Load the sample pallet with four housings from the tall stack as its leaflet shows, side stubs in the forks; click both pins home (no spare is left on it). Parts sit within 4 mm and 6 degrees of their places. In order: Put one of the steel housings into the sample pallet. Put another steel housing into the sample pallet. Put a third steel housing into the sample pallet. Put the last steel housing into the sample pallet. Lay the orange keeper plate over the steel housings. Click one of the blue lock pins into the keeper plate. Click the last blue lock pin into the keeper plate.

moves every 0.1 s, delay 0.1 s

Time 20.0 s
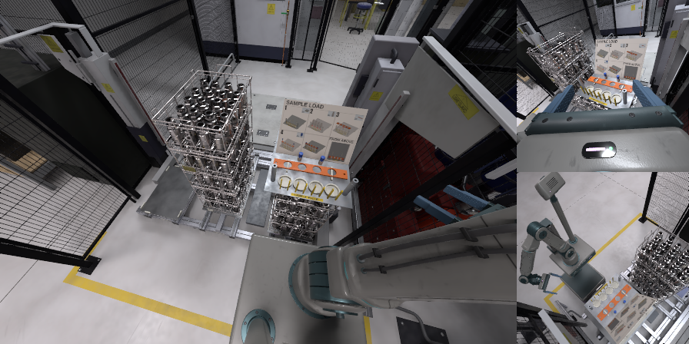C554 R615597301464532588593514533110e570520254

hold
R500497500
R500490500e500491500
R500482500e500482500
R500477500e499478500
R500475500e497479500
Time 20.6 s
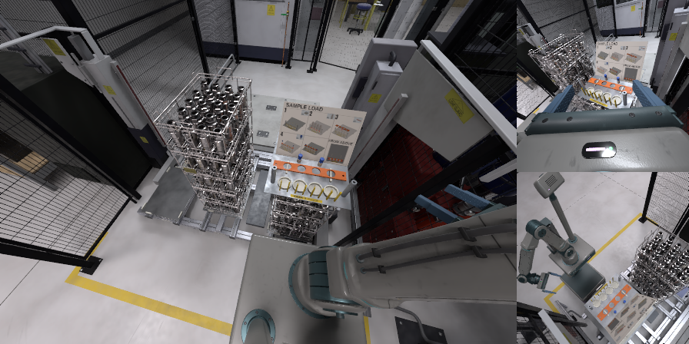C554 R615596301464532588593514533110e569519254

R500477500e498479500
R500482500e502480500
R500489500e506482500
hold
hold
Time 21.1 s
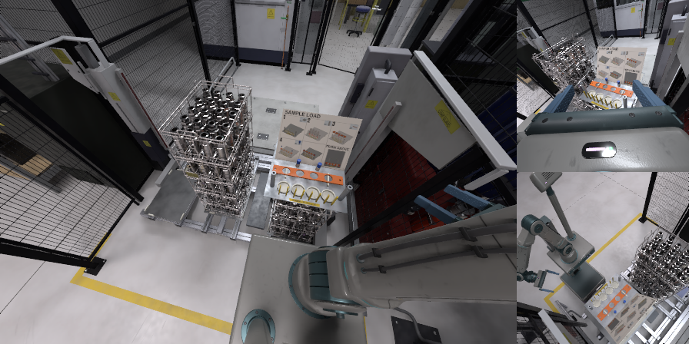C554 R615597301464532588593514533110e570520254

hold
hold
R500499500
B498500502
B491500510
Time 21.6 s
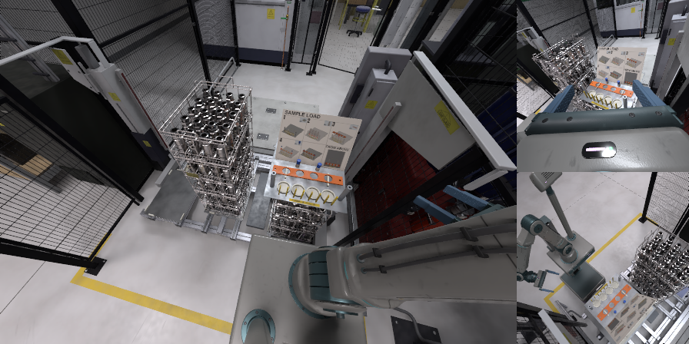C554 R615597301464532588593514533110e570520254

B479500523
B466499537
R499499498 B455498548
B446497557
B440497562
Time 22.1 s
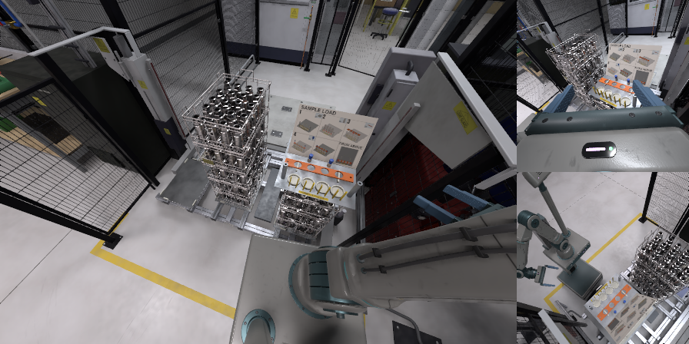C554 R615597301464532588593514533110e571520256

B437496565
B436496566
B438496564
B443497558
B450497551
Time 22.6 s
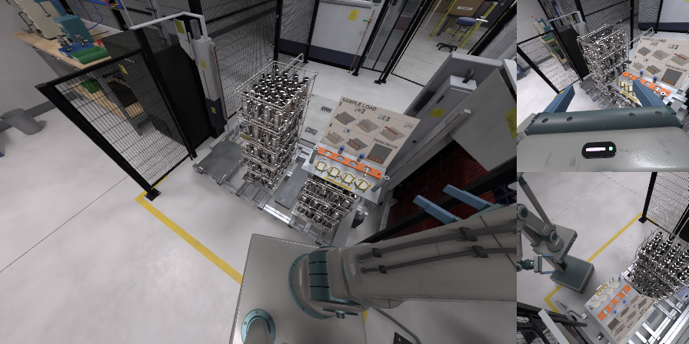C554 R615597301464532588593514533110e571519257

B460498542
B471499530
B483499516
R501500501 B494499507
B500499511
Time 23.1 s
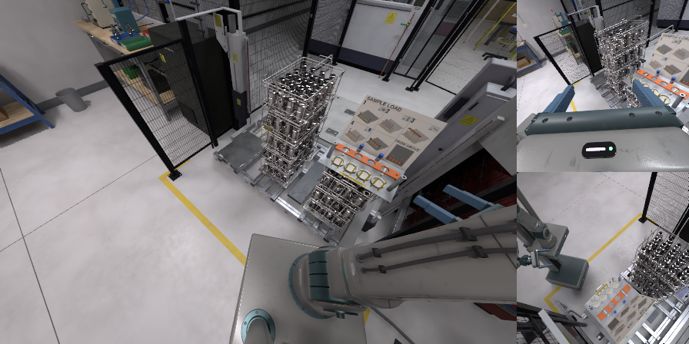C554 R615596301464532588593514533110e570519255

B501499526
B500499545
R499500500 B500499558
B500499566
B500499570
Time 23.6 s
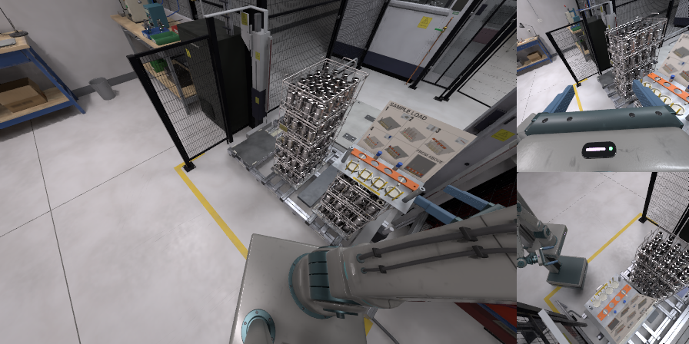C554 R615597301464532588593514533110e570520254

B500499572
R499500500 B500499571
B500499566
B501499557
B501499544
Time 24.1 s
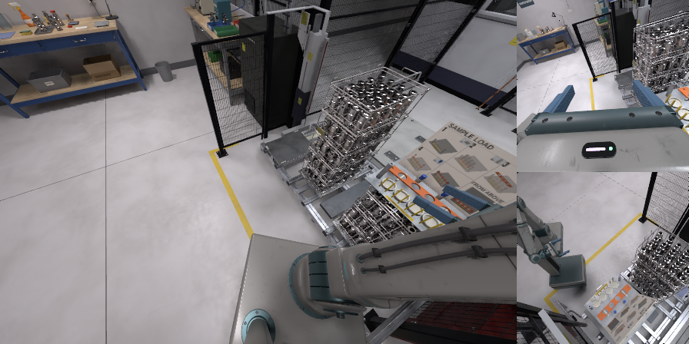C554 R615597301464532588593514533110e570519254

R501500500 B500499530
B500499515
R501500498 B504499507
B514499512
B526500527
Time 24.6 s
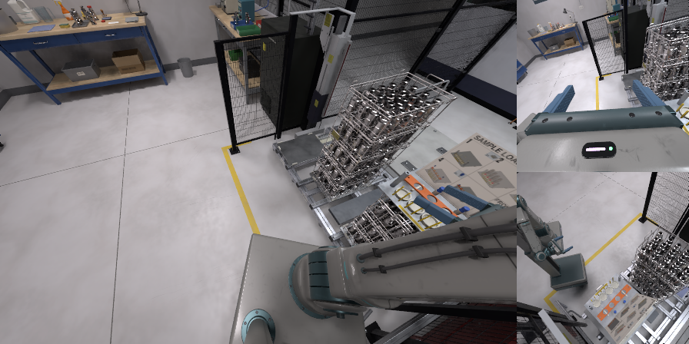C554 R615597301464532588593514533110e570520255

R500500504 B538501545
B547502559
R499500502 B555503566
B560505572
B564505575
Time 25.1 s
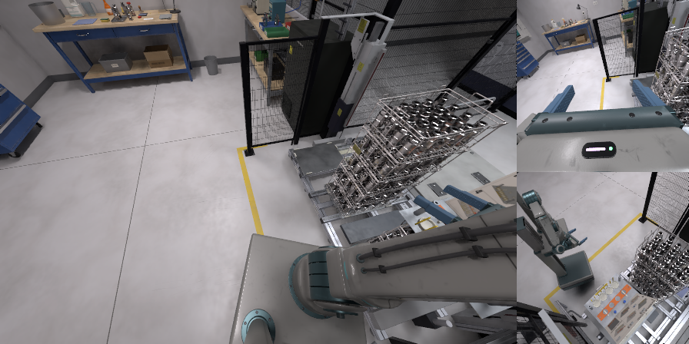C554 R615597301464532588593514533110e569520251

R499500501 B565506574
B564506571
B561506567
B555505557
B546504547
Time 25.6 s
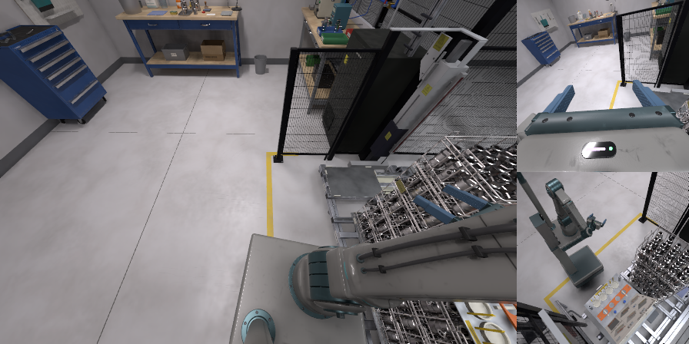C554 R615597301464532588593514533110e570519254

B536503535
B525503523
B513502510
R501500497 B504502498
B502502489
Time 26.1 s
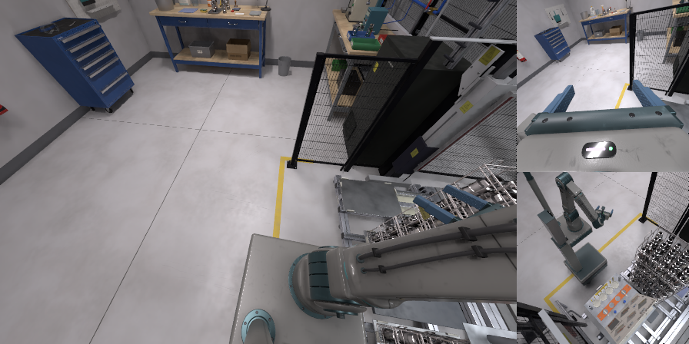C554 R615597301464532588593514533110e570519254

B504502483
R500500502 B506502475
B508502466
B511502457
B513501449
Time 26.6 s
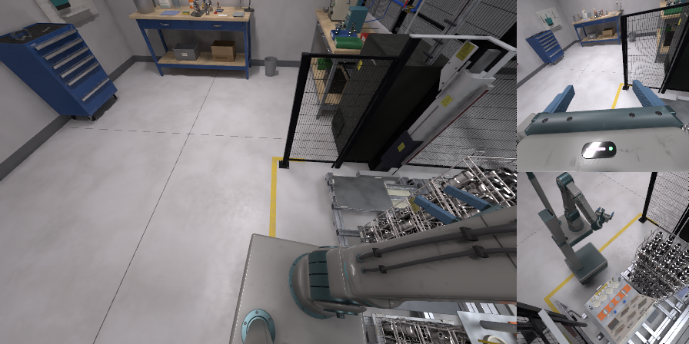C554 R615597301464532588593514533110e570520255

B515501439
R501500499 B516501432
B518501425
B519500419
B520500412
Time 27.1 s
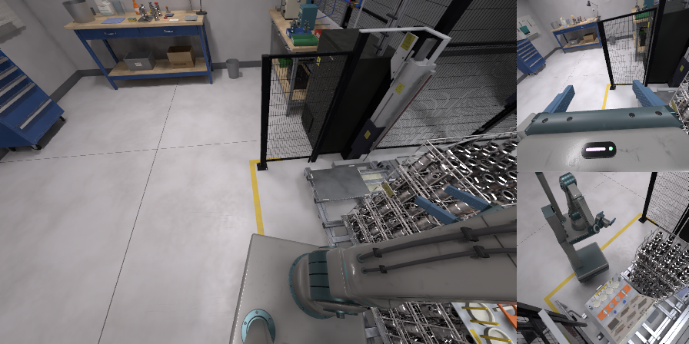C554 R615597301464532588593514533110e570520254

B521499408
B522499406
B523499405
B523499404
B523498403
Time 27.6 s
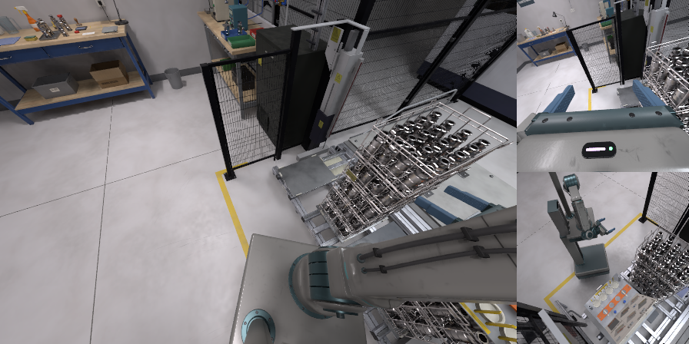C554 R615597301464532588593514533110e570520254

B522498403
B522498407
B521498412
B521498416
B520498420
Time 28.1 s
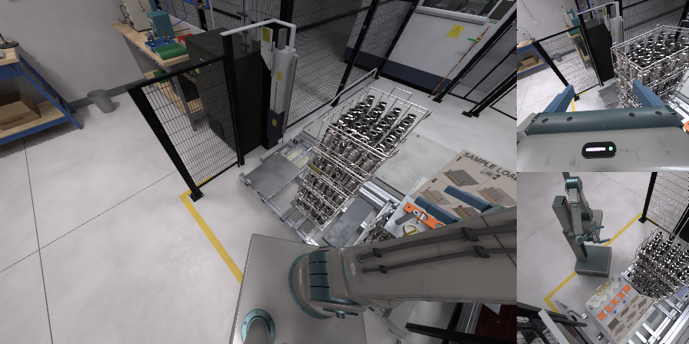C554 R615597301464532588593514533110e570520254

B518498426
B516498434
B514499442
B513499451
B511499458
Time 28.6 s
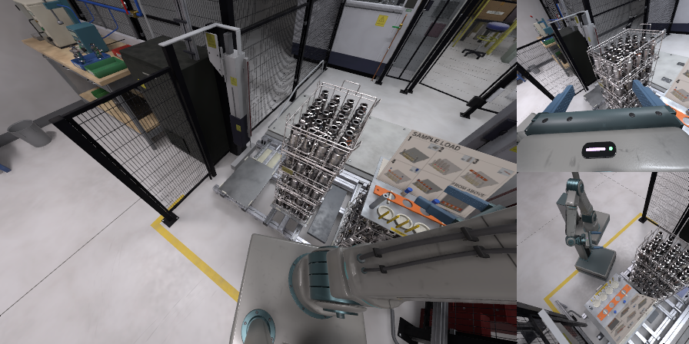C554 R615597301464532588593514533110e570520254

B509499467
R499500500 B506499476
B504499486
R499500501
hold
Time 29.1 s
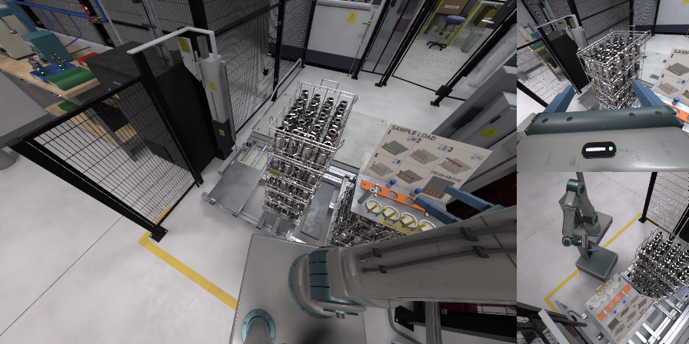C554 R615597301464532588593514533110e570520254

hold
hold
R503501514496497490490 B500500500
R507502530491493479500
R508502544487488470500
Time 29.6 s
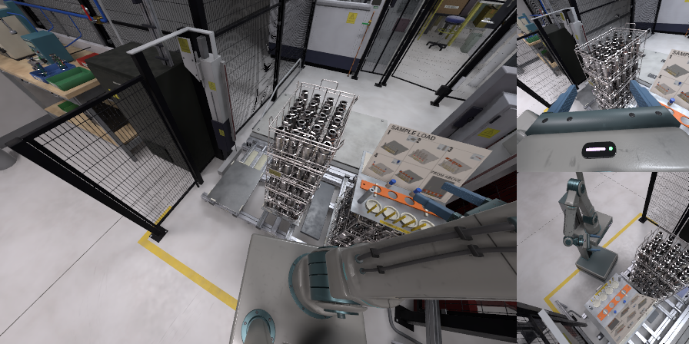C554 R616597305465539585593506536100e568519255

R509503551484484465500
R508502555483481463500
R506501556483479462500
R501501556483478462500
R495500556484477462500
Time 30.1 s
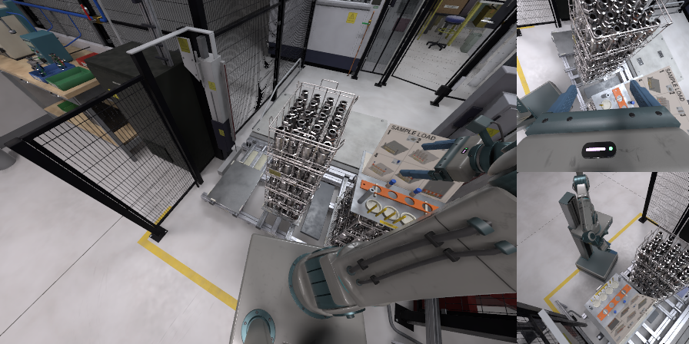C554 R620599336483583553560465572100e559518262

R489498555485476463500
R485497553485475464500
R478497552485474465500
R472497553486472468500
R464497551489470475500
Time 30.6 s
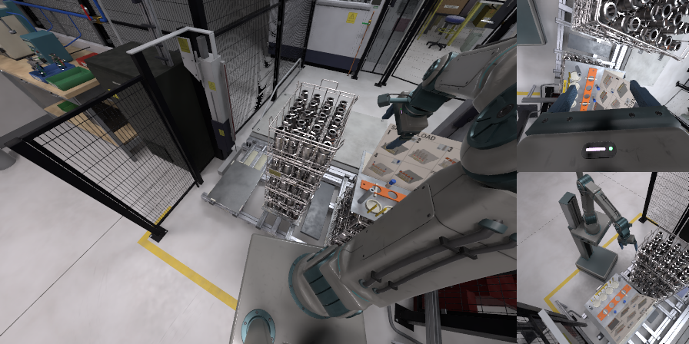C554 R610597365522593530493471596100e561519270

R457498548491469482500
R451499543492468487500
R447499539493468490500e508507522
R445500535494468492500e507507521
R447500530495470493500e504507520
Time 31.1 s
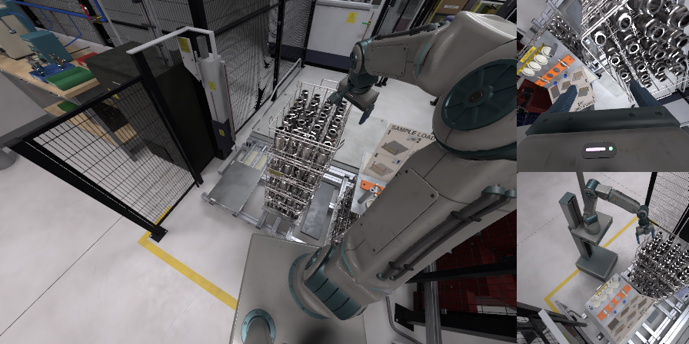C554 R583597388527591532435493576100e565522283

R456500524497476495500e502506517
R468500517498483496500
R483500508499491498500
hold
hold
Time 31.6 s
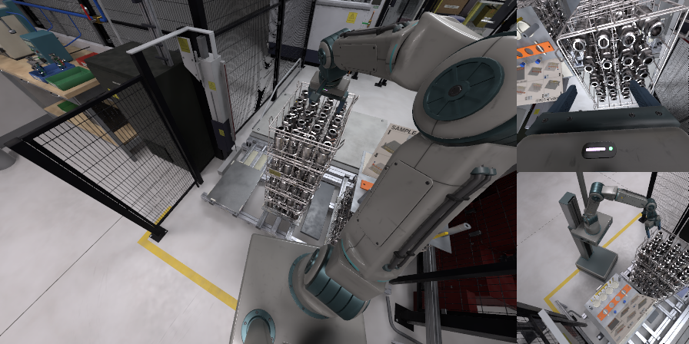C554 R569597395523591535417500555100e565525289

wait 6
R501500500
hold
hold
hold
R490505501499497500460
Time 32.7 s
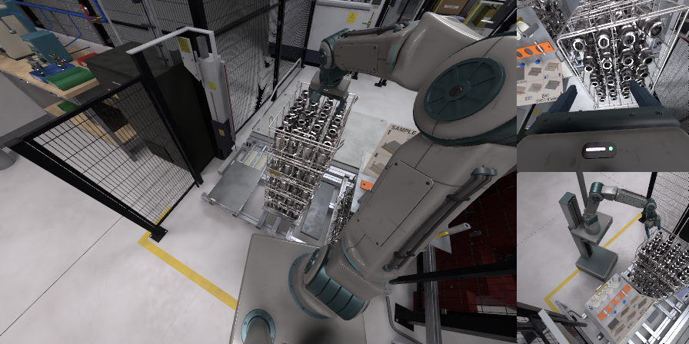C554 R569597395523591535417500556100e565525289

R479510501498493501460
R468515501497490502469
R462519501496489502500
R462524502496489502500
R468527504497490502500
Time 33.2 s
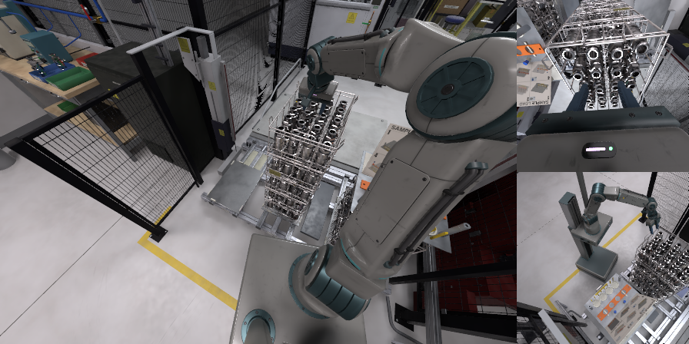C554 R557603396517593534410500544055e565526293

R481526506498494501500
R492522506499497501500e506509516
R498513504
hold
hold
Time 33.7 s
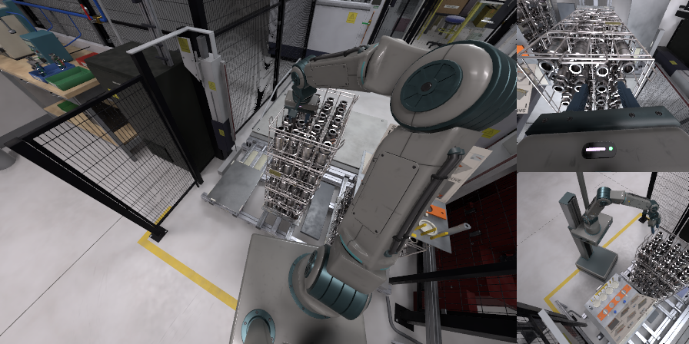C554 R547615398512594532406500535055e566530300

hold
hold
hold
R500500500
hold
hold
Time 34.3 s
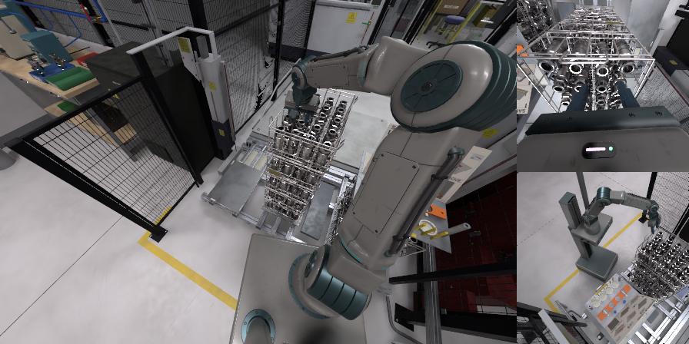C554 R547615398511594532406500535055e567530301

R502512504
R504526509
R505539513
R505543515
R505539513
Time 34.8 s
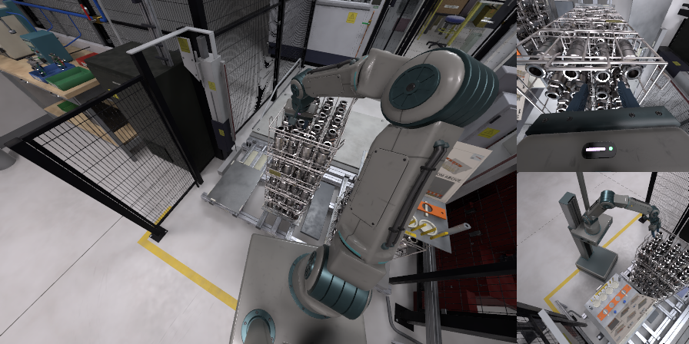C554 R549630403511594532406500535055e568536309

R504531511
R503522507e504512514
R502516505
R502509503
hold
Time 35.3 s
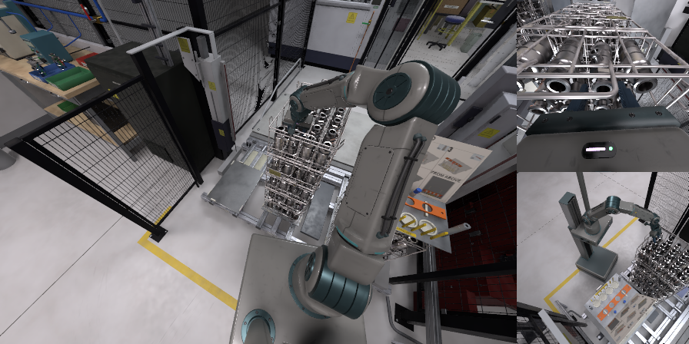C554 R551641407511594532406500535055e569541316

hold
R500499500500500500460
R500499500500500500460
R500500500500500500460
hold
hold
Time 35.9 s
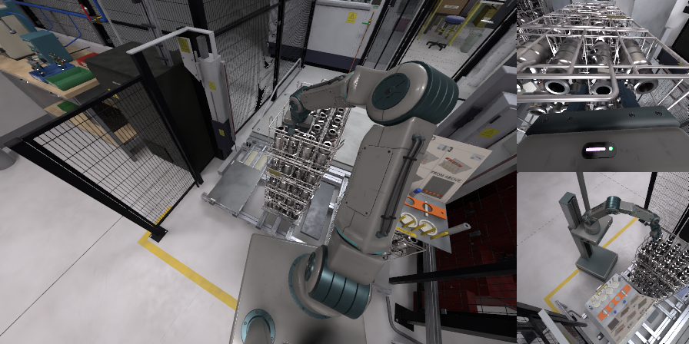C554 R551641407511594532406500535055e569542316

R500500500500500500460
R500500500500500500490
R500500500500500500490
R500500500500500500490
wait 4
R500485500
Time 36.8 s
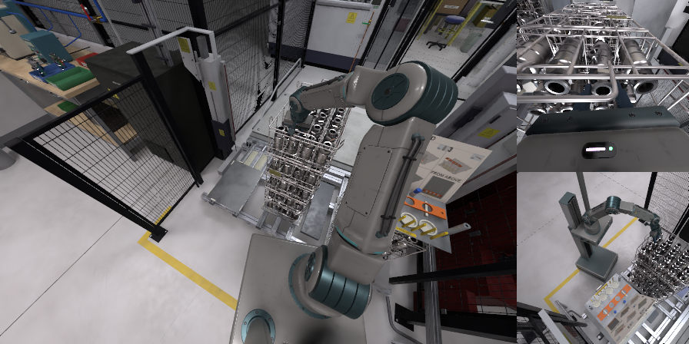C554 R551641407512594532406500535040e569542317

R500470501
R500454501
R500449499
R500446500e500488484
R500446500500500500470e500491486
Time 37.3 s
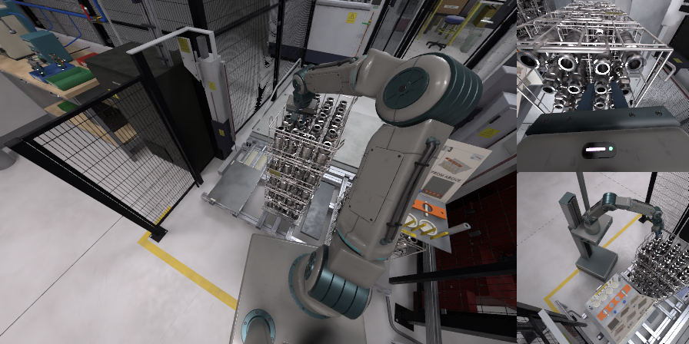C554 R551618408512594532406500535030e569535309

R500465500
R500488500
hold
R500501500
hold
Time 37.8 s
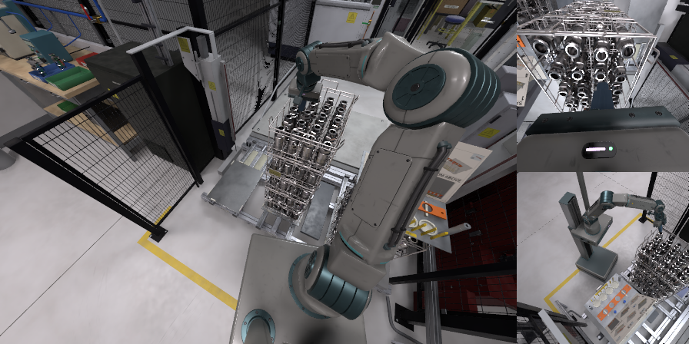C554 R551609408512594532406500535000e568534306

hold
hold
R500500500500500500540
R500500500500500500540
R500500500500500500540
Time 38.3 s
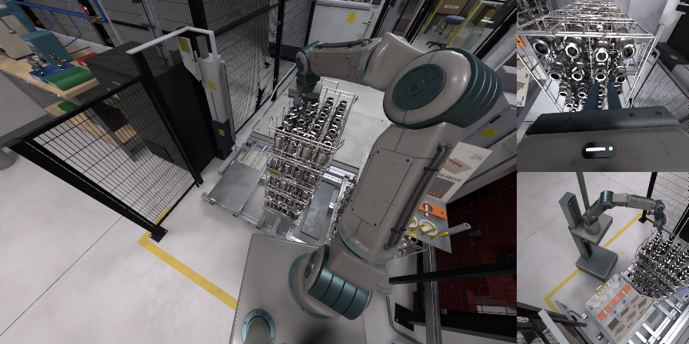C554 R551609407512594532406500535041e568534306

hold
R500502499
R499511496
R497523494
R496535491
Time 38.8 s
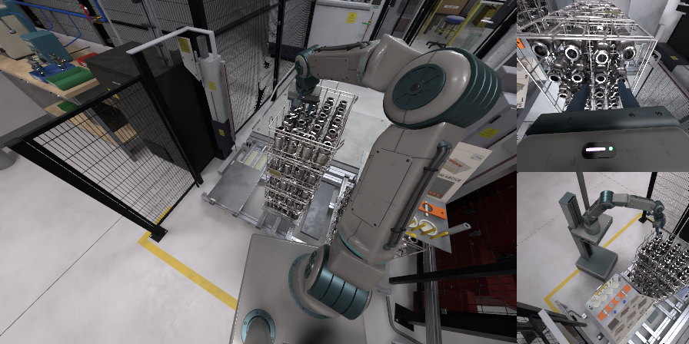C554 R550614406512594532406500535055e568534306

R496541492
R499543498
R502541505
R503534508e504515519
R503524508e504513515
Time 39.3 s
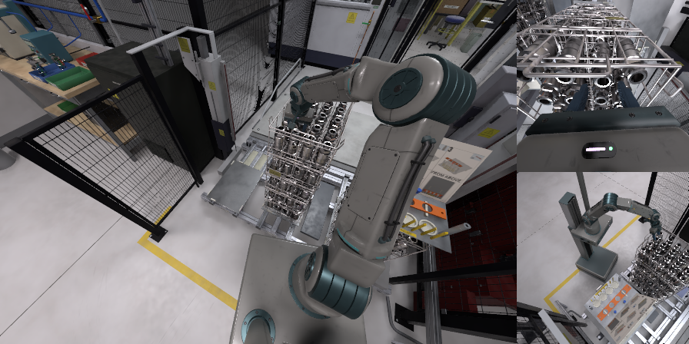C554 R550634405512594532406500535055e568537311

R502517506e502510511
R502513504e501507508
R501507502
R501502501
hold
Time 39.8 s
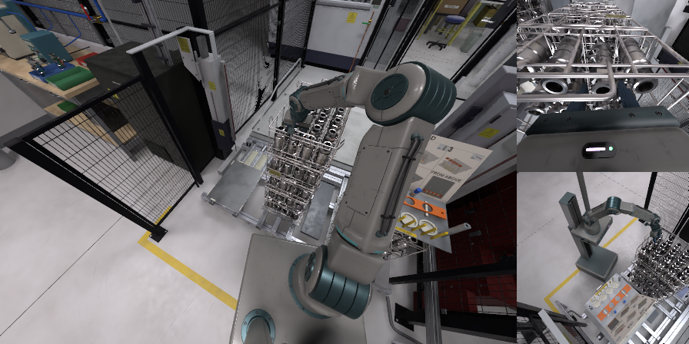C554 R550641408512594532406500535055e569542317

R500499500500500500460
R500499500500500500460
R500500500500500500460
R500500500500500500490
R500500500500500500490
R500500500500500500490
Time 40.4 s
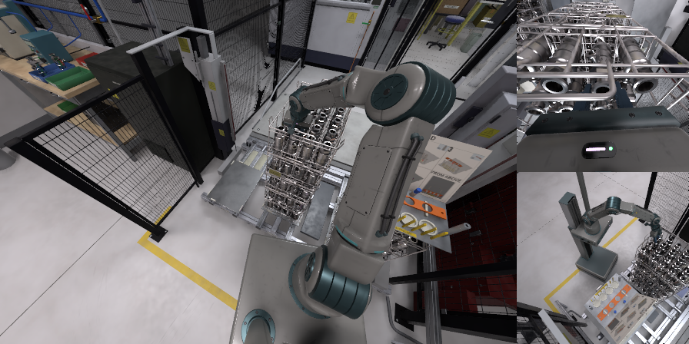C554 R550641408512594532406500535040e569542317

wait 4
R500486500
R500470501
R500454501
R500447499
R499444499e499487483
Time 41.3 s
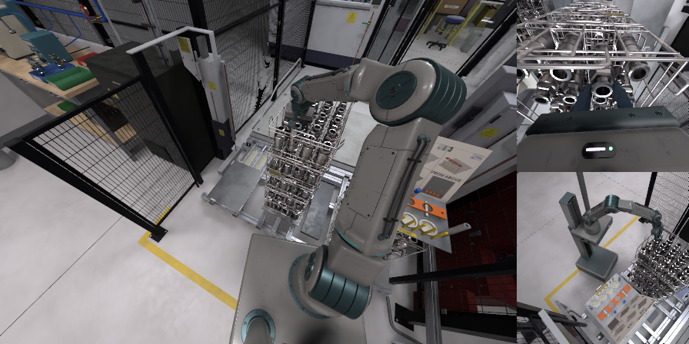C554 R550630408512594532406500535040e569539313

R499444500e499490486
R500444500e497491488
R502445499500501500500
R509447496501502500500
R517451493501503500500
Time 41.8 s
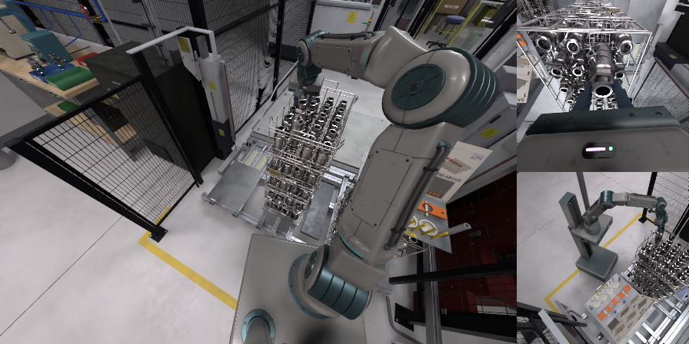C554 R551601408512594531406500535040e568533306

R531463487500504500500
R542478482500504500500
R550490480501504499500
R551496479500505499500e512492477
R550499479500505500500
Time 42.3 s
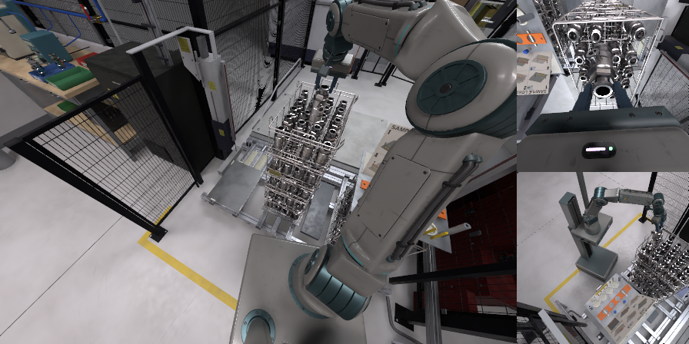C554 R568584401514594531409500541040e569528295

R551500479500504500500
R551499478500504499500
R550498478499504499500
R550498479500504500500
R551499479500504500500
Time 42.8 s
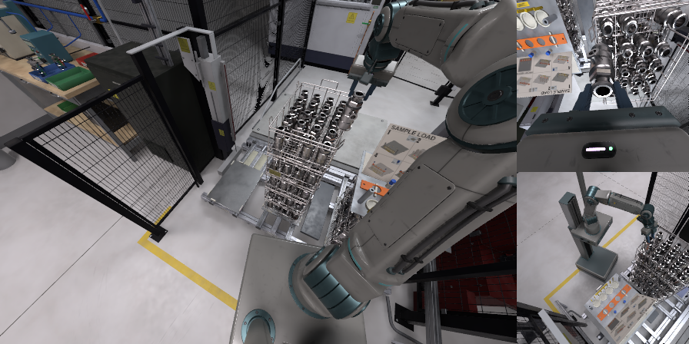C554 R599584388517594529413500549040e575525283

R550500478500504499500e512501488
R549502477500505499500
R548507474500505500500
R546511472500504500500
R542515470500504500500
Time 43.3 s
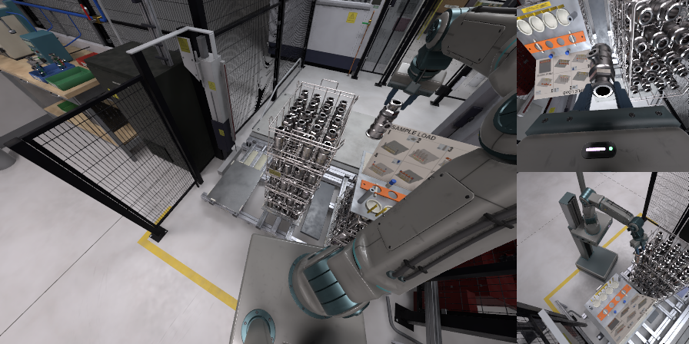C554 R623586377519594528417500556040e580525278

R540518469500505500500
R537522468500504500500
R535524467499504500500
R534525466500504500500
R534525466500504500500e513504487
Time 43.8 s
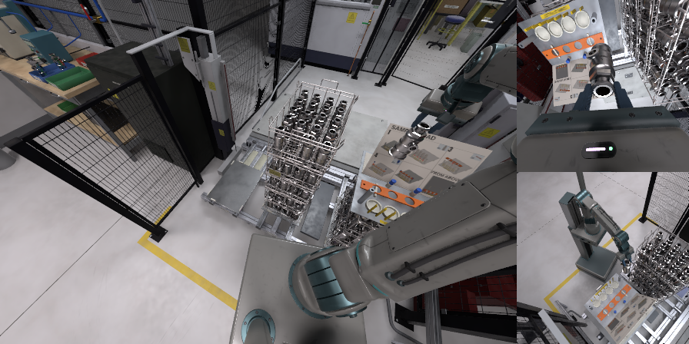C554 R644597360521594527421500562040e584526272

R534525466500504500500e516505488
R534525467500505500500e516506490
R534525467500505500500
R534525466499504500500
R535524466499504499500
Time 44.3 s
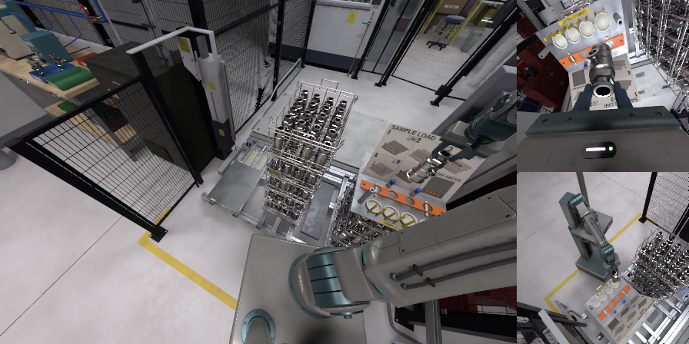C554 R665613340523594525427500569040e594529265

R535525467500504500500
R533527468500504500500
R532530469500504500500
R529534472500503500500
R525536475500502500500
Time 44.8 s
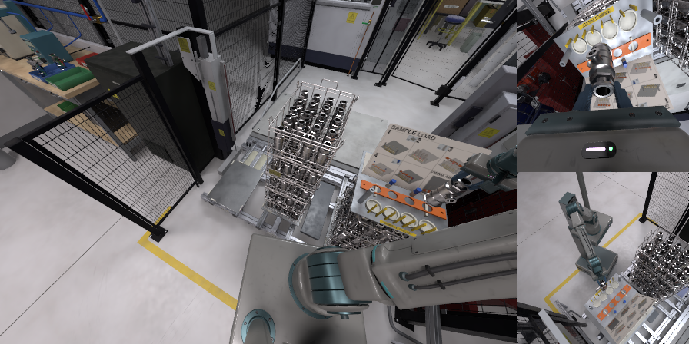C554 R682627325525594523432500573040e604535262

R519533481
R513525488e517514494
R506513494
R501503498
hold
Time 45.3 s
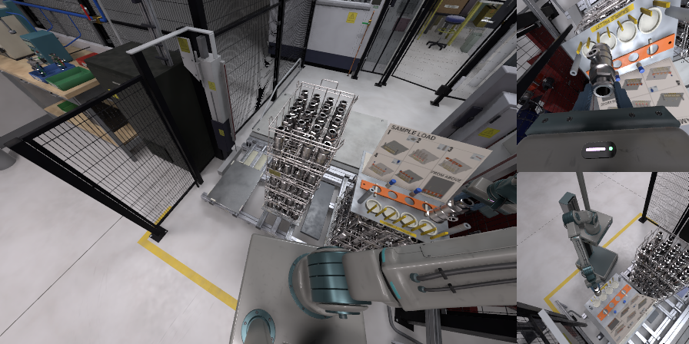C554 R691643316525594523433500574040e614543259

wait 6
R499498500
hold
hold
R499499500
hold
R501499500
R512504499
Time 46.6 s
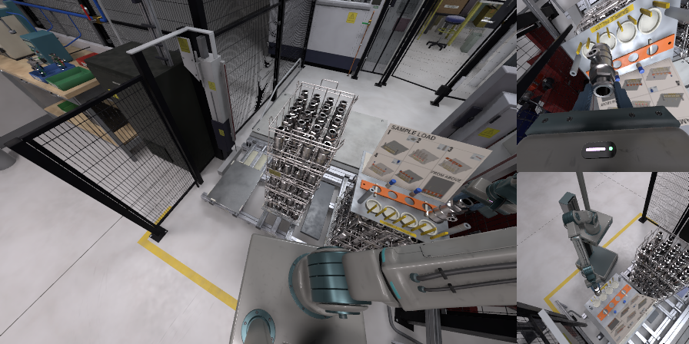C554 R690643316525594523433500574040e614543259

R526510498500499500500
R538517498500498501500
R541523498
R528536499
R512546500500499499500
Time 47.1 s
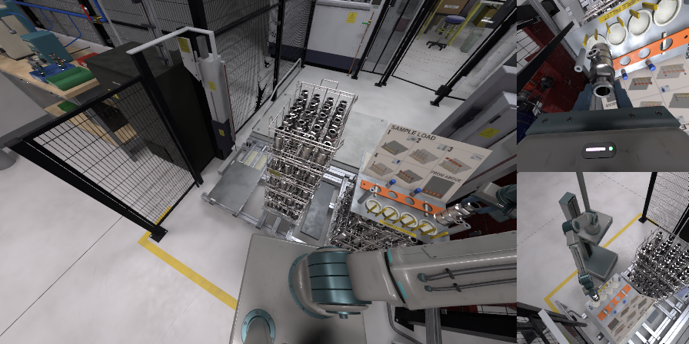C554 R707653315524594523432499573040e627559260

R502545500
R500537500
R499526499
R499518499
R499514500
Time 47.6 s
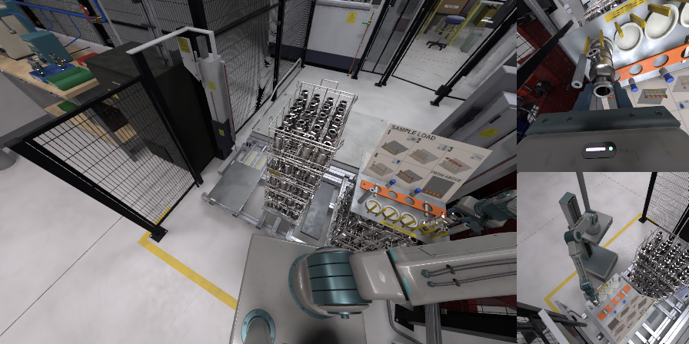C554 R708672315524594523431500572040e632567262

R499512500
R499506500
hold
hold
hold
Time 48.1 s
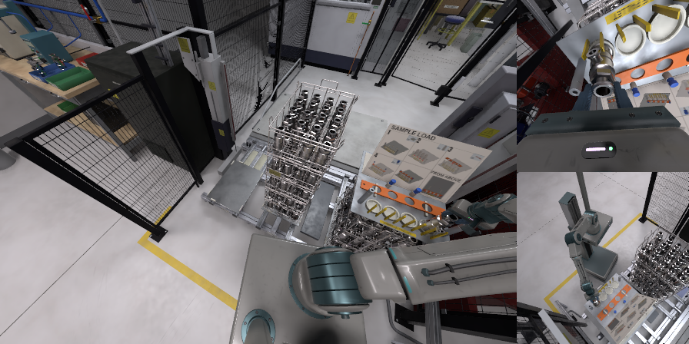C554 R708677315525594523431500572040e634570263

R499502500500500501515
hold
hold
hold
R500492500e499497496
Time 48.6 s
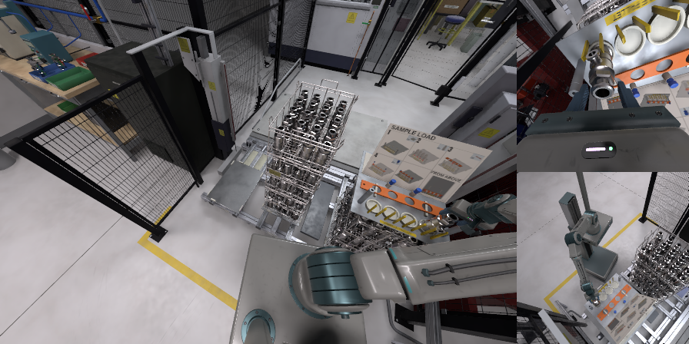C554 R708678315524594523431500572055e634570263

R500478500e495490494
R495465503500500499500
R487457511500498498500
R477458520501496496500
R469467527501495495500
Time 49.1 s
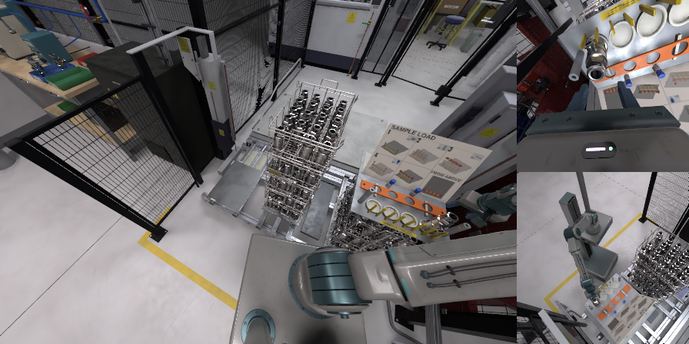C554 R705662318526594524430501571055e629562262

R463473531501495494500
R462475534501494494500
R462475533501494494500
R462475533501494494500
R462475533501494494500
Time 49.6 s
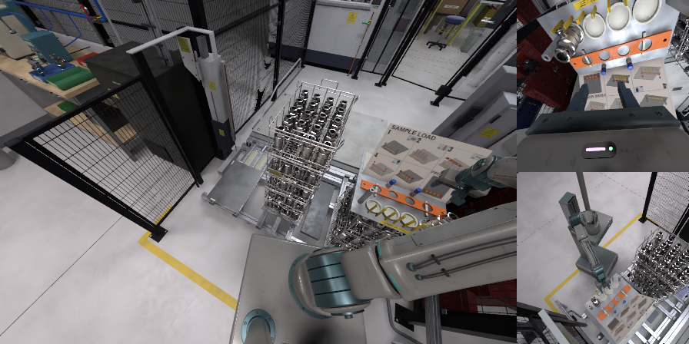C554 R683646337534589530423509563055e610541271

R462475533501494494500
R461475533501494495500
R461475533501494496500
R461476533501494497500
R461476533500494499500e479489505
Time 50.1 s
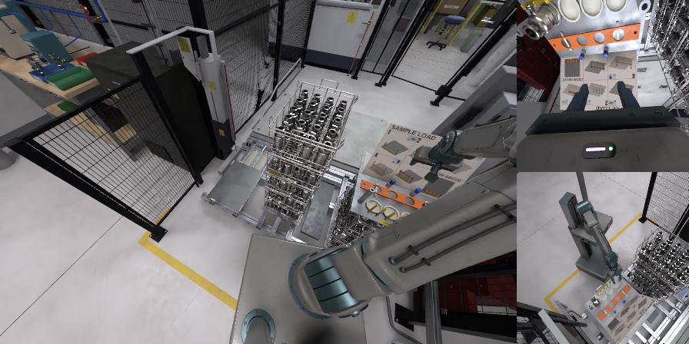C554 R664633353539585535418515555055e596533278

R461476533500493500500
R461475533501493501500
R459476533501493501500
R458477533501493501500
R457479532501493502500
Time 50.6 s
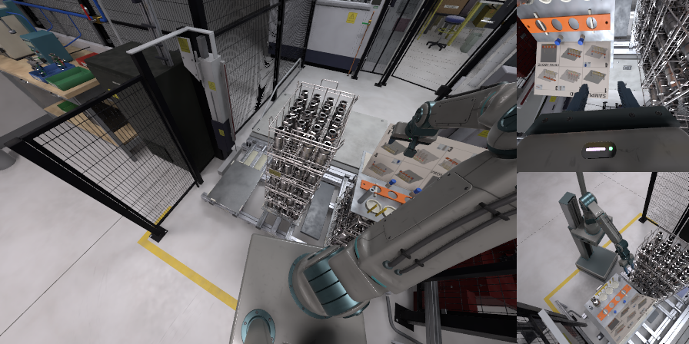C554 R642620371534585540411514544055e586528280

R456481530501492502500
R454485528501492502500
R451488528501493502500
R449491526500493502500e493500507
R448494524500492503500e494500507
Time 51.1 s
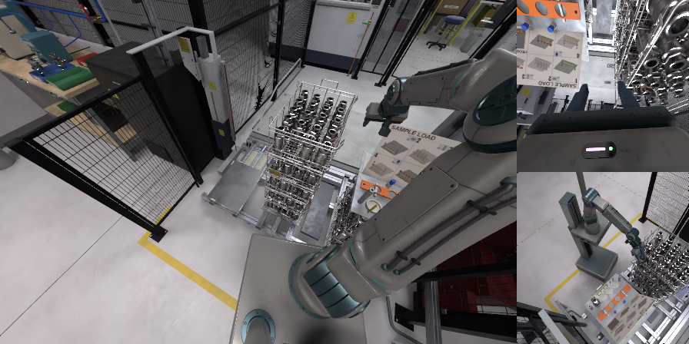C554 R614611389524586546405510531055e578526284

R448496522500492503500e493501509
R447498522500493502500
R447499522500493502500
R447498522500493503500
R447498521500492503500
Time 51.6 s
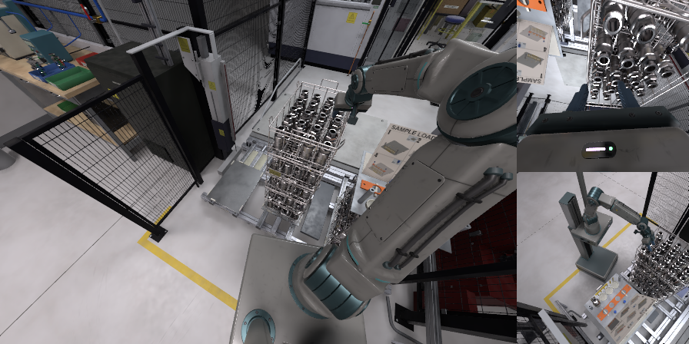C554 R586610401514587548402506517055e573527290

R446498521501492502500
R446498521501493502500
R447498521501493502500
R448500522501493502500e495509521
R449502523501493502500
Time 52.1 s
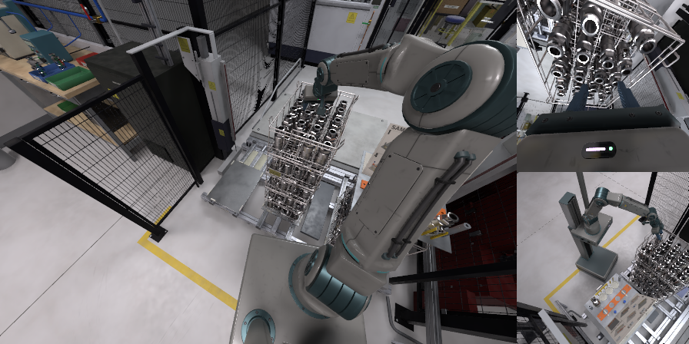C554 R557609412504586550400502504055e569530300

R459508523501494502500
R475516520501496502500
R490516514
R498508506
R499501501
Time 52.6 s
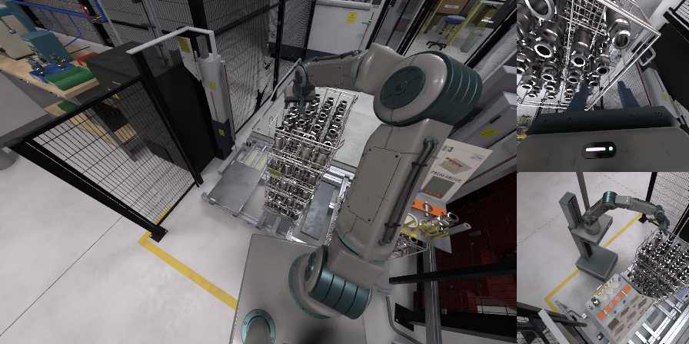C554 R544615421499586551400500498055e567536310

hold
hold
hold
hold
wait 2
Re492497499
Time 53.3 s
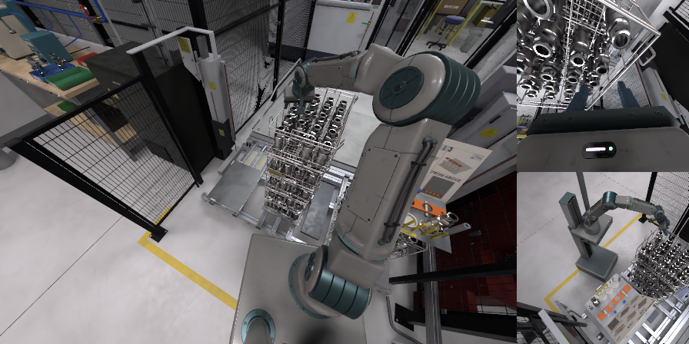C554 R544615421499586551400500498055e567536310

Re486496498
Re486496498
hold
hold
hold
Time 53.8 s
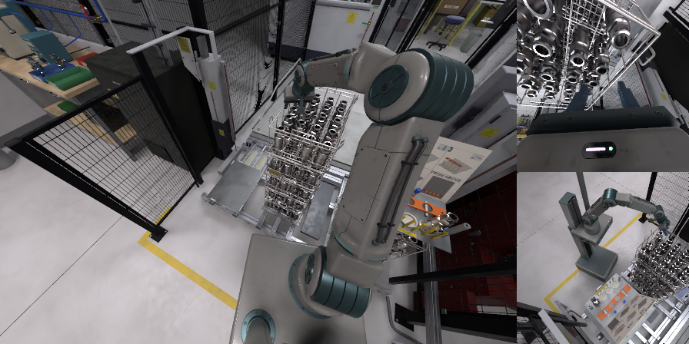C554 R544615421499586551400500498055e562535309

hold
R501512507500496500500
R502525516500492500500
R503538524500491500500
R501542526500491500500
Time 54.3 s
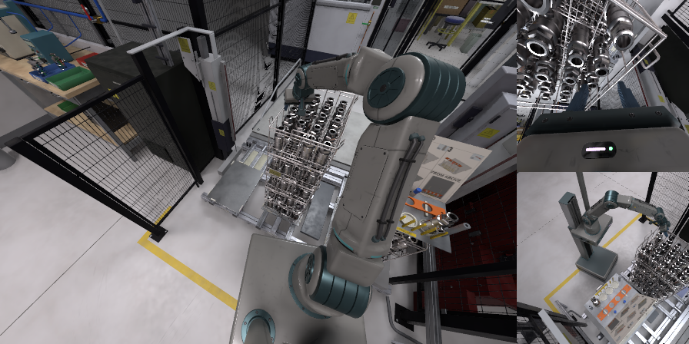C554 R545622425495586551400500490055e566541317

R499539522
R498531518
R497523514
R499516510
R499508505
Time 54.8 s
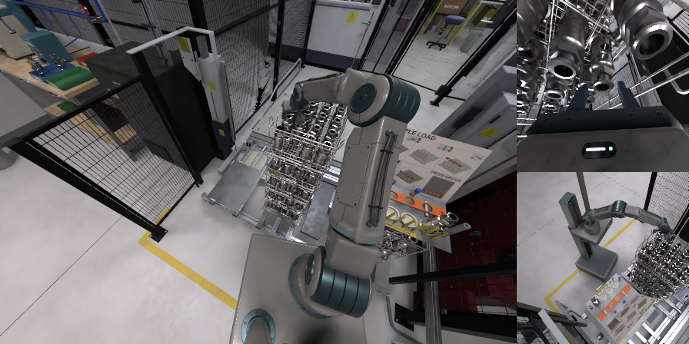C554 R544640436492586550401500484055e567553328

R500502501
hold
R501500500500500500460
R501500500500500500460
R500500500500500500460
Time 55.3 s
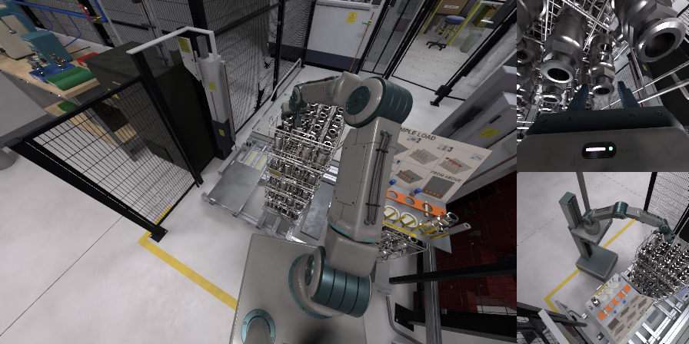C554 R544641437492586551401500484050e566553329

R500500499500500500490
R500500500500500500490
R500500500500500500490
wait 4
R500485500
R500469500
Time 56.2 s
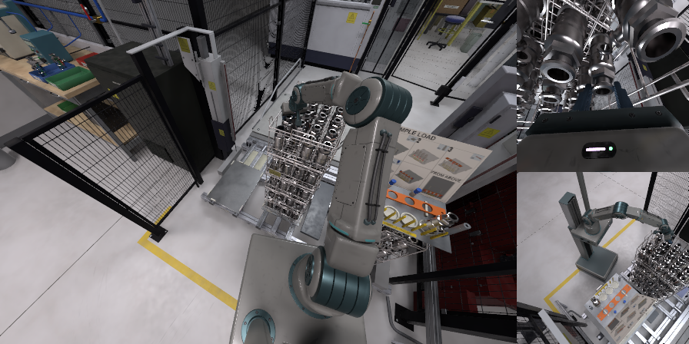C554 R544641436492586550401500484041e566553329

R500453500
R500445499
R500442500
R499443500
R500444499
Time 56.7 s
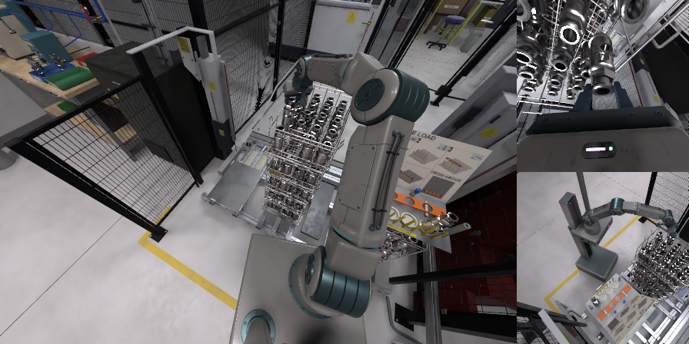C554 R544615437492586550401500484041e566547323

R501444498
R509447495501501500500
R518452490501503500500
R531465482501503500500e512486479
R540478475500503500500e518483473
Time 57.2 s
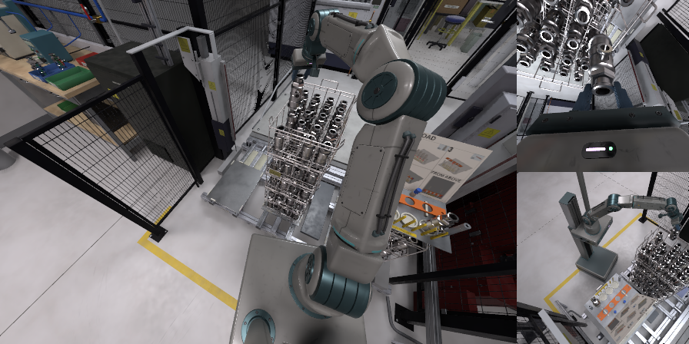C554 R552586432493586551401500487041e567539314

R547490472500504500500e518483470
R548497471500504500500
R547500471500503500500
R547499471500503499500
R547499471500503499500
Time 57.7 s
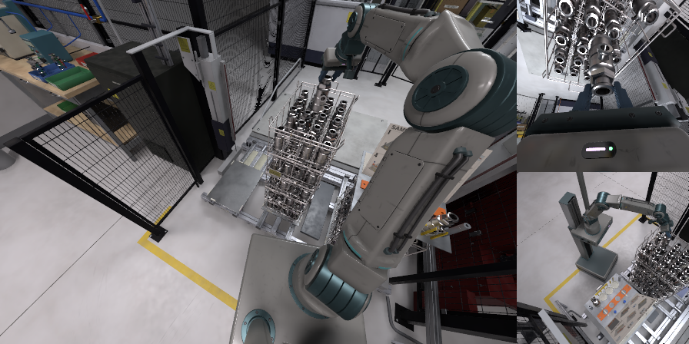C554 R577584417497586552400500494041e575531298

R547499471500503500500
R548499471500504500500
R548498471500504500500
R547499471500503500500
R547499471500503500500e512497481
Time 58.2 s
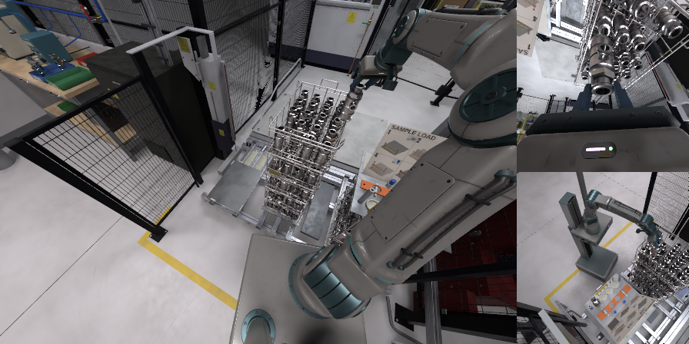C554 R603584401500586552400500500041e580527286

R547500471500504500500e512499482
R547501471500504500500e510499484
R546503470500503499500e509499485
R544507469500503499500
R542512467500504500500
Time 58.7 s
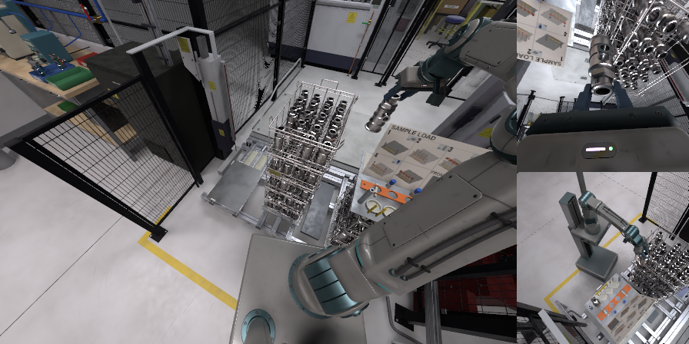C554 R628586385503586552400500506041e585527277

R540517466500504500500
R538521466500503500500
R536524466500503500500
R534525465499504500500
R533525465499504500500
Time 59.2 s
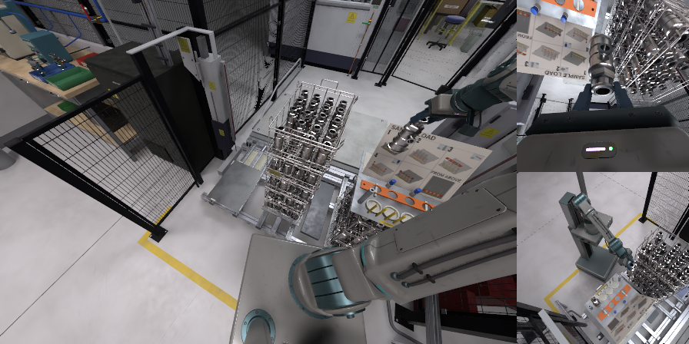C554 R648598367507586551401500513041e591528269

R533525465500503500500
R534526465500503500500
R535526465500504500500e520510484
R533526466500503500500
R533525465500503500500
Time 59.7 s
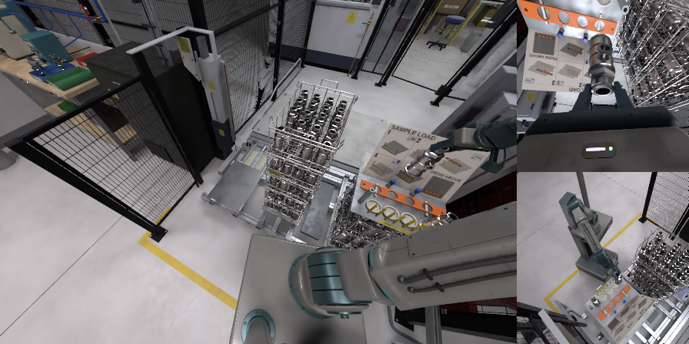C554 R667613348510586550402500519041e601533261

R533525465500503500500
R533527466500504500500
R532530467500504500500
R529535471500503500500
R524540477
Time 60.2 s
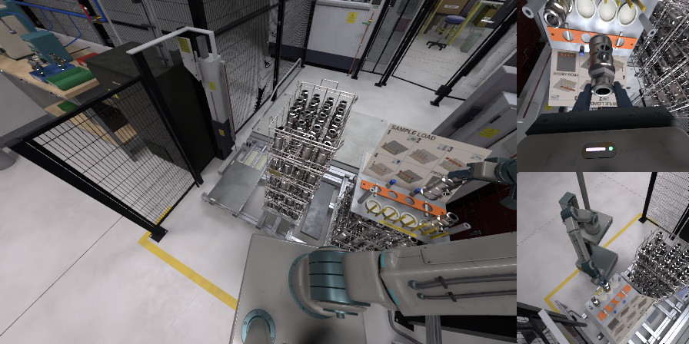C554 R684630331513586550403500525041e612541254

R517546484500501500500
R511550489500501500500
R506551494500501500500
R503548497
R501538499
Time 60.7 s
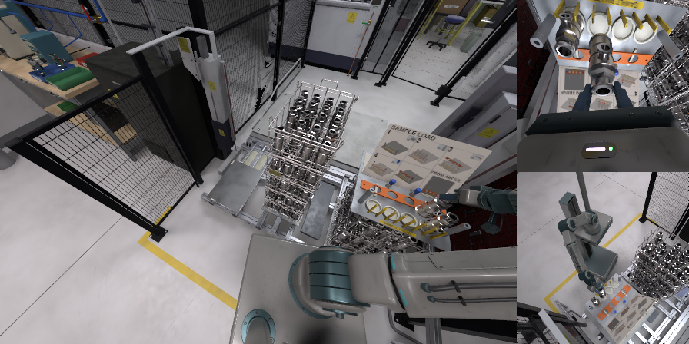C554 R690654325513586550403500526041e623553252

R500526499
R500512499
hold
hold
R499498500
hold
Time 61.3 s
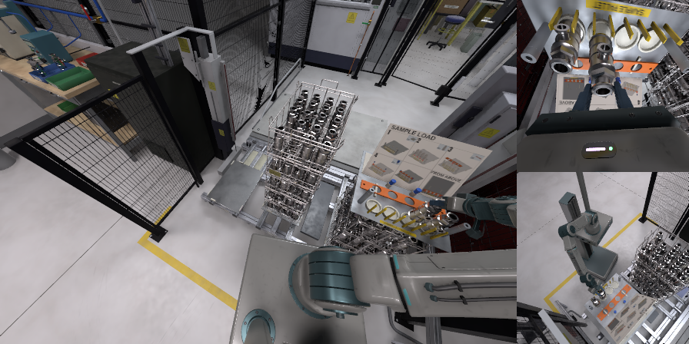C554 R690664325513586549403500526040e628560252

hold
hold
R499507499500499500500
R499515499
R499518499500499500500
R499516499
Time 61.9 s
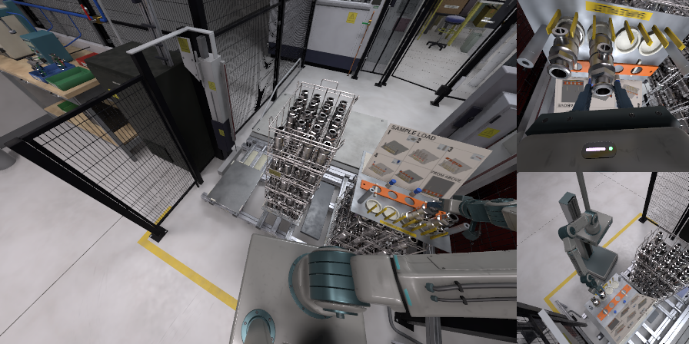C554 R690669325513586549403500525040e629562252

R500513499
R500512500
R499511500
R499509499
R499505499
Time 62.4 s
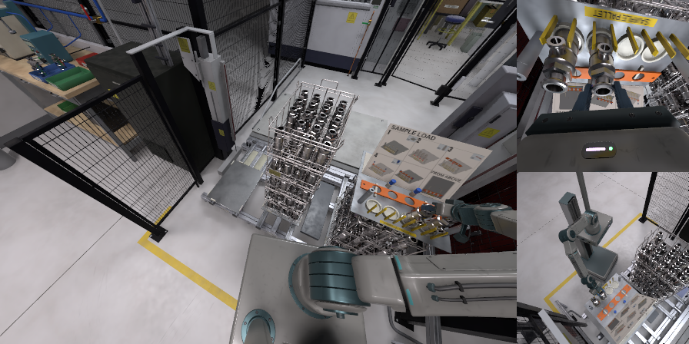C554 R690676325513586549403500525040e632567252

R500502499
hold
hold
R499503499499500500515
hold
hold
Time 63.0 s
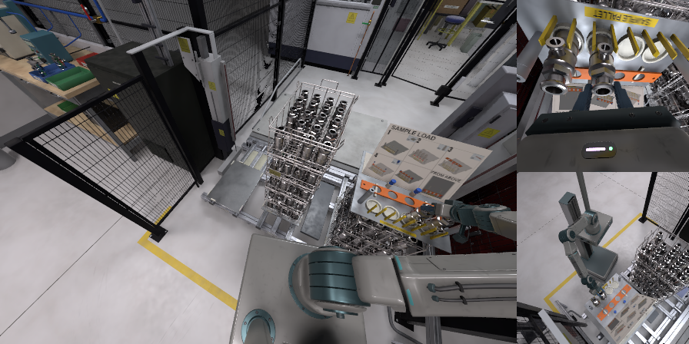C554 R690677325513586549403500525056e633568252

hold
R500497500
R500485500
R498471501
R492460507500501499500
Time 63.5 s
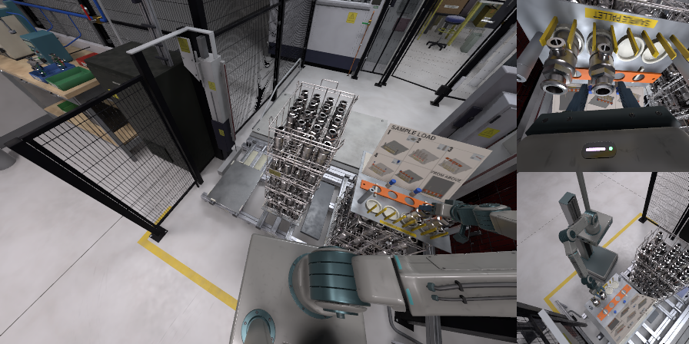C554 R690675325513586549403500525055e632566252

R486455516499503498500
R478460527498505496500
R471468533497506495500
R469472535497507495500
R469471536498507495500
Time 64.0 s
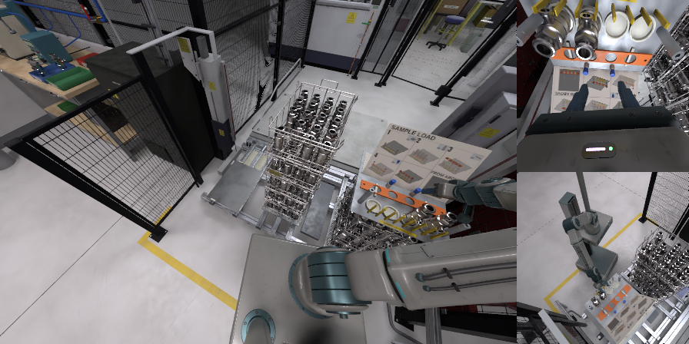C554 R679653337522587545406507532055e614544267

R469471536498506495500
R469471535498506495500
R469471536499506496500
R468472536500506498500
R467472535501506500500
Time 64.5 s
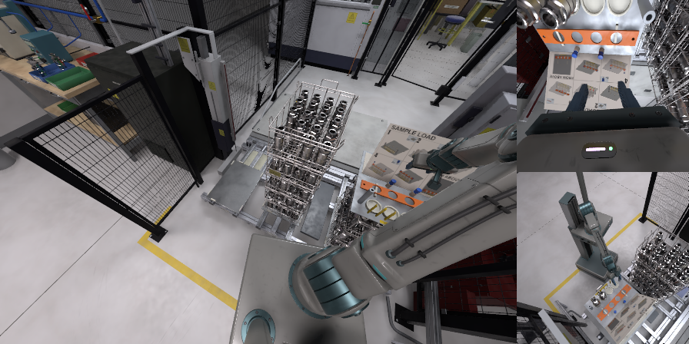C554 R663637356534585540411516543055e590532286

R467472536502505501500
R467472537503504503500
R467472537504503504500
R466473536505503505500
R463475536505503505500
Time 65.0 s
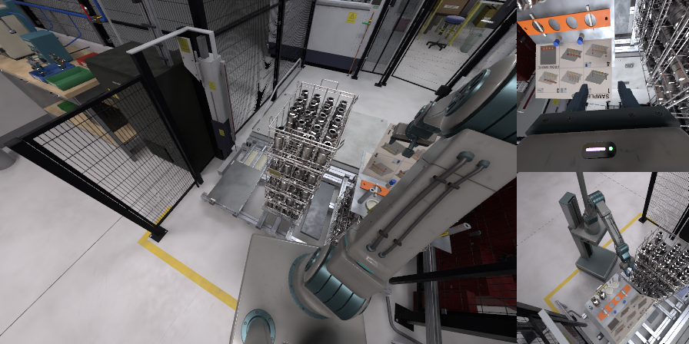C554 R647623374535585541414511550055e577529291

R461479536504503505500
R460482536503504504500
R458485534502505503500
R455489533501504503500
R454493532500504502500
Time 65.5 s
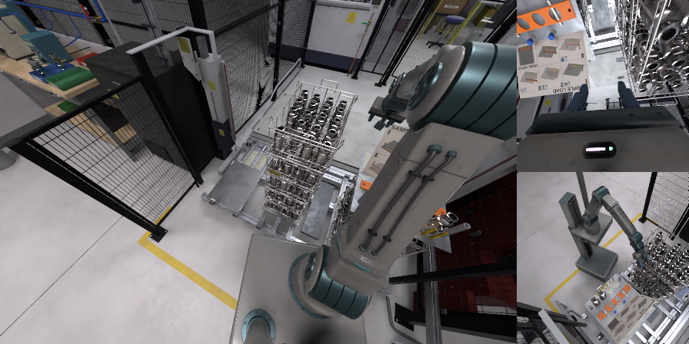C554 R625612393531584544418501557055e567528297

R455497531499505501500
R454498530499506500500
R453498530500505500500
R453497530500505500500
R454498529499505500500
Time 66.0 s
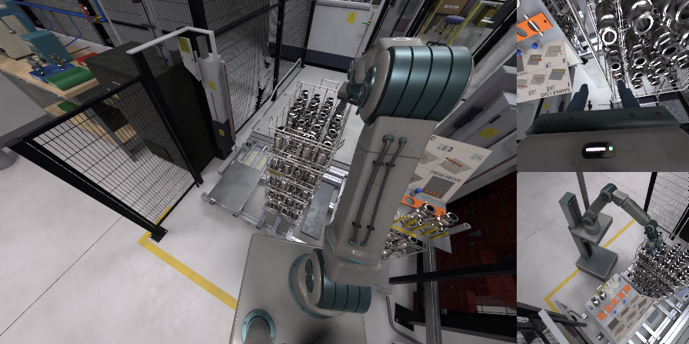C554 R598610412534585540424499565055e552533309

R454500530499505500500
R459504530499505500500
R475512526500504500500
R492519519
R501514510
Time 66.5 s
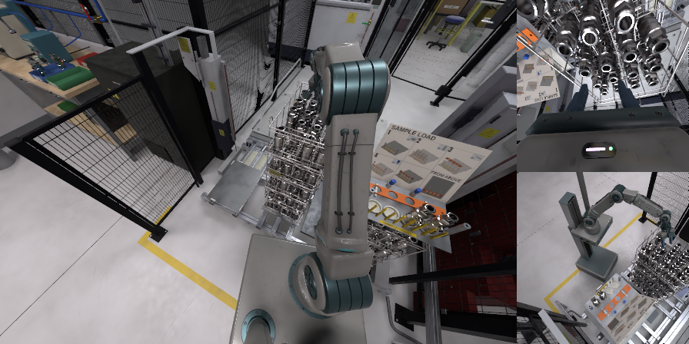C554 R579613426537586536430501572055e544543321

hold
hold
hold
hold
hold
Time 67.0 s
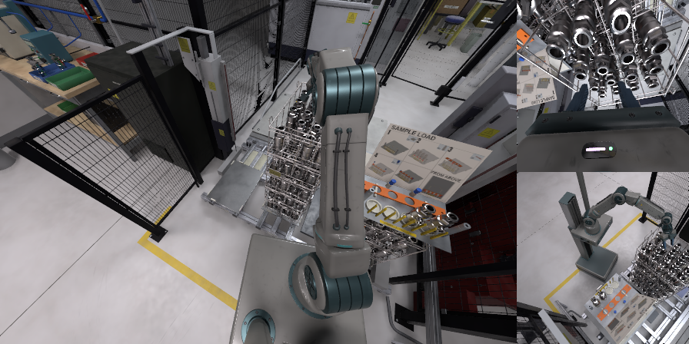C554 R579615428537586536430500572055e544544322

hold
R505512505
R511525511
R516538516
R518542518
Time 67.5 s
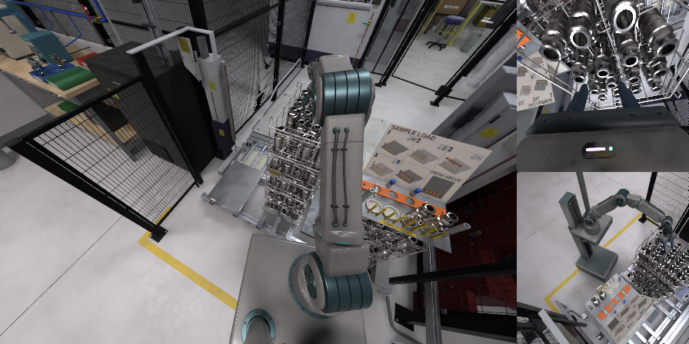C554 R582622431537586536430500572055e545547325

R517539516
R514531513
R510522510
R507515507
R504508503
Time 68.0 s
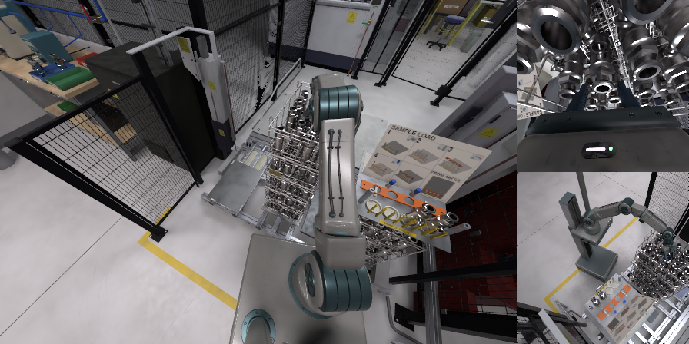C554 R590640439537586536430500572055e549561336

hold
R500499500
R500499500500500500460
R500500500500500500460
R500500500500500500460
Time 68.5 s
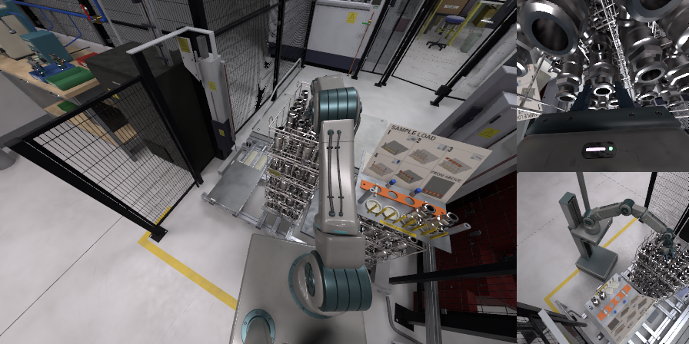C554 R590641439537586536430500571042e550561336

R500500500500500500490
R500500500500500500490
R500500500500500500490
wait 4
R500485500
R501469500
R501452500
R500445498
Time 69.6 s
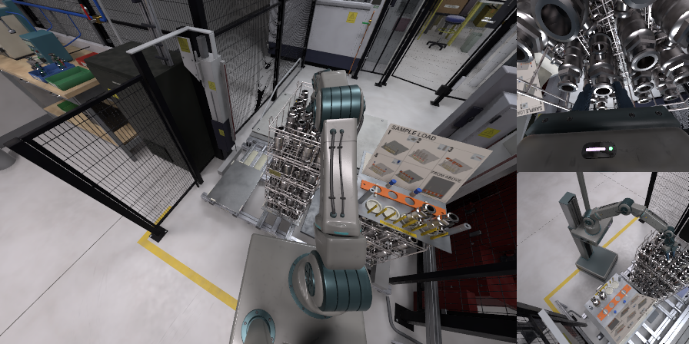C554 R590633439537586535430501572042e550559335

R499442500
R500443500
R500443500
R502443498
R507446491501498500500
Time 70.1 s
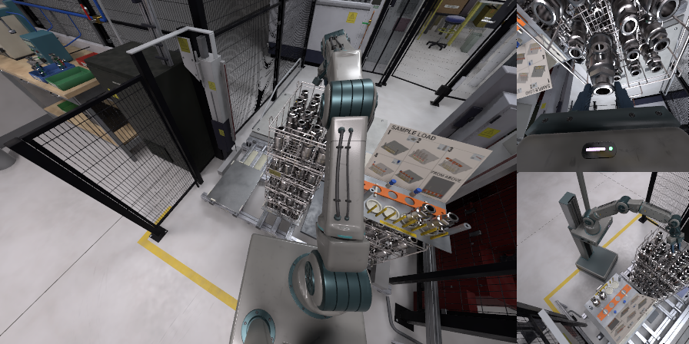C554 R590602439537586535430500572042e552554331

R514452483501497500500
R523466471500497499500
R530480462500497499500
R533491458500497500500
R534496456500497500500
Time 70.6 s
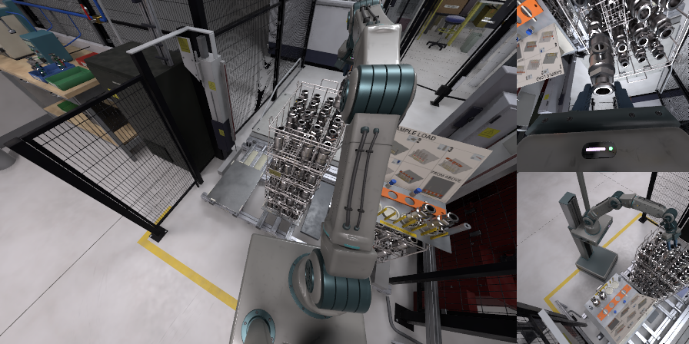C554 R603584423535586538426500567042e558539316

R534499457500497500500
R534499457500497500500
R534498456500497500500
R534499456499497500500
R534502457499497500500
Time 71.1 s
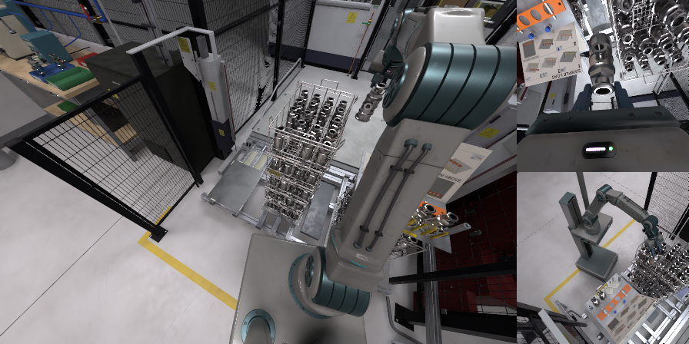C554 R622584400532586540422500563042e563528297

R533506457500497500500
R533511458500497500500
R532516458500496499500
R530523461500496499500
R528527462500497500500
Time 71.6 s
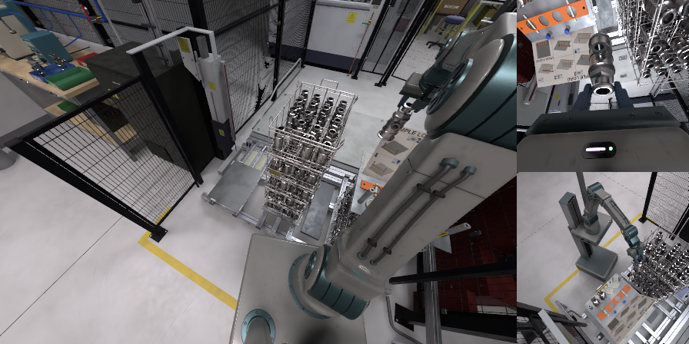C554 R638591379530585542418500558042e566524287

R527529463499497500500
R527531464499497500500
R526532465500497500500
R526531464500497500500
R526531463499497500500
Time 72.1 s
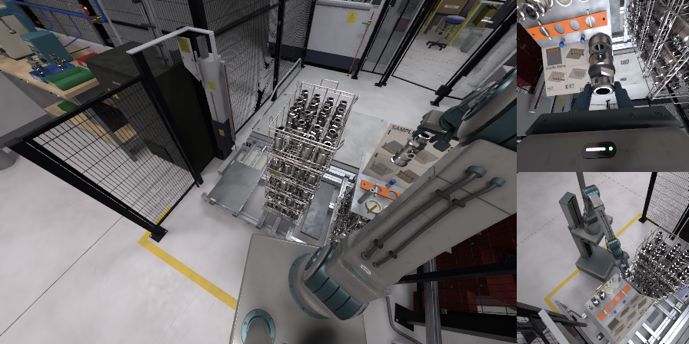C554 R654610358527585544415500552042e575524280

R526531464499497500500
R526533465500497500500
R525534466500497500500e530510488
R523538470500497500500
R518544475500498500500
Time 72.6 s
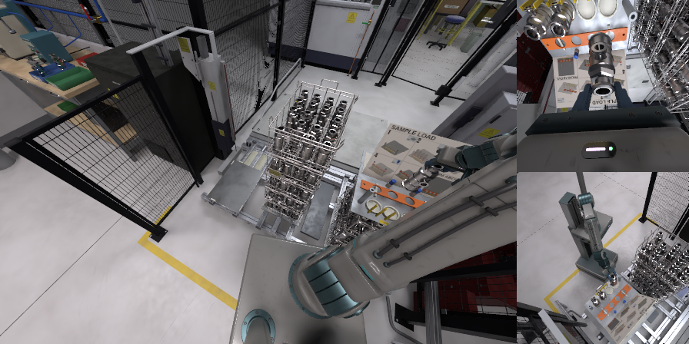C554 R666626341525586545412500548042e586527277

R513549483
R509551489500499500500
R505552494
R503549497
R501538499
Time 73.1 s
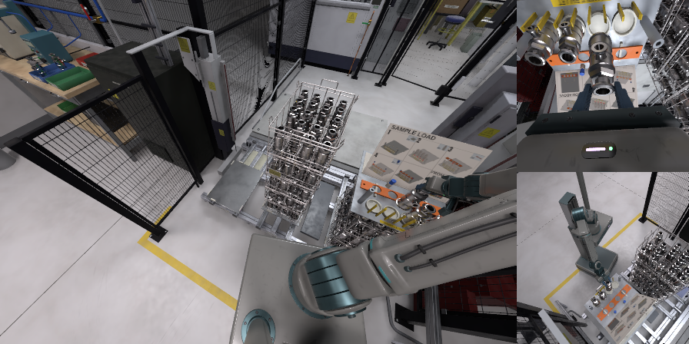C554 R672657334524585546411500546042e610541271

R500526499
R500512499
R500503500
hold
hold
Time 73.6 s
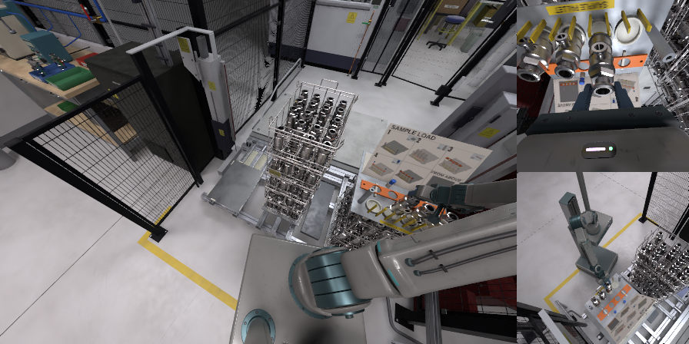C554 R672664334524586546411500546042e615546270

hold
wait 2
R500507499
R500515499
R501518499
R500515499500500501500
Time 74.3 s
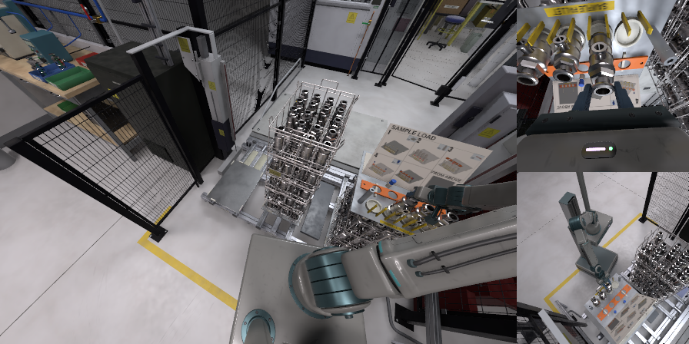C554 R672669334524586546411500546042e619550269

R499513499
R499512500
R500511500
R500509499
R500505499
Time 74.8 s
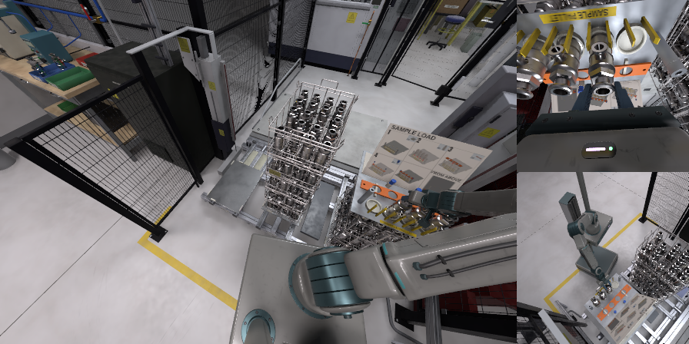C554 R673675334523586546411499546042e623554268

hold
hold
R499503500499500500514
hold
hold
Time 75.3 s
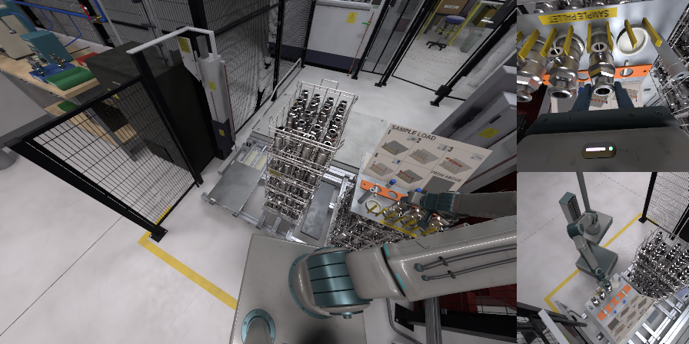C554 R673677334523586546411500546056e624555268

hold
R500497500
R500485500
R499472501
R494460507500501500500
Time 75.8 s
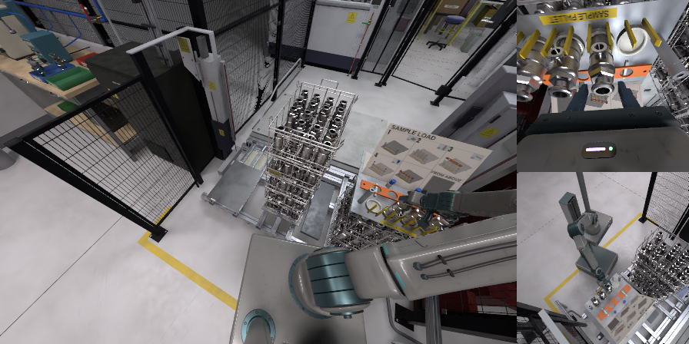C554 R672673334523586546411500546056e620551269

R489455515500503500500
R482457525500505499500
R477463532500507499500
R475467535499508499500
R475468536500508499500
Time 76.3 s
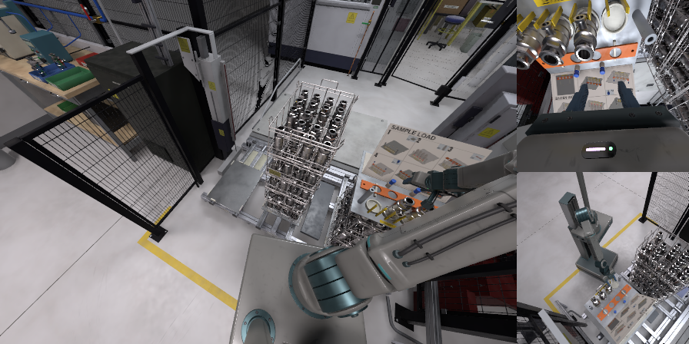C554 R664651345528586543415501553056e598536284

R474467536500508499500
R474467534501507500500
R473467536502507501500
R474468536502507502500
R473468537503506503500
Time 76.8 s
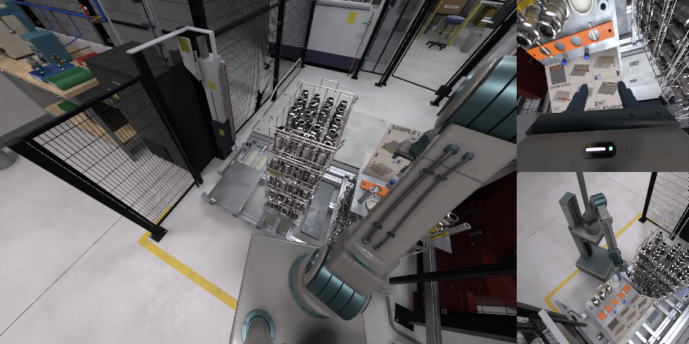C554 R652635362534585541423500564056e578531296

R472468537504506505500
R472470536505506505500
R471472537504505505500e475500510
R467475537503506504500
R464480536502507503500
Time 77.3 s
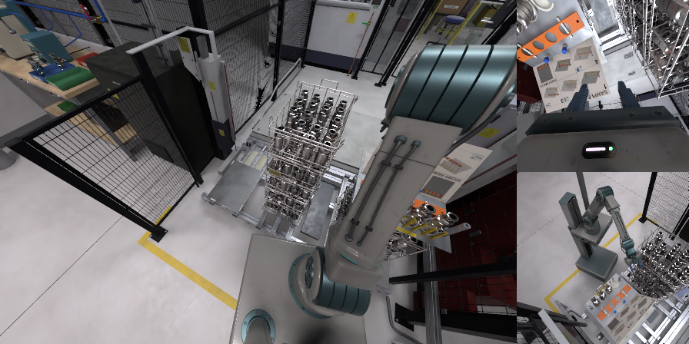C554 R637618382532585543431490572056e562530302

R462485535500507502500
R461489534498508501500
R459493533497508499500
R457496531496508498500
R457497530496509498500
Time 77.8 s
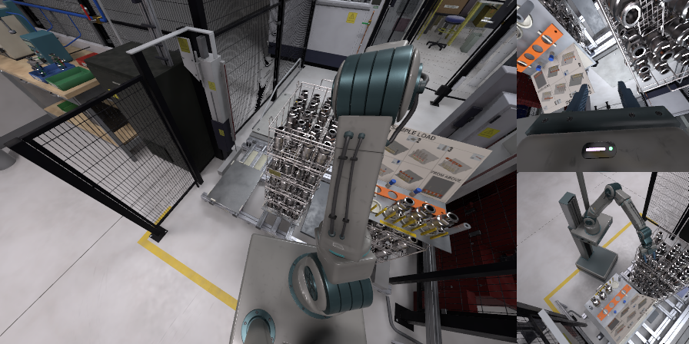C554 R616611401536586537442489581056e545535311

R457498531496509497500
R458499532496509497500
R462502530496508497500e476534527
R479512524497506498500e487530524
R495520516498503499500e497523519
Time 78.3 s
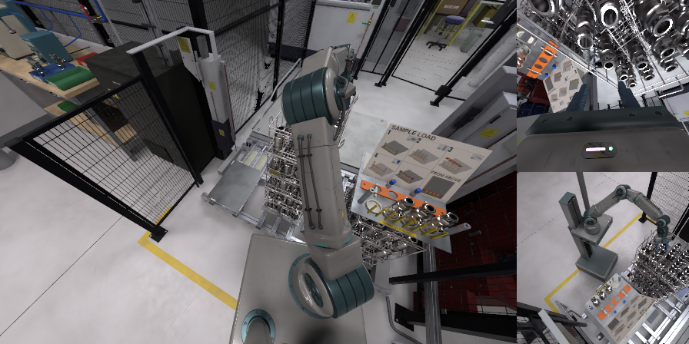C554 R594609418545586524456498590056e529549324

R504514507e501511510
R502505502e501503502
hold
hold
hold
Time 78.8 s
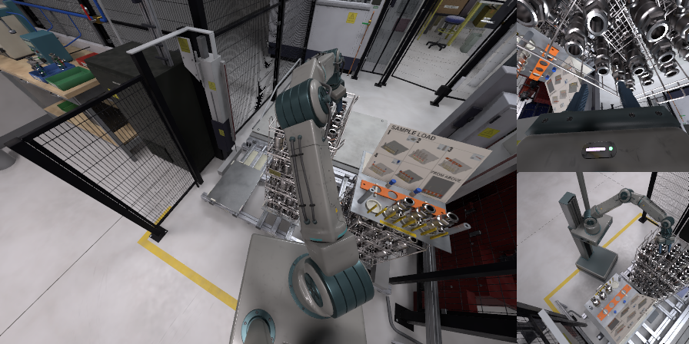C554 R593615422547586521458500591056e529555330

hold
hold
R508511503
R515525507
R522537511
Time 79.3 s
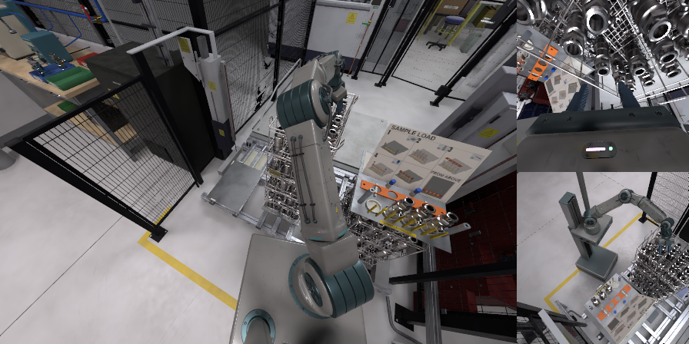C554 R596620423547586521458500591056e531558332

R524542512
R522539509
R517531508501500500500
R513522506
R509517504
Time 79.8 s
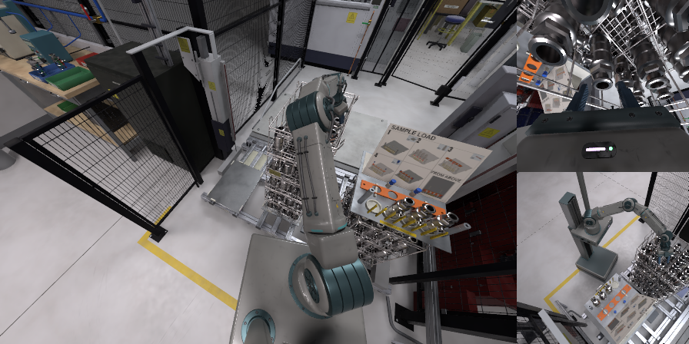C554 R606639428547586521458500591056e538568340

R505509502
hold
hold
R500499500500500500460
R500500500500500500460
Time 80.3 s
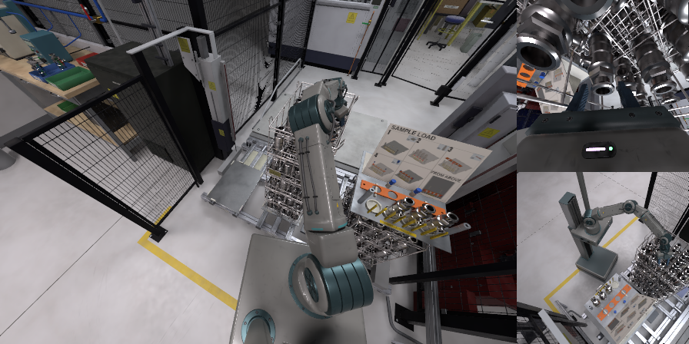C554 R607641429547586521458500591056e539570341

R500500499500500500460
R500500499500500500490
R500500500499500500490
R500500500499500500490
hold
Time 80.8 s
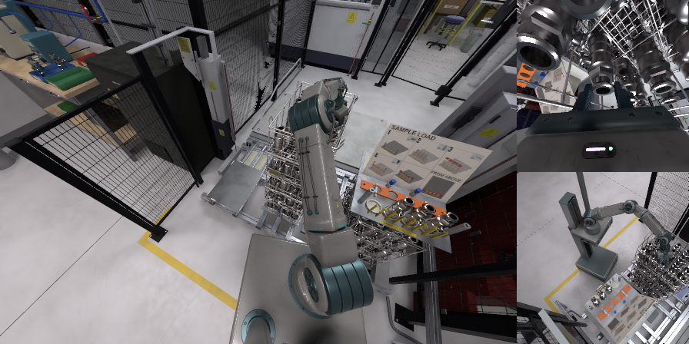C554 R607641429547586521458500591041e539570341

hold
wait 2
R499486501
R499471503
R500455503
R500447500
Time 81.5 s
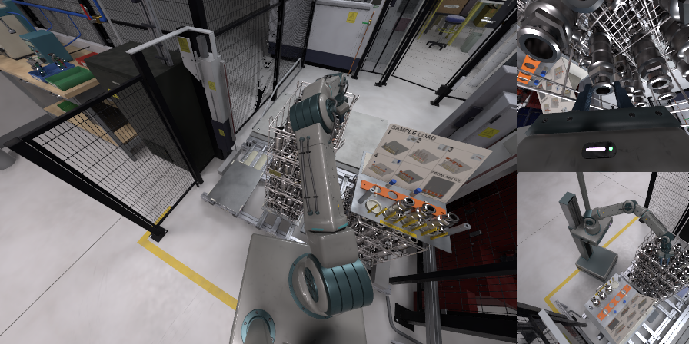C554 R607633430546586521458501591041e540567339

R500443499
R500444499
R501445500
R501446499501501499500
R505447493501502499500
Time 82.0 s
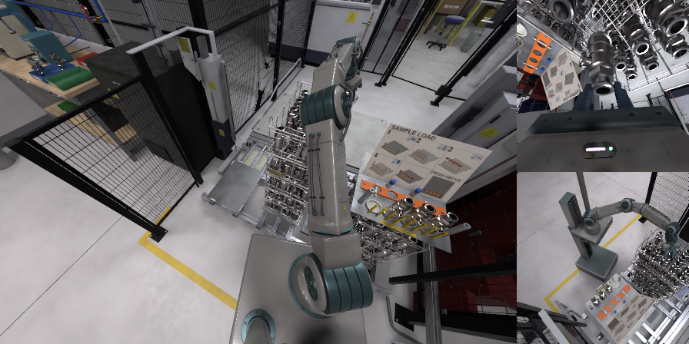C554 R607604429547586520459501591041e547561336

R509451484501503500500
R517463472500505500500
R523475462500506499500e492474480
R526488456500506500500e486472476
R526495453500505500500e488472474
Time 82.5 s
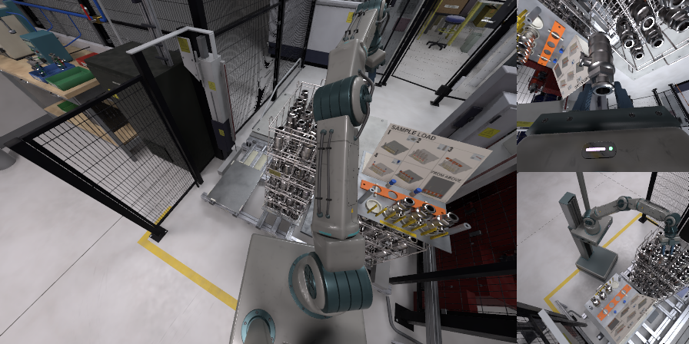C554 R614585418549586518465500594041e548553330

R528499452500506500500e493474474
R528500452500506500500
R527504453500506500500
R526509454499506500500
R524515456499506500500
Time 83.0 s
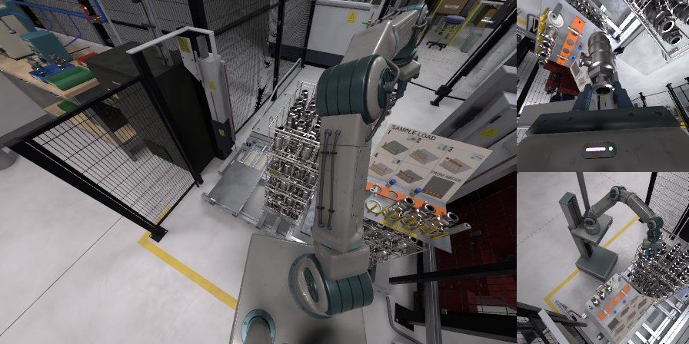C554 R629585393550586513475500597041e544539316

R523521458500506500500
R520528460500506500500
R518533462500506500500
R517536465500505501500
R516537466499505501500
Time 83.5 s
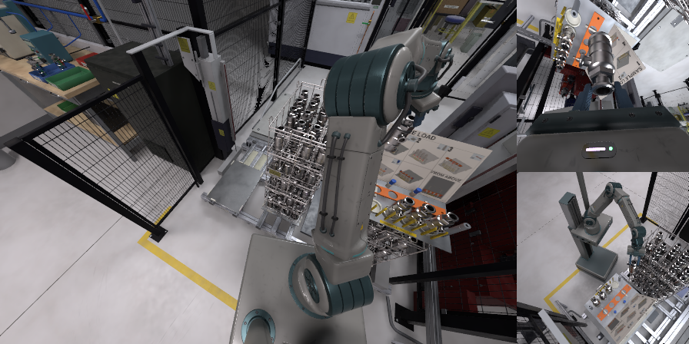C554 R641598371552585508486500599041e545534310

R516537466499506500500
R516538466500506500500
R515539467500505500500
R515540469499505500500
R512543475499504500500
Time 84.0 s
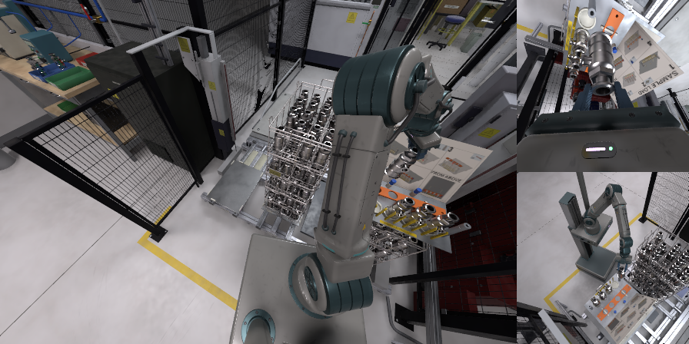C554 R651622351552586502496500600041e550536312

R510546480500503500500
R508549485
R505550490500501501500
R503550496
R502547498
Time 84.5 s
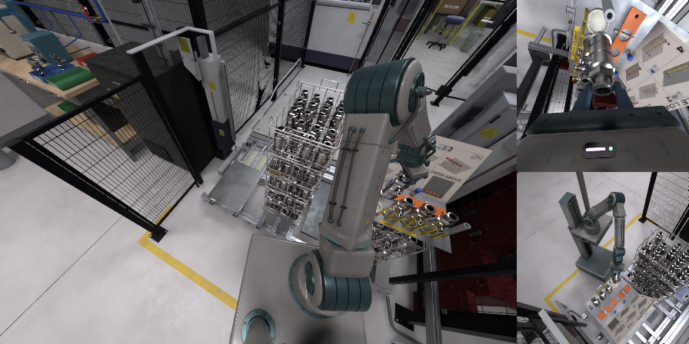C554 R656646342552586500501500600041e559542319

R501537499
R500525499
R500511499
hold
hold
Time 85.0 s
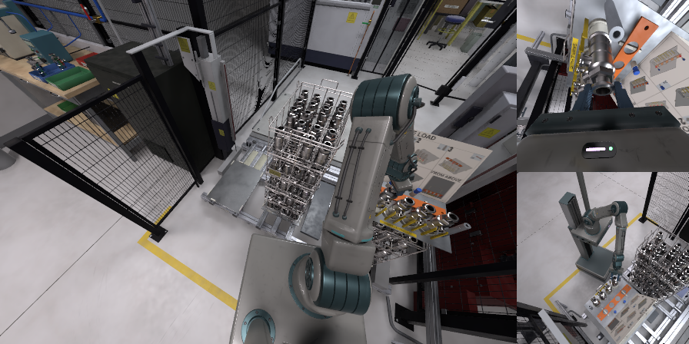C554 R656664342551586500501500600041e567550326

R499499500
hold
hold
hold
R500507500500501499500
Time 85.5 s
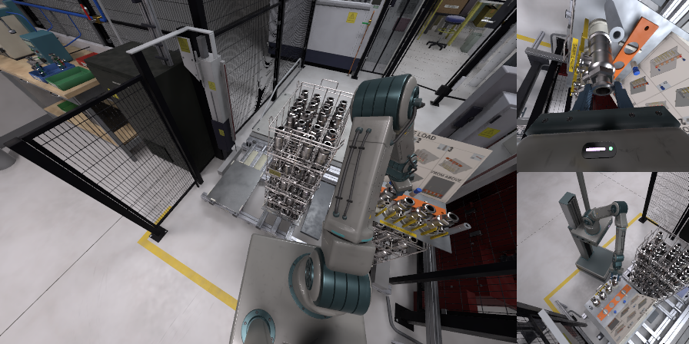C554 R656664342551586500501500600041e567550326

R500515500501501499500
R499517501
R499515499
R499513500
R500512500
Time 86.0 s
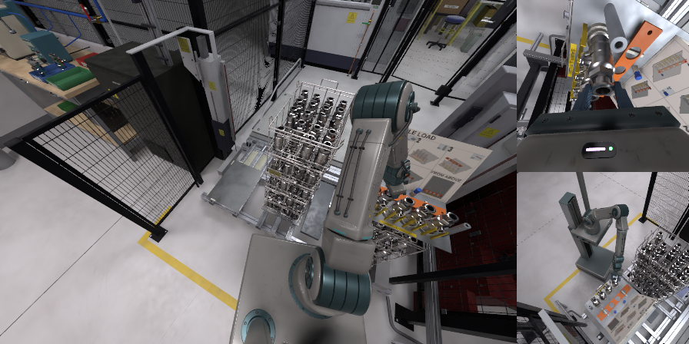C554 R656672342552586500501499600041e569554328

R500511500
R499509500
R499505500
hold
hold
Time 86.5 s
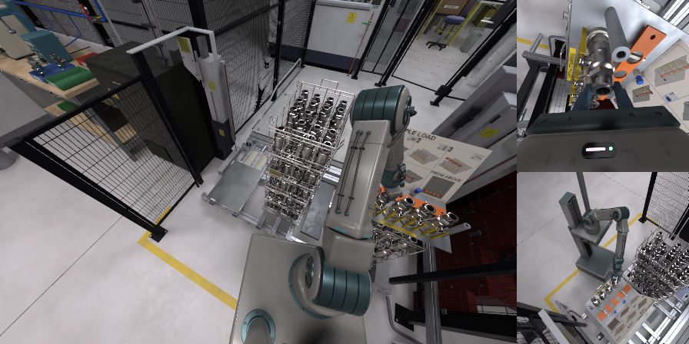C554 R657676342552585500502499600041e571557330

R500503499500500500514
hold
hold
hold
R500492500
R500478500
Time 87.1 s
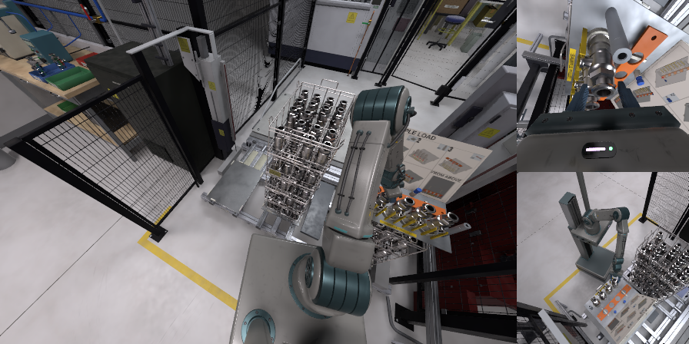C554 R656677342552585500502499600055e571557330

R502468501496494501500
R505465502489484502500
R510473502483476502523
R513486503480471502500
R514496503479468503500
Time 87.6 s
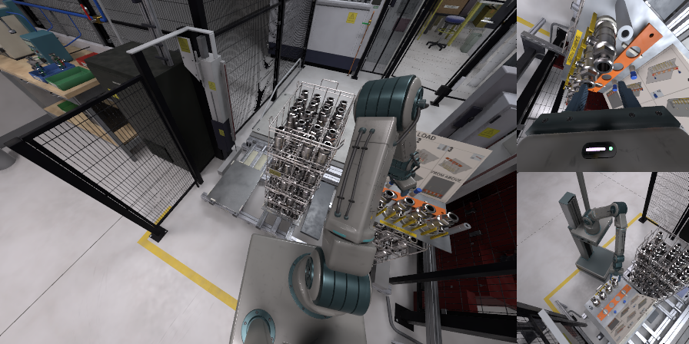C554 R659662343550586498480513597072e569550325

R514499504479467503500
R514499503479467504500
R514499503479468504500
R514499503480468504500
R513500504480467505500
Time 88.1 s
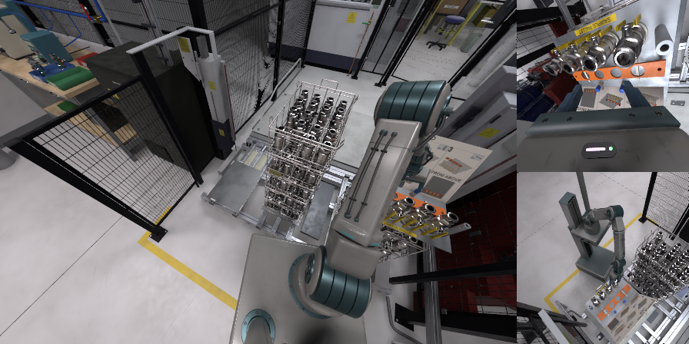C554 R666661344547588493429542557078e579550321

R513499504480467506500
R514499503480467506500e519505494
R514499503481466506500
R513499504481466506500
R514499504481467507500
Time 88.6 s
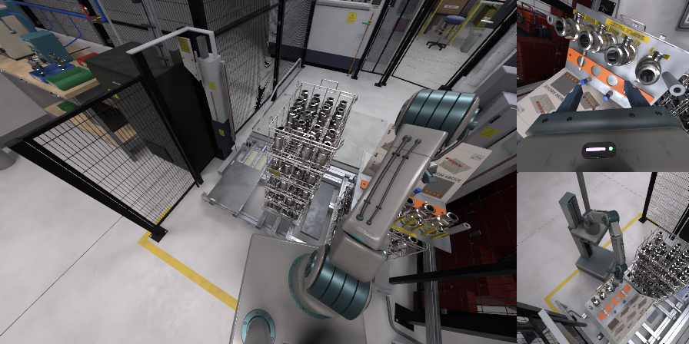C554 R674661346543590488410541487078e590552317

R514499504482467507500
R515501504482466508500
R516504504482466508500
R521513506485470507500
R528526508488476506500
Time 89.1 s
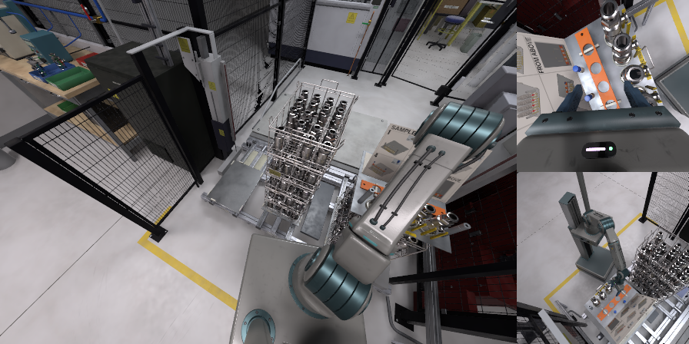C554 R683662349539590482439511421078e605561313

R528531508492485504500
R521527506497493502500
R511516504
hold
hold
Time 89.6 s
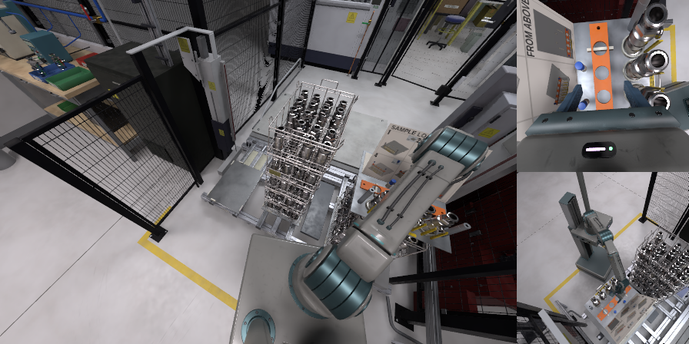C554 R693675352537591481455499411078e614575315

hold
hold
hold
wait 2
R501514500
R501530501
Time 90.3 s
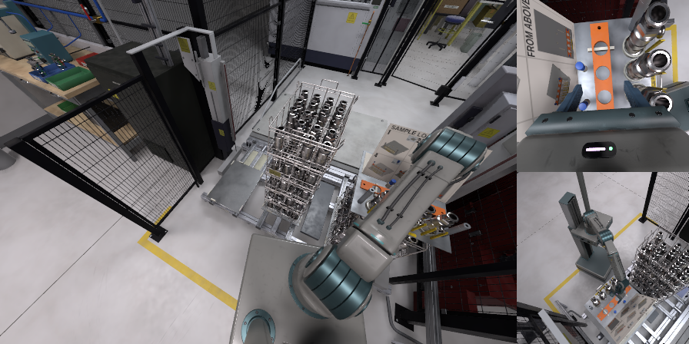C554 R693675352538591481455500411078e614576316

R501545501
R500550502
R499548501
R500540501
R500529500
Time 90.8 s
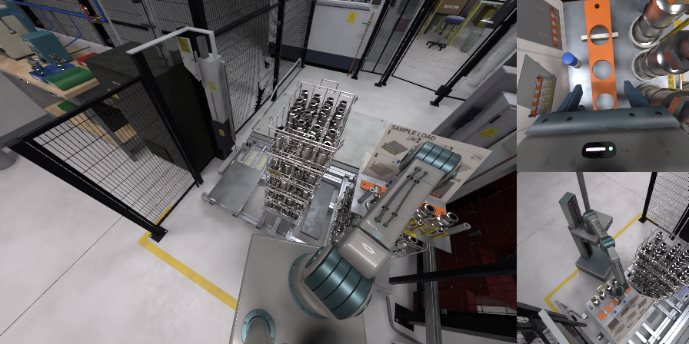C554 R694697352537591481455499411078e617590319

R500520500
R500510500
hold
R500499500
R499500500500500500460
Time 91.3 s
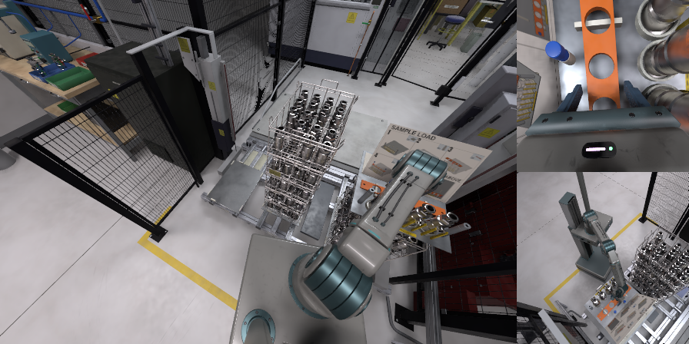C554 R694706352537591481455500411078e618598320

R500500500500500500460
R500500500500500500460
R500500500500500500490
R500499500500500500490
R500499500500500500490
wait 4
R500488500
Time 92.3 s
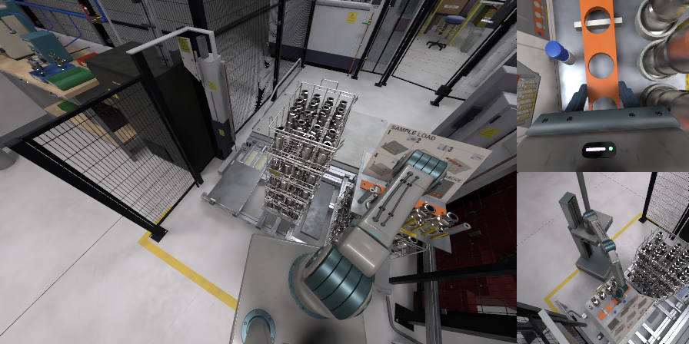C554 R694706352537591481455500411058e618598320

R500474500
R500461500
R499455499
R499451500
R499450499
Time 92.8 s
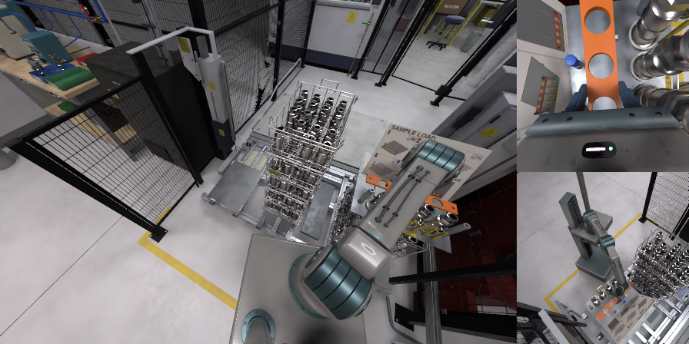C554 R693686352538591481455500411058e615583317

R497451494
R494456487500501500500
R488469474
R482483463
R480494459
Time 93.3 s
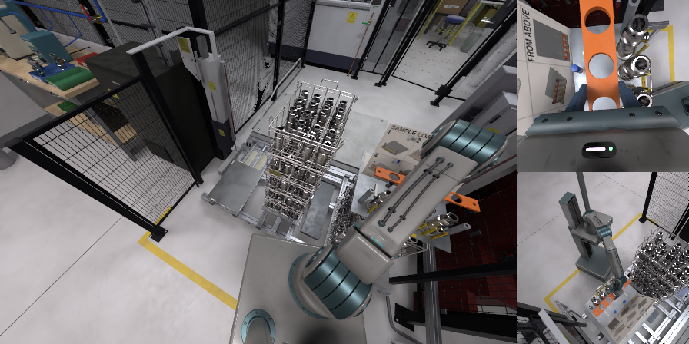C554 R690668344538591481455500411058e611566312

R480500461
R485505470
R490507480
R495505490
hold
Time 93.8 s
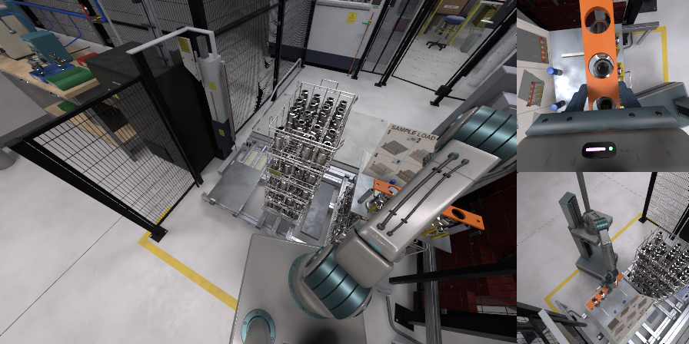C554 R682669328537591481454500411058e606554305

hold
hold
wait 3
R500505501
R500510501
R500512500
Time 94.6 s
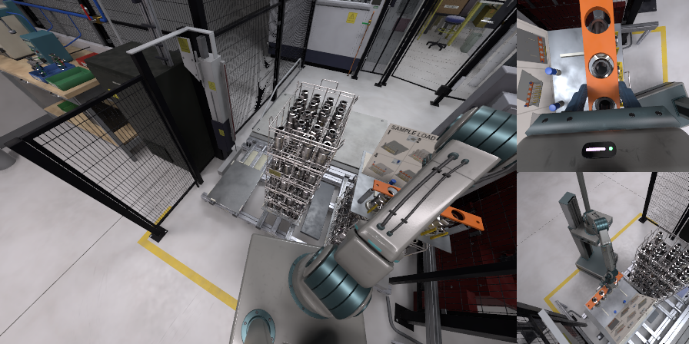C554 R682670328537591481454500411058e606555306

R500510500
R500510500
R500510500
R500510500
R500509500
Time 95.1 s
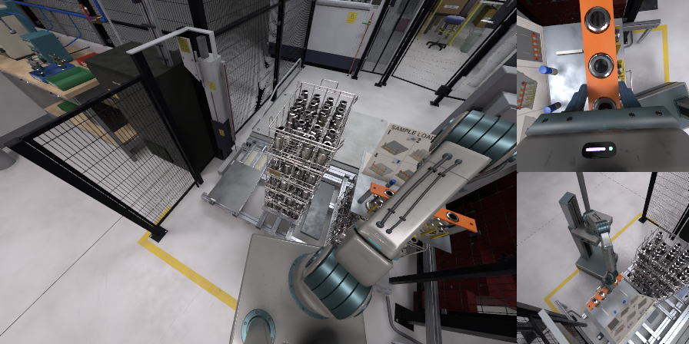C554 R682677328537591481454500411058e608559308

R500505500
hold
hold
R499503499500500500517
hold
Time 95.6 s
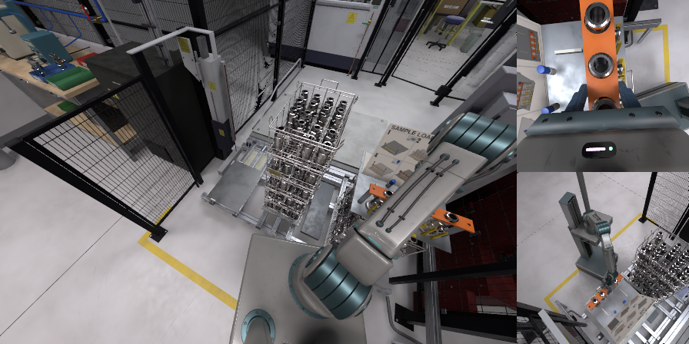C554 R682678329537591481454500411058e608560309

hold
R500500500
R500493500
R500481500
R501470505500498500500
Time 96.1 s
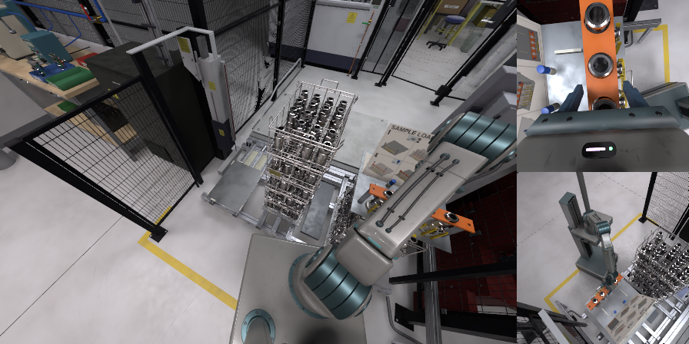C554 R681675328537591481454500411075e607558308

R502464514500493500500
R503471522500487500500
R504485528500484499500
R505496531501483499468
R506500533501482498500
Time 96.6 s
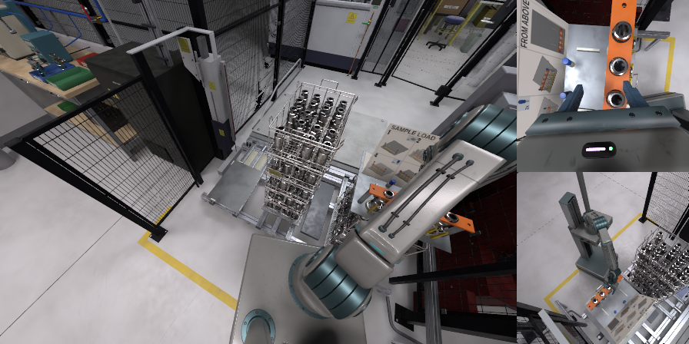C554 R683664341541590490476501403064e606553304

R506500532500482497500
R505500533500482497500
R505504535500483497500
R506510538500483496500
R506517541500485496500
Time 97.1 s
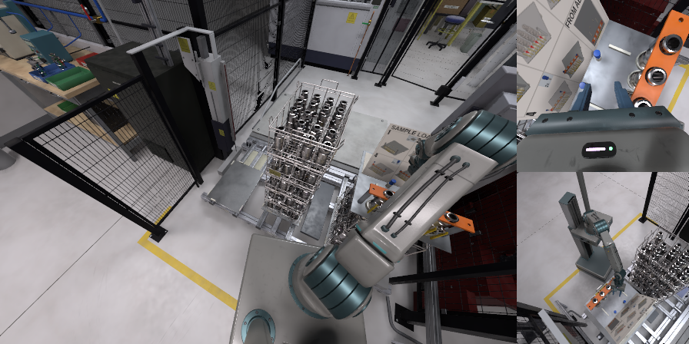C554 R687666360547588505509501400043e608560308

R506525539500490497500
R505527531500494498500
R503522522
R501513512
R500505505
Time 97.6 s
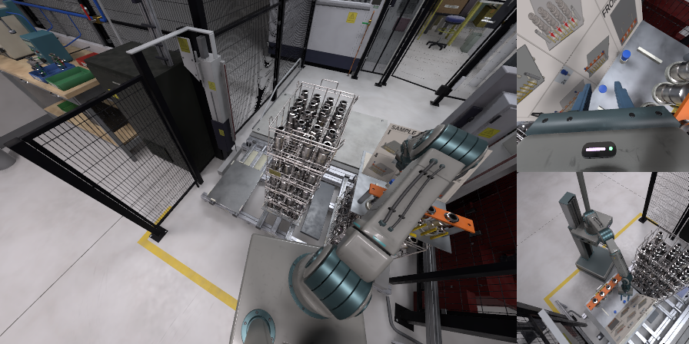C554 R689677374549587510520500402043e611572315

hold
R500500499
hold
R500500500
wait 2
R500509500
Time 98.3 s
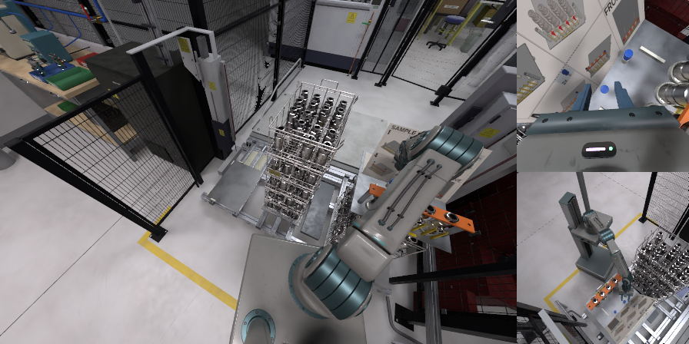C554 R689678374549587510520500402043e612574317

R500520500
R501530500
R501534500
R500532499
R500525500
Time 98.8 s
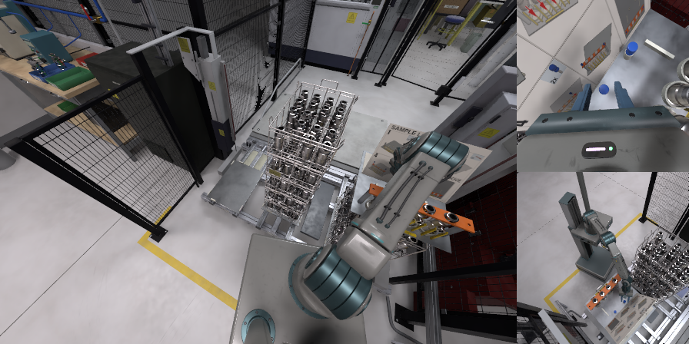C554 R689689374549587510519500402043e613582320

R500518500
R499514500
R500507500
R500502500
hold
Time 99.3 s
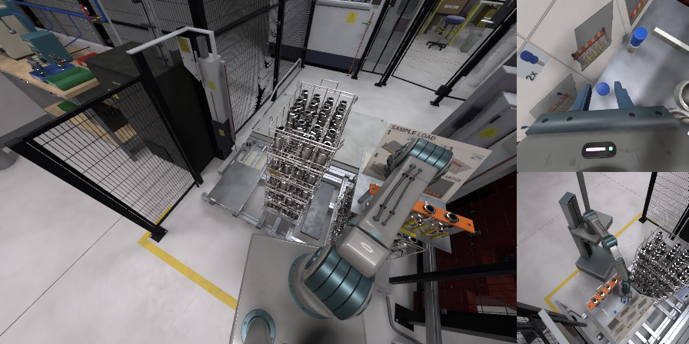C554 R689699374549587510520500402043e613589322

R500500500500500500460
R500500500500500500460
R500500500500500500475
hold
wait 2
R500485500
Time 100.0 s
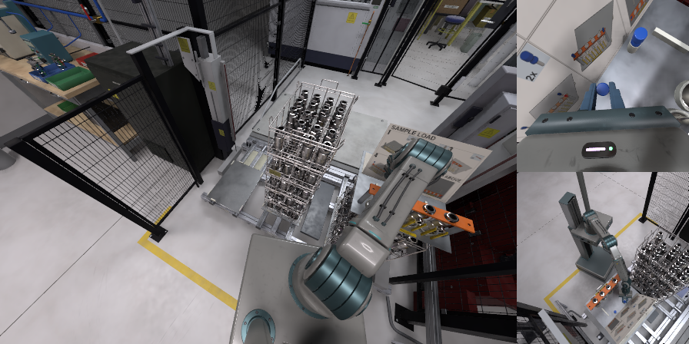C554 R689699374549587510520500402022e613589322

R499470499
R492457495
R485453492
R481450490
R478451488
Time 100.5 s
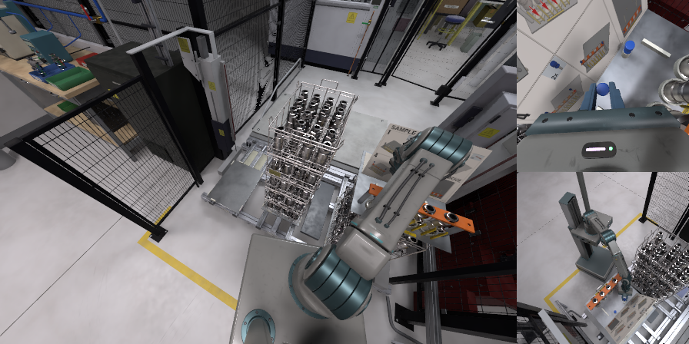C554 R685680372549586510520500402022e608569317

R472456485
R466464481
R459477477
R455489475
R454499474
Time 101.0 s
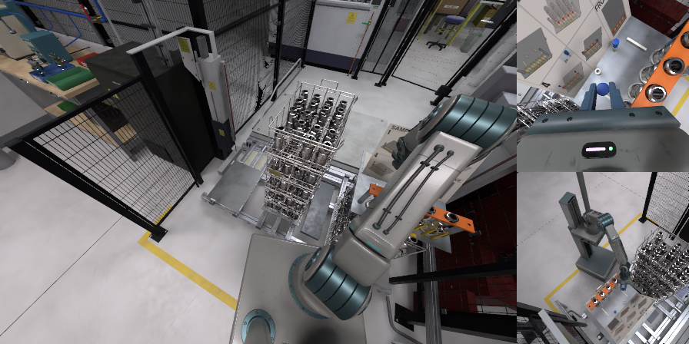C554 R667661362549586510520500402022e592547310

R455503475
R464504480
R476503487
R489502493
hold
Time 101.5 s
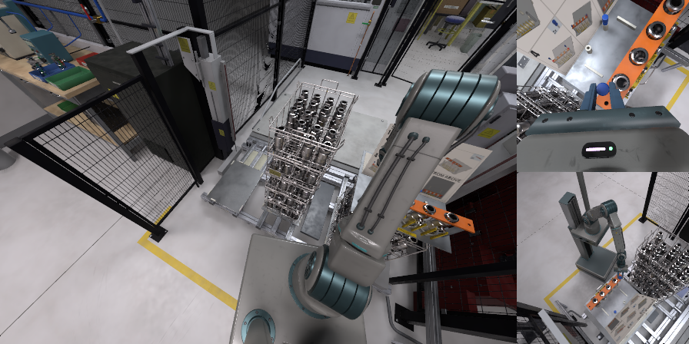C554 R650662352549586510520500402022e579541312

R499500500
hold
hold
hold
hold
R491501498
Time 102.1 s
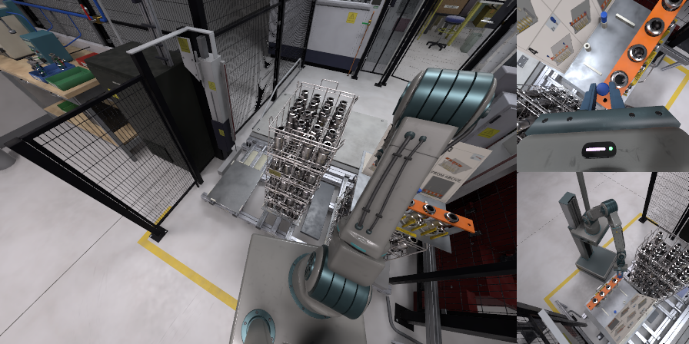C554 R648662351549587510520500402022e578541312

R483502497
R482504497
R487508497
R494511498
R498511500
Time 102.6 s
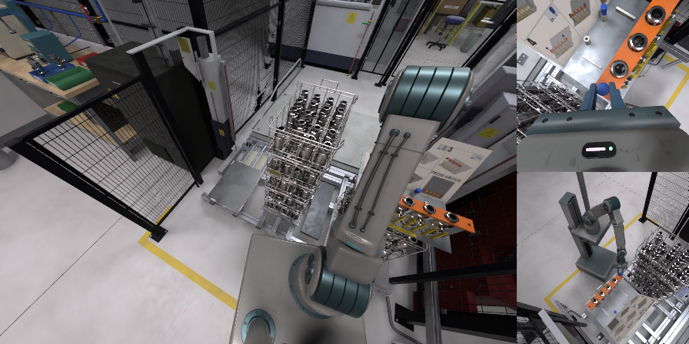C554 R642664350549587510520500402022e571541315

R499512500
R500513500
R500513500
R500515501
R500515501
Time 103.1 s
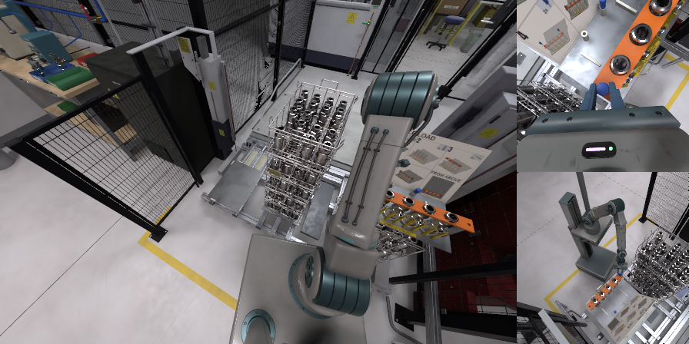C554 R642670350549586510519500402022e568547323

R500517501
R500512501
hold
hold
hold
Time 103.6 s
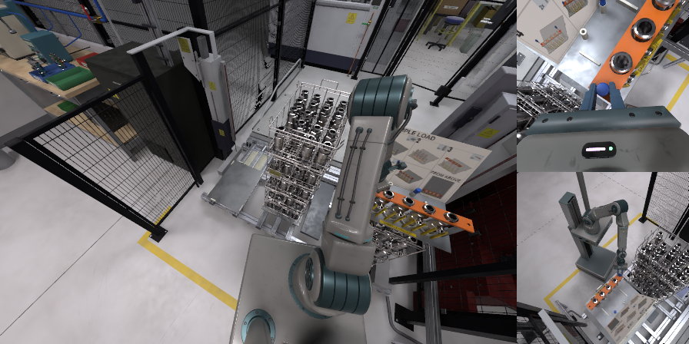C554 R642673350550586510519500402022e565550327

hold
R500503501
R500499501
R500498501
hold
hold
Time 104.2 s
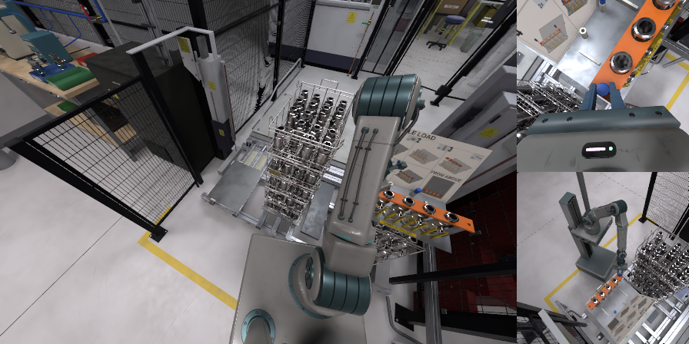C554 R641673350549587509519500402022e567549325

R500498501500500500520
hold
hold
hold
R500494499
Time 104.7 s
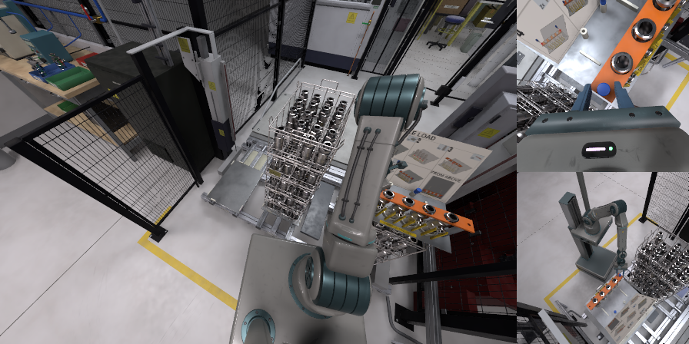C554 R641673350549587509519500402042e568548324

R500482499
R508475500500502500500
R524476502500504499500e526487474
R538484505500506499500e531499484
R546494506500508499500
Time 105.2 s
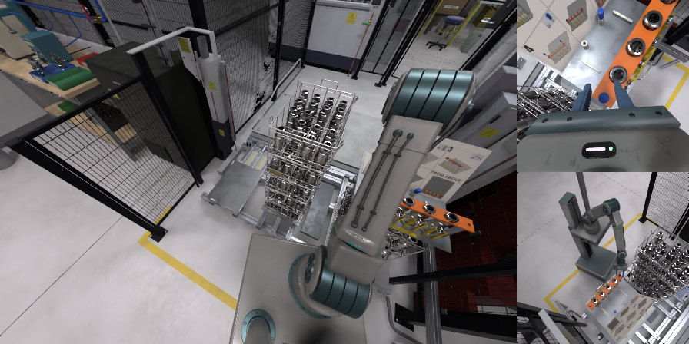C554 R648663351550586507516499401042e575542315

R550499506500509499500
R551501506500508498500
R551501506500508498500
R551502507501508498500
R551503507501508497500
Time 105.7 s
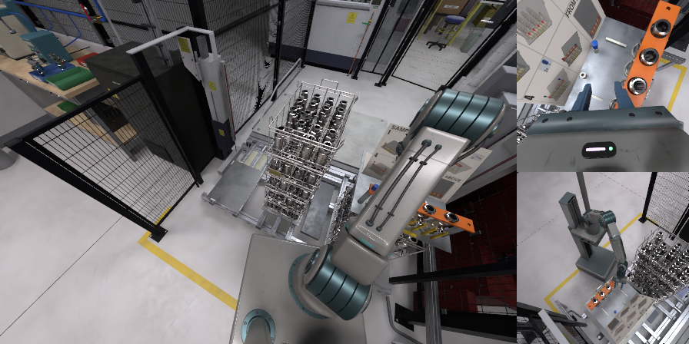C554 R675662354553585499500499400042e593551313

R550504506500508497500
R549508507500507498500
R548514507501505498500
R545521506
R541524506
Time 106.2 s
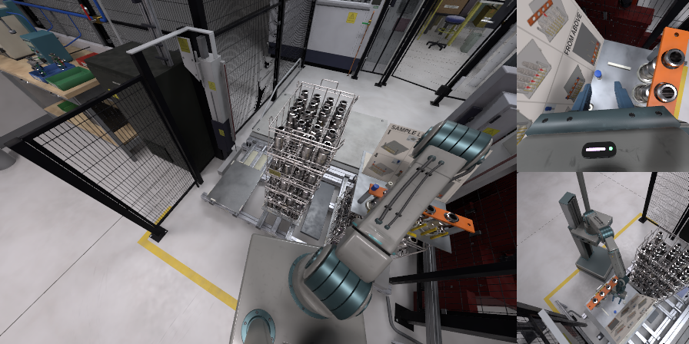C554 R702668358555583493487500401042e610569315

R534523505500500499500
R524518504
R513511503
R505504502
hold
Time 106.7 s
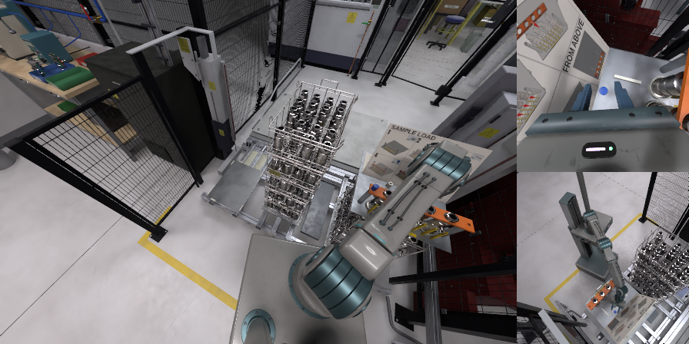C554 R716677360556583492487500401042e620590315

R500500500
hold
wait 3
R500509500
R500520501
R500531501
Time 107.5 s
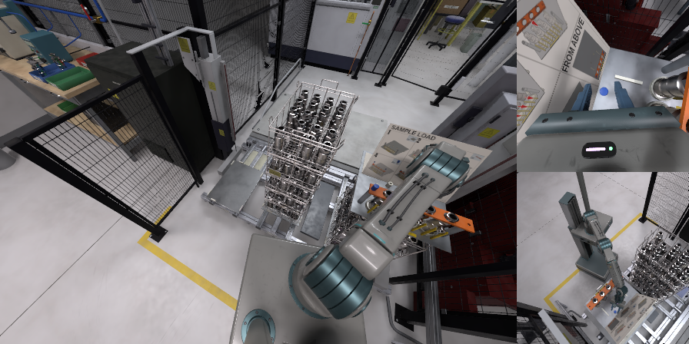C554 R716680360556583492487500401042e621591315

R500535501
R500532500
R500525500
R500519500
R500514500
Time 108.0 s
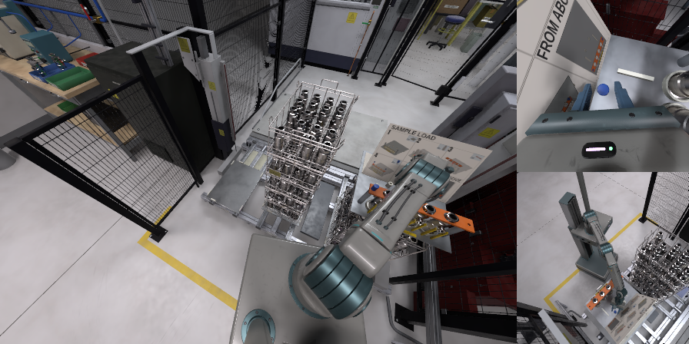C554 R716697360556583492487500401042e622605317

R500507500
R500502499
hold
R500500500500500500460
R500500500500500500460
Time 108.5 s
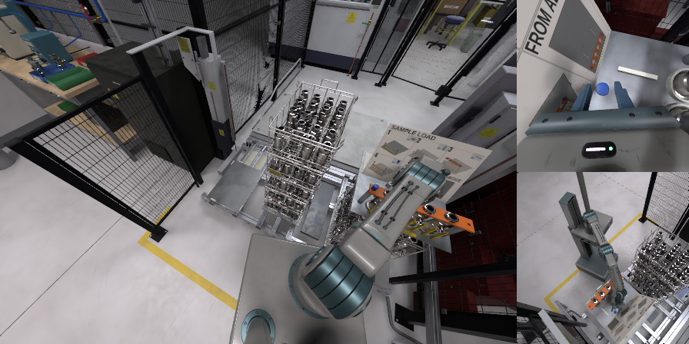C554 R716699360556583493487500401040e622607317

R500500500500500500475
hold
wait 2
R500487500
R500473499
R500461493
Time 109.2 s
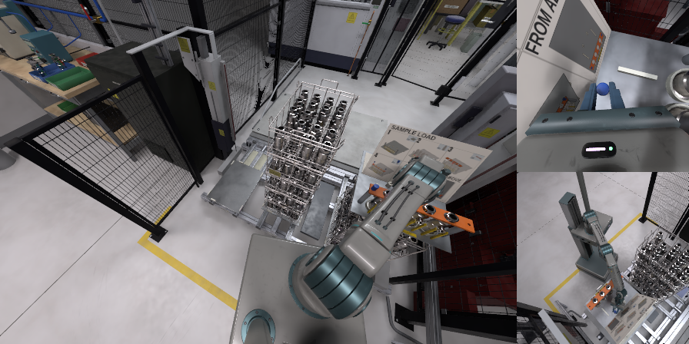C554 R716697360556583492487500401022e622605317

R499457484
R500454479
R499454477
R499458473
R500462468
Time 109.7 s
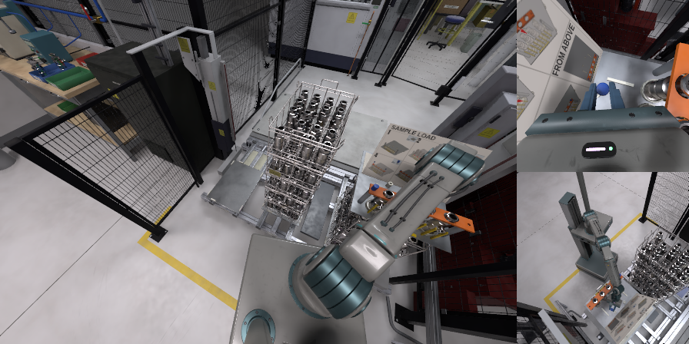C554 R716674352556582493487500401022e620582311

R500471461
R500480455
R500491452
R500499451
R500503451
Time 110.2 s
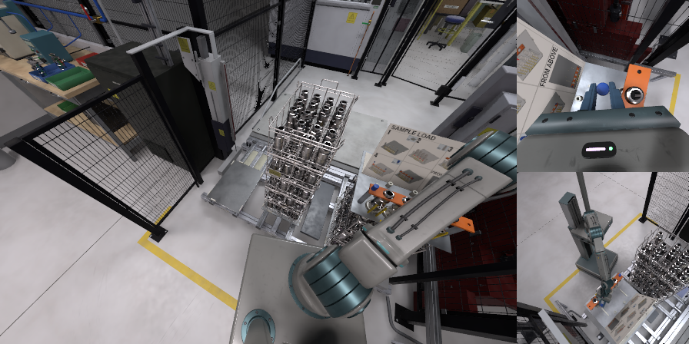C554 R716660327556583493487500401022e618561297

R500503454
R500502464
R500501476
R500501488
hold
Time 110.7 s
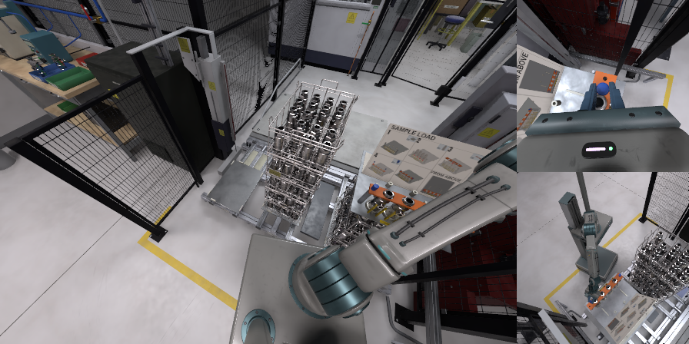C554 R715662309556583493487500401022e618557290

hold
hold
hold
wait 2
R509501499
R518503498
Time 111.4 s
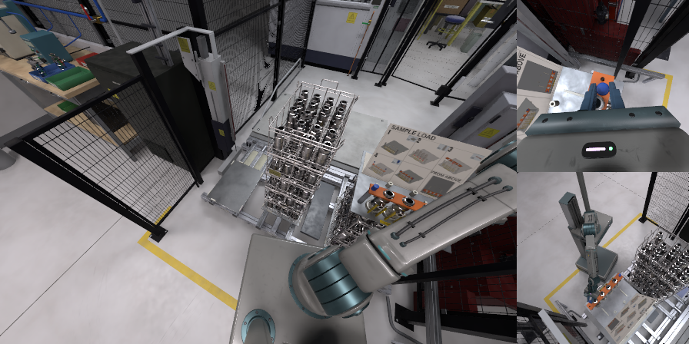C554 R717662308556583493487500401022e620558289

R520506497
R516507498
R508508500
R503510500
R500513500
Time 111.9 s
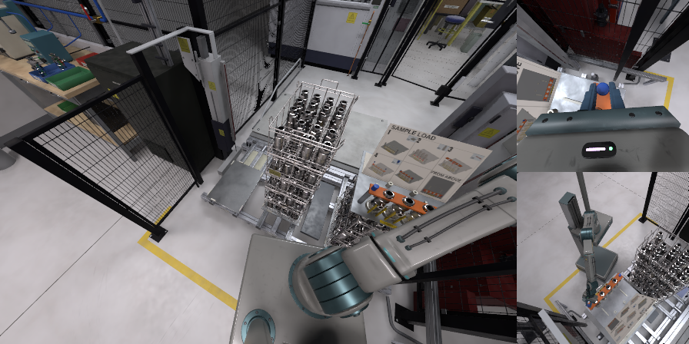C554 R724666307556583493487500401022e625564288

R500513500
R500513500
R500516501
R500516501
R499518501
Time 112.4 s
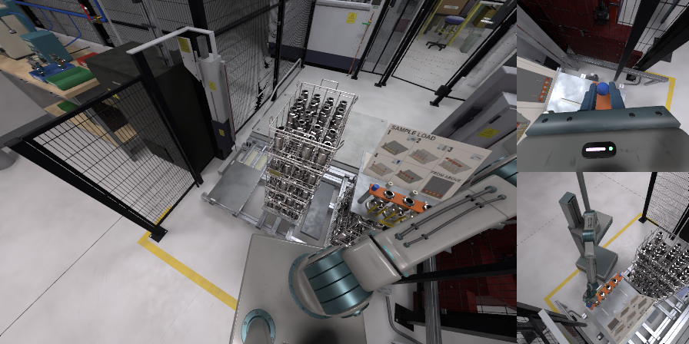C554 R724671307557582493487500401022e626568291

R500515500
hold
hold
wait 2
R499505501
R499500501
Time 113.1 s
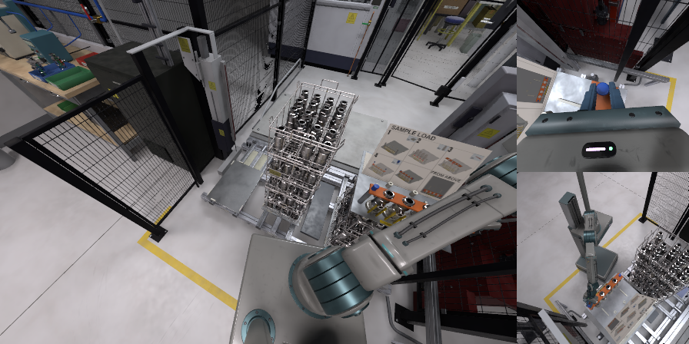C554 R724673307557582493487500401022e626568291

R500498501
hold
hold
R500498500500500500520
hold
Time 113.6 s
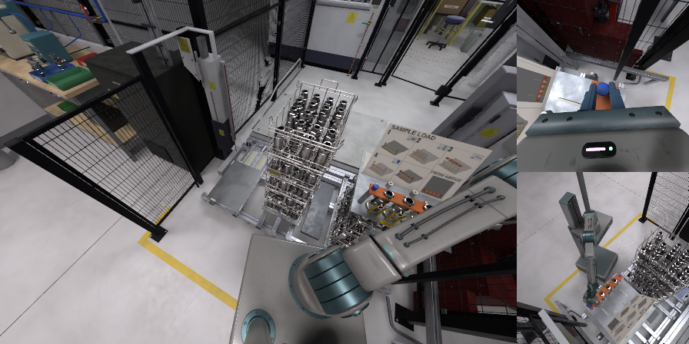C554 R723673307555583492487499401022e626568290

hold
hold
R499494500
R499480500
R495471501504504500500
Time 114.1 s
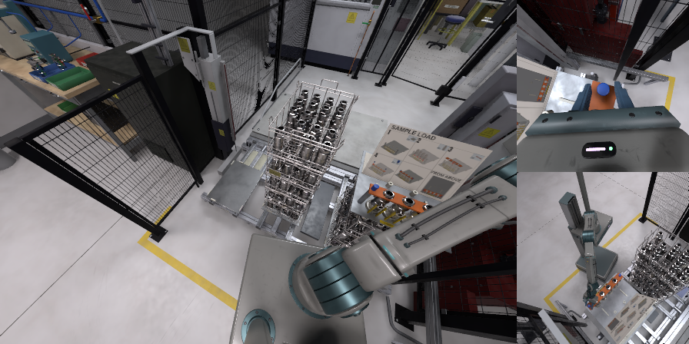C554 R723670307555583492487499401042e625567289

R486472502511511500500
R479479502515517500518
R476487503517520500500
R475492504518521501500
R475494503518521502500
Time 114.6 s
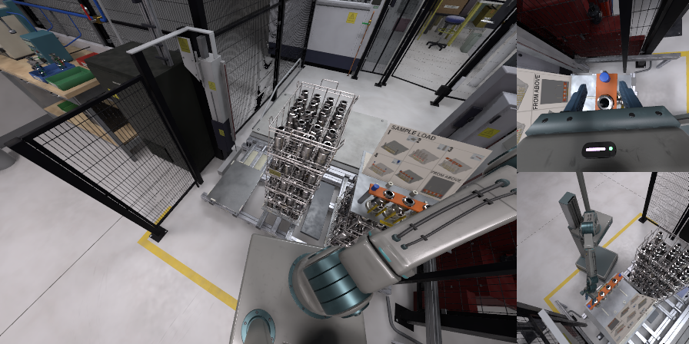C554 R713658308554584498458525413060e616553287

R475494503518521502500
R475494503518521502500
R475493504517521502500
R475493503517521503500
R475494503517521504500
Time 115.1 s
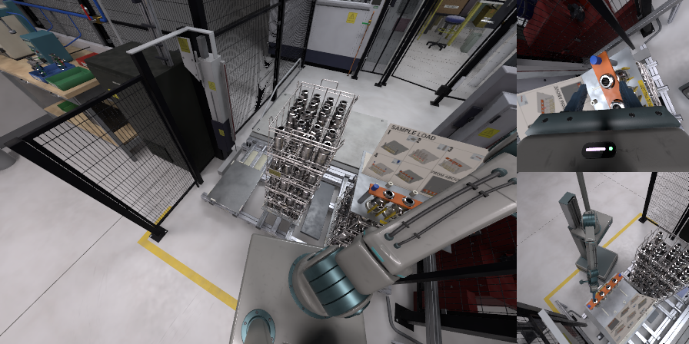C554 R699655310552585505428547449060e607544287

R475494503517521504500
R475494503517521504500
R475493503517521504500
R475493504517521505500
R475494504517521505500
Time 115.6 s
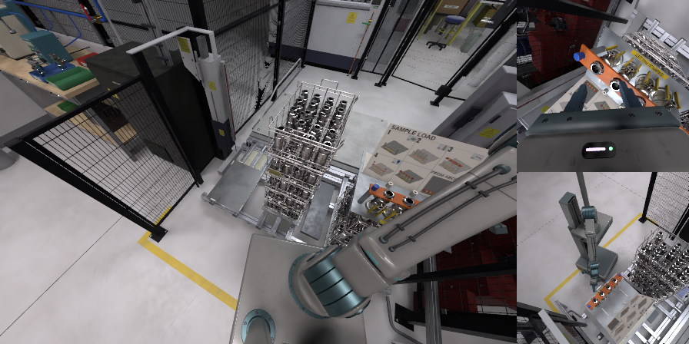C554 R687651312550586512414551492060e601538285

R475494503516521506500
R475493503516521506500
R476493503516520506500
R477494503515519506500
R481495502512516506500
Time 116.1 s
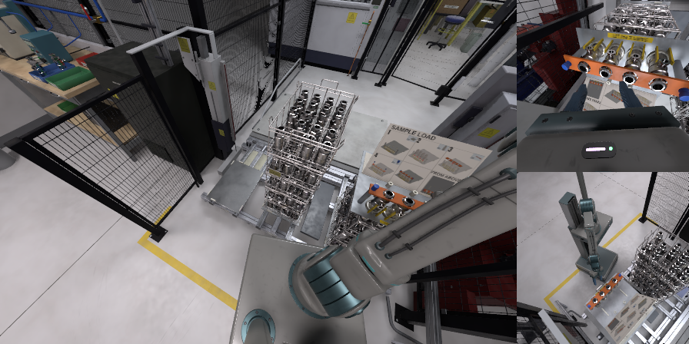C554 R674648313547586519416537541060e593531280

R486497502508511504500
R492498501505507502500
hold
hold
hold
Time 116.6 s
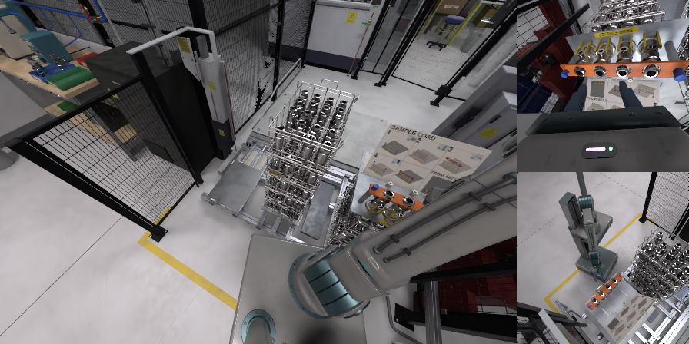C554 R669646314546586522422527557060e589529278

hold
hold
hold
hold
hold
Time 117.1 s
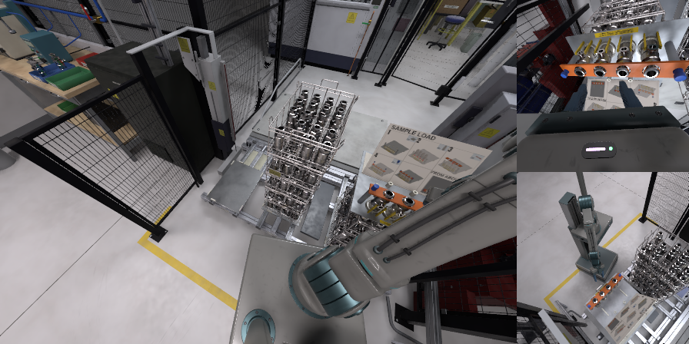C554 R669646314546586522422527557060e589529277

hold
hold
hold
hold
hold
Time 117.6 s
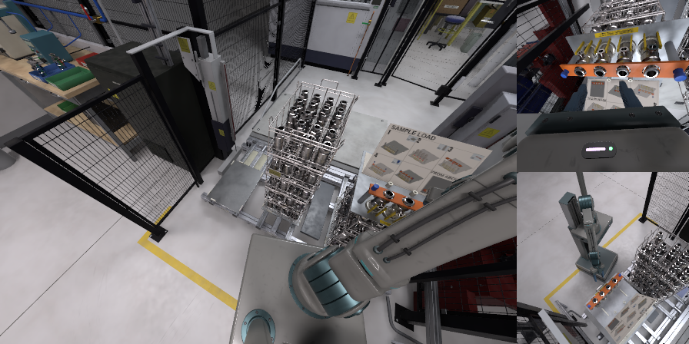C554 R669646314546586522422527557060e589529277

done
